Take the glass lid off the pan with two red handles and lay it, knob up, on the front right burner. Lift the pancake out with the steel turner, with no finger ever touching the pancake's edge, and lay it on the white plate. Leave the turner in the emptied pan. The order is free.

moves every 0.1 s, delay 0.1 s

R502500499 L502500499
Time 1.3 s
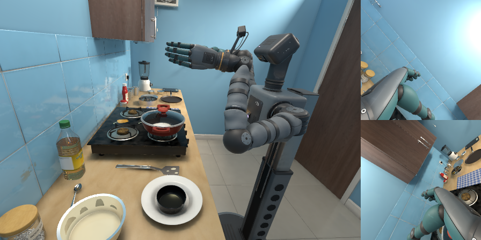C523 R523504485406496465465509593096t515488623i521606624m504606625r487607622l472604602e604512536 L501503419431495573572511569096t515512623i521394624m504394625r487393622l472396602e547561360

hold
Ri501500500r500489501l500498501
R501499500i502500500m501500500r500458494l502476507
Rm502500500r502436467l506446496
Rm502500500r503448447l507439468
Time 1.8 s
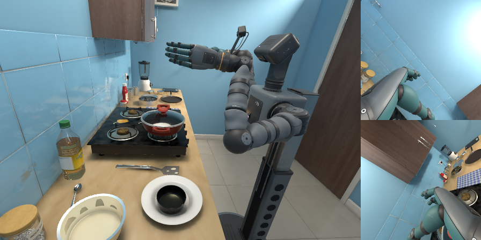C523 R523504485406496465465509593096t515488623i523605624m505606625r488563614l474578609e604512536 L501503419431496573572511569096t515512623i521394624m504394625r487393622l472396602e547561360

Ri501500500r502476456l504462454
Rl502488463
Rl500500483 L501499500
Ri500498501r500501495l501500494
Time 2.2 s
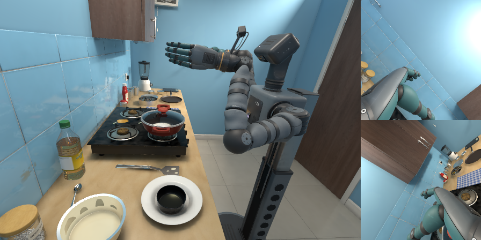C523 R523504485406496465465509593096t515488623i524605624m506606625r490539570l478539562e604512536 L501503419431496573572511569096t515512623i521394624m504394625r487393622l472396602e547561360

R500502499502499499500t500506501i500491501m500494500
R498505499505498498500t500511501i500486501m500488500
R495509499509496496500t500511501i500488500m500488500
R493513498513494495500t500512500i500496500m500488500
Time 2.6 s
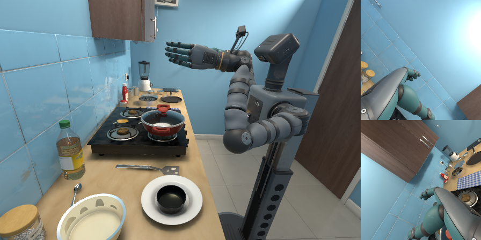C523 R522506485407501463463505593085t515496624i524594626m506598625r490540566l479539559e604513537 L501503419431496573572511569096t515512623i521394624m504394625r487393622l472396602e547561360

R491515498515493494500t500506500i500496500m500495500
R491516498516493494500t500505500m500495500
R491516498516493494500t500506501i500495500r500500499
R490516497515493493500t500501500i500499500r501500500
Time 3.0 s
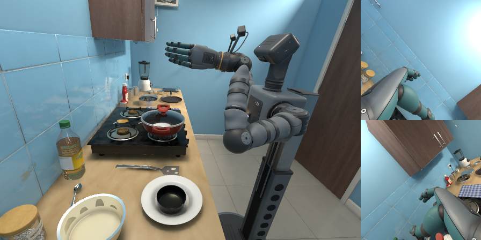C523 R517515484413522455452487587068t515505624i523588626m506589625r490540566l479539559e601519541 L501503419431496573572511569096t515512623i521394624m504394625r487393622l472396602e547561360

R490515497515493493500r501500500
R491515497516493494500r500500501
R491515497515493494500r499500500
R490515496515493494500
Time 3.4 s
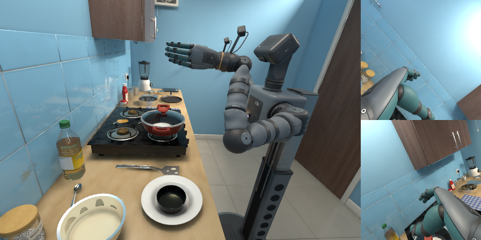C523 R512523483422542453440474576068t515505624i524588626m506588625r490540566l479539559e599521543 L501503419431496573572511569096t515512623i521394624m504394625r487393622l472396602e547561360

R490516496516493493500
R491515496516493493500
R491515496515493494500
R490516496515493494500
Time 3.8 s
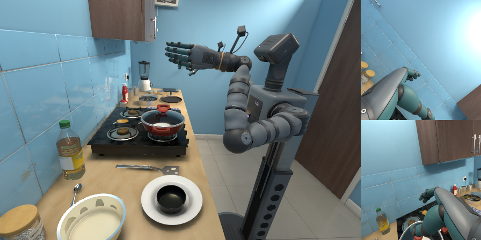C523 R507531482433561457429465561068t515505624i524588626m506588625r490540566l479539559e596519542 L501503419431496573572511569096t515512623i521394624m504394625r487393622l472396602e547561360

R490516496515493494500
R490515496515493494500
R490516496515494494500
R490516496515494494500
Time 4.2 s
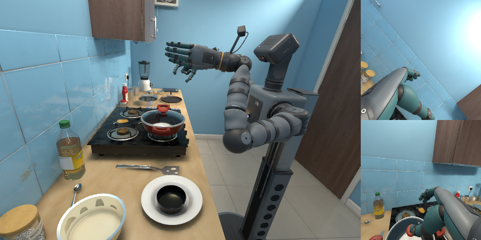C523 R503538482443575465421461547068t515505624i524588626m506588625r490540566l479539559e594516539 L501503419431496573572511569096t515512623i521394624m504394625r487393622l472396602e547561360

R490516496516493494500
R490516495516493494500
R490516495515493494500
R491516495515493494500
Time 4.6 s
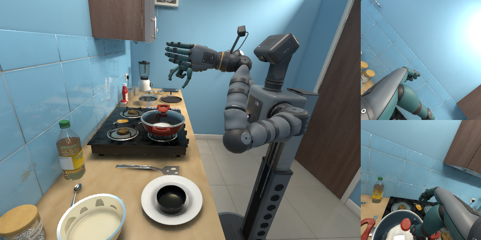C523 R497547480457588481411462526068t515505624i524588626m506588625r490540566l479539559e587509532 L501503419431496573572511569096t515512623i521394624m504394625r487393622l472396602e547561360

R491516495515493493500e479496488
R490516495515493494500e474503492
R490517496515493494500e472505492
R490517496515493494500e472506491
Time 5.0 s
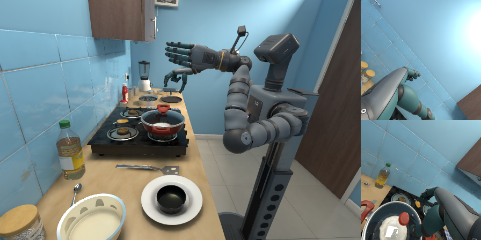C523 R493555479468595499405468508068t515505624i524588626m506588625r490540566l479539559e577509528 L501503419431496573572511569096t515512623i521394624m504394625r487393622l472396602e547561360

R490517495515493494500e472508490
R490517495516493494500e472509489 L502500499
R491517495515493494500e473510488
R491518495515493494500e474511487
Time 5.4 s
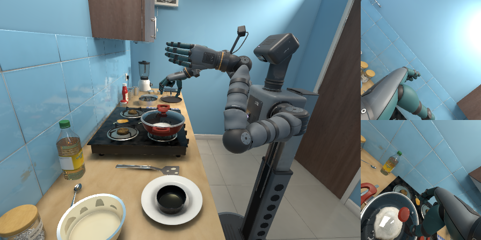C523 R488563478478596518403479491068t515505624i524588626m506588625r490540566l479539559e565512524 L501503419431496573572511569096t515512623i521394624m504394625r487393622l472396602e547561360

R491518495515494494500e474512486
R490518495515493494500e475512484
R492515496513494495500e479510485
R495511497510496496500e484510489
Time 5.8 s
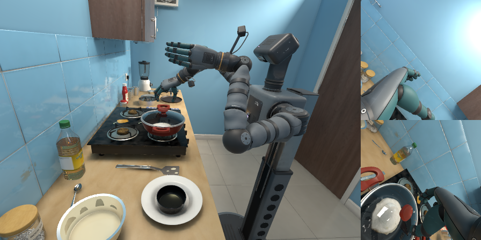C523 R483571477485592537403493478068t515505624i524588626m506588625r490540566l479539559e555517518 L501503418431496573572511569096t515512623i521394624m504394625r487393622l472396602e547561360

R497506498506497498500e489508493
hold
R502500500
hold
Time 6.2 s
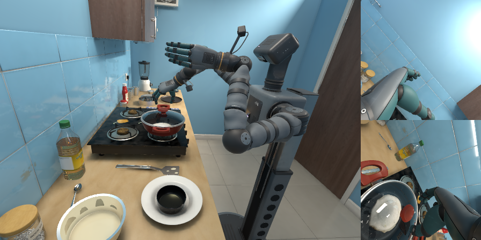C523 R482573477486590542403497475068t515505624i524588626m506588625r490540566l479539559e553519517 L501503418431495573572511569096t515512623i521394624m504394625r487393622l472396602e547561360

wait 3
R502499500
hold
hold
R501500501
R501506502
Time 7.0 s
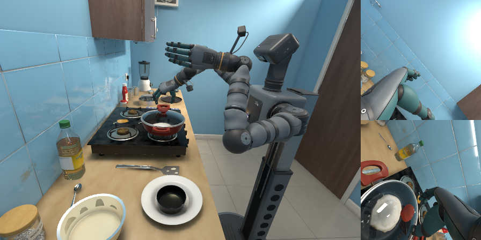C523 R483573477486590542403496475068t515505624i524588626m506588625r490540566l479539559e553519517 L501503418431496573572511569096t515512623i521394624m504394625r487393622l472396602e547561360

R500513504
R499520505
R499525506
R499524505
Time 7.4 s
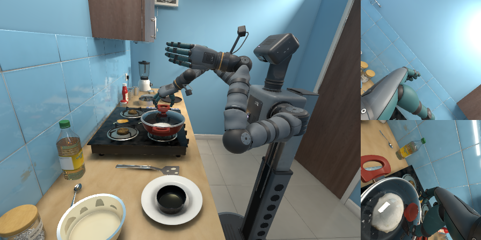C523 R482581479486590542403496475068t515505624i524588626m506588625r490540566l479539559e552522518 L501503418431496573572511569096t515512623i521394624m504394625r487393622l472396602e547561360

R500519502
R502514500e494509499
R502509499
R501504500
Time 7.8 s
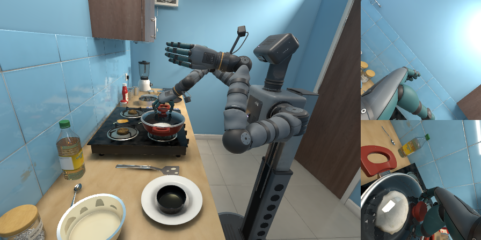C523 R482588480486590542403496475068t515505624i523588626m506588625r490540566l479539559e550525519 L501503418431496573572511569096t515512623i521394624m504394625r487393622l472396602e547561360

hold
Ri501501500
hold
Rt500503500i501498500m500497500
Rt500505500i500496500m500495500
Rt500505500
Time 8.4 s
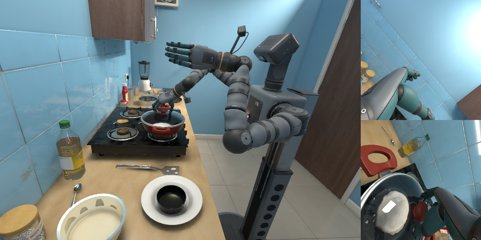C523 R481588480485590541403496475065t515506624i523587625m506586625r490540566l479539559e550525519 L501503418431495573572511569096t515512623i521394624m504394625r487393622l472396602e547561360

Rt500505500i500495500m500495500
Rt501505500m500495500
Rt501505500m500495500
Rt501505500i501495500m500495500
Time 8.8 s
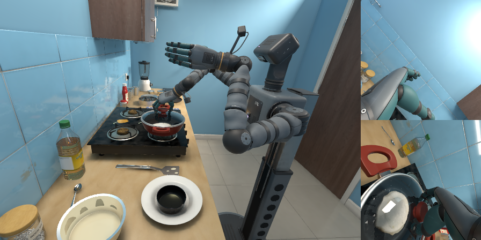C523 R481588480486590541403496475057t514510624i523586625m506580625r490540566l479539559e550525519 L501503418431496573572511569096t515512623i521394624m504394625r487393622l472396602e547561360

Rt501505500m500495500
Rt501505500m501500500
Ri500495500m500501500
Rt501505500
hold
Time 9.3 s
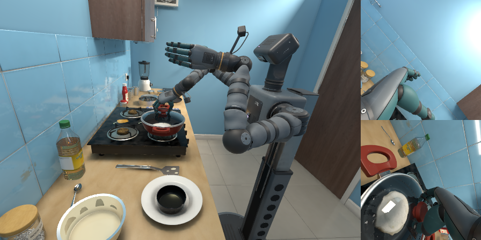C523 R481588480486590541403496475051t514515624i523583625m506579626r490540566l479539559e550525519 L501503418431495573572511569096t515512623i521394624m504394625r487393622l472396602e547561360

Rt501504500i500495500
Rt501504500
Rt501504500
Rt501504500i501500500
Rt501504500
Rt501504500
Rt501504500
Rt501505499i500497500m500496499
Rt502518496i499491499m500490497r500500497l500501498
Rt504529492i499484498m500485495l501500497
Rt504531491i499483498m500484495r500500497l501500497
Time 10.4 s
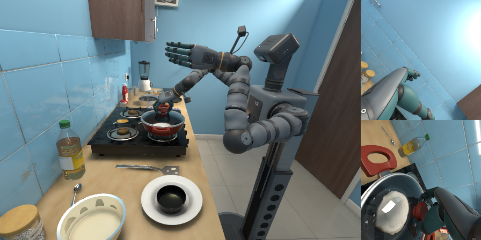C523 R481588480486590541403496475045t514520624i523582625m506578625r490540565l479539558e550525519 L501503418431495573572511569096t515512623i521394624m504394625r487393622l472396602e547561360

Rt504531491i500484498m499483495r500500497l501500498
R501502500501500499500m499481495r500500497l500500498
Ri501488499r500500497l500500498
Rr500500497l500500498
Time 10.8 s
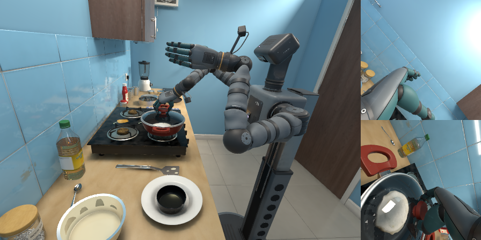C523 R482588480485590542403496475041t514521624i522577625m507577625r490540561l479539555e550525519 L501503419431495573572511569096t515512623i521394624m504394625r487393622l472396602e547561360

R501501500
R501490499t503531491r500501497l500501498
R501478499
R501468499
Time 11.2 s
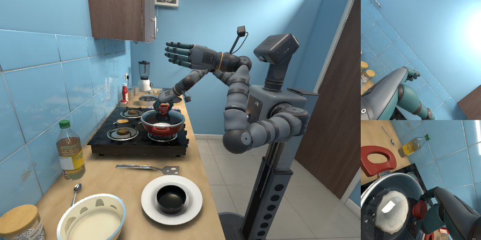C523 R481584480486590542403497475040t516522624i523576625m507578626r490541558l478540553e551523519 L500503418431496573572511569096t515512623i521394624m504394625r487393622l472396602e547561360

R503467498500500499500t501529491m499480493r500501499l500501499
R503478499e501497498
hold
R500499500m498480493r500501499l500501499
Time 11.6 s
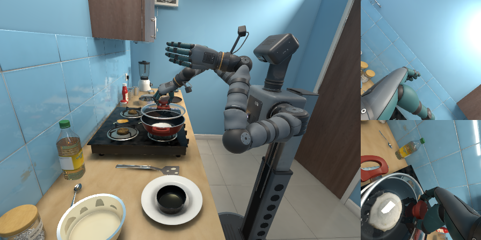C523 R482575479487590542403498475040t516522624i523576625m508578626r490541557l478541552e553520519 L501503418431495573572511569096t515512623i521394624m504394625r487393622l472396602e547561360

hold
R501498501
R501498510500503500500
R500498521500506501500
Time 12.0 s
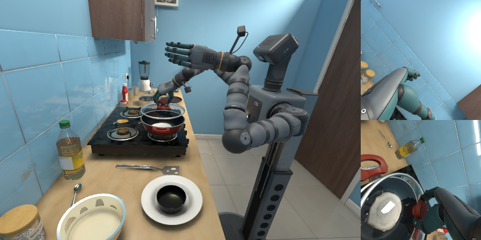C523 R481575481488590542403498477040t516522624i523576625m507578626r490542556l478542551e553521519 L501503418431496573572511569096t515512623i521394624m504394625r487393622l472396602e547561360

R497498534500508501500
R496498544500510500500t500529491i500490499r499501499
R495498548500512500500e507509517
R495498548500512500500e505511515
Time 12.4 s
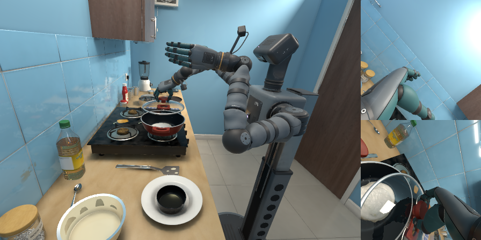C523 R480575500494590543400497492040t515522624i523576625m507578626r490543556l478542551e557523526 L501503419431496573572511569096t515512623i521394624m504394625r487393622l472396602e547561360

R495498548500512500500
R496498547501512501500
R496498546501511501500
R495497547500511500500
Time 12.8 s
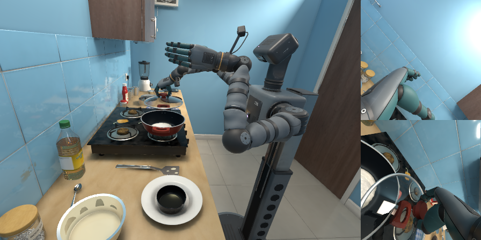C523 R478575522502590544401497510040t515522624i523576625m507578626r489543556l478542551e561526532 L501503419431496573572511569096t515512623i521394624m504394625r487393622l472396602e547561360

R495497547500512500500e500509505
R496498547501512501500
R496498547501511501500
R495497546501511501500
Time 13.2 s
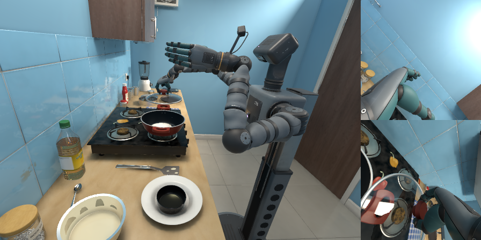C523 R477575544509590543404497528040t515522624i523576625m507578626r489543556l478542551e562529534 L501503419431496573572511569096t515512623i521394624m504394625r487393622l472396602e547561360

R496500543500511501500t499529491i501491498m499479492
R497504538500510500500
R498511529501507500500
R498519518501504501500
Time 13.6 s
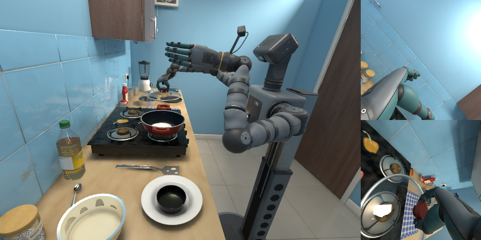C523 R475578562516590541409497542039t512523624i523575624m507578626r489543556l478542551e558532533 L501503419431496573572511569096t515512623i521394624m504394625r487393622l472396602e547561360

R500528508501502501500e492509497
R502533501t503529491e492506496
R502535498e491507495
R502535497e490510495
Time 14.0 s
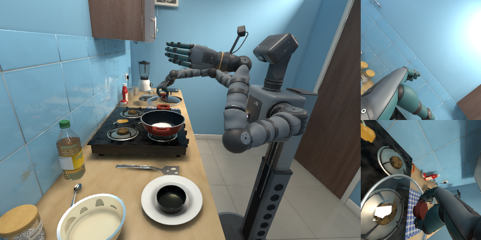C523 R475591564516590541410496543039t512523624i523575624m507578626r489543556l478542551e557534533 L501503419431496573572511569096t515512623i521394624m504394625r487393622l472396602e547561360

R502531494e489507492
R502526491e489507492
R503519490
R503514491
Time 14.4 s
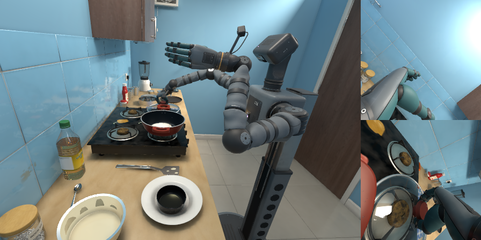C523 R475606562516590541410496543039t513523624i523575624m507578626r489543556l478542551e553538531 L501503419431496573572511569096t515512623i521394624m504394625r487393622l472396602e547561360

R503508495t504529491m498479492
R502504498
R502502499
hold
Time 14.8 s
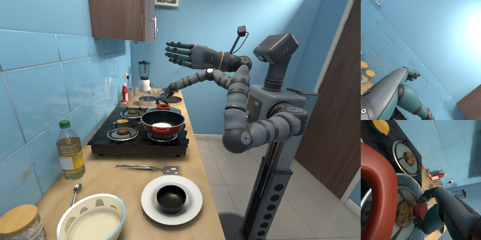C523 R475609560515590541410496543039t514523624i523576624m507578626r489543556l478542551e552539530 L501503419431495573572512569096t515512623i521394624m504394625r487393622l472396602e547561360

hold
R501498499500500500500
hold
hold
hold
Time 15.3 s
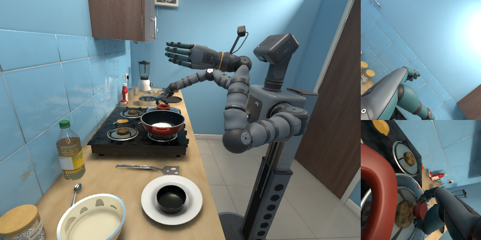C523 R475609560515590540410496543039t514523624i523576624m507578626r489543556l478542551e552539530 L501503419431496573572511569096t515512623i521394624m504394625r487393622l472396602e547561360

R502498498500500500500
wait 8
R502499499t502516496i501495500m499488496
Rt500502500i500499500m500499500
Rt500499500i500501500m500501500
Rt500498500i500502500m500501500
Rt500498500i500503500m500501500
Rt500498500i500503500m500502499
Rt500489500i500509501m500507499r500499502l500499501
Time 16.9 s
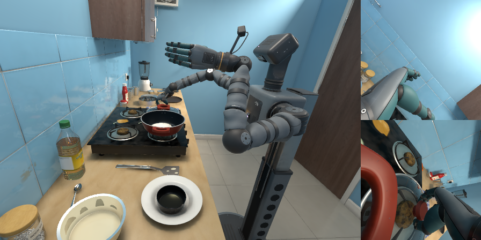C523 R475609560515590540410496543046t514519624i523579624m507582626r489543556l478542551e552539530 L501503419431496573572511569096t515512623i521394624m504394625r487393622l472396602e547561360

Rt501485500i500510501m499509499r500498506l501498505
Rt501488500i500507500m499506499r500499504l501499504
Rt501496500i500501500m499500500r500499507l501498506
hold
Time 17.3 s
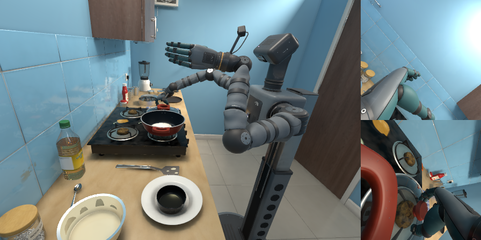C523 R475609560515590540410496543067t515506624i523587625m506589625r490541561l478540555e552539530 L501503419431496573572511569096t515512623i521394624m504394625r487393622l472396602e547561360

Rr500499505l501499504
Rr500500502
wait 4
R502498498
R502498497501501499500
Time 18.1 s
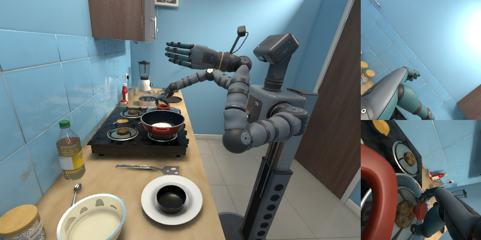C523 R475609560515590540410496543064t515507624i523586625m506587626r490541566l479539559e553539530 L501503419431496573572511569096t515512623i521394624m504394625r487393622l472396602e547561360

hold
R502499499500500500500
hold
R502499499
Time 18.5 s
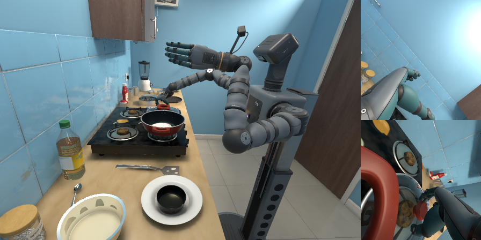C523 R475609560516590541410496544064t515507624i523586625m506587626r490541566l479539559e552539530 L501503419431496573572511569096t515512623i521394624m504394625r487393622l472396602e547561360

Lt500503499i500496498m500499499
Lt499510495i500489494m500492496r500496498l500498499
Lt499517490i500483489m500488492r500492495l499493495
Lt501519486i500478484m500481486r500483489l499487490
Lt502515488m500486489r500481486l499485487
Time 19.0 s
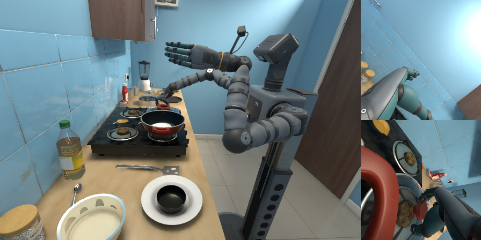C523 R475609560516590541410496544064t515507624i523586625m506587626r490541566l479539559e552539530 L501503419431496573572511569096t514522619i521386621m504387621r487390620l472394601e547561360

Lt501509492m500490492l498486486
Lt498504497i500497497m500494496
Lt499501499r500497497
R502498499 Lt500500499l499497496
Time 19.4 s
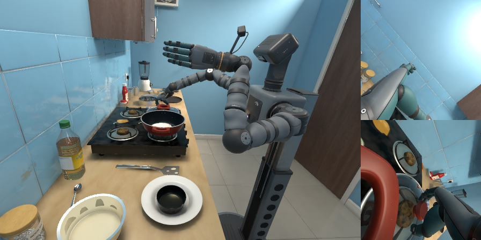C523 R475609560516590541410496544064t515507624i523586625m506587626r490541566l479539559e552539530 L501503419431496573572511569096t515536607i521371608m504372610r487371606l470378588e547561360

R503494500 L502504496497501501500m500499499l499497496
R503488500 L502509493493503502500
R504478500 L502515490489506503500
R505470500501501501500 L502520488486507504500
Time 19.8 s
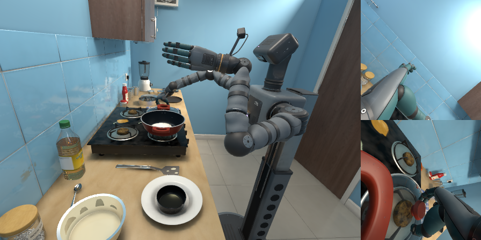C523 R475605560516590541410496544064t515507624i523586625m506587626r490541566l479539559e554536531 L501506417434500575574518565096t516536606i521371607m504370608r487370605l470377586e551565354

R511465503503503503500 L502522487485507505500
R518462507504506506500 L502521488485508505500
R525460510505508508500e524486514 L502521488484508504500
R529460512506510509500e527489515 L502522488484507504500
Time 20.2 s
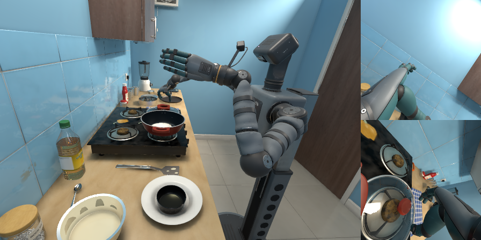C523 R481590562513589544414488549064t515507624i523586625m506587626r490541566l479539559e563529535 L501516412443513581578538549096t516536606i521370607m504369608r487370604l470377586e563572343

R530460512507511510500e526491513 L502522488485507504500
R529459512507511510500 L501522488484508504500
R529459512507511510500 L501522488484508505500
R529461512507510509500 L501522488485508505500
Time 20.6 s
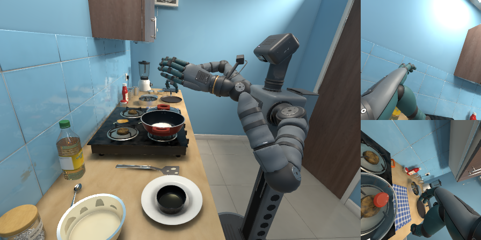C523 R493571568507585552426470560064t515507624i523586625m506587626r490541566l479539559e577526541 L501527408451529582580553529096t516536606i521370607m504369608r487370604l470377586e576572334

R524468510506509507500 L502522488484507504500
R518476508504507505500 L502521488484507504500
R510486504503504503500 L501521489484507505500
R504496501 L501522489484507505500
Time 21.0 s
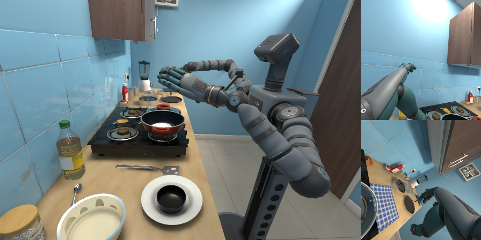C523 R502559572504582557437458565064t515507624i523586625m506587626r490541566l479539559e583525543 L502537402457545579577564506096t515536606i521370607m504369608r487370604l470377586e585568329

L502522489484508504500
L502522489484508504500
L503522490484508505500
L503522491484508505500
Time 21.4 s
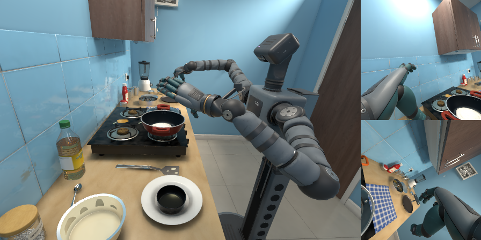C523 R502559572505581558437457565064t515507624i523586625m506587626r490541566l479539559e583525542 L502548397462560571571568481096t515536606i521370607m504369608r487370604l470377586e587569329

L502522490484508505500
L502522490484508505500
L502523490483507504500
L502522490483507504500
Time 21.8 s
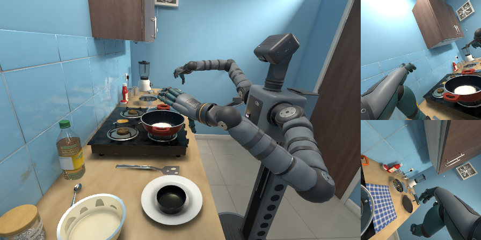C523 R502559572505581558437457565064t515507624i523586625m506587626r490541566l479539559e583525542 L502559393465572559562566457096t515536606i521370607m504369608r487370604l470377586e586572330

L502522490484507504500
L502523490484508505500
L503523490484508504500
L503523490484507504500
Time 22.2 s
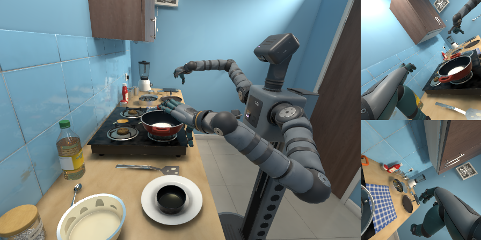C523 R502559572505581558437457565064t515507624i523586625m506587626r490541566l479539559e583525542 L502569388464582544550557435096t515536606i521370607m504369608r487370604l470377586e585573331

L502522490484507505500
R502499500 L502523491484508504500
L503523490484507504500
L503523490485507505500
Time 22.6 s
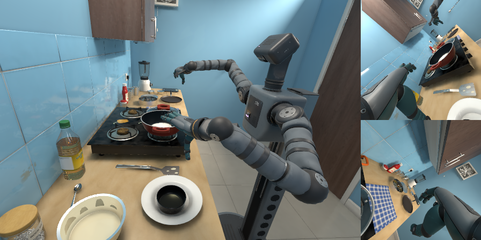C523 R502558572504581558437457565064t515507624i523586625m506587626r490541566l479539559e583525542 L502579384463588530539544419096t515536606i521370607m504369608r487370604l470377586e584574331

L503523491484508504500e499499500
L503522491484508504500
L503522490484507505500
L503523491485507504500
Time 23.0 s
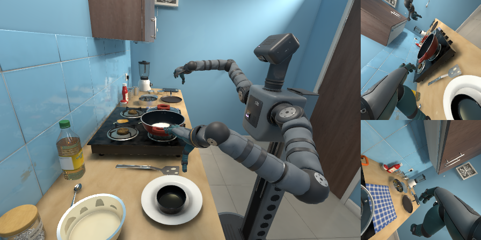C523 R502558572505581558437457565064t515507624i523586625m506587626r490541566l479539559e583525542 L503589379458590513526525407096t515536606i521370607m504369608r487370604l470377586e585574331

L502519492488506503500
L502514494491504503500
L502507497495502502500
L502502499
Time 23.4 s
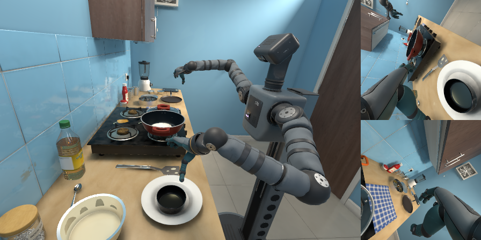C523 R502558572505581558437457565064t515507624i523586625m506587626r490541566l479539559e583525542 L503597375453588500517509402096t515536606i521370607m504369608r487370604l470377586e586574330

hold
hold
L501499500500500500500
hold
hold
R501499500
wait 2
R502500500
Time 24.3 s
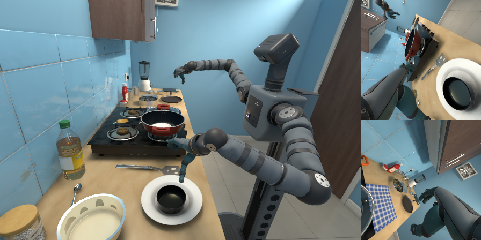C523 R502558572505581558437457565064t515507624i523586625m506587626r490541566l479539559e583525542 L503598375452588499516507402096t515536606i521370607m504369608r487370604l470377586e586574330

R502504500e498506501 L501503499e498504501
R502510500e498513500 L501511499e498511501
R501518500e498518499 L501518500e498518501
R501523499e498520499 L501523500e499522501
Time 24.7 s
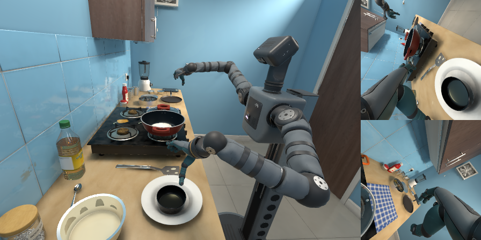C523 R502563572505581558437457565064t515507624i523586625m506587626r490541566l479539559e583530543 L503603375453588499516507402096t515536606i521370607m504369608r487370604l470377586e586579330

R502524499e498521500 L501525500e499522501
R502521500e498520499 L502521499e499521501
R502519500e498519499 L502519499e498521501
R502519499e498518499 L502519500e498520501
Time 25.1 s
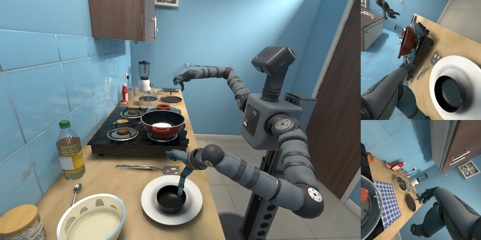C523 R502572572505581558437457565064t515507624i523586625m506587626r490541566l479539559e583537543 L503612375452588499516507402096t515536606i521370607m504369608r487370604l470377586e586586330

R501518499e498517499 L501518500e498519501
R501516500e498517498 L501517499e498518501
R501514500e499517498 L501515499e497519501
R502510500e499514498 L501510500e496516501
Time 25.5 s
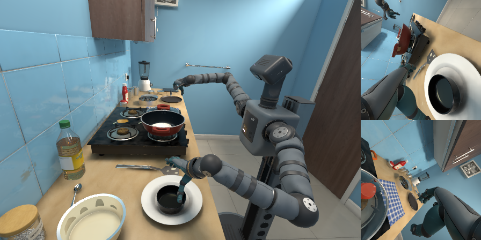C523 R502581572505581558437457565064t515507624i523586625m506587626r490541566l479539559e583548543 L503621374453588499516507402096t515536606i521370607m504369608r487370604l470377586e586596330

hold
hold
hold
hold
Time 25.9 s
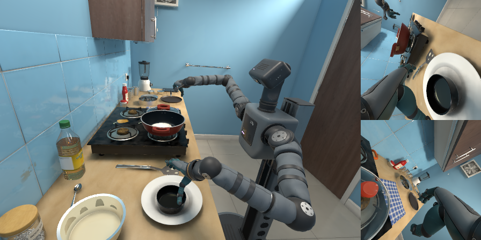C523 R502582572504581558437457565064t515507624i523586625m506587626r490541566l479539559e583549543 L503621375452588499516507402096t515536606i521370607m504369608r487370604l470377586e586598330

hold
L500508500
L499516500
L497522500
L497527500500500499500
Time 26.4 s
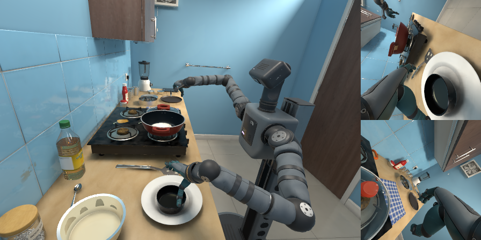C523 R502582572505581558437457565064t515507624i523586625m506587626r490541566l479539559e583549543 L502625375452588499516507402096t515536606i521370607m504369608r487370604l470377586e586599331

L499526500
L501522500
L501516500
L501511500
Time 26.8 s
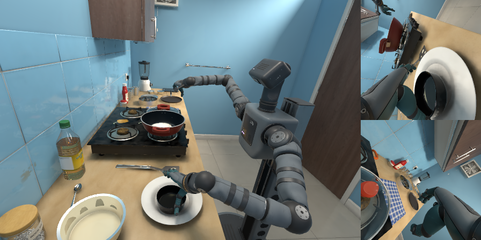C523 R502582572505581558437457565064t515507624i523586625m506587626r490541566l479539559e583549543 L501637375453589499516507402096t515536606i521370607m504369608r487370604l470377586e587603332

L501506499
L501502499
hold
hold
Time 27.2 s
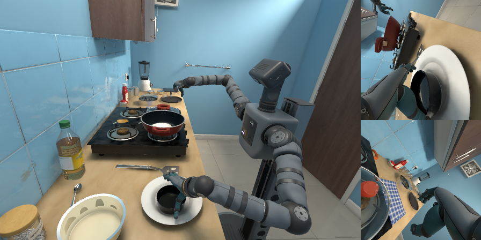C523 R502582572505581558437457565064t515507624i523586625m506587626r490541566l479539559e583549543 L501639375453588499516507402096t515536606i521370607m504369608r487370604l470377586e587604332

hold
hold
L502499499
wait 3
Lt500495505i500505504m500505504r500505504l502505506
hold
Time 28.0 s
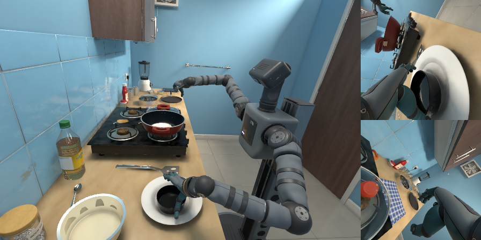C523 R502582572505581558437457565064t515507624i523586625m506587626r490541566l479539559e583549543 L501639375453588499516507402096t515536607i521371608m504370609r487370605l470378588e587604332

Li500505504m500505504r500504504l502505505
Lt500498502i500504504m500504504r500504504l500505505
Lt500502498i500504504m500504504r500504504l500506505
Li500504504m500504504r500505504
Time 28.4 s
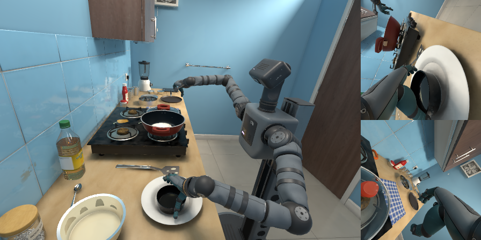C523 R502582572505581558437457565064t515507624i523586625m506587626r490541566l479539559e583549543 L501639375453588499516507402096t516532611i521377614m504377614r487376611l472387596e587604332

Li500506504m500505504r500505504l500505504
Li500507505m500506504r500506504l500504503
Li500507504m500506504r500506504l500504503
Lt500501499i500506503m500506503r500506504l500506504
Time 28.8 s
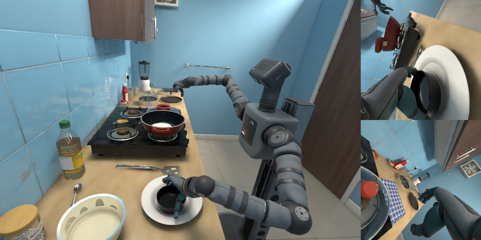C523 R502582572505581558437457565064t515507624i523586625m506587626r490541566l479539559e583549543 L501639375453588499516507402096t515534608i521385619m504383619r488383616l472393600e587604332

Li500506503m500505503r500505503l500506504
Li500499500m500505503r500505503
Li500498499m500504503r500505503l500503502
R501499499 Lm500505503r500505503l500503502
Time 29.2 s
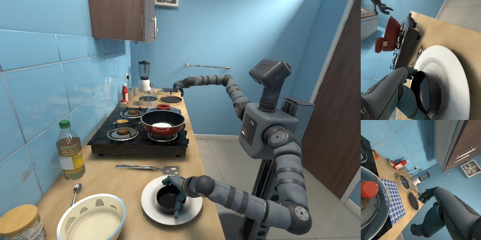C523 R502582572504581558437457565064t515507624i523586625m506587626r490541566l479539559e583549543 L501639375453588499516507402096t515535607i521386620m504389623r488390620l472399604e587604332

Lm500505502r500505502l500504502
Lt500501499m500506501r500506501l500504502
Lm500501500r500503500l500499500
Lt500493504i500505502m500502500r500501500l500494497
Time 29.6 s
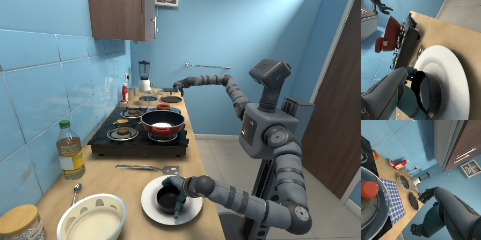C523 R502582572505581558437457565064t515507624i523586625m506587626r490541566l479539559e583549543 L501639375453588499516507402096t515537606i521386619m504394625r487395622l472402606e587604332

Lt500485510i500511504m500504501
Lt500480512i500514504m500508501r500501501
Lt499484508m500510501r500505501
Lt500484507i500515505m500515501r500504501l500502501
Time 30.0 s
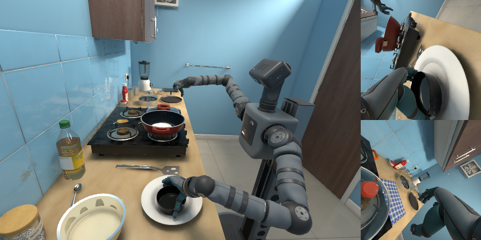C523 R502582572504581558437457565064t515507624i523586625m506587626r490541566l479539559e583549543 L501639375453588499516507402096t516521617i521395622m504396625r487396622l472396603e587604332

Lt500487505i499515505m500516500l500505503
Li499516505m500517500
Lt499489504i499518505
L501500499t498490503r501502500
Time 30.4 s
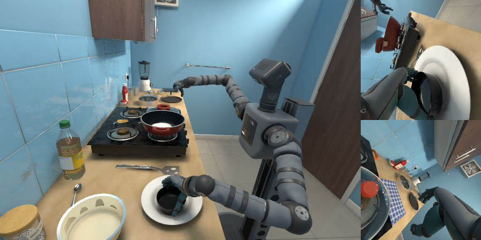C523 R502582572504581558437457565064t515507624i523586625m506587626r490541566l479539559e583549543 L501639375453588498516507402096t516518619i521393623m503397625r487398622l472401605e587604332

L500497498500500501500t497491503m501516500
L498494495499500502500
L497492491496500502500t495491502i499520505r501502500
L496493488492500503500
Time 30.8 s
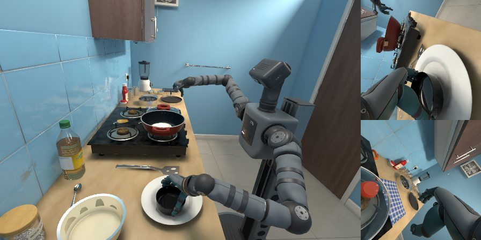C523 R502582572505581558437457565064t515507624i523586625m506587626r490541566l479539559e583549543 L500637373452588496516504401096t517520619i522393624m503398626r487398622l472402605e586603332

L496496487488500504500r500503501
L497499489490500503500
L499501495495500501500
L501503498
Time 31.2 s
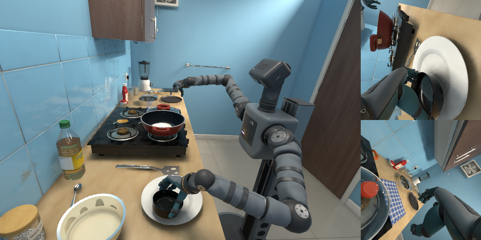C523 R502582572505581558437457565064t515507624i523586625m506587626r490541566l479539559e583549543 L498636368449584484516491402096t516520619i522394624m503399626r487399623l472402605e585602332

hold
L501502499i498520504m502516500r501503501
hold
hold
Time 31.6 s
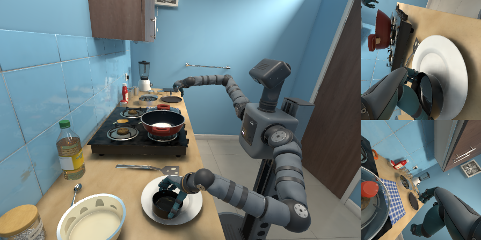C523 R502582572505581558437457565064t515507624i523586625m506587626r490541566l479539559e583549543 L498636368449584484516491402096t515521618i521395624m504399626r487400623l472402605e585602332

hold
hold
hold
L502503499t499490503i498517504m501515500r501502500
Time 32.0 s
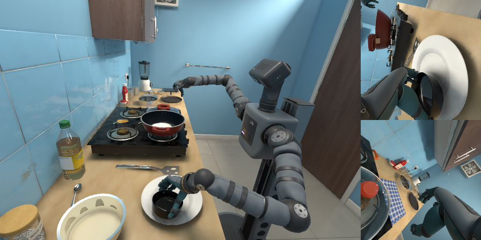C523 R502582572505581558437457565064t515507624i523586625m506587626r490541566l479539559e583549543 L498636368449584484516491402096t515521618i521396624m504399626r487400623l472402605e585602332

L502504499
L502506499
L502508499
L501500499500500500500
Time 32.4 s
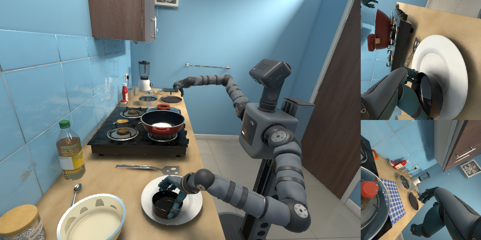C523 R502582572504581558437457565064t515507624i523586625m506587626r490541566l479539559e583549543 L498636368448584484516491402096t513521618i521394624m504399626r487399623l472402605e585602332

hold
hold
hold
hold
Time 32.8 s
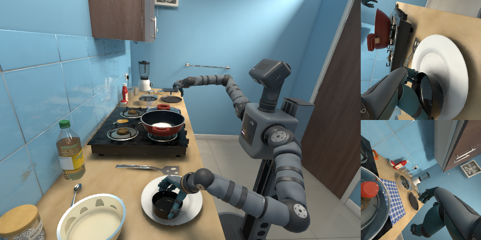C523 R502582572504581558437457565064t515507624i523586625m506587626r490541566l479539559e583549543 L498636368449584483516490402096t516521618i521394624m504400626r488400623l472402605e585602332

hold
Lt498490504i499514503m501512500r500502500
Lt497497502i499505502m500504501r500501500
Lt500500499i500499500m500499500r500499500
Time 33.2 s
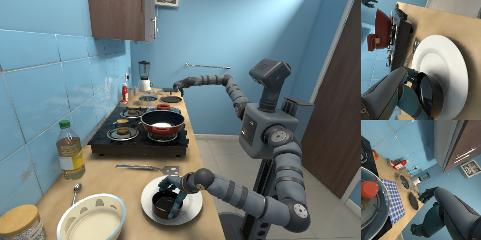C523 R502582572505581558437457565064t515507624i523586625m506587626r490541566l479539559e583549543 L498636368449584483516490402096t515522618i521394624m504399626r487400623l472402605e585602332

Lt501500499i500499499m500499500r500499500l500499499
Lt499500499i500501500m500499500r500498500l500498499
Lt499502499i500500499m500498500r500497500l500497499
Lt501505498i500496497m500494498r500493498l500495497
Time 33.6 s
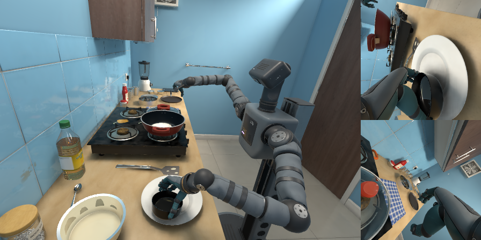C523 R502582572505581558437457565064t515507624i523586625m506587626r490541566l479539559e583549543 L498636368449584483516491402096t514523617i521390622m504397626r487398623l472400605e585602332

Lt501510492i500488490m500484490r501486492l500488492
Lt498511489i500484487m500481488r501483489l500483487
Lt499509490r500488492
Lt501505495i500495496m501492495r500491494
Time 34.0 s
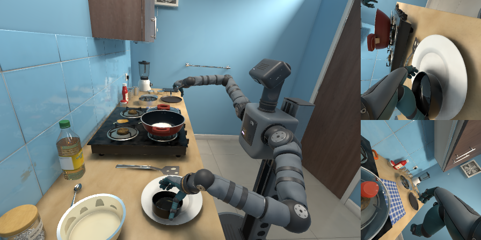C523 R502582572505581558437457565064t515507624i523586625m506587626r490541566l479539559e583549543 L498636368449584484516491402096t513535608i521376611m503378615r488380613l472386595e585602332

L502499500t502499502r500495497
Lt502498503
Li500501501r500498499l499496497
Lt500498502
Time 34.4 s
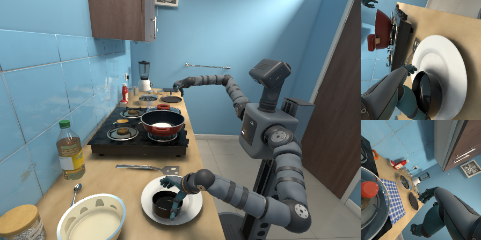C523 R502582572505581558437457565064t515507624i523586625m506587626r490541566l479539559e583549543 L498636368448584484516491402096t515534609i521375612m504375614r488375610l472384594e585602332

Ll499496496
Lt500498502l499497497
Lt500499501
L501500500
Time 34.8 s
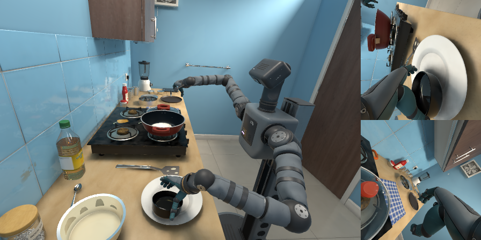C523 R502582572505581558437457565064t515507624i523586625m506587626r490541566l479539559e583549543 L498636368448584484516491402096t515531612i521376612m504375614r488375610l471380589e585602332

hold
hold
L501483500
L501465500
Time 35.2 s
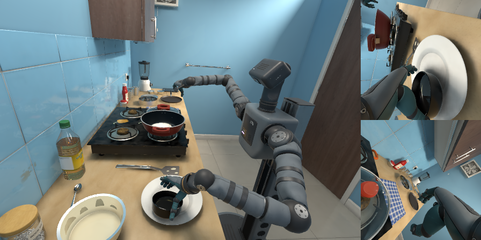C523 R502582572505581558437457565064t515507624i523586625m506587626r490541566l479539559e583549543 L498633368448584484516491402096t515531612i521376612m504375614r488375610l471380589e585601332

L501459499
L501463500
L501478500
hold
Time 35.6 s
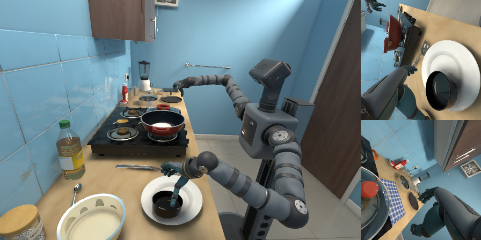C523 R502582572505581558437457565064t515507624i523586625m506587626r490541566l479539559e583549543 L498619368448584484516491402096t515531612i521376612m504375614r488375610l471380589e582597332

L501499499
hold
hold
Lt500498501i499502502m499507502r500502500
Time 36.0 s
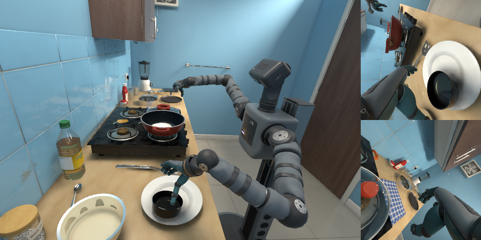C523 R502582572505581558437457565064t515507624i523586625m506587626r490541566l479539559e583549543 L498618368449584484516491402096t515531612i521376612m504375614r488375610l471380589e581597332

Lt500493505i497508507m499538503r499524507l500508507
Lt500487509i495515510m501569485r500564497l503537517
Lt500485509i495516509m502568466r502576471l507571502
Lt500488506m502542461r503557454l507571469
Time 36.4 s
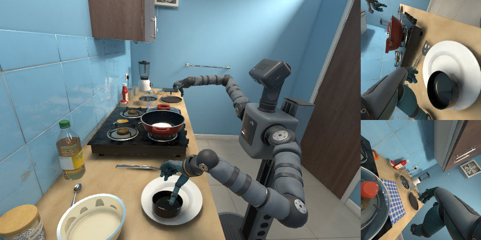C523 R502582572505581558437457565064t515507624i523586625m506587626r490541566l479539559e583549543 L498619368448584484516491402089t515519620i517389621m505441601r487437607l474418606e581597332

Lt500493503m501515475r502523463l505543458
Li500502501r501505481l502512469
Lm500501495l500500488
Lr500500496l500500495
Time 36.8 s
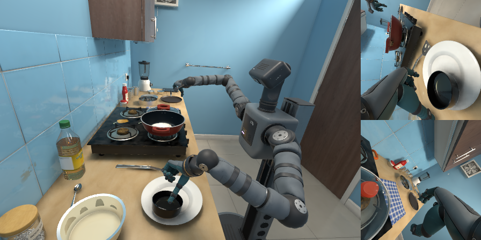C523 R502582572505581558437457565064t515507624i523586625m506587626r490541566l479539559e583549543 L498619368448584484516491402073t515513623i515394623m506456577r490460569l478462564e581597332

L500500501t500497501i500503501m500500498r500500498l501499497
L494503509501501499500t500492502i500508502
L488507519502502499500t500488501i500511501
L481510530504503498500t500489500i500513500
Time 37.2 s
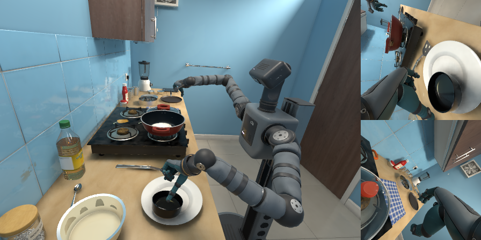C523 R502582572504581558437457565064t515507624i523586625m506587626r490541566l479539559e583549543 L495620373449585486514492401061t515505625i515402626m506456574r490460566l479461560e577599334

L475512538505503497500t500491499i500512494
L473514541504504497500t500491494i500513486
L474513541504504498500t500488486i500512483
L475512539504503499500t501489484i501510488
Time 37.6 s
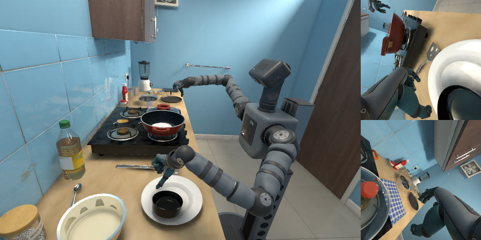C523 R502582572505581558437457565064t515507624i523586625m506587626r490541566l479539559e583549543 L484626391453588494508498400038t515491619i516421612m506456574r490460566l479461560e563603346

L476512537504503499500t501491487i501503495
L477512535504502499500t500495494i500503499
L478511534503502499500t500497498i500502500
L479510532502502499500t500498500i500501500
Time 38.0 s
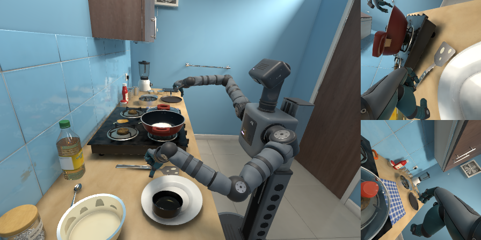C523 R502582572505581558437457565064t515507624i523586625m506587626r490541566l479539559e583549543 L474632408456590501505503400026t516482607i516426607m506456574r490460566l479461560e552604360

L480510532502501500500t500496499i500503499m500500499r500500499l500500499
L480511532502501500500t500498500i500501500m500500501l500501500
L480510530502501500500i500502500m500501500
L484508525502501500500t500497499i500504499m500500498r500500498l500500498
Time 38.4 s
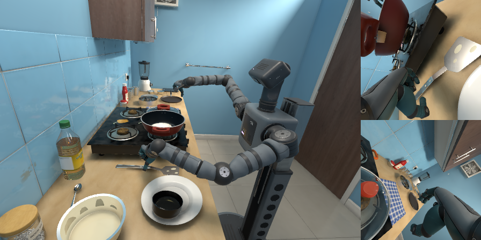C523 R502582572504581558437457565064t515507624i523586625m506587626r490541566l479539559e583549543 L464637423457590504503506400023t516480606i517427607m506457574r490460566l479461560e544601377

L490505517502501500500t500501500i500501500m500500499r500500501l500499500
L496502508t501500500i500498500m500500501r500500501
Lt500501501l500500501
L502499499m500500501
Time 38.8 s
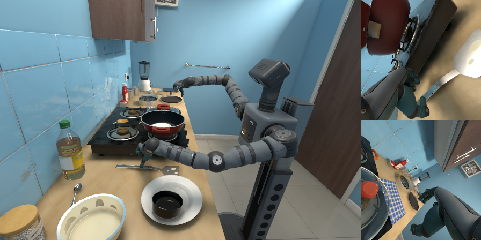C523 R502582572504581558437457565064t515507624i523586625m506587626r490541566l479539559e583549543 L461638429458590506502507400022t517479606i517427607m506457574r490460566l478460560e542599384

hold
L502501499
L503507499l501500500
L504514498
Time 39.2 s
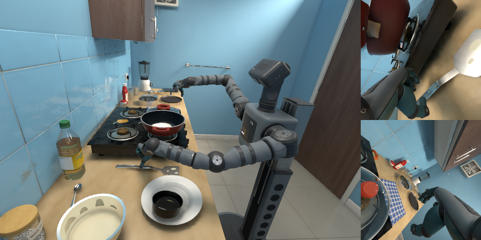C523 R502582572504581558437457565064t515507624i523586625m506587626r490541566l479539559e583549543 L461640428458590506502507400022t516479607i517427607m506457574r490460566l478461560e542599384

L503515498499500500500
L502513499
L503512499
L503510499
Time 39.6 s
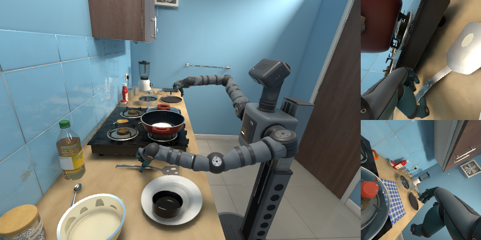C523 R502582572505581558437457565064t515507624i523586625m506587626r490541566l479539559e583549543 L462647428458591505502506400023t516479607i517427607m506457574r490460566l479461560e543602385

L502505499
hold
hold
hold
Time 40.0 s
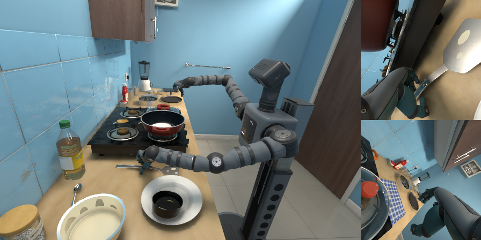C523 R502582572505581558437457565064t515507624i523586625m506587626r490541566l479539559e583549543 L461648428458591505502506400023t516479607i517427607m506457574r490460566l479461560e543602386

hold
L503499499
L504498499
hold
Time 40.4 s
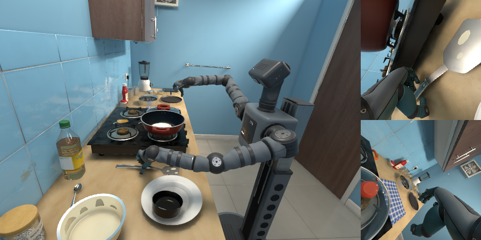C523 R502582572505581558437457565064t515507624i523586625m506587626r490541566l479539559e583549543 L462648428458590505502506400023t516479607i517427607m506457574r490460566l479461560e543602385

hold
hold
hold
L503501500
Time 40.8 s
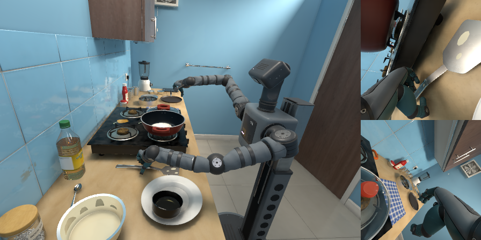C523 R502582572505581558437457565064t515507624i523586625m506587626r490541566l479539559e583549543 L462648428458591505502506400023t516479607i517427607m506457574r490460566l479461560e543602385

L502502499
L502501499
L502500499
L503502499
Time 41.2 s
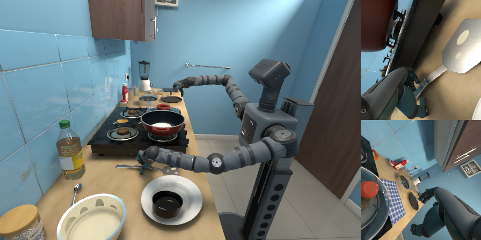C523 R502582572505581558437457565064t515507624i523586625m506587626r490541566l479539559e583549543 L462649428458590505502506400023t516479607i517427607m506457574r490460566l479461560e543602385

hold
L503502499t501500500
L502503499
L502504499
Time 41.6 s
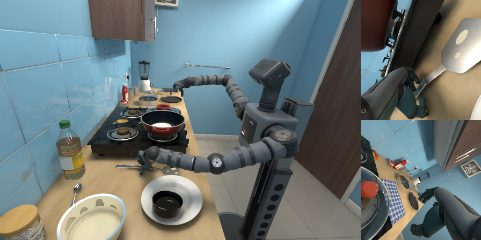C523 R502582572504581558437457565064t515507624i523586625m506587626r490541566l479539559e583549543 L462649428458590505502506400022t516479606i517427607m506457574r490460566l479461560e543602386

L503505500
L502499499t502500501
L502499499
hold
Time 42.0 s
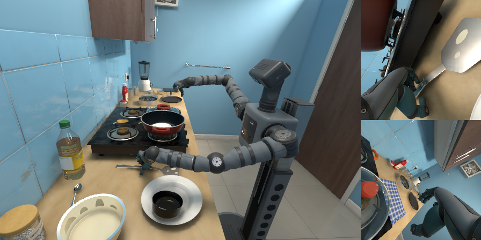C523 R502582572505581558437457565064t515507624i523586625m506587626r490541566l479539559e583549543 L461649428458591505502506400022t517479606i517427607m506457574r490460566l479461560e543602386

hold
Lt501500501
hold
L503500500t501497500i500503500
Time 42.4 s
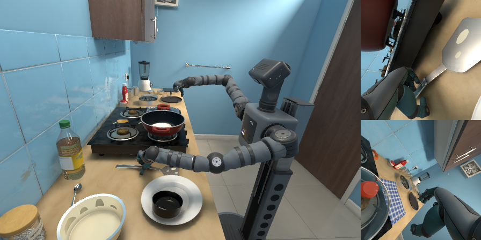C523 R502582572505581558437457565064t515507624i523586625m506587626r490541566l479539559e583549543 L461649428458590505502506400023t517479607i517427607m506457574r490460566l479461560e543602386

Lt500495500i500504501
Li500504501
L503501499i501505500
L503500499t501498500i501505500
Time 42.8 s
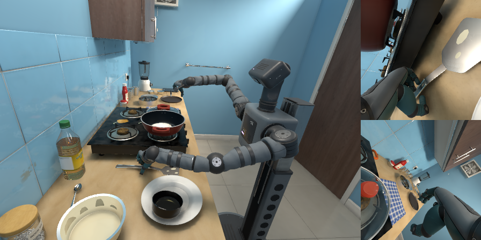C523 R502582572504581558437457565064t515507624i523586625m506587626r490541566l479539559e583549543 L462649428458591505502506400016t516475606i517431608m506457574r490460566l479461560e543602386

Li501505500
Lt501498500i500505500
Lt501497500i500505500
Lt501496500i500505500
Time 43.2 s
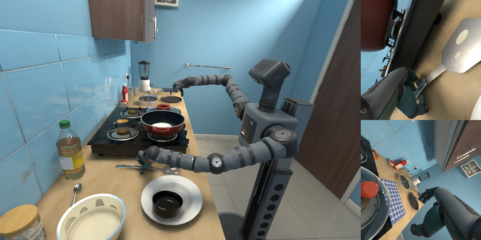C523 R502582572505581558437457565064t515507624i523586625m506587626r490541566l479539559e583549543 L462649428458591505502506400011t516473606i518437608m506457574r490460566l479461560e543602386

Lt501496500i501505500
Lt501496500i501505500
Lt501500500i500501499
Lt501494497i501507496m500500498r500500498l500500499
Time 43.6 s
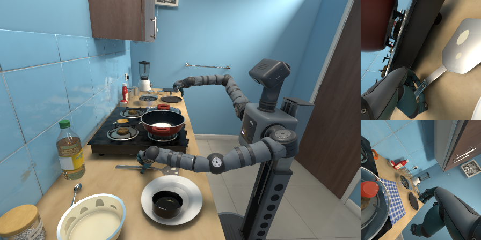C523 R502582572505581558437457565064t515507624i523586625m506587626r490541566l479539559e583549543 L462649428458591505502506400007t517471607i518440609m506457574r490460566l479461560e543602386

Lt502487494i503513492m500500497r500500497l500500497
Lt501488495i502512493m500500497
Lt501495499i500505499m500500497r500500497l501500497
Lt500499501m500500497r500500497l501499498
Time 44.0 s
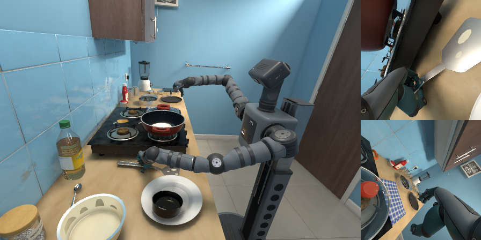C523 R502582572505581558437457565064t515507624i523586625m506587626r490541566l479539559e583549543 L462649428458591505502506400000t518461603i520449604m506457571r490460563l479461557e543603386

Lt500498500i500502501m500500497l501499498
Lt499500503i499500503m500500505r500500504l500501504
Lt499498503
Lt500497502
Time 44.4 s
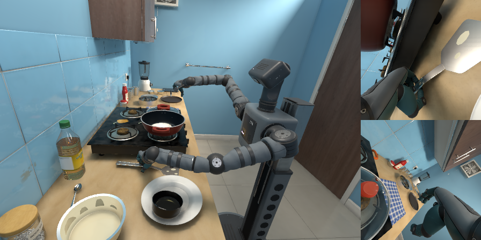C523 R502582572504581558437457565064t515507624i523586625m506587626r490541566l479539559e583549543 L462649428458590505502506400000t517462606i519449607m506457573r490460565l479461558e543602386

Lt500495501
Lt501496498i501504498m500499500
Lt502490493i502510493m500500497r500500498l500499498
Lt503484489i504516489r500500497l501500497
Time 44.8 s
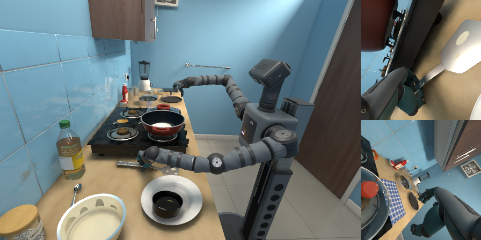C523 R502582572505581558437457565064t515507624i523586625m506587626r490541566l479539559e583549543 L462649428458591505502506400000t517459606i520449607m506456574r490460566l479461559e543602386

Lt503483489i503516489m500500497l501500497
Lm500500497r500500497l501499497
Lm500500497r500500497l501500497
Lt503483488m500500497l500500498
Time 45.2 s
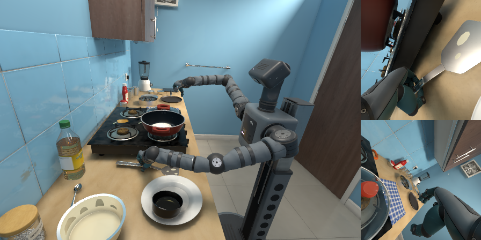C523 R502582572505581558437457565064t515507624i523586625m506587626r490541566l479539559e583549543 L462649428458591505502506400000t517459606i520450607m506457569r490460562l479460555e543602386

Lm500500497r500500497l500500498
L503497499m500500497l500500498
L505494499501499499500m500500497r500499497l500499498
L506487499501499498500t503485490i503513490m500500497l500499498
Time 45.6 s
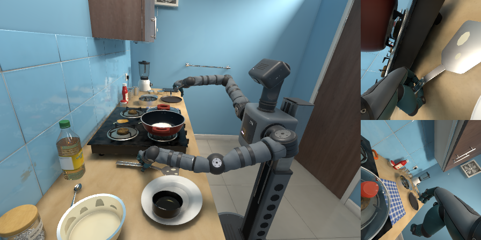C523 R502582572505581558437457565064t515507624i523586625m506587626r490541566l479539559e583549543 L462648428458591505502506400000t517459606i520450607m506456566r490460559l479460553e543603385

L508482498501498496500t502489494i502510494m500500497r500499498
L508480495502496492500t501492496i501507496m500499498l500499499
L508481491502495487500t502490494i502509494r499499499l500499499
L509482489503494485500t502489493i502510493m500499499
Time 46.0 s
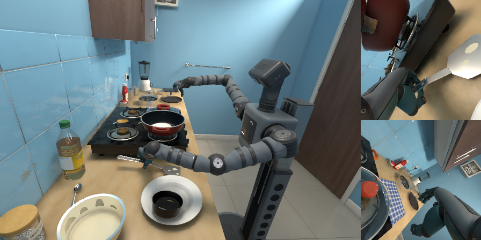C523 R502582572505581558437457565064t515507624i523586625m506587626r490541566l479539559e583549543 L465642426467594505508507401000t517459607i521450608m507456563r490459557l478459551e543601382

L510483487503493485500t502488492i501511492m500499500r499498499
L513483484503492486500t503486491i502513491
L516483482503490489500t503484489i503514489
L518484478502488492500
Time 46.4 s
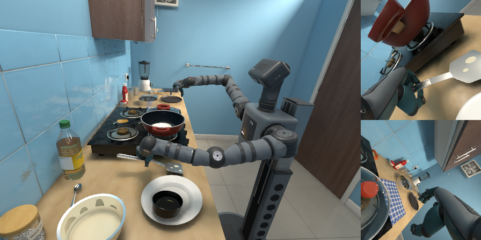C523 R502582572505581558437457565064t515507624i523586625m506587626r490541566l479539559e583549543 L470633419490599506523508403000t517459606i520450608m507455563r490457556l478458551e541594380

L520486477502487493500
L519488480502489494500
L514490484502491496500
L509494491501495498500
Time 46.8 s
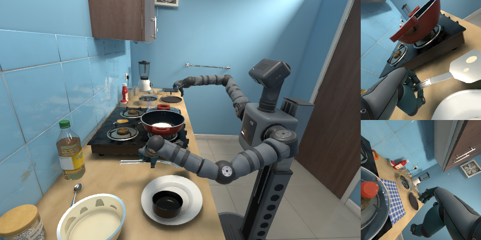C523 R502582572504581558437457565064t515507624i523586625m506587626r490541566l479539559e583549543 L477628410497600507540508409000t517459606i520450608m507455563r490457556l478458551e547599367

L504498496500498499500
hold
hold
L502499500
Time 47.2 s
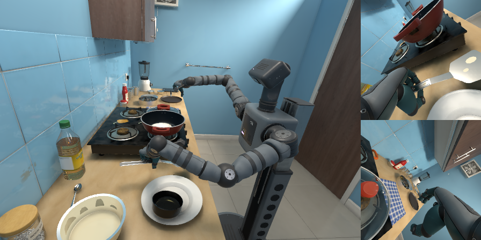C523 R502582572505581558437457565064t515507624i523586625m506587626r490541566l479539559e583549543 L478628409498600507542507409000t517459606i520450608m507455563r490457556l478458551e547599366

hold
hold
R502496499e497496499 L502496499e499493501
R502490499e497490499 L501490499e499487501
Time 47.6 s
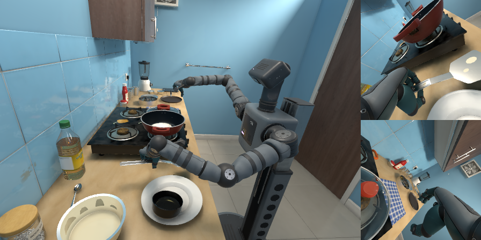C523 R502582572505581558437457565064t515507624i523586625m506587626r490541566l479539559e583549543 L478627409498600507542507409000t517459606i520450608m507455563r490457556l478458551e547598366

R502485499e497484498 L501484499e498483502
R502480499e497480498 L502481499e498480502
R502475499e497477498 L502476499e498477502
R502472499e498476497 L502473500e497475503
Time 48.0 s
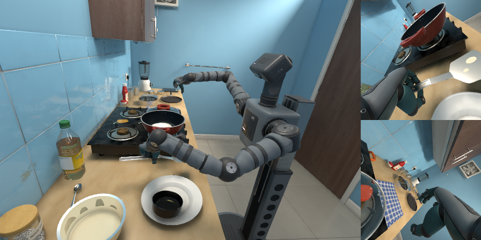C523 R502573572505581558437457565064t515507624i523586625m506587626r490541566l479539559e583540543 L478619409498600507542507409000t517459606i520450608m507455563r490457556l478458551e547590366

R502476499e497477498 L502476500e498477503
R502479499e497478498 L502479499e498478503
R502480500e497479499 L502480499e498479503
R501479499e497479499 L502479499e498478503
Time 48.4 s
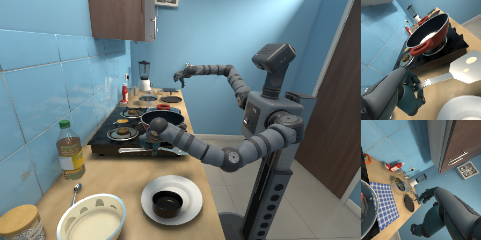C523 R502563572505581558437457565064t515507624i523586625m506587626r490541566l479539559e583531543 L478609409498600507542507409000t517459606i520450608m507455563r490457556l478458551e547580366

R502477499e497477498 L502477500e498476503
R502477499e497477498 L501477499e498476502
R502478499e497478498 L501478499e498478502
R502481499e497480498 L502481499e498480503
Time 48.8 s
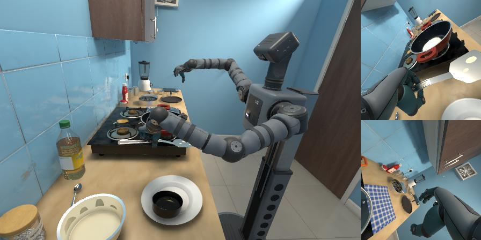C523 R502553572505581558437457565064t515507624i523586625m506587626r490541566l479539559e583521542 L478599409498600507542507409000t517459606i520450608m507455563r490457556l478458551e547571366

R502481499e497481499 L502482499e499481503
R502480499e497480499 L502480499e498479503
R502479499e497478498 L502479500e498478503
R502479499e497478498 L502479500e498478503
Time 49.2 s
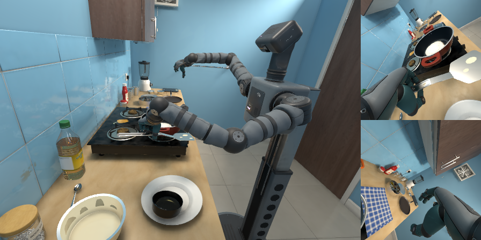C523 R502545572505581558437457565064t515507624i523586625m506587626r490541566l479539559e583513543 L478590409498600507542507409000t517459606i520450608m507455563r490457556l478458551e547562366

R502479499e497479498 L502480499e498478503
R502482499e496480499 L502482499e499480503
R502487499e496483500 L502487499e499483503
R502494499 L502494499e499490502
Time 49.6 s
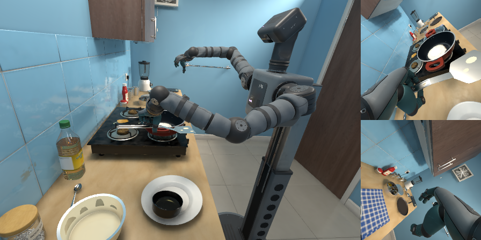C523 R502538572504581558437457565064t515507624i523586625m506587626r490541566l479539559e583506543 L478583409498600507542507409000t517459606i520450608m507455563r490457556l478458551e547556366

hold
R502499499 L502499499
hold
hold
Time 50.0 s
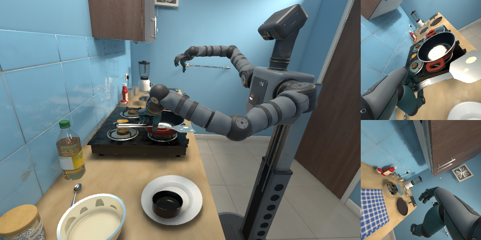C523 R502537572505581558437457565064t515507624i523586625m506587626r490541566l479539559e583504543 L478583409498600507542507409000t517459606i520450608m507455563r490457556l478458551e547553366

L502499500
L500499505500496500500
L497499513500492500500
L494499521499488501500
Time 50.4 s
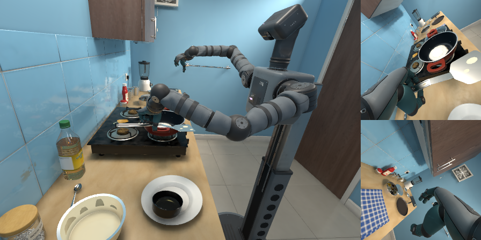C523 R502537572504581558437457565064t515507624i523586625m506587626r490541566l479539559e583504543 L477583412497600506547507412000t517459606i520450608m507455563r490457556l478458551e547554366

L492499527499484501500
L492499529499483501500
L492499530499483502500
L492501531499484502500
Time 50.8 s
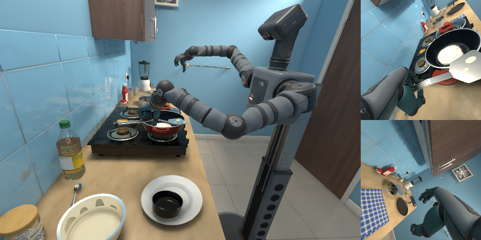C523 R502537572505581558437457565064t515507624i523586625m506587626r490541566l479539559e583504543 L473583423495600504565506424000t517459606i520450608m507455563r490457556l478458551e546555370

L493504533498485502500
L494507535497486503500
L495509536497487503500
L495511537497488503500
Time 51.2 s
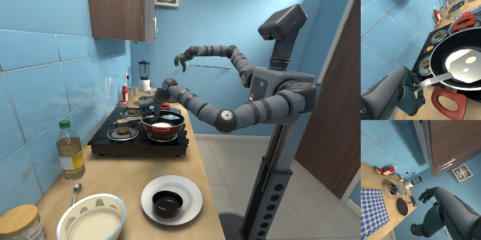C523 R502537572505581558437457565064t515507624i523586625m506587626r490541566l479539559e583504543 L470586441491600498582506443000t517459606i520450608m507455563r490457556l478458551e542555384

L496511537497489503500e494492537
L498509530497491503500e495489532
L499506520498494502500e497489524
L500503509500497501500e499494514
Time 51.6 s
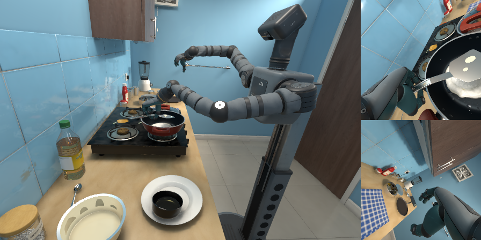C523 R502537573505581558437457565064t515507624i523586625m506587626r490541566l479539559e583504543 L468591455488599492588507454000t517459606i520450608m507455563r490457556l478458551e541552397

L502500501500499501500e499497506
hold
hold
L502504500500500499500
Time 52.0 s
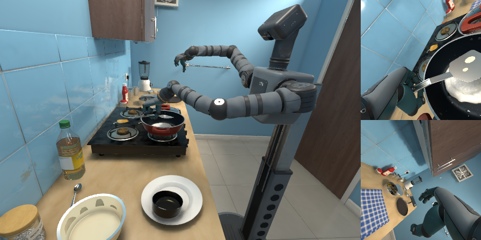C523 R502537572504581558437457565064t515507624i523586625m506587626r490541566l479539559e583504543 L468591455488599491589507455000t517459606i520450608m507455563r490457556l478458551e541551398

L503510502499500498500
L504516503498500498500e500497512
L504520502498500498500e499496512
L503517500499499498500e500498512
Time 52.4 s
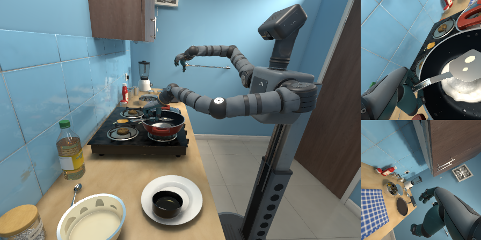C523 R502537572504581558437457565064t515507624i523586625m506587626r490541566l479539559e583504543 L468598457491599488589503455000t517459606i520450608m507455563r490457556l478458551e541551401

L502513499e500499510
L502509499501500499500e501499507
L502505499e500499506
L503502498
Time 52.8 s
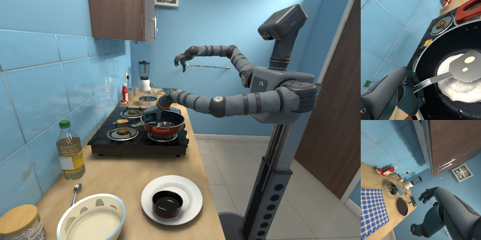C523 R502537572505581558437457565064t515507624i523586625m506587626r490541566l479539559e583504543 L468603457493599489589501455000t517459606i520450608m507455563r490457556l478458551e541551403

hold
hold
hold
Lt503487491i502511491m500501501r500500501l500500501
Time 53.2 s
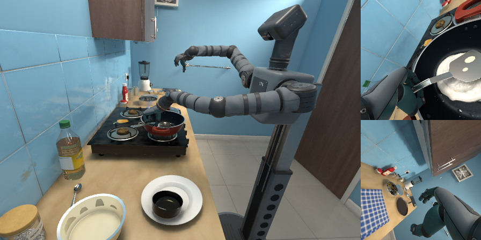C523 R502537572504581558437457565064t515507624i523586625m506587626r490541566l479539559e583504543 L468603457493599489589502455000t517459606i520450608m507455563r490457556l478458551e541551402

Lt502499498i500498497m500500502r501502503
Lt500515500i498482500m500503507r500502505l501502505
Lt499520501i497478501m500501510r500502508l501502507
Lt499518502i497480501m500501510
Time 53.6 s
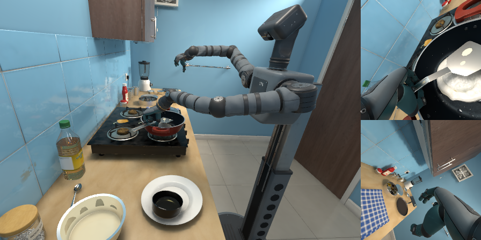C523 R502537572504581558437457565064t515507624i523586625m506587626r490541566l479539559e583504543 L468603457493599489589502455009t517470606i518435608m507457569r490460561l479460555e541551402

Lt500510502i498487500m500499507r500500504l500501504
L502500498t500506500m499499505r500500502l500500502
Li499495500
hold
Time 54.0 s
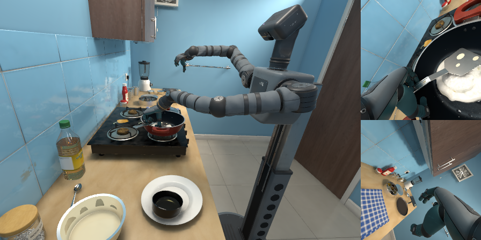C523 R502537572504581558437457565064t515507624i523586625m506587626r490541566l479539559e583504543 L469603457492599489589502455025t517480607i516423607m506457576r490460566l478461559e541550403

Lt500498499i500501500m500500499
Lt499494499i500505499m501500497r500499498l501500498
Lt500491498i501509498r500500497
Lt500490497i501510497m500500497l501500497
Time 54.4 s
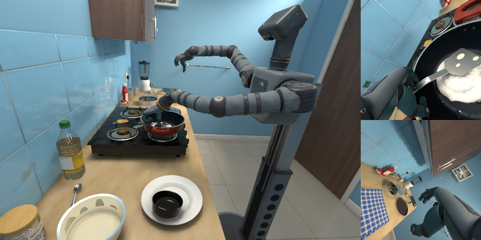C523 R502537572505581558437457565064t515507624i523586625m506587626r490541566l479539559e583504543 L468603457492599489589502455019t516476606i517428606m506456574r490460564l479461558e541550403

L503497498t501494499i501505499m500500497r500500497
L503492499t500507501i499496502m500500502r500500502l500500502
L502486501r500500502l500500502e498489505
L503488501t499508502
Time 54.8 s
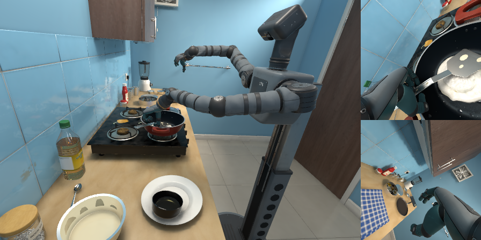C523 R502537572505581558437457565064t515507624i523586625m506587626r490541566l479539559e583504543 L468600457493599489589501455019t517476606i517428607m506457574r490460564l479461558e541548402

Lr500500502l500500501
hold
hold
Lt507497502i500495503m500500502
Lt530481503i500479509m499497521r500502508l500501503
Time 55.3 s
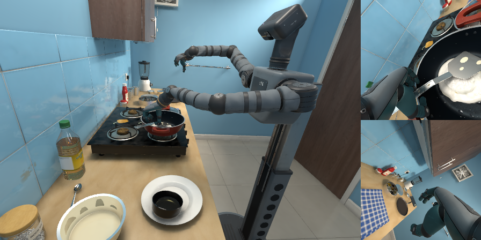C523 R502537572505581558437457565064t515507624i523586625m506587626r490541566l479539559e583504543 L469599457493599489589501455023t516479607i516427608m506456575r490460566l479461559e541547402

Lt547461494i502453504m497462549r498484541l499499519
Lt544444479i505440488m497408537r493437552l491471543
Lt518439467i506454483m499399508r493404527l482428531
Lt496452471i508476484m499423487r494411490l483423508
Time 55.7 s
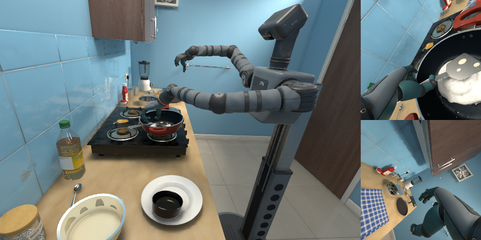C523 R503537572504581558437457565064t515507624i523586625m506587626r490541566l479539559e583504543 L469598458492599489589502455037t571425592i520365604m503381625r484405621l472434603e541547402

Lt491474482i506492492m501471482r498451477l487449487
Lt494490492i504501501m501496496r500486489l496484490
R504498499 Lt498499500i500521513m501512507r501502502l499498498
Lt500503504i497546514m501537513r502525514l502511506
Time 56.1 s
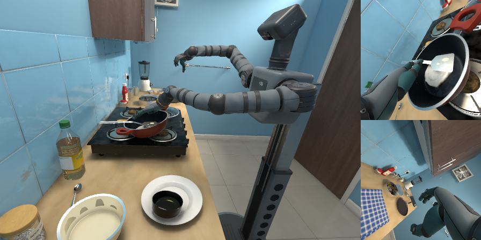C523 R502537572505581558437457565064t515507624i523586625m506587626r490541566l479539559e583504543 L468599457493599489589501455024t562398574i526364603m504355610r483359601l459383591e541548402

Lt501504505i497551503m501549507r503545511l506530508
Lt503504503i498536496m501546495r503549503l507538502
Li500516495m500526493r502537493l506534494
Li500507497r501519494l503520493
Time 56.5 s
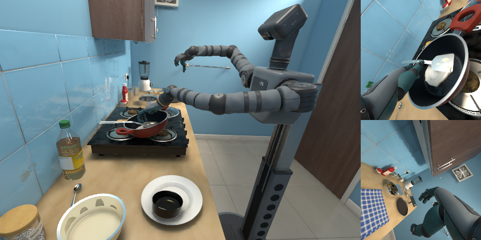C523 R502537572505581558437457565064t515507624i523586625m506587626r490541566l479539559e583504543 L469599457493599489589501455000t564403578i523416607m505411613r486413609l467423595e541547402

Lt501502501m500504498r501509496
Lm500503498
L503494499t500501501i500501499
L503487499e498489502
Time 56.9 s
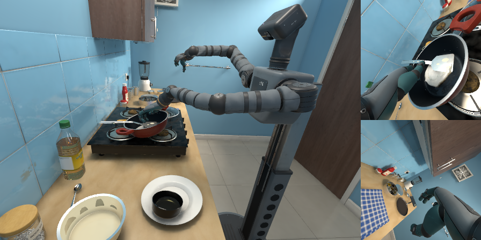C523 R502537572504581558437457565064t515507624i523586625m506587626r490541566l479539559e583504543 L469598458493599489589501455000t564404579i523419605m505416611r487421605l468432592e541547402

L503479498e497483499
L504473498501501500500e498484496
L509473499505503499500e497486489
L515477499508505497500e498489481
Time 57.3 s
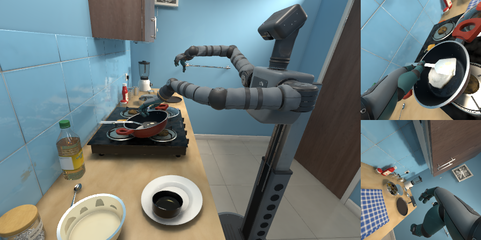C523 R502537572505581558437457565064t515507624i523586625m506587626r490541566l479539559e583504543 L470589458493599490589502454000t564404579i523419605m505416611r487422605l468432592e539542400

L521483498510507496500
L525486499513508495500
L524489499512507495500
L518493499509506496500
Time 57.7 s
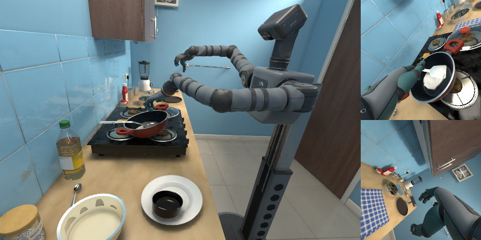C523 R502537572505581558437457565064t515507624i523586625m506587626r490541566l479539559e583504543 L480581458500600509583505445000t564404579i523419605m505416611r487422605l468432592e539540385

L511496500506504498500
hold
L502499499
hold
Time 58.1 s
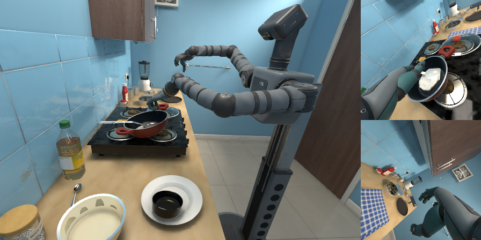C523 R502537572505581558437457565064t515507624i523586625m506587626r490541566l479539559e583504543 L482580458502599514581506442000t564404579i523419605m505416611r487422605l468432592e540542382

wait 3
L501500499
hold
L502500499
hold
hold
Lt501501501i500500501
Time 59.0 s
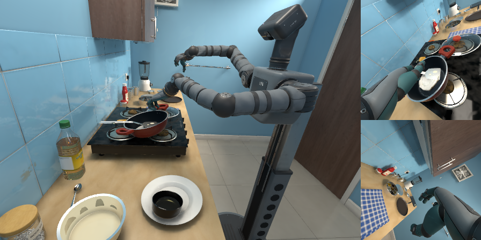C523 R502537572505581558437457565064t515507624i523586625m506587626r490541566l479539559e583504543 L482580458502599514581506442000t564404579i523419605m505416611r487422605l468432592e540542382

Lt509513509i500496509m500498502r500502500
Lt510543528i500488517m500495505r500511496l501506498
Lt489573541i500478517m501485511r501528483l504518492
Lt449590535i500482510m501484511r502534467l508526478
Lt444568518i500492504m501485508r502525470l508522473
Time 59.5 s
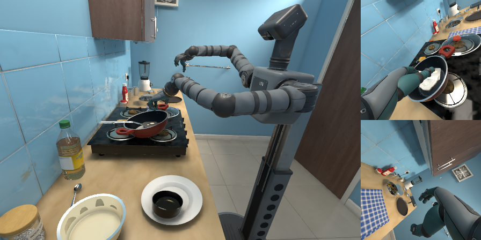C523 R502537572505581558437457565064t515507624i523586625m506587626r490541566l479539559e583504543 L482580458502599514581506442020t574442606i523405622m505409617r487435600l470439589e540542382

Lt458537502m501492503r502510481l507511480
Lt483515497i500498500r501502493
Lt494506498r501501495l502501495
Lr500501496
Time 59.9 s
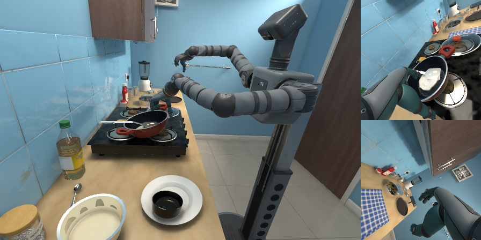C523 R502537572505581558437457565064t515507624i523586625m506587626r490541566l479539559e583504543 L482580458502599514581506442096t517510624i523395625m506394625r490459569l478461563e540542382

hold
hold
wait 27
L502503499t499494501i500502500m500502500
L502507499t499489501i500507501m500508500
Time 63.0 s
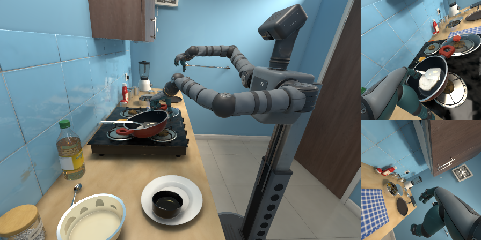C523 R502537572505581558437457565064t515507624i523586625m506587626r490541566l479539559e583504543 L482580458502599514581506442096t516512623i523396625m506394625r490460566l479461560e540542382

L502511499t500485501i500511500m500512500
L501513498t500487500m500512500
L501514498t500488500m500512500
L502514499t500487500i501506499m500512500
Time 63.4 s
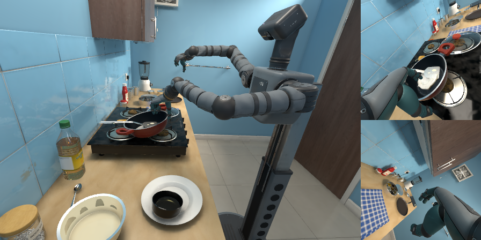C523 R502537572505581558437457565064t515507624i523586625m506587626r490541566l479539559e583504543 L482586458503599514581506442073t515495624i523408626m506407625r490460566l479461560e540545382

L503514499t500486500i501511500m500512500
L502513499t500488500i500513500m500512500
L502512500t500490500i500512500m500512500
L502512501500500501500t500492500i500512500m500512500
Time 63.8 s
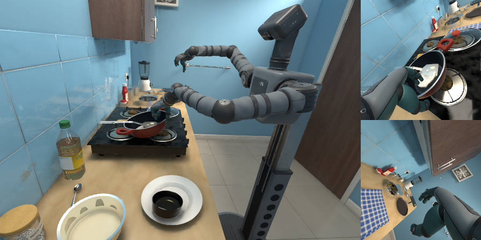C523 R502537572505581558437457565064t515507624i523586625m506587626r490541566l479539559e583504543 L482592458503599514581506442044t515480624i524420625m506422625r490460566l479461560e541549382

L502510500t500493500i500512500m500511500
L502509500t500498500i500505500m500505500
L501508500t500497500i500505500m500503500
L501505500t500498499i500502499m500502499
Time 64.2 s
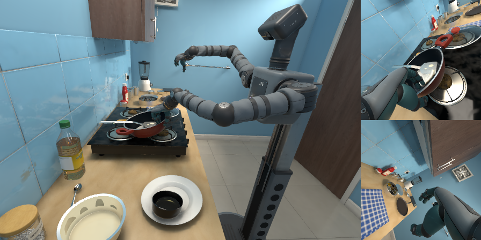C523 R502537572504581558437457565064t515507624i523586625m506587626r490541566l479539559e583504543 L482597459502599514581507442026t515473625i524431625m506433625r490460566l479461560e541551383

L502502499t501492498i499505499m500504499r500500498l500499498
Lt500499500i500501500m500501500r501500500l501500500
Lt500496499i500502500m500502500r500500499l500500499
Lt499503501i500500501m500498501r500500501l500500501
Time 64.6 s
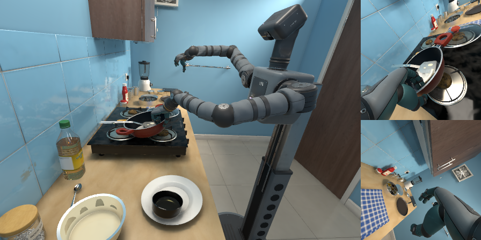C523 R502537572505581558437457565064t515507624i523586625m506587626r490541566l479539559e583504543 L482598459502599514581507442019t515469624i524435625m506436625r491460565l479461559e541551383

Lt500500501i500501501m500502501
Lt500498501i500504500m500504500
Lt500496500i500506500m500505500
Lt500495500i500506500m500506500
Lt500495500i500505500m500505500
Li500506500m500505500
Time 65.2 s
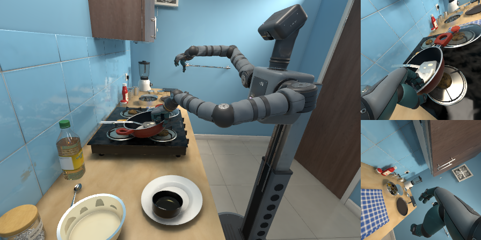C523 R502537572505581558437457565064t515507624i523586625m506587626r490541566l479539559e583504543 L482598459502599514581507442009t515466624i524441626m506442626r490460566l478461560e541551383

Lt500495500i500506500m500506500
Lt500495500i500506500m500505500
Lt500495500i500501499m500500499
Lt500494498i499505498m500504498
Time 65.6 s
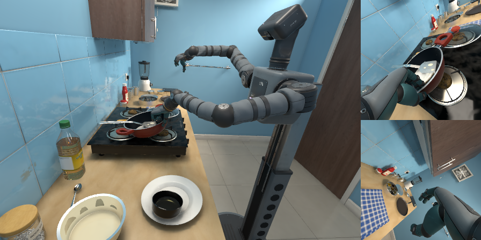C523 R502537572505581558437457565064t515507624i523586625m506587626r490541566l479539559e583504543 L482598459502599514581507442001t515462625i524446626m506446626r490460566l478461560e541551383

Lt502482493i497510496m499510495r500500498l501500498
L502500499t503472486i496516493m498516492r500500497
Lt504469484i496518492m498516491l501500497
Lt504469484i496518492m497516491r500500497
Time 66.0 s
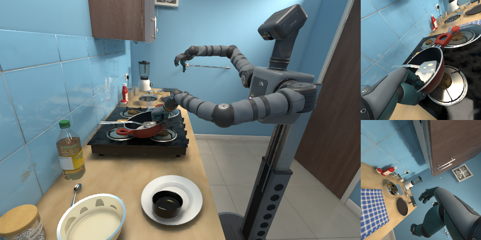C523 R502537572505581558437457565064t515507624i523586625m506587626r490541566l479539559e583504543 L482598459502599514581507442000t515460624i524447626m508447625r490460564l479461558e541551383

L504499501500499500500r500500497l501500498
L506499502500498501500l501500498e499497502
L509499504499497502500r500500497l500500498
L511500505499496502500
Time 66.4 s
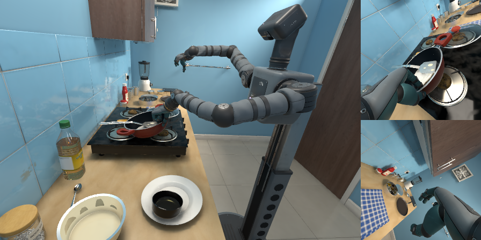C523 R502537572504581558437457565064t515507624i523586625m506587626r490541566l479539559e583504543 L483598460500599514582508444000t515460624i518447625m507448625r490460561l479461555e541551383

L512500507499495502500t504469484i501518492r500499497l500500498
L513501507499495502500
L514501508499496503500
L514502509498495503500i497518492r499499498l500499499
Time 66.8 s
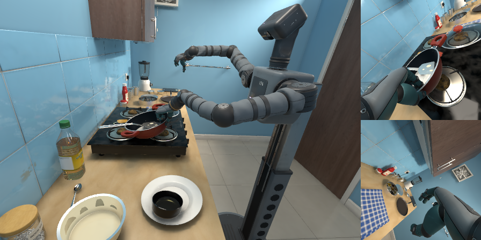C523 R502537572505581558437457565064t515507624i523586625m506587626r490541566l479539559e583504543 L486598462496599513586510449000t516459624i522446626m507448625r491459558l479461553e541551383

L516502510498495502500
L518503511499495503500
L518503512499495503500t500468484i490516493m498513493r500499499l500499499
L519502512499494503500
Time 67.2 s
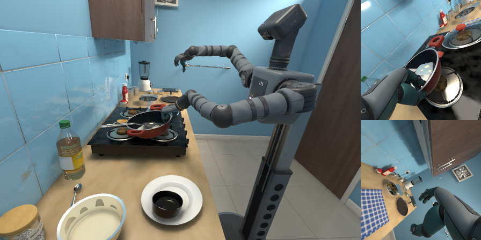C523 R502537572505581558437457565064t515507624i523586625m506587626r490541566l479539559e583504543 L491599465490599510589513457000t518460624i530446626m507450624r490459557l478460552e542553385

L519502511499494504500i491518492m498512494r500498499l500499499e499503514
L519503510499494504500t502469484i493520491
L518503510499493503500
L518503510499493503500
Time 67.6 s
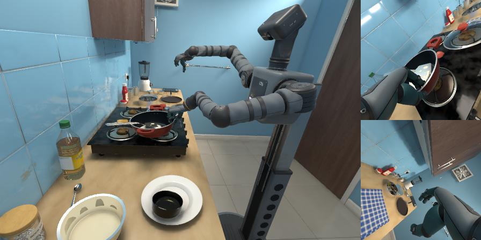C523 R502537572504581558437457565064t515507624i523586625m506587626r490541566l479539559e583504543 L499600470482598506593519468000t517460624i527445627m509449625r490457556l478458551e542556392

L518503510499493503500
L517503509499493503500
L516501509499493502500
L515500508500492501500
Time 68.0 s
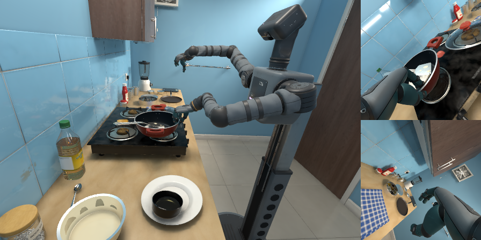C523 R502537572505581558437457565064t515507624i523586625m506587626r490541566l479539559e583504543 L504601474477597503594523477000t517460624i524446626m509449625r490457556l478458551e543558398

L515500507500492500500
L514500506500493500500
L511500505500494499500
L508499503500496499500m496514492
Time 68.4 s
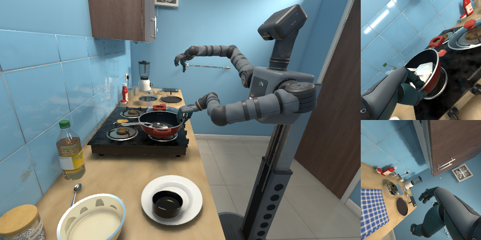C523 R502537572505581558437457565064t515507624i523586625m506587626r490541566l479539559e583504543 L510602477475597500596525488000t517460624i524446626m509449625r490457556l478458551e545560405

L505499502500498500500
hold
hold
hold
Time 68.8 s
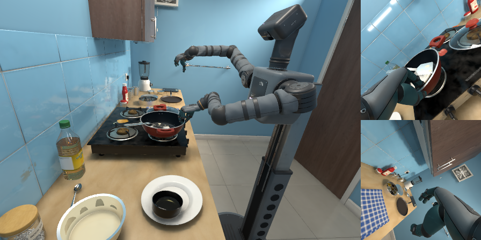C523 R502537572505581558437457565064t515507624i523586625m506587626r490541566l479539559e583504543 L511602478475597499597525492000t517460624i524446626m508449625r490457556l478458551e546561408

Lt500483493i498509496m498507496
Lt500501500i500501500m500501500
Li500499500m500499500
Lt500501500i500499500m501499500
L502500499t500501500i499498500m500498500
L502500499t500502499i499498499m500498499
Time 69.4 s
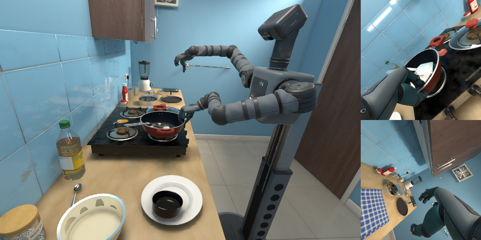C523 R502537572504581558437457565064t515507624i523586625m506587626r490541566l479539559e583504543 L512602478475597499597525492003t517462625i524443627m508446626r490457556l478458551e546561408

Lt499508500i500492499m500489499r500502504l500501503
Lt499512500i500486499m500485498
Lt499509500i500489499m498488499r500502507l501502506
Li500495500m498495500r500500504
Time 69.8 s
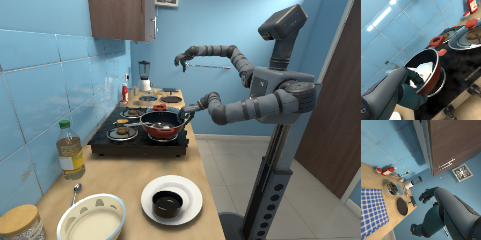C523 R502537572505581558437457565064t515507624i523586625m506587626r490541566l479539559e583504543 L512602478475597499597524492025t515472624i524432625m508432624r490459560l478460554e546561408

Li500501500r500500504l500500503
Lm500501501r500500502l500500502
Lr500500502
Lr500500502
Ll501500501
Lr500501501
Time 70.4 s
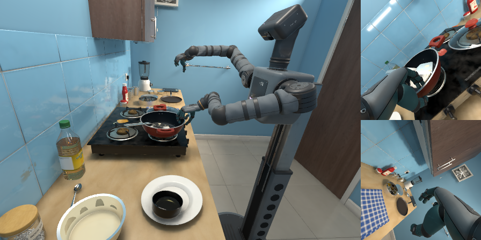C523 R502537572505581558437457565064t515507624i523586625m506587626r490541566l479539559e583504543 L512602478475597499597524492026t515473624i524433625m507432625r490459565l478461559e546561408

Lr500501501
L501496499
L501490499e497491502
L503482499e496489502
L504476499e497490503
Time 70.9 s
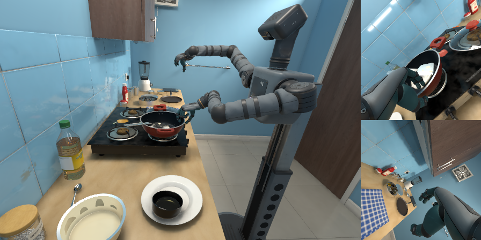C523 R502537572504581558437457565064t515507624i523586625m506587626r490541566l479539559e583504543 L512599478475597499597525492026t515473624i524433625m507432625r490460566l479461559e545559408

L499474495500501501500e495488496
L490475490501504501500
L478478482501508502500
L467482474501512503500e493486461
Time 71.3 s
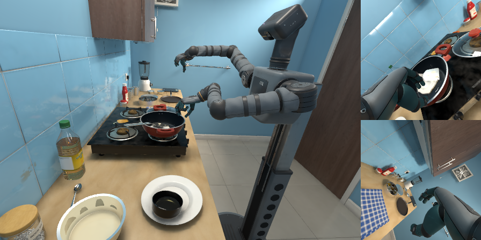C523 R502537572504581558437457565064t515507624i523586625m506587626r490541566l479539559e583504543 L507587474474596501595526486026t515473624i524433625m507432625r490460566l479461559e542553401

L461485470501514504500e495484456
L460486469502514504500e499487458
L461488471502513504500e502491466
L460491473501513504500
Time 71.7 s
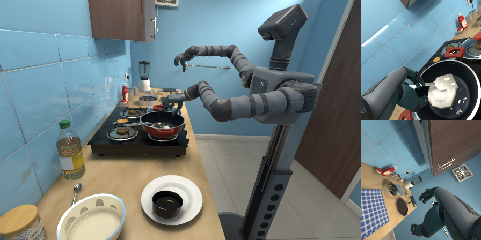C523 R502537572505581558437457565064t515507624i523586625m506587626r490541566l479539559e583504543 L488581462470595509589532467026t515473624i524433625m507432625r490460566l479461559e540547383

L459495474501512504500
L459497474502511503500
L459500474502510503500
L459501475501509503500
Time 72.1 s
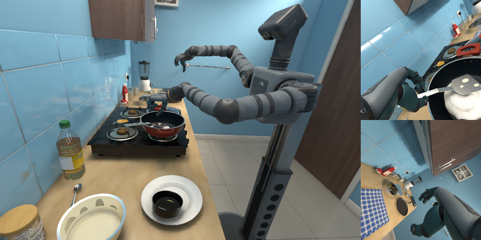C523 R502537572504581558437457565064t515507624i523586625m506587626r490541566l479539559e583504543 L471579454468593516581535454026t515473624i524433625m507432625r490460566l479461559e541545377

L463501477501508503500
L470499482501507503500
L475500485501506502500
L477499486500505502500
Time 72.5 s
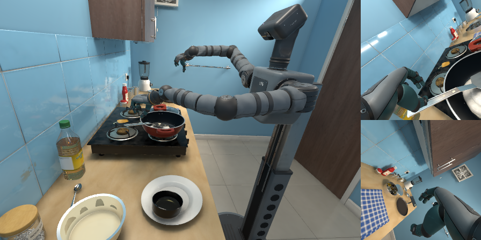C523 R502537572504581558437457565064t515507624i523586625m506587626r490541566l479539559e583504543 L452579445467592522573539445026t515473624i524433625m507432625r490460566l479461559e540543381

L482500488500504502500
L487500490500504502500
L492501492500503501500
hold
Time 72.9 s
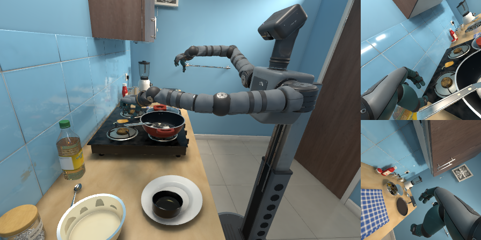C523 R502537572504581558437457565064t515507624i523586625m506587626r490541566l479539559e583504543 L445579441467591524570541441026t515473624i524433625m507432625r490460566l479461559e539544390

L503500499
hold
L505499498500500501500
L505499498
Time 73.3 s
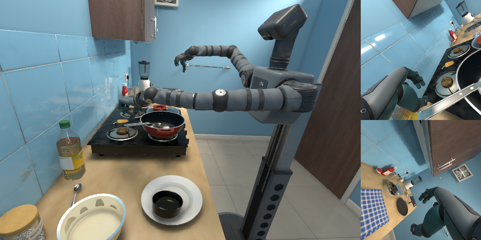C523 R502537572504581558437457565064t515507624i523586625m506587626r490541566l479539559e583504543 L444580441467591524569541441026t515473624i524433625m507432625r490460566l479461559e539543395

hold
Lt501500500i500498500
Lt520491500i501489501m500492502r500500502
Lt543472489i503457495m500475504r499497524l500501510
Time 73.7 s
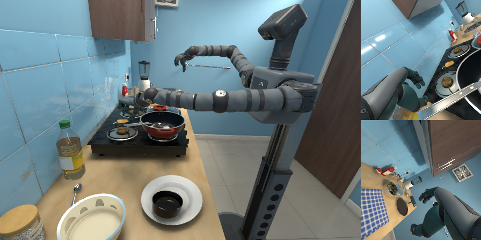C523 R502537572505581558437457565064t515507624i523586625m506587626r490541566l479539559e583504543 L444580441467591524569541441027t520472624i524429626m507431626r490460566l479461559e539543395

Lt549453474i503440483m499444497r495464552l495489533
Lt530442459i501442473m498432482r493411539l486452543
Lt497445458i500469481m498442473r494405510l478424520
Lt487466472i499488490r497431481l485429493
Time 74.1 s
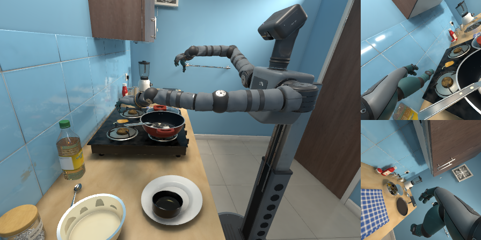C523 R502537572505581558437457565064t515507624i523586625m506587626r490541566l479539559e583504543 L444580441467591524569541441035t569411585i526364604m505359613r483383617l465418605e539543395

Lt494489490i500495495m499493494r500483490l492465486
Lt498499499i499507504m500507506r500498498l500488491
Lt503503502i498531512m500528515r501515508l501502501
Lt503504504i497548507m500549511r502534509l505519509
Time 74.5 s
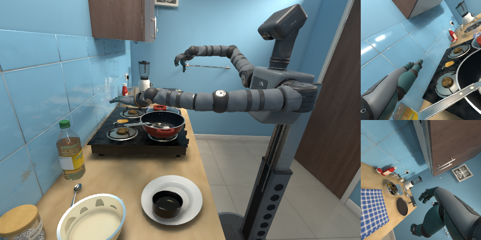C523 R502537572505581558437457565064t515507624i523586625m506587626r490541566l479539559e583504543 L444580441467591524569541441018t560399575i525372608m505360613r483366607l459381589e539543395

Lt504505505i498543499m500551501r503545505l508539508
Lt503504502i499528492m500538492r503542494l507542500
Lr502524493
Lt501501501
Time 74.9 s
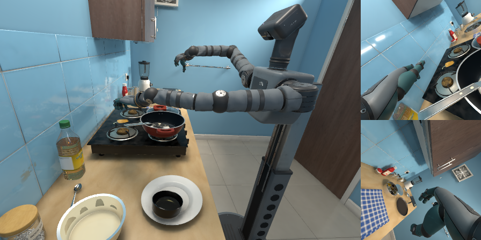C523 R502537572505581558437457565064t515507624i523586625m506587626r490541566l479539559e583504543 L444580441467591524569541441000t564403579i523418605m505414612r487418608l467427594e539543395

Lt501501501r500504498l501504497
R502500499 L505500499l501503498
R502505499e497504499 L505504499e500502506
R502512499e497511499 L505511499e500509506
R502518499e497516499 L505518499e500515506
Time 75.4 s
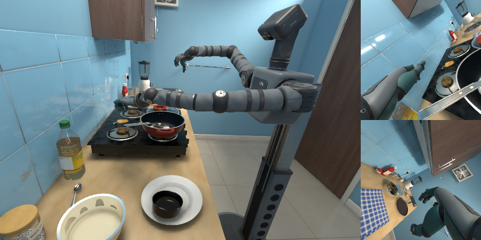C523 R502539572504581558437457565064t515507624i523586625m506587626r490541566l479539559e583506543 L444582441467591524569541441000t565404580i523419605m505416612r487421606l468431591e539545396

R502520499e497517498 L504520499e500516507
R502519499e497518498 L504519499e500518505
R502517499e497519498 L505517498e500520502
R502517499e497518499 L506517498e500519502
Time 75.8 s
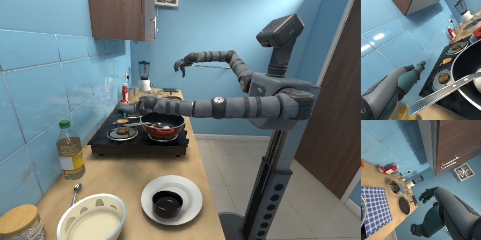C523 R502547572505581558437457565064t515507624i523586625m506587626r490541566l479539559e583513543 L444590441466591524569541441000t565404580i523419605m505416612r487421606l469431591e539551397

R502516499e497516498 L505516498e500516503
R502516499e497516498 L505516499e500517503
R502516499e497517498 L505515499e500517503
R502515499e497516498 L505515500e500516502
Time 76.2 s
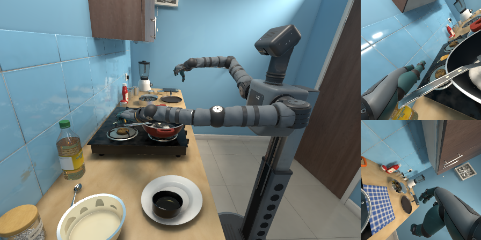C523 R502556572504581558437457565064t515507624i523586625m506587626r490541566l479539559e583523543 L444599441467591524569541441000t565404580i523419605m505416612r487421606l469431591e539561397

R502517499e497517498 L505517499e500517502
R502516499e497516498 L505516498e500517502
R502512499e498515498 L505512498e500516501
R502505499e498511497 L505505499e499511499
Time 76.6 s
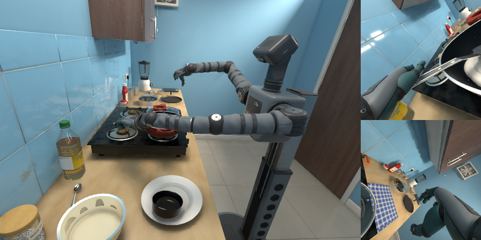C523 R502564572505581558437457565064t515507624i523586625m506587626r490541566l479539559e583530543 L444606441467591524569541441000t565404580i523419605m505416612r487421606l469431591e539568396

Re498504497
hold
R502500499
hold
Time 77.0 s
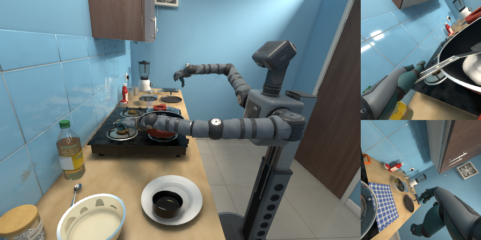C523 R502564572504581558437457565064t515507624i523586625m506587626r490541566l479539559e583531543 L444607441467591524569541441000t564404579i523419605m505416612r487421606l469431591e539570395

Li500505498m500505497r500505498l500504498
Li500513493m500514492r501514492l501511493
Li499513493m500514492
Li499512492m500513491r501512491l501509492
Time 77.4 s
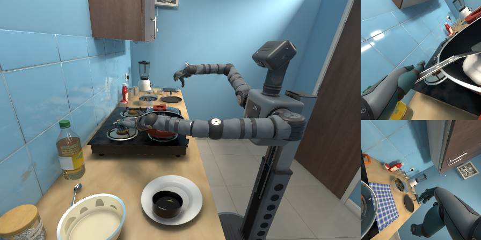C523 R502564572505581558437457565064t515507624i523586625m506587626r490541566l479539559e583531543 L444607441467591524569541441000t564404579i523428600m505425606r487431601l469439587e539570395

Li500510491m500511490r500510490l501507492
Li500509490m500510489r500509490l501507491
Li500507490m500508489r500508489l501506491
Li500506490m500507489r500506489l500504491
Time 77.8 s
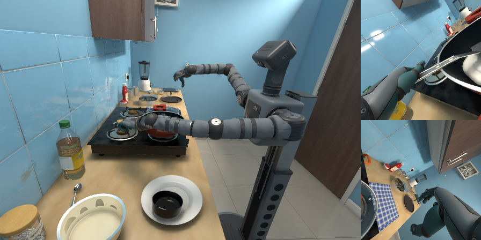C523 R502564572504581558437457565064t515507624i523586625m506587626r490541566l479539559e583531543 L444607441467591524569541441000t564404579i523440590m505438595r488442590l470447578e539570395

Li500506490m500507488r500506489l500504491
Li500506489m500507488r500506488l500504491
Li500506489m500506488r500506488l500504491
Li500503493m500504493r500503493
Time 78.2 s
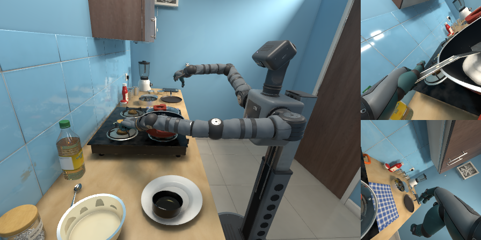C523 R502564572505581558437457565064t515507624i523586625m506587626r490541566l479539559e583531543 L444607441467591524569541441000t564404579i522447577m505447580r488450576l471453566e539570395

Li500500501m500500501r500500501l500500501
Li500499500m501500500r500500501l500500501
hold
Li500500499m500500499r500500499
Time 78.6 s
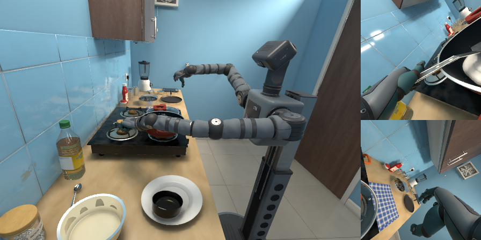C523 R502564572505581558437457565064t515507624i523586625m506587626r490541566l479539559e583531543 L444607441467591524569541441000t564404579i522450572m505450575r488453571l471455563e539570395

Li500500498m500500498r500500499
Lr500500499
Li500500498m500500497r500500498l500500499
Li500500498m500500497r500500498
Li500500498r500500498
Li500500498m500500497r500500498l500500499
Li500500498r500500498
Li500500498m500500498r500500498l500500499
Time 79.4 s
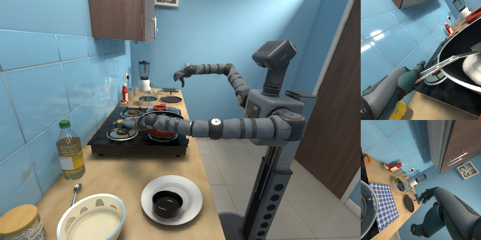C523 R502564572505581558437457565064t515507624i523586625m506587626r490541566l479539559e583531543 L444607441467591524569541441000t564404579i522450566m505450568r488453566l471455560e539570395

Li500500498m500500498r500500498l500500499
Li500500498m500500498r500500498
Lm500500498r500500498l500500499
Li500500498m500500498r500500498
Lm500500498r500500498l500500499
Li500500498m500500498r500500498
Lm500500498r500500498l500500499
R502496499e497496499 L504498498i501500498m500500498e500496507
R502490499e497489499 L504491498m500500498r500500498l500500499e500490507
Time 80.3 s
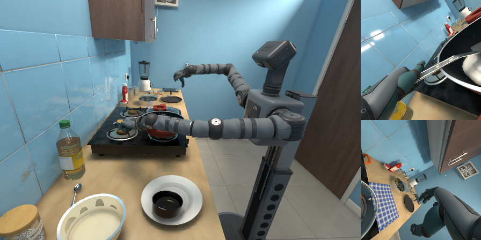C523 R502564572505581558437457565064t515507624i523586625m506587626r490541566l479539559e583531543 L444607441467591524569541441000t564404579i522450564m505450564r488453561l471455558e539569396

R502483499e497483498 L504483499e500483504
R502477499e497479498 L505476499e500479501
R502472499e497475497 L505470498i499500500m499500500r500500501e500476499
R503472499e497475497 L506471499r500500501e500475500
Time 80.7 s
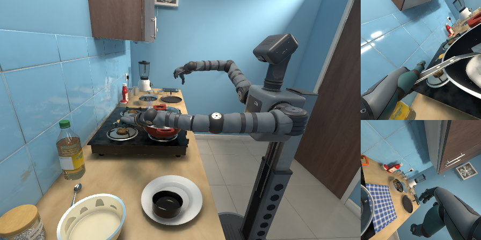C523 R502556572505581558437457565064t515507624i523586625m506587626r490541566l479539559e583522543 L444599441466591524569541440000t565404579i523450564m505451563r488453560l471455558e539560395

R502475499e497476498 L505474499e500476503
R502478499e496477498 L505477499t496498500e500478504
R502478499e497477498 L505478500t495498499e500478504
R502479499e497478498 L505478499t495498499i501500499e500479504
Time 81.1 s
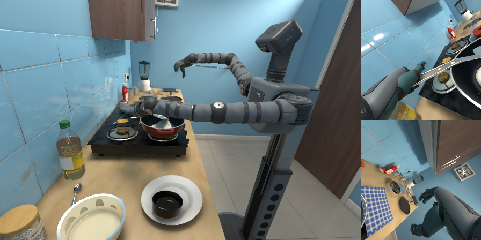C523 R502546572505581558437457565064t515507624i523586625m506587626r490541566l479539559e583514543 L444589441466591524569541440000t564404580i522451565m504451563r488453561l471455558e539552395

R502479499e496479499 L505478499501500499500t496498499i501499497m501499498r500499498l500500499e500479504
R502483499e496482499 L506483499t495498499e500481504
R502490499e496486500 L505488498e500486505
L505495498i500499497m500500498r500500498l500500499e501494506
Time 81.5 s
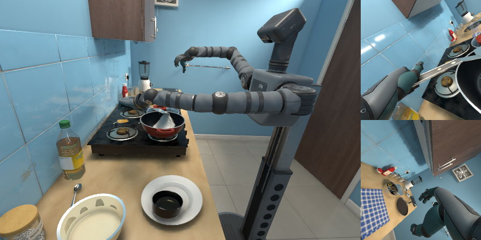C523 R502537572504581558437457565064t515507624i523586625m506587626r490541566l479539559e583504543 L444580441467591524569541440000t557401578i523451564m505451563r488453560l471455557e539542395

Lt498499500e501499505
Lm500499498
Lm500499498r500500498l500500499
hold
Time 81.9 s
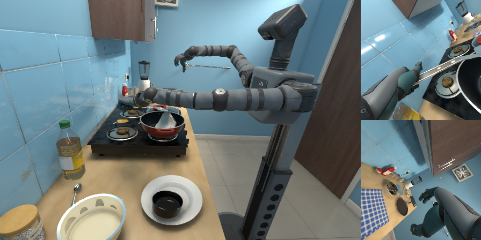C523 R502537572505581558437457565064t515507624i523586625m506587626r490541566l479539559e583504543 L443580441467591524569541440000t555400578i523452563m505452562r488454559l471455556e539542396

Lm500499497
Lr500500498l500500499
L505496497500498500500m500499497
L508497497498496501500m500499497
L514501497496494501500r500499498l500500499
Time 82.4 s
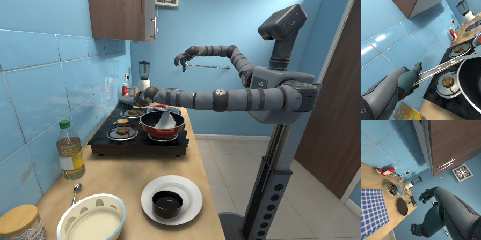C523 R502537573505581558437457565064t515507624i523586625m506587626r490541566l479539559e583504543 L444579440465591521570540441000t554400578i523452563m505453559r488455557l471455555e539542391

R503498498 L518502498495493500500m500499497
L518500499495492501500t503501500i500499498e503490481
L517496502493492502500t505502501r499499498l500500499e502490490
L516492504491492502500t508504502m500499497
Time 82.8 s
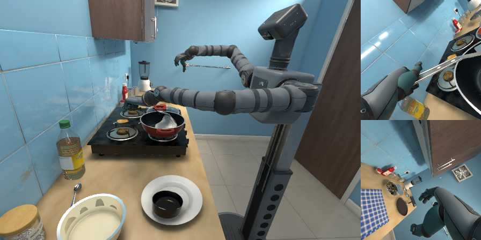C523 R502537572504581558437457565064t515507624i523586625m506587626r490541566l479539559e583503543 L450580439460591507575537445000t556400578i523452562m505453559r488455556l471455554e540538380

L514488504490492502500t508504502i500499498
L512488503490493502500r500499498l500500499
L510490502492494502500
L508493501494495502500
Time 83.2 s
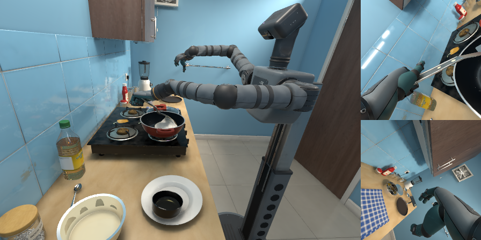C523 R502537572505581558437457565064t515507624i523586625m506587626r490541566l479539559e583503543 L454575440456589489579533449000t564404580i523452562m505453558r487456555l471455553e539534381

L506496500r500499498
L503498500499500500500l500500499
hold
L502499499500500500500r500499498
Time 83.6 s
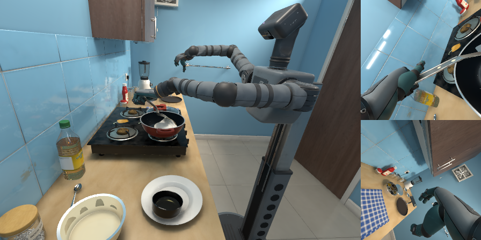C523 R502537572505581558437457565064t515507624i523586625m506587626r490541566l479539559e583503543 L455574441455588485580532449000t564404580i523452562m505453558r488456554l471455552e539533382

hold
Ll500500499
Lr500499498
L503498501499500500500
L503496503498500501500
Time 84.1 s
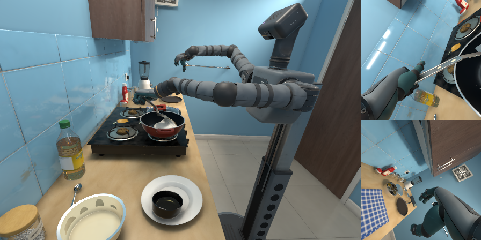C523 R502537572505581558437457565064t515507624i523586625m506587626r490541566l479539559e583503543 L455574441455588484580531449000t564404580i523452562m505453558r488457552l471456551e539533383

L504493506497500502500r500499498
L505490508496500502500l500500499
L506490509496500502500i500499498
L506491508496499502500
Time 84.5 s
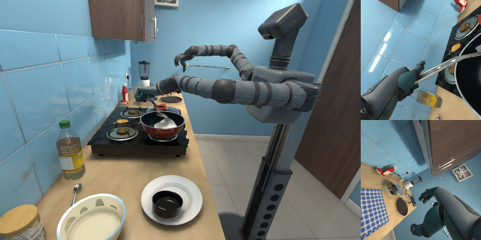C523 R502537572505581558437457565064t515507624i523586625m506587626r490541566l479539559e583503543 L457571444452585479579531447000t564404580i523452562m505454558r488457552l471456551e539530386

L505490509495500501500
L504490509495500501500
L505491508496500502500l500500499
L505491508495500502500
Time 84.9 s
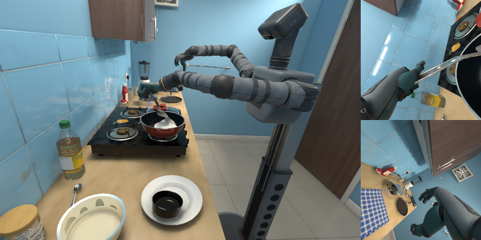C523 R502537572505581558437457565064t515507624i523586625m506587626r490541566l479539559e583503543 L458567448450582473578529445000t564404579i523452562m505454558r488457552l471456550e539528391

L505490508495500502500
L505490508496500502500
L505490508496500502500
L505490508495500502500e500502515
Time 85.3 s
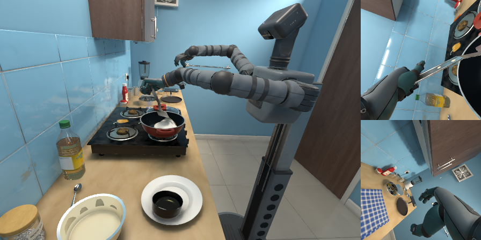C523 R502537572505581558437457565064t515507624i523586625m506587626r490541566l479539559e583503543 L460563452447578467577527442000t564404579i523452562m505454558r488457552l471456550e539526395

L505490508495500501500e500503516
L504490508496500501500l500500499e501501515
L504489507496500502500e500501516
L505490507495500502500e501501516
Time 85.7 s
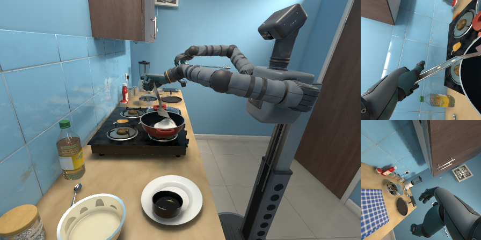C523 R502537572505581558437457565064t515507624i523586625m506587626r490541566l479539559e583503543 L461558456445574461576525440000t564404579i523452562m505454558r488457552l471457549e539526401

L505490508495500501500
L504489508496499501500
L504491506497500501500
L503494503498500501500
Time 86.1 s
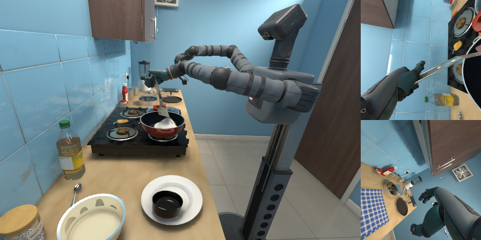C523 R502537572504581558437457565064t515507624i523586625m506587626r490541566l479539559e583503543 L462554460444570455576522439000t564404579i523452562m505454558r488457552l471457549e541524406

L502496500499500501500
hold
hold
hold
L501501497503502501500
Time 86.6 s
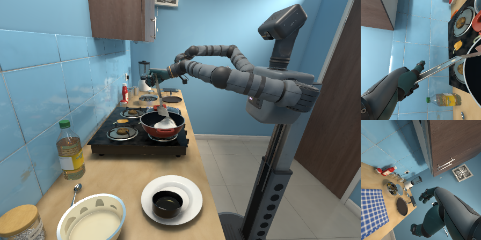C523 R502537572505581558437457565064t515507624i523586625m506587626r490541566l479539559e583503543 L462553460444569455576522439000t564404579i523452562m505454558r488457552l471457549e541524407

L499503494505505503500
L497506489508508505500
L495508487510510507500
L495509487510511507500
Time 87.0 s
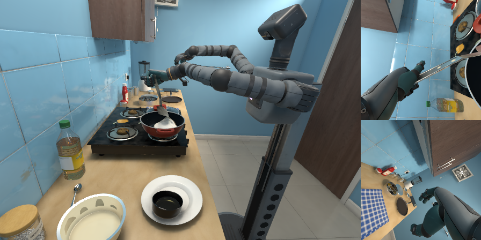C523 R502537572504581558437457565064t515507624i523586625m506587626r490541566l479539559e583503543 L460555458436569466568531434000t564404579i523452562m505454558r488457552l471457549e539528395

L495508488510511507500
L495508488511510508500
L494508487511510509500
L494508487511510509500
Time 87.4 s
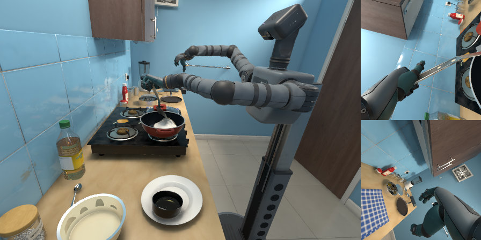C523 R502537572505581558437457565064t515507624i523586625m506587626r490541566l479539559e583504543 L456559454425565489553549431000t564404579i523452562m505454558r488457552l471457549e539537381

L494508487510509509500
L494507487510509510500
L495507487510509510500
L496506489508507508500i500500498
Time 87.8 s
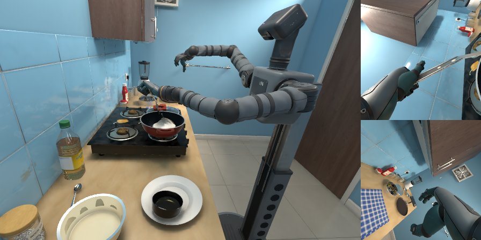C523 R502537572505581558437457565064t515507624i523586625m506587626r490541566l479539559e583504543 L452562449416554510535567434000t564404579i523452562m505454558r488457552l471457549e543552374

L497505492506504506500
L499503495
L501501497501501501500
L502498499
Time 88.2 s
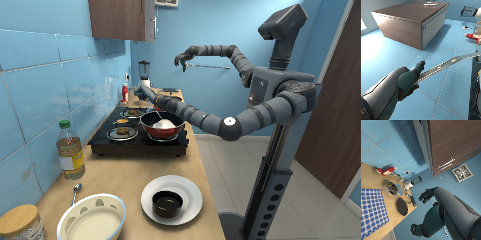C523 R502537572505581558437457565064t515507624i523586625m506587626r490541566l479539559e583504543 L450564447414547519526573437000t564404579i522452561m505454558r488457552l471457549e546560375

hold
L502498499
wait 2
L502498500
hold
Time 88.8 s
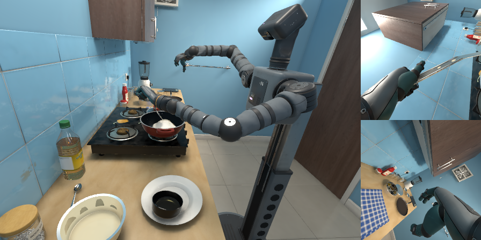C523 R502537572505581558437457565064t515507624i523586625m506587626r490541566l479539559e583504543 L450564447414547519526573437000t564404579i522452561m505454558r488457552l471457549e546560375

hold
hold
L503499495499498497500
L504501489498496494500e495477490
L505503483498494490500
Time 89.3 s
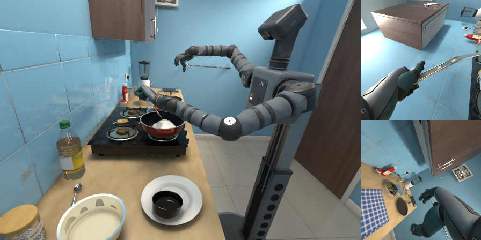C523 R502537572505581558437457565064t515507624i523586625m506587626r490541566l479539559e583503543 L451564446415550517529572437000t564404579i522452561m505454558r488457552l471457549e545555373

L505505478497492487500
L505506476496491486500
L505506477496491486500
L505506478496491486500
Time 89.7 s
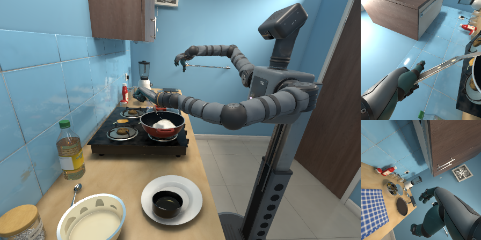C523 R502537572505581558437457565064t515507624i523586625m506587626r490541566l479539559e583503543 L452568436424565504549561438000t564404579i522452561m505454558r488457552l471457549e544541367

L505505478495491486500
L505504479494491487500
L506502481493491488500e497474508
L506500483491490490500e497477511
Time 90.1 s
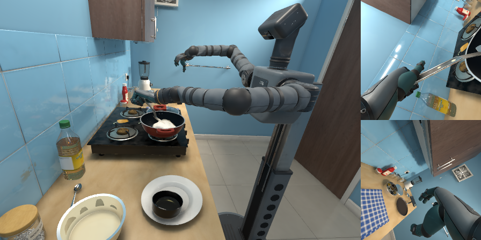C523 R502537572505581558437457565064t515507624i523586625m506587626r490541566l479539559e583503543 L454571426439578487568543441000t564404579i522452561m505454558r488457552l471457549e543529368

L505499484490490491500e496483514
L504499487491493493500e496489513
L504499491494495495500e497491511
L503499494497497497500e498496507
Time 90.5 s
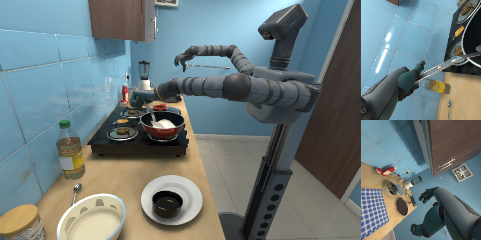C523 R502537572505581558437457565064t515507624i523586625m506587626r490541566l479539559e583503543 L455571420451581468579527445000t564404579i522452561m505454558r488457552l471457549e543523372

hold
hold
hold
hold
hold
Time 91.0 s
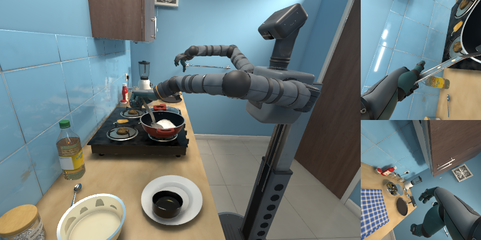C523 R502537572505581558437457565064t515507624i523586625m506587626r490541566l479539559e583503543 L455571419453581466581524446000t564404579i522452561m505454558r488457552l471457549e542523372

L502500499
hold
L502500499
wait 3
L498500500500501501500
L493502501500503501500
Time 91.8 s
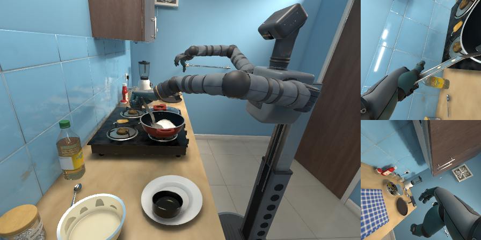C523 R502537572505581558437457565064t515507624i523586625m506587626r490541566l479539559e583503543 L455571419452581466580524446000t564404579i522452561m505454558r488457552l471457549e542523372

L488504503500506501500
L487505504499507501500
L491507502
R502499499 L497508500501502500500
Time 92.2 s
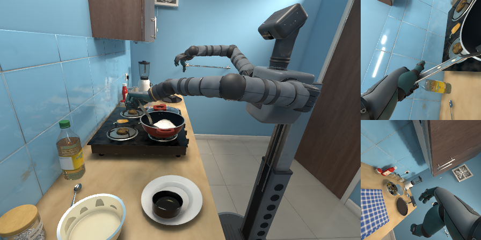C523 R502537572505581558437457565064t515507624i523586625m506587626r490541566l479539559e583503543 L449574421449580469575525439000t564404579i522452561m505454558r488457552l471457549e541526376

L501511498503501500500
L502513497505500499500
L502516496507500497500i500499498
L501519497509500497500
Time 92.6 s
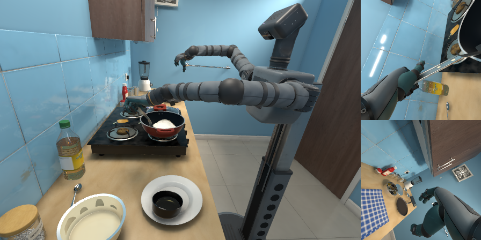C523 R502537572504581558437457565064t515507624i523586625m506587626r490541566l479539559e583503543 L449580421451584475576527440000t564404579i522452561m505454558r488457552l471457549e541530375

L501519498509500497500
L502518500508500497500
L502517501507500498500
L503517502507500498500e499509505
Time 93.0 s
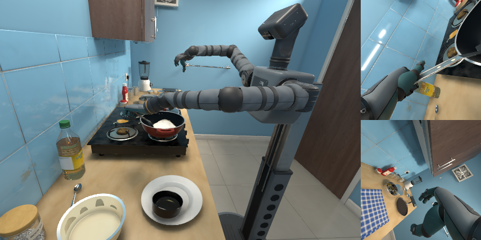C523 R502537572505581558437457565064t515507624i523586625m506587626r490541566l479539559e583503543 L449587421455588486577530444000t564404579i522452561m505454558r488457552l471457549e541535374

L504517503507500497500
L504516505507500497500
L505514508506500498500
L507511510504500499500
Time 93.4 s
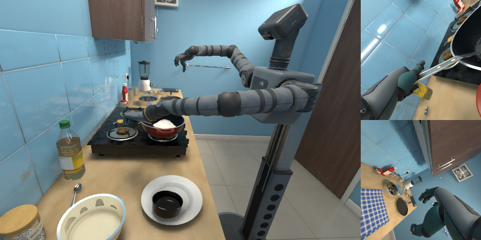C523 R502537572505581558437457565064t515507624i523586625m506587626r490541566l479539559e583504543 L450596424461592497579532448000t564404579i522452561m505454558r488457552l471457549e541540375

L508507513503500500500
L509505515502500500500
L509506516502500499500
L508508516503500499500
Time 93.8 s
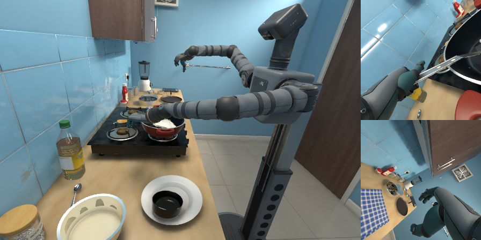C523 R502537572505581558437457565064t515507624i523586625m506587626r490541566l479539559e583504543 L452598430462592501579534449000t564404579i522452561m505454558r488457552l471457549e541542376

L508509515504500499500m500499497
L509509515504500499500
L508510513505500498500
L507510511507500497500r500499498
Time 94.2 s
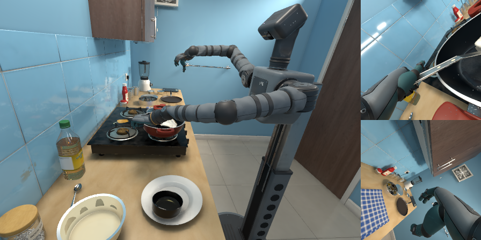C523 R502537572505581558437457565064t515507624i523586625m506587626r490541566l479539559e583503543 L456603438465593508580534452000t564404579i522452561m505454558r488457552l471457549e541548379

L505508506509500497500
L504504503511500496500
L506500506509500497500
L508497511506500499500i501499497
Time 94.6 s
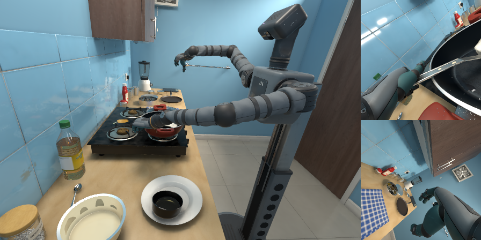C523 R502537572505581558437457565064t515507624i523586625m506587626r490541566l479539559e583503543 L457606441470593520582536456000t564404580i522453561m505454558r488457552l471457549e541549380

L508499507
L505499502502500499500
hold
hold
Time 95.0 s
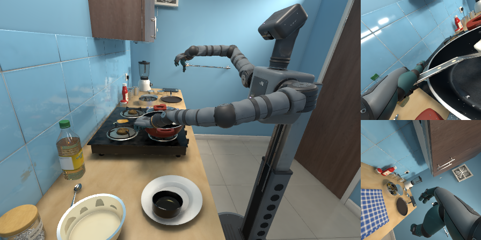C523 R502537572505581558437457565064t515507624i523586625m506587626r490541566l479539559e583504543 L458606443471593522582536456000t564404580i523453561m505454558r488457552l471457549e542550381

hold
L504498499501499500500
L503498493502499499500
L501499482504499497500e498488496
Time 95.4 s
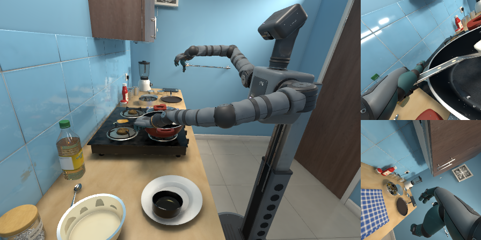C523 R502537572505581558437457565064t515507624i523586625m506587626r490541566l479539559e583503543 L458606442471593522583536457000t564404580i523453561m505454558r488457552l471457549e542550380

L499496474505498497500e497486493
L497491473e500492491
L500492480502500499500
L503494492502500499500
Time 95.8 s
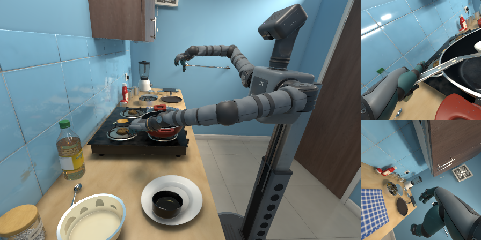C523 R502537572505581558437457565064t515507624i523586625m506587626r490541566l479539559e583503543 L455604432473593525584535459000t564404580i523453561m505454558r488457552l471457549e542546376

L506497502
L510499509
L513500513
L514500514
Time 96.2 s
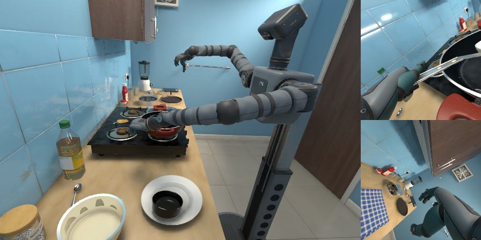C523 R502537572505581558437457565064t515507624i523586625m506587626r490541566l479539559e583504543 L457604435473593525584535459000t564404580i523453561m505454558r488457552l471457549e542546375

L512500511502500499500
hold
hold
hold
hold
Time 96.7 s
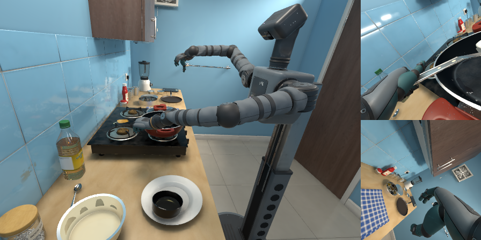C523 R502537572505581558437457565064t515507624i523586625m506587626r490541566l479539559e583503543 L459604438474593526585535460000t564404580i523453561m505454558r488457552l471457549e542547375

hold
L506499501
hold
hold
L504498499
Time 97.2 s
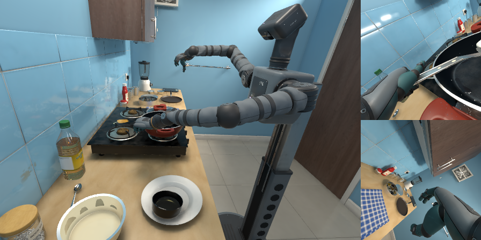C523 R502537572505581558437457565064t515507624i523586625m506587626r490541566l479539559e583503543 L459604438474593526584535460000t564404580i523453561m505454558r488457552l471457549e542548375

hold
hold
hold
hold
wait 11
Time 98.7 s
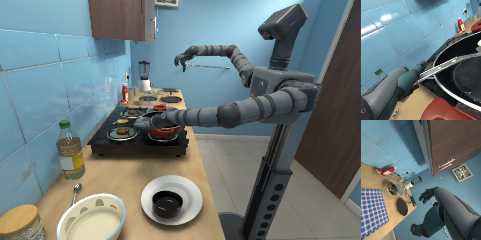C523 R502537572505581558437457565064t515507624i523586625m506587626r490541566l479539559e583503543 L460604438474593526585535460000t564404580i523453561m505454558r488457552l471457549e542548374

hold
hold
hold
hold
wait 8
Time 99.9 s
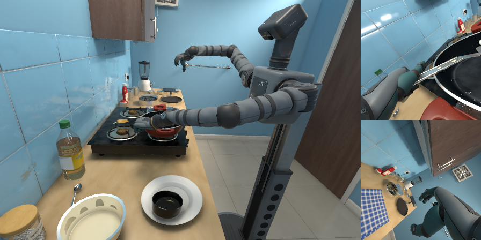C523 R502537572505581558437457565064t515507624i523586625m506587626r490541566l479539559e583503543 L460604438474593526585535460000t564404580i523453561m505454558r488457552l471457549e542548374

hold
hold
hold
hold
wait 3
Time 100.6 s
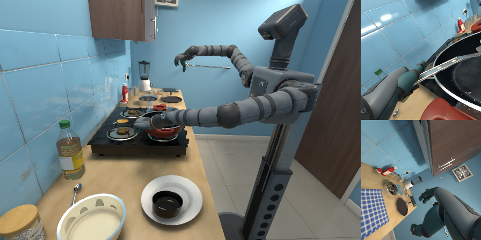C523 R502537572505581558437457565064t515507624i523586625m506587626r490541566l479539559e583503543 L460604438474593526585535460000t564404580i523453561m505454558r488457552l471457549e542548374

hold
hold
hold
hold
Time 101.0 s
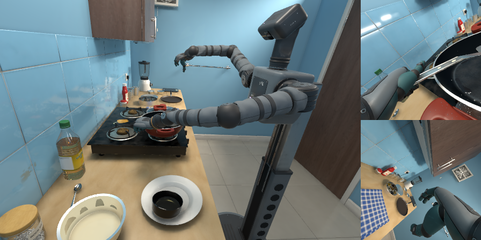C523 R502537572505581558437457565064t515507624i523586625m506587626r490541566l479539559e583503543 L460604438474593526585535460000t564404580i523453561m505454557r488457552l471457549e542548374

L504500499500500500500
hold
hold
hold
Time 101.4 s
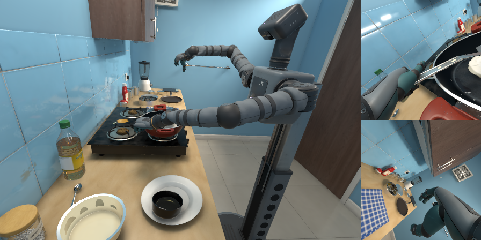C523 R502537572505581558437457565064t515507624i523586625m506587626r490541566l479539559e583503543 L460604438474593526585535460000t564404579i523453561m505454557r488457552l471457549e542548374

L501497495499500500500
L499495489498500501500
L497492484496500502500
L496490480494500502500
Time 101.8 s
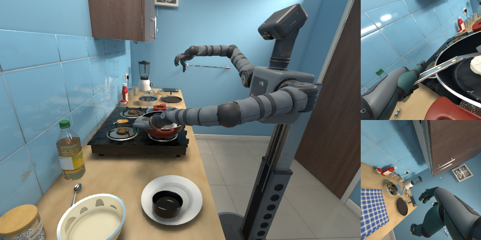C523 R502537572505581558437457565064t515507624i523586625m506587626r490541566l479539559e583503543 L459603436473593525584535459000t564404579i523453561m505454557r488457552l471457549e542546374

L496485481491500503500
L498482483488500504500e497484499
L499481486486500505500e499484499
L499482487486500506500e499486500
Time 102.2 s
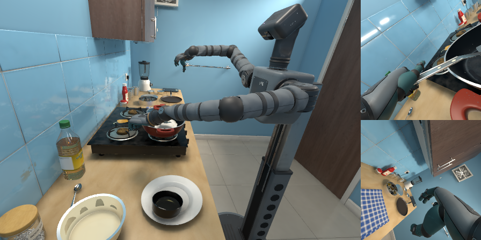C523 R502537572505581558437457565064t515507624i523586625m506587626r490541566l479539559e583504543 L455598427468594512582534454000t564404579i523453561m505454557r488457552l471457549e542540372

L500482489486500505500e499489501
L501483491487500505500e499488502
L501486493490500504500e499490503
L501490495493500503500
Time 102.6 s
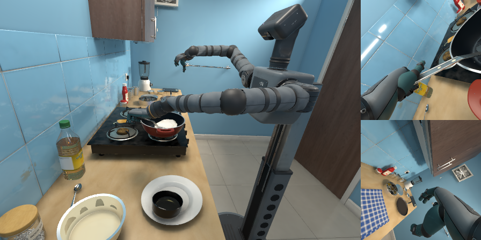C523 R502537572504581558437457565064t515507624i523586625m506587626r490541566l479539559e583503543 L453589422458590490579531447000t564404579i523453561m505454557r488457552l471457549e542533371

L502495497496500501500
Li500499498
hold
hold
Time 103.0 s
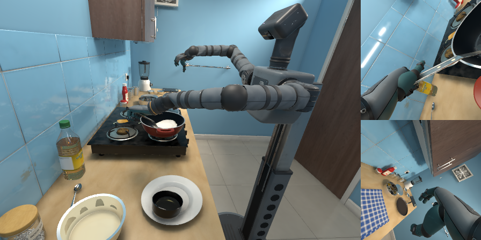C523 R502537572505581558437457565064t515507624i523586625m506587626r490541566l479539559e583503543 L453587420457589486579529446000t564404579i523453561m505454557r488457552l471457549e542532371

L502496499499500501500
L502492499498500501500
L501486499496500502500
L501480499494501503500
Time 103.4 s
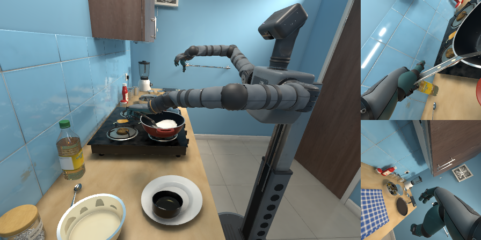C523 R502537572505581558437457565064t515507624i523586625m506587626r490541566l479539559e583503543 L453585420456589484578529445000t564404579i523453561m505454557r488457552l471457549e542531370

L501476499492501503500
L501475499490500504500
L502480500491500504500
L502486499494500502500
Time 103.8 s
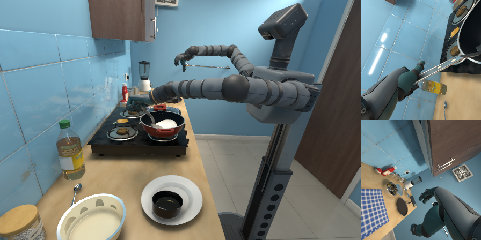C523 R502537572505581558437457565064t515507624i523586625m506587626r490541566l479539559e583503543 L452574420450582472576526440000t564404579i523453561m505454557r488457552l471457549e542525372

L501492498497499501500
hold
hold
hold
hold
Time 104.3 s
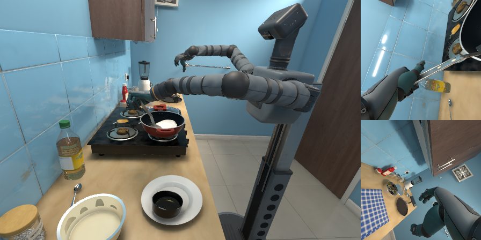C523 R502537572505581558437457565064t515507624i523586625m506587626r490541566l479539559e583503543 L452572420450581469576525440000t564404579i523453561m505454557r488457552l471457549e542523373

hold
L501500499
L500500498
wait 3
L501506501501502500500
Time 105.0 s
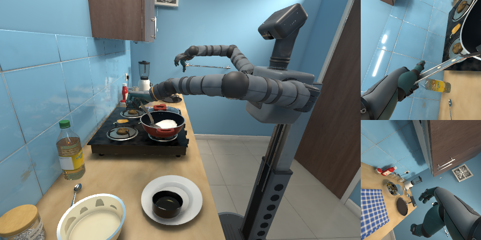C523 R502537572505581558437457565064t515507624i523586625m506587626r490541566l479539559e583503543 L452572419450581469576525440000t564404579i523453561m505454557r488457552l471457549e542524373

L499513503502503499500
L500515501503501499500e496508507
L501513499503500499500
L501515497506500498500
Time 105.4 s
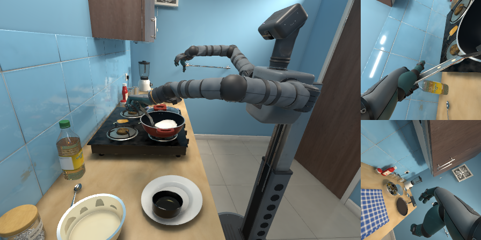C523 R502537572505581558437457565064t515507624i523586625m506587626r490541566l479539559e583504543 L451577420450582473575526439000t564404579i523453561m505454557r488457552l471457549e541527374

L501520496510500496500
L502523497511500496500
L503522500510500496500
L504522503509500497500
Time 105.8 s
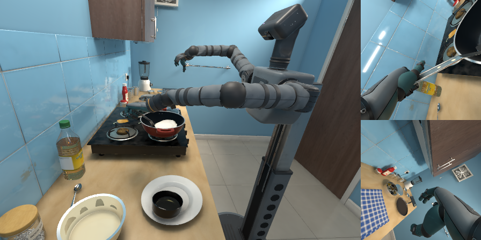C523 R502537572504581558437457565064t515507624i523586625m506587626r490541566l479539559e583504543 L451585420455588483577529443000t564404579i523453561m505454557r488457552l471457549e542532372

L504521505509500497500
L505520506509500497500i500499500m500499500r500500501l500500501
L506519509508500497500
L507517511507500497500
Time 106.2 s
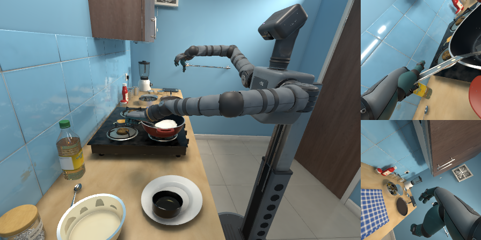C523 R502537572505581558437457565064t515507624i523586625m506587626r490541566l479539559e583504543 L452596423461592498579532448000t564404579i523453561m505454558r488457552l471457549e542540373

L508515514506500498500i500499500m500500501r500500501l500500501
L509511517505500499500i500500497m500499497r500499498l500500499
L510508518503500499500
L510508519503500499500
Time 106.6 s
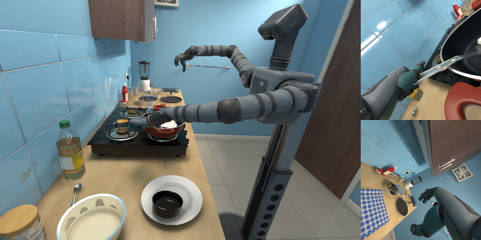C523 R502537572505581558437457565064t515507624i523586625m506587626r490541566l479539559e583504543 L455602431464593506580534451000t564404579i523453561m505454558r488457552l471457550e542545375

L510508519503500499500r500499498
L510499518500500500500i500499500m500500501r500500501l500500501e498501509
L508491514
L504500504505500498500
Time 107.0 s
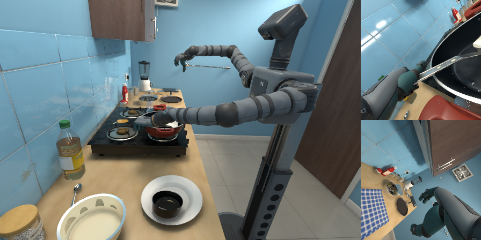C523 R502537572505581558437457565064t515507624i523586625m506587626r490541566l479539559e583504543 L459603439466593509580534451000t564404579i522453561m505454558r488457552l471457549e541547378

L501514494512500495500i500499497m500499497r500499498l500500499
L499514491512500496500i500499500m500499501r500500501l500500501
L501505496508500498500m500499500
L507495509i500500499r500499501l500500501
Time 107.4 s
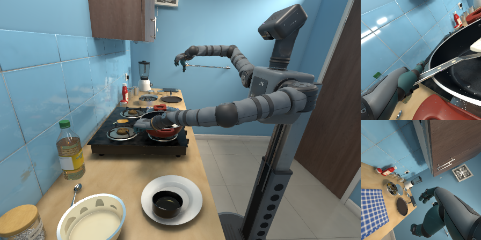C523 R502537572505581558437457565064t515507624i523586625m506587626r490541566l479539559e583503543 L458608438471594519582535455000t564404580i522453562m505454558r488457552l471457549e542549378

L511488517500500500500t498499500i500500499m500499500l500500501
L509489513499500500500t497498499i501499495m500499496r500499496l500500498
L505495504t496498499
L504499501501500500500m500499496
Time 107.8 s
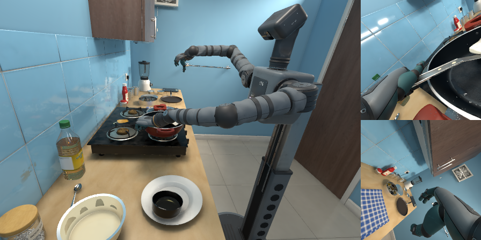C523 R502537572504581558437457565064t515507624i523586625m506587626r490541566l479539559e583504543 L460605443471594520582535455000t562403579i523453562m505454558r488457552l471457550e542549378

L503499499t497499500
Lt500500501
Lt503502501
Lt505503501
hold
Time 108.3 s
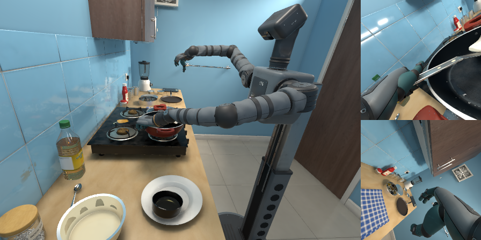C523 R502537572505581558437457565064t515507624i523586625m506587626r490541566l479539559e583504543 L460605443471593520582536455000t562403579i523453561m505454557r488457552l471457549e542549378

L504498499
hold
hold
hold
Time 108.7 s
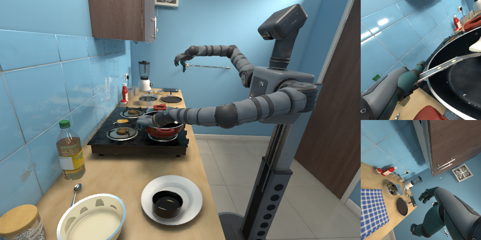C523 R502537572505581558437457565064t515507624i523586625m506587626r490541566l479539559e583504543 L461604443470593520582536456000t564404579i523453561m505454557r488457552l471457549e542549377

hold
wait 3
Le502509502
Le504516502
L503500499e504517504
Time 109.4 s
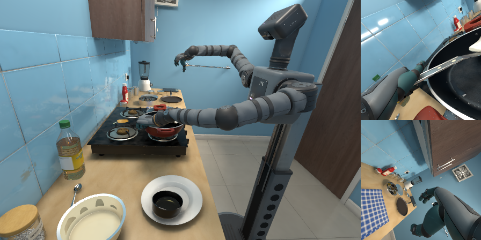C523 R502537572505581558437457565064t515507624i523586625m506587626r490541566l479539559e583503543 L461604443471593520582535456000t564404579i523453561m505454557r488457552l471457549e543553377

Le504517505
Le504517506
Le505517507
Le504516509
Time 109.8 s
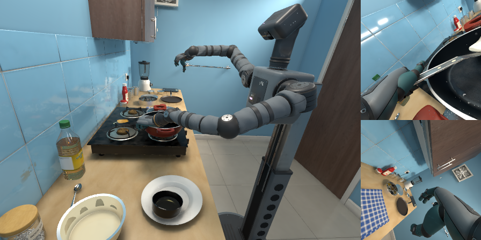C523 R502537572505581558437457565064t515507624i523586625m506587626r490541566l479539559e583503543 L461604443471593520582535456000t564404579i523453561m505454557r488457552l471457549e546561378

Le505516510
Le505515511
L502499499e505513511
L501499498504500499500e502506506
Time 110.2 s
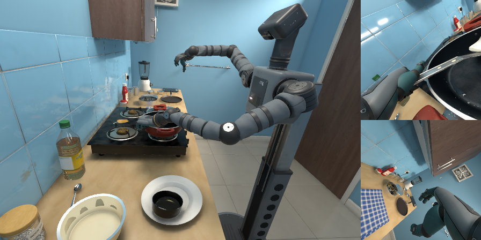C523 R502537572504581558437457565064t515507624i523586625m506587626r490541566l479539559e583503543 L461604443471593520582536455000t564404579i523453561m505454557r488457552l471457549e549568381

L501498497509499498500e499500500
L501498496515499496500
L502500496519499495500
L506498490520498495500
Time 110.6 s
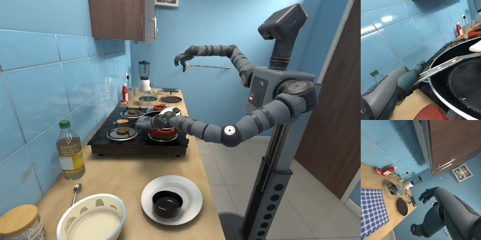C523 R502537572505581558437457565064t515507624i523586625m506587626r490541566l479539559e583503543 L461605443476589538585538464000t564404579i523453561m505454557r488457552l471457549e550569380

L513493483518497495500
L522489470513495497500e522515471
L531488458507493498500
L539490451504491499500
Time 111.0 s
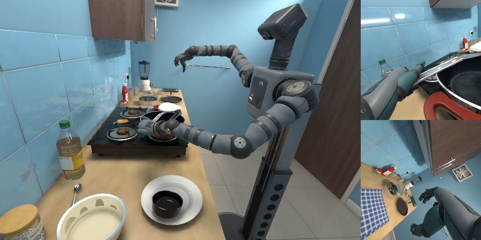C523 R502537572505581558437457565064t515507624i523586625m506587626r490541566l479539559e583503543 L468601430476582552589540478000t564404579i523453561m505454557r488457552l471457549e560575366

L545492450502489499500
L548496451501487499500
L548498452501486499500
L549499452501486499500
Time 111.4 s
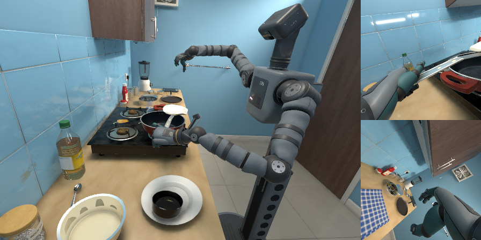C523 R502537572505581558437457565064t515507624i523586625m506587626r490541566l479539559e583503543 L487599407467582547592540496000t564404579i523453561m505454557r488457552l471457549e583579348

L549500453501485499500
L547502456501485499500e556488481
L545503459501486499500e551477480
L542503463501487500500e545472483
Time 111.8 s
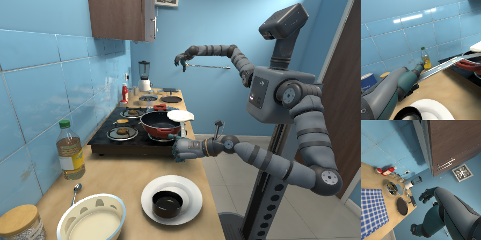C523 R502537572505581558437457565064t515507624i523586625m506587626r490541566l479539559e583503543 L504599388458582539591540514000t564404579i523453561m505454557r488457552l471457549e602577340

L539504467501487500500e543478492
L536505470501487499500
L538510470501485499500
L544517467501482500500
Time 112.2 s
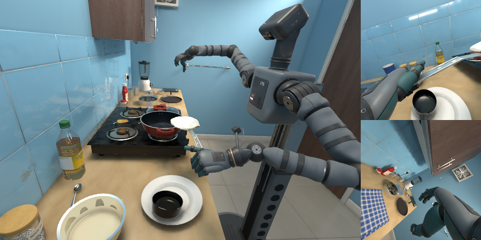C523 R502537572505581558437457565064t515507624i523586625m506587626r490541566l479539559e583503543 L522602371450582529585539535000t564404579i523453561m505454557r488457552l471457549e629568339

L545528467501480500500
L539540474500479500500
L529550483500480499500
L518554491501483499500
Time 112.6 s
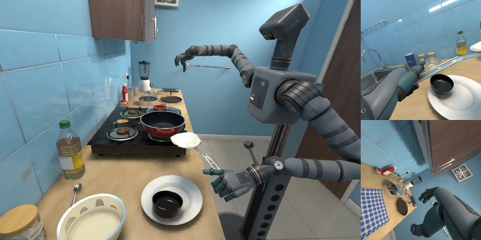C523 R503537572504581558437457565064t515507624i523586625m506587626r490541566l479539559e583503543 L537615360444582515573539556000t564404579i523453561m505454557r488457552l471457549e646575356

L510554496501487499500
L506552498501491497500
L505544497501495493500
L506530495501498488500
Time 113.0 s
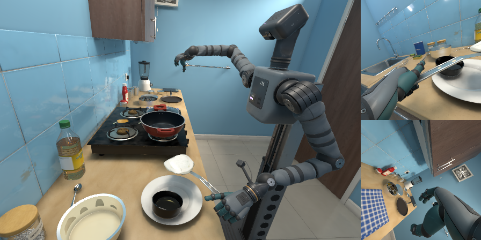C523 R502537572505581558437457565064t515507624i523586625m506587626r490541566l479539559e582503543 L541641357448585505564535568000t564404579i523453561m505454557r488457552l471457549e644589383

L507514493500499484500
L508498492497500481500
L508485493494500481500
L506477495490500483500
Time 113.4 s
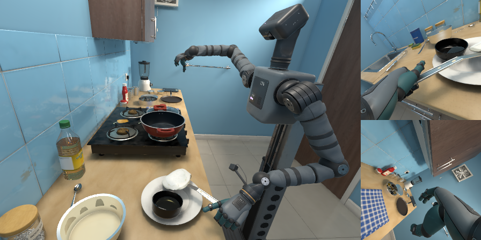C523 R502537572504581558437457565064t515507624i523586625m506587626r490541566l479539559e583503543 L544642354474596498571521567000t564404579i523453561m505454557r488457552l471457549e641587371

L504476495488500486500
L504480495490500489500
L504483494493500491500
L506482493494500493500
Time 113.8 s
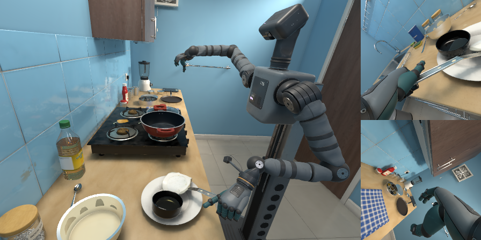C523 R502537572505581558437457565064t515507624i523586625m506587626r490541566l479539559e583503543 L547633351492598481575519563000t564404579i523453561m505454557r488457552l471457549e637588367

L508483492494500494500
L510487491495500496500
L511491490496500497500
L512494489498501498500
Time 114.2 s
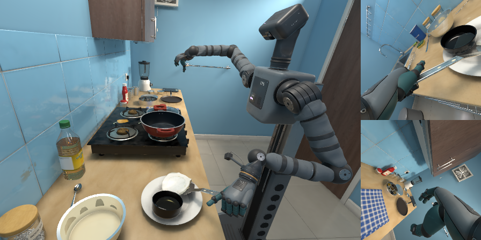C523 R502537572505581558437457565064t515507624i523586625m506587626r490541566l479539559e583503543 L550627347498596473576519562000t564404579i523453561m505454557r488457552l471457549e637587364

L512495488499501499500
L512497488498500499500
L513497488
L514496488499500499500i500499498m500499498
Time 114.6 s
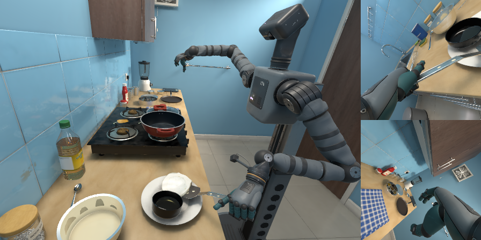C523 R502537572505581558437457565064t515507624i523586625m506587626r490541566l479539559e583503543 L555625342499596471577519561000t564404579i523453561m505454557r488457552l471457549e642582362

L513495488498500498500
L513494487
L513492488499500498500
L510488491
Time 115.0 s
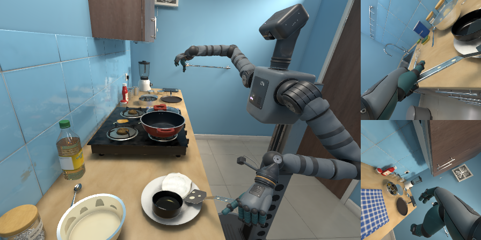C523 R502537572505581558437457565064t515507624i523586625m506587626r490541566l479539559e582503543 L561622336502595469578518560000t564404579i523453561m505454557r488457552l471457549e647577360

L507484494500500500500
L505482496502499502500
L504482497503499503500e506489494
L503484498503500503500i500499500m500500501r500500501l500500501
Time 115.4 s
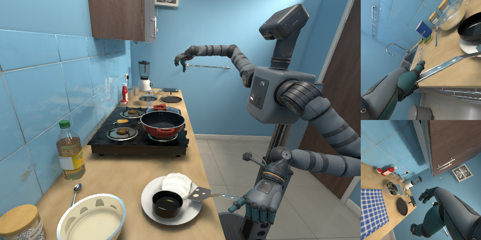C523 R502537572505581558437457565064t515507624i523586625m506587626r490541566l479539559e582503543 L563615334500596471577518561000t564404579i523453561m505454557r488457552l471457549e649572358

L503489498503500502500m500499500
L502495498
L501499499500500501500m500499500l500500501
Li500499498m500499498r500499499l500499500
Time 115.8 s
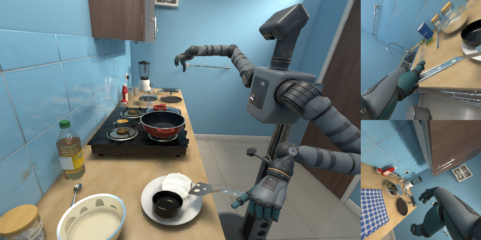C523 R502537572505581558437457565064t515507624i523586625m506587626r490541566l479539559e582503543 L563612334498596473577519562000t564404579i523453562m505454558r488457553l471457550e650571357

Li500499496m500499497r500499497l500499498
L496500499501501502500
L486501498502504505500m500499497
L474502497504507507500
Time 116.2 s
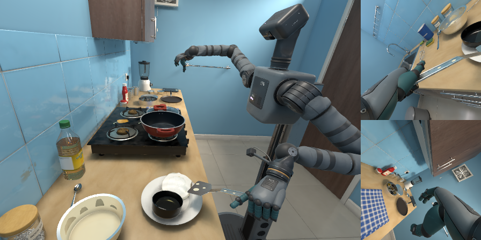C523 R502537572505581558437457565064t515507624i523586625m506587626r490541566l479539559e582503543 L561612334496596474577520561000t564404579i523453561m505454557r488457552l471457548e650571357

L462501498505510510500
L456494501505512512500e478502480
L457484506505513511500e477496476
L459476510504513510500e476493475
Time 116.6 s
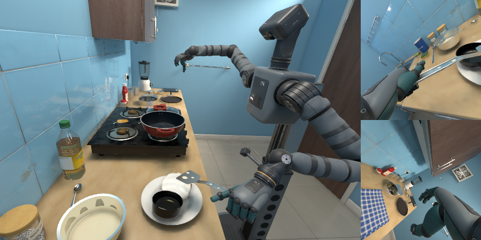C523 R502537572505581558437457565064t515507624i523586625m506587626r490541566l479539559e582503543 L541610336477596484583528548000t564404579i523453561m505454557r488457551l471457548e640572348

L463470513503512508500e475491475
L465467516503512506500
L466467519502512504500
L466469522501512503500
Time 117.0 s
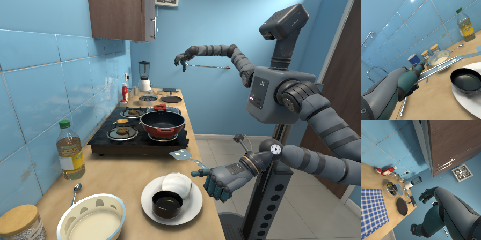C523 R502537572504581558437457565064t515507624i523586625m506587626r490541566l479539559e583503543 L526598342467594493588533535000t564404579i523453561m505454557r488457551l471457548e631568340

L466470524500513502500
L469474524499512501500e461469477
L475481522499510501500e465471484
L479487519500508501500e472491494
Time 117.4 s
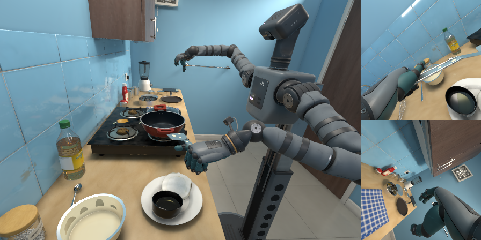C523 R502537572505581558437457565064t515507624i523586625m506587626r490541566l479539559e583503543 L510585355465594498592535516000t564404579i523453561m505454557r488457551l471457548e610555328

L478489520500508501500e470518506
L472491527500510501500e462531513
L467491534499512501500e454527517
L466491537499513501500e452520519
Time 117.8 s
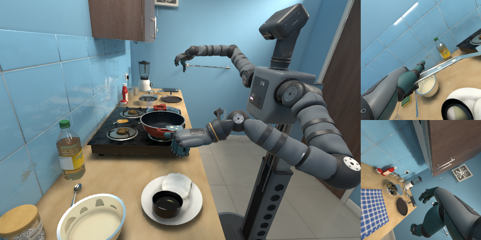C523 R502537572504581558437457565064t515507624i523586625m506587626r490541566l479539559e583503543 L498581367465593502594535502000t564404579i523453561m505454557r488457551l471457548e594564333

L467491538499513500500
L468492540499512501500
L469493540499511501500
L469496540499511501500
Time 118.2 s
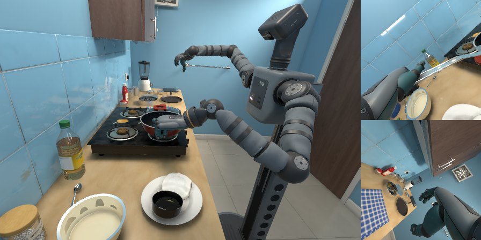C523 R502537572504581558437457565064t515507624i523586625m506587626r490541566l479539559e583504543 L483578386466594506592535483000t564404579i523453561m505454557r488457551l471457548e574568344

L470498540499510501500
L470499541499509501500
L471501541499509502500
L472503542499509502500
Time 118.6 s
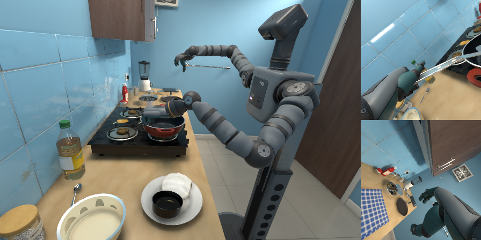C523 R502537572505581558437457565064t515507624i523586625m506587626r490541566l479539559e583504543 L470578405466594509588535468000t564404579i523453561m505454557r488457551l471457548e559568358

L473506541499509501500
L475512541500509501500
L478519539500508501500
L482526534500506501500e486495530
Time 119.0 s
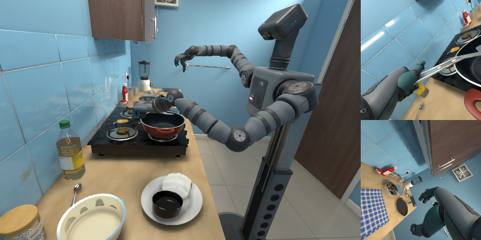C523 R502537572504581558437457565064t515507624i523586625m506587626r490541566l479539559e583504543 L459583425467594511582534455000t564404579i523453561m505454557r488457551l471457548e549565373

L487532527501505501500
L493534517
L499533509
L501529503
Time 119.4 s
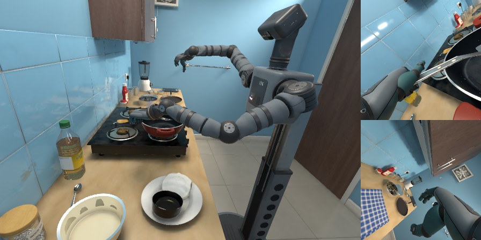C523 R502537572504581558437457565064t515507624i523586625m506587626r490541566l479539559e583503543 L455598434467594513580535451000t564404579i523453561m505454557r488457551l471457548e548566382

L501523501502500500500
L502518499
L502513499502500500500
hold
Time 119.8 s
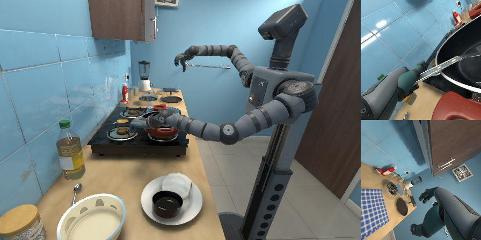C523 R502537572504581558437457565064t515507624i523586625m506587626r490541566l479539559e583503543 L455606435467593515580535451000t564404579i523453561m505454557r488457551l471457548e549569384

L503501499
hold
hold
Li500499498m500499499r500499499l499500500
Li500500511m500501513r500502513l500502510
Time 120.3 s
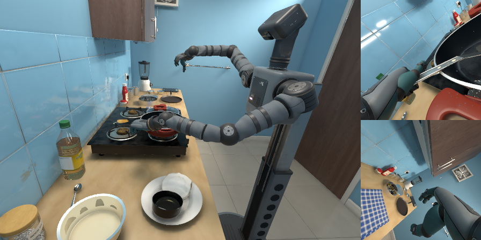C523 R502537572505581558437457565064t515507624i523586625m506587626r490541566l479539559e583503543 L455607435467593515580536452000t564404579i523453561m505454557r488457551l471457548e549569384

Li500486534m500488539r500492538l500494530
Li500470541m500468548r499469551l498479539
Lm500466537l497476531
Lm500476516r497473515
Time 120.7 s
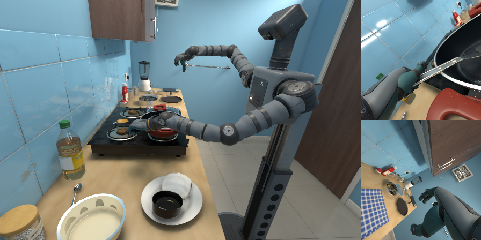C523 R502537572505581558437457565064t515507624i523586625m506587626r490541566l479539559e583503543 L455607435468593515580536452000t565405580i522436598m505437601r487443597l471447583e549569384

Li501490503m500487505r501487504l499492504
Lm500492503r500493502l500494501
Ll500496501
hold
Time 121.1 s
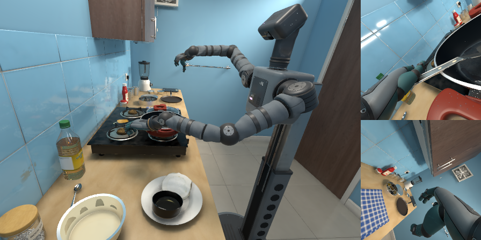C523 R502537572505581558437457565064t515507624i523586625m506587626r490541566l479539559e583503543 L455607435468593515580536452000t565405580i523421604m505417611r487423605l469433591e549569384

hold
L503493501
L503485503
L504477505
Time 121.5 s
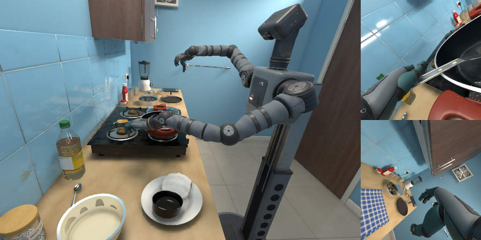C523 R502537572505581558437457565064t515507624i523586625m506587626r490541566l479539559e583503543 L455604435468593515580536452000t565405580i523420604m505416611r487422605l469432591e549568384

L506472506
L507470505
L509470501
L515473488
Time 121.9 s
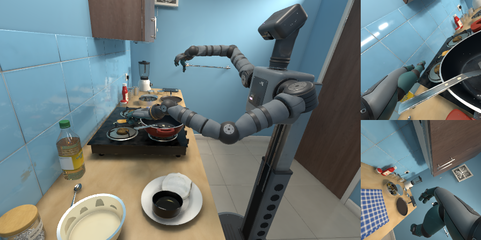C523 R502537572505581558437457565064t515507624i523586625m506587626r490541566l479539559e583503543 L458591438467593515580536452000t565405580i523420604m505416611r487422605l469432591e548566382

L522476474
L526478466e512499465
L528478464
L529479463
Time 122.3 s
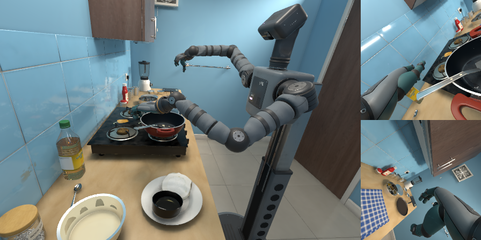C523 R502537572504581558437457565064t515507624i523586625m506587626r490541566l479539559e583503543 L467581424467593515580536452000t565405580i523420604m505416611r487422605l469432591e553566366

L527480465
L522483471
L516489479
L509495489
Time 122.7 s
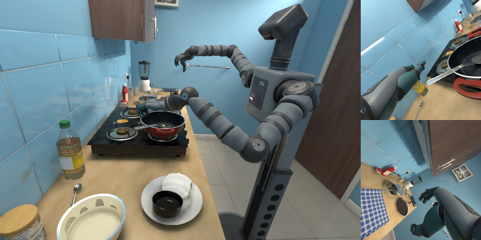C523 R502537572505581558437457565064t515507624i523586625m506587626r490541566l479539559e583504543 L476574411467593515580536452000t565405580i523420604m505416611r487422605l469432591e559565355

hold
hold
hold
L502499499
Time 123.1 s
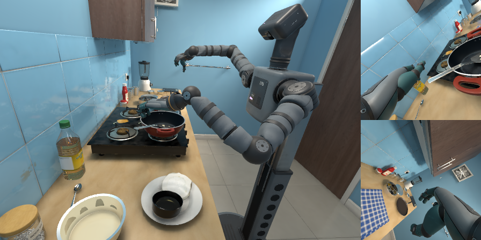C523 R502537572505581558437457565064t515507624i523586625m506587626r490541566l479539559e583504543 L476573410468593515580536452000t565405580i523420604m505416611r487422605l469432591e560565354

hold
hold
hold
hold
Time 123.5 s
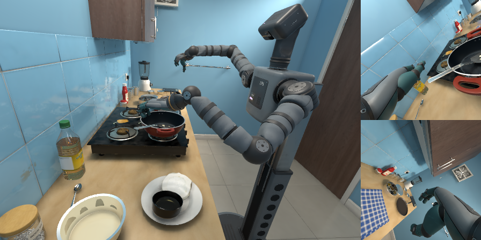C523 R502537572504581558437457565064t515507624i523586625m506587626r490541566l479539559e583504543 L477573410468593515580536452000t565405580i523420604m505416611r487422605l469432591e560565354

hold
hold
hold
hold
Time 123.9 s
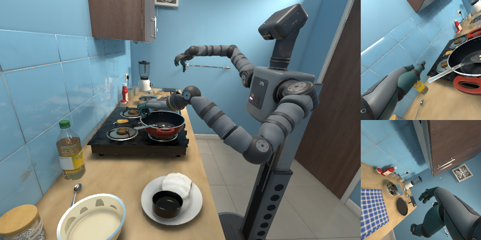C523 R502537572504581558437457565064t515507624i523586625m506587626r490541566l479539559e583503543 L477573410468593515580536452000t565405580i523420604m505416611r487422605l469432591e560565354

done
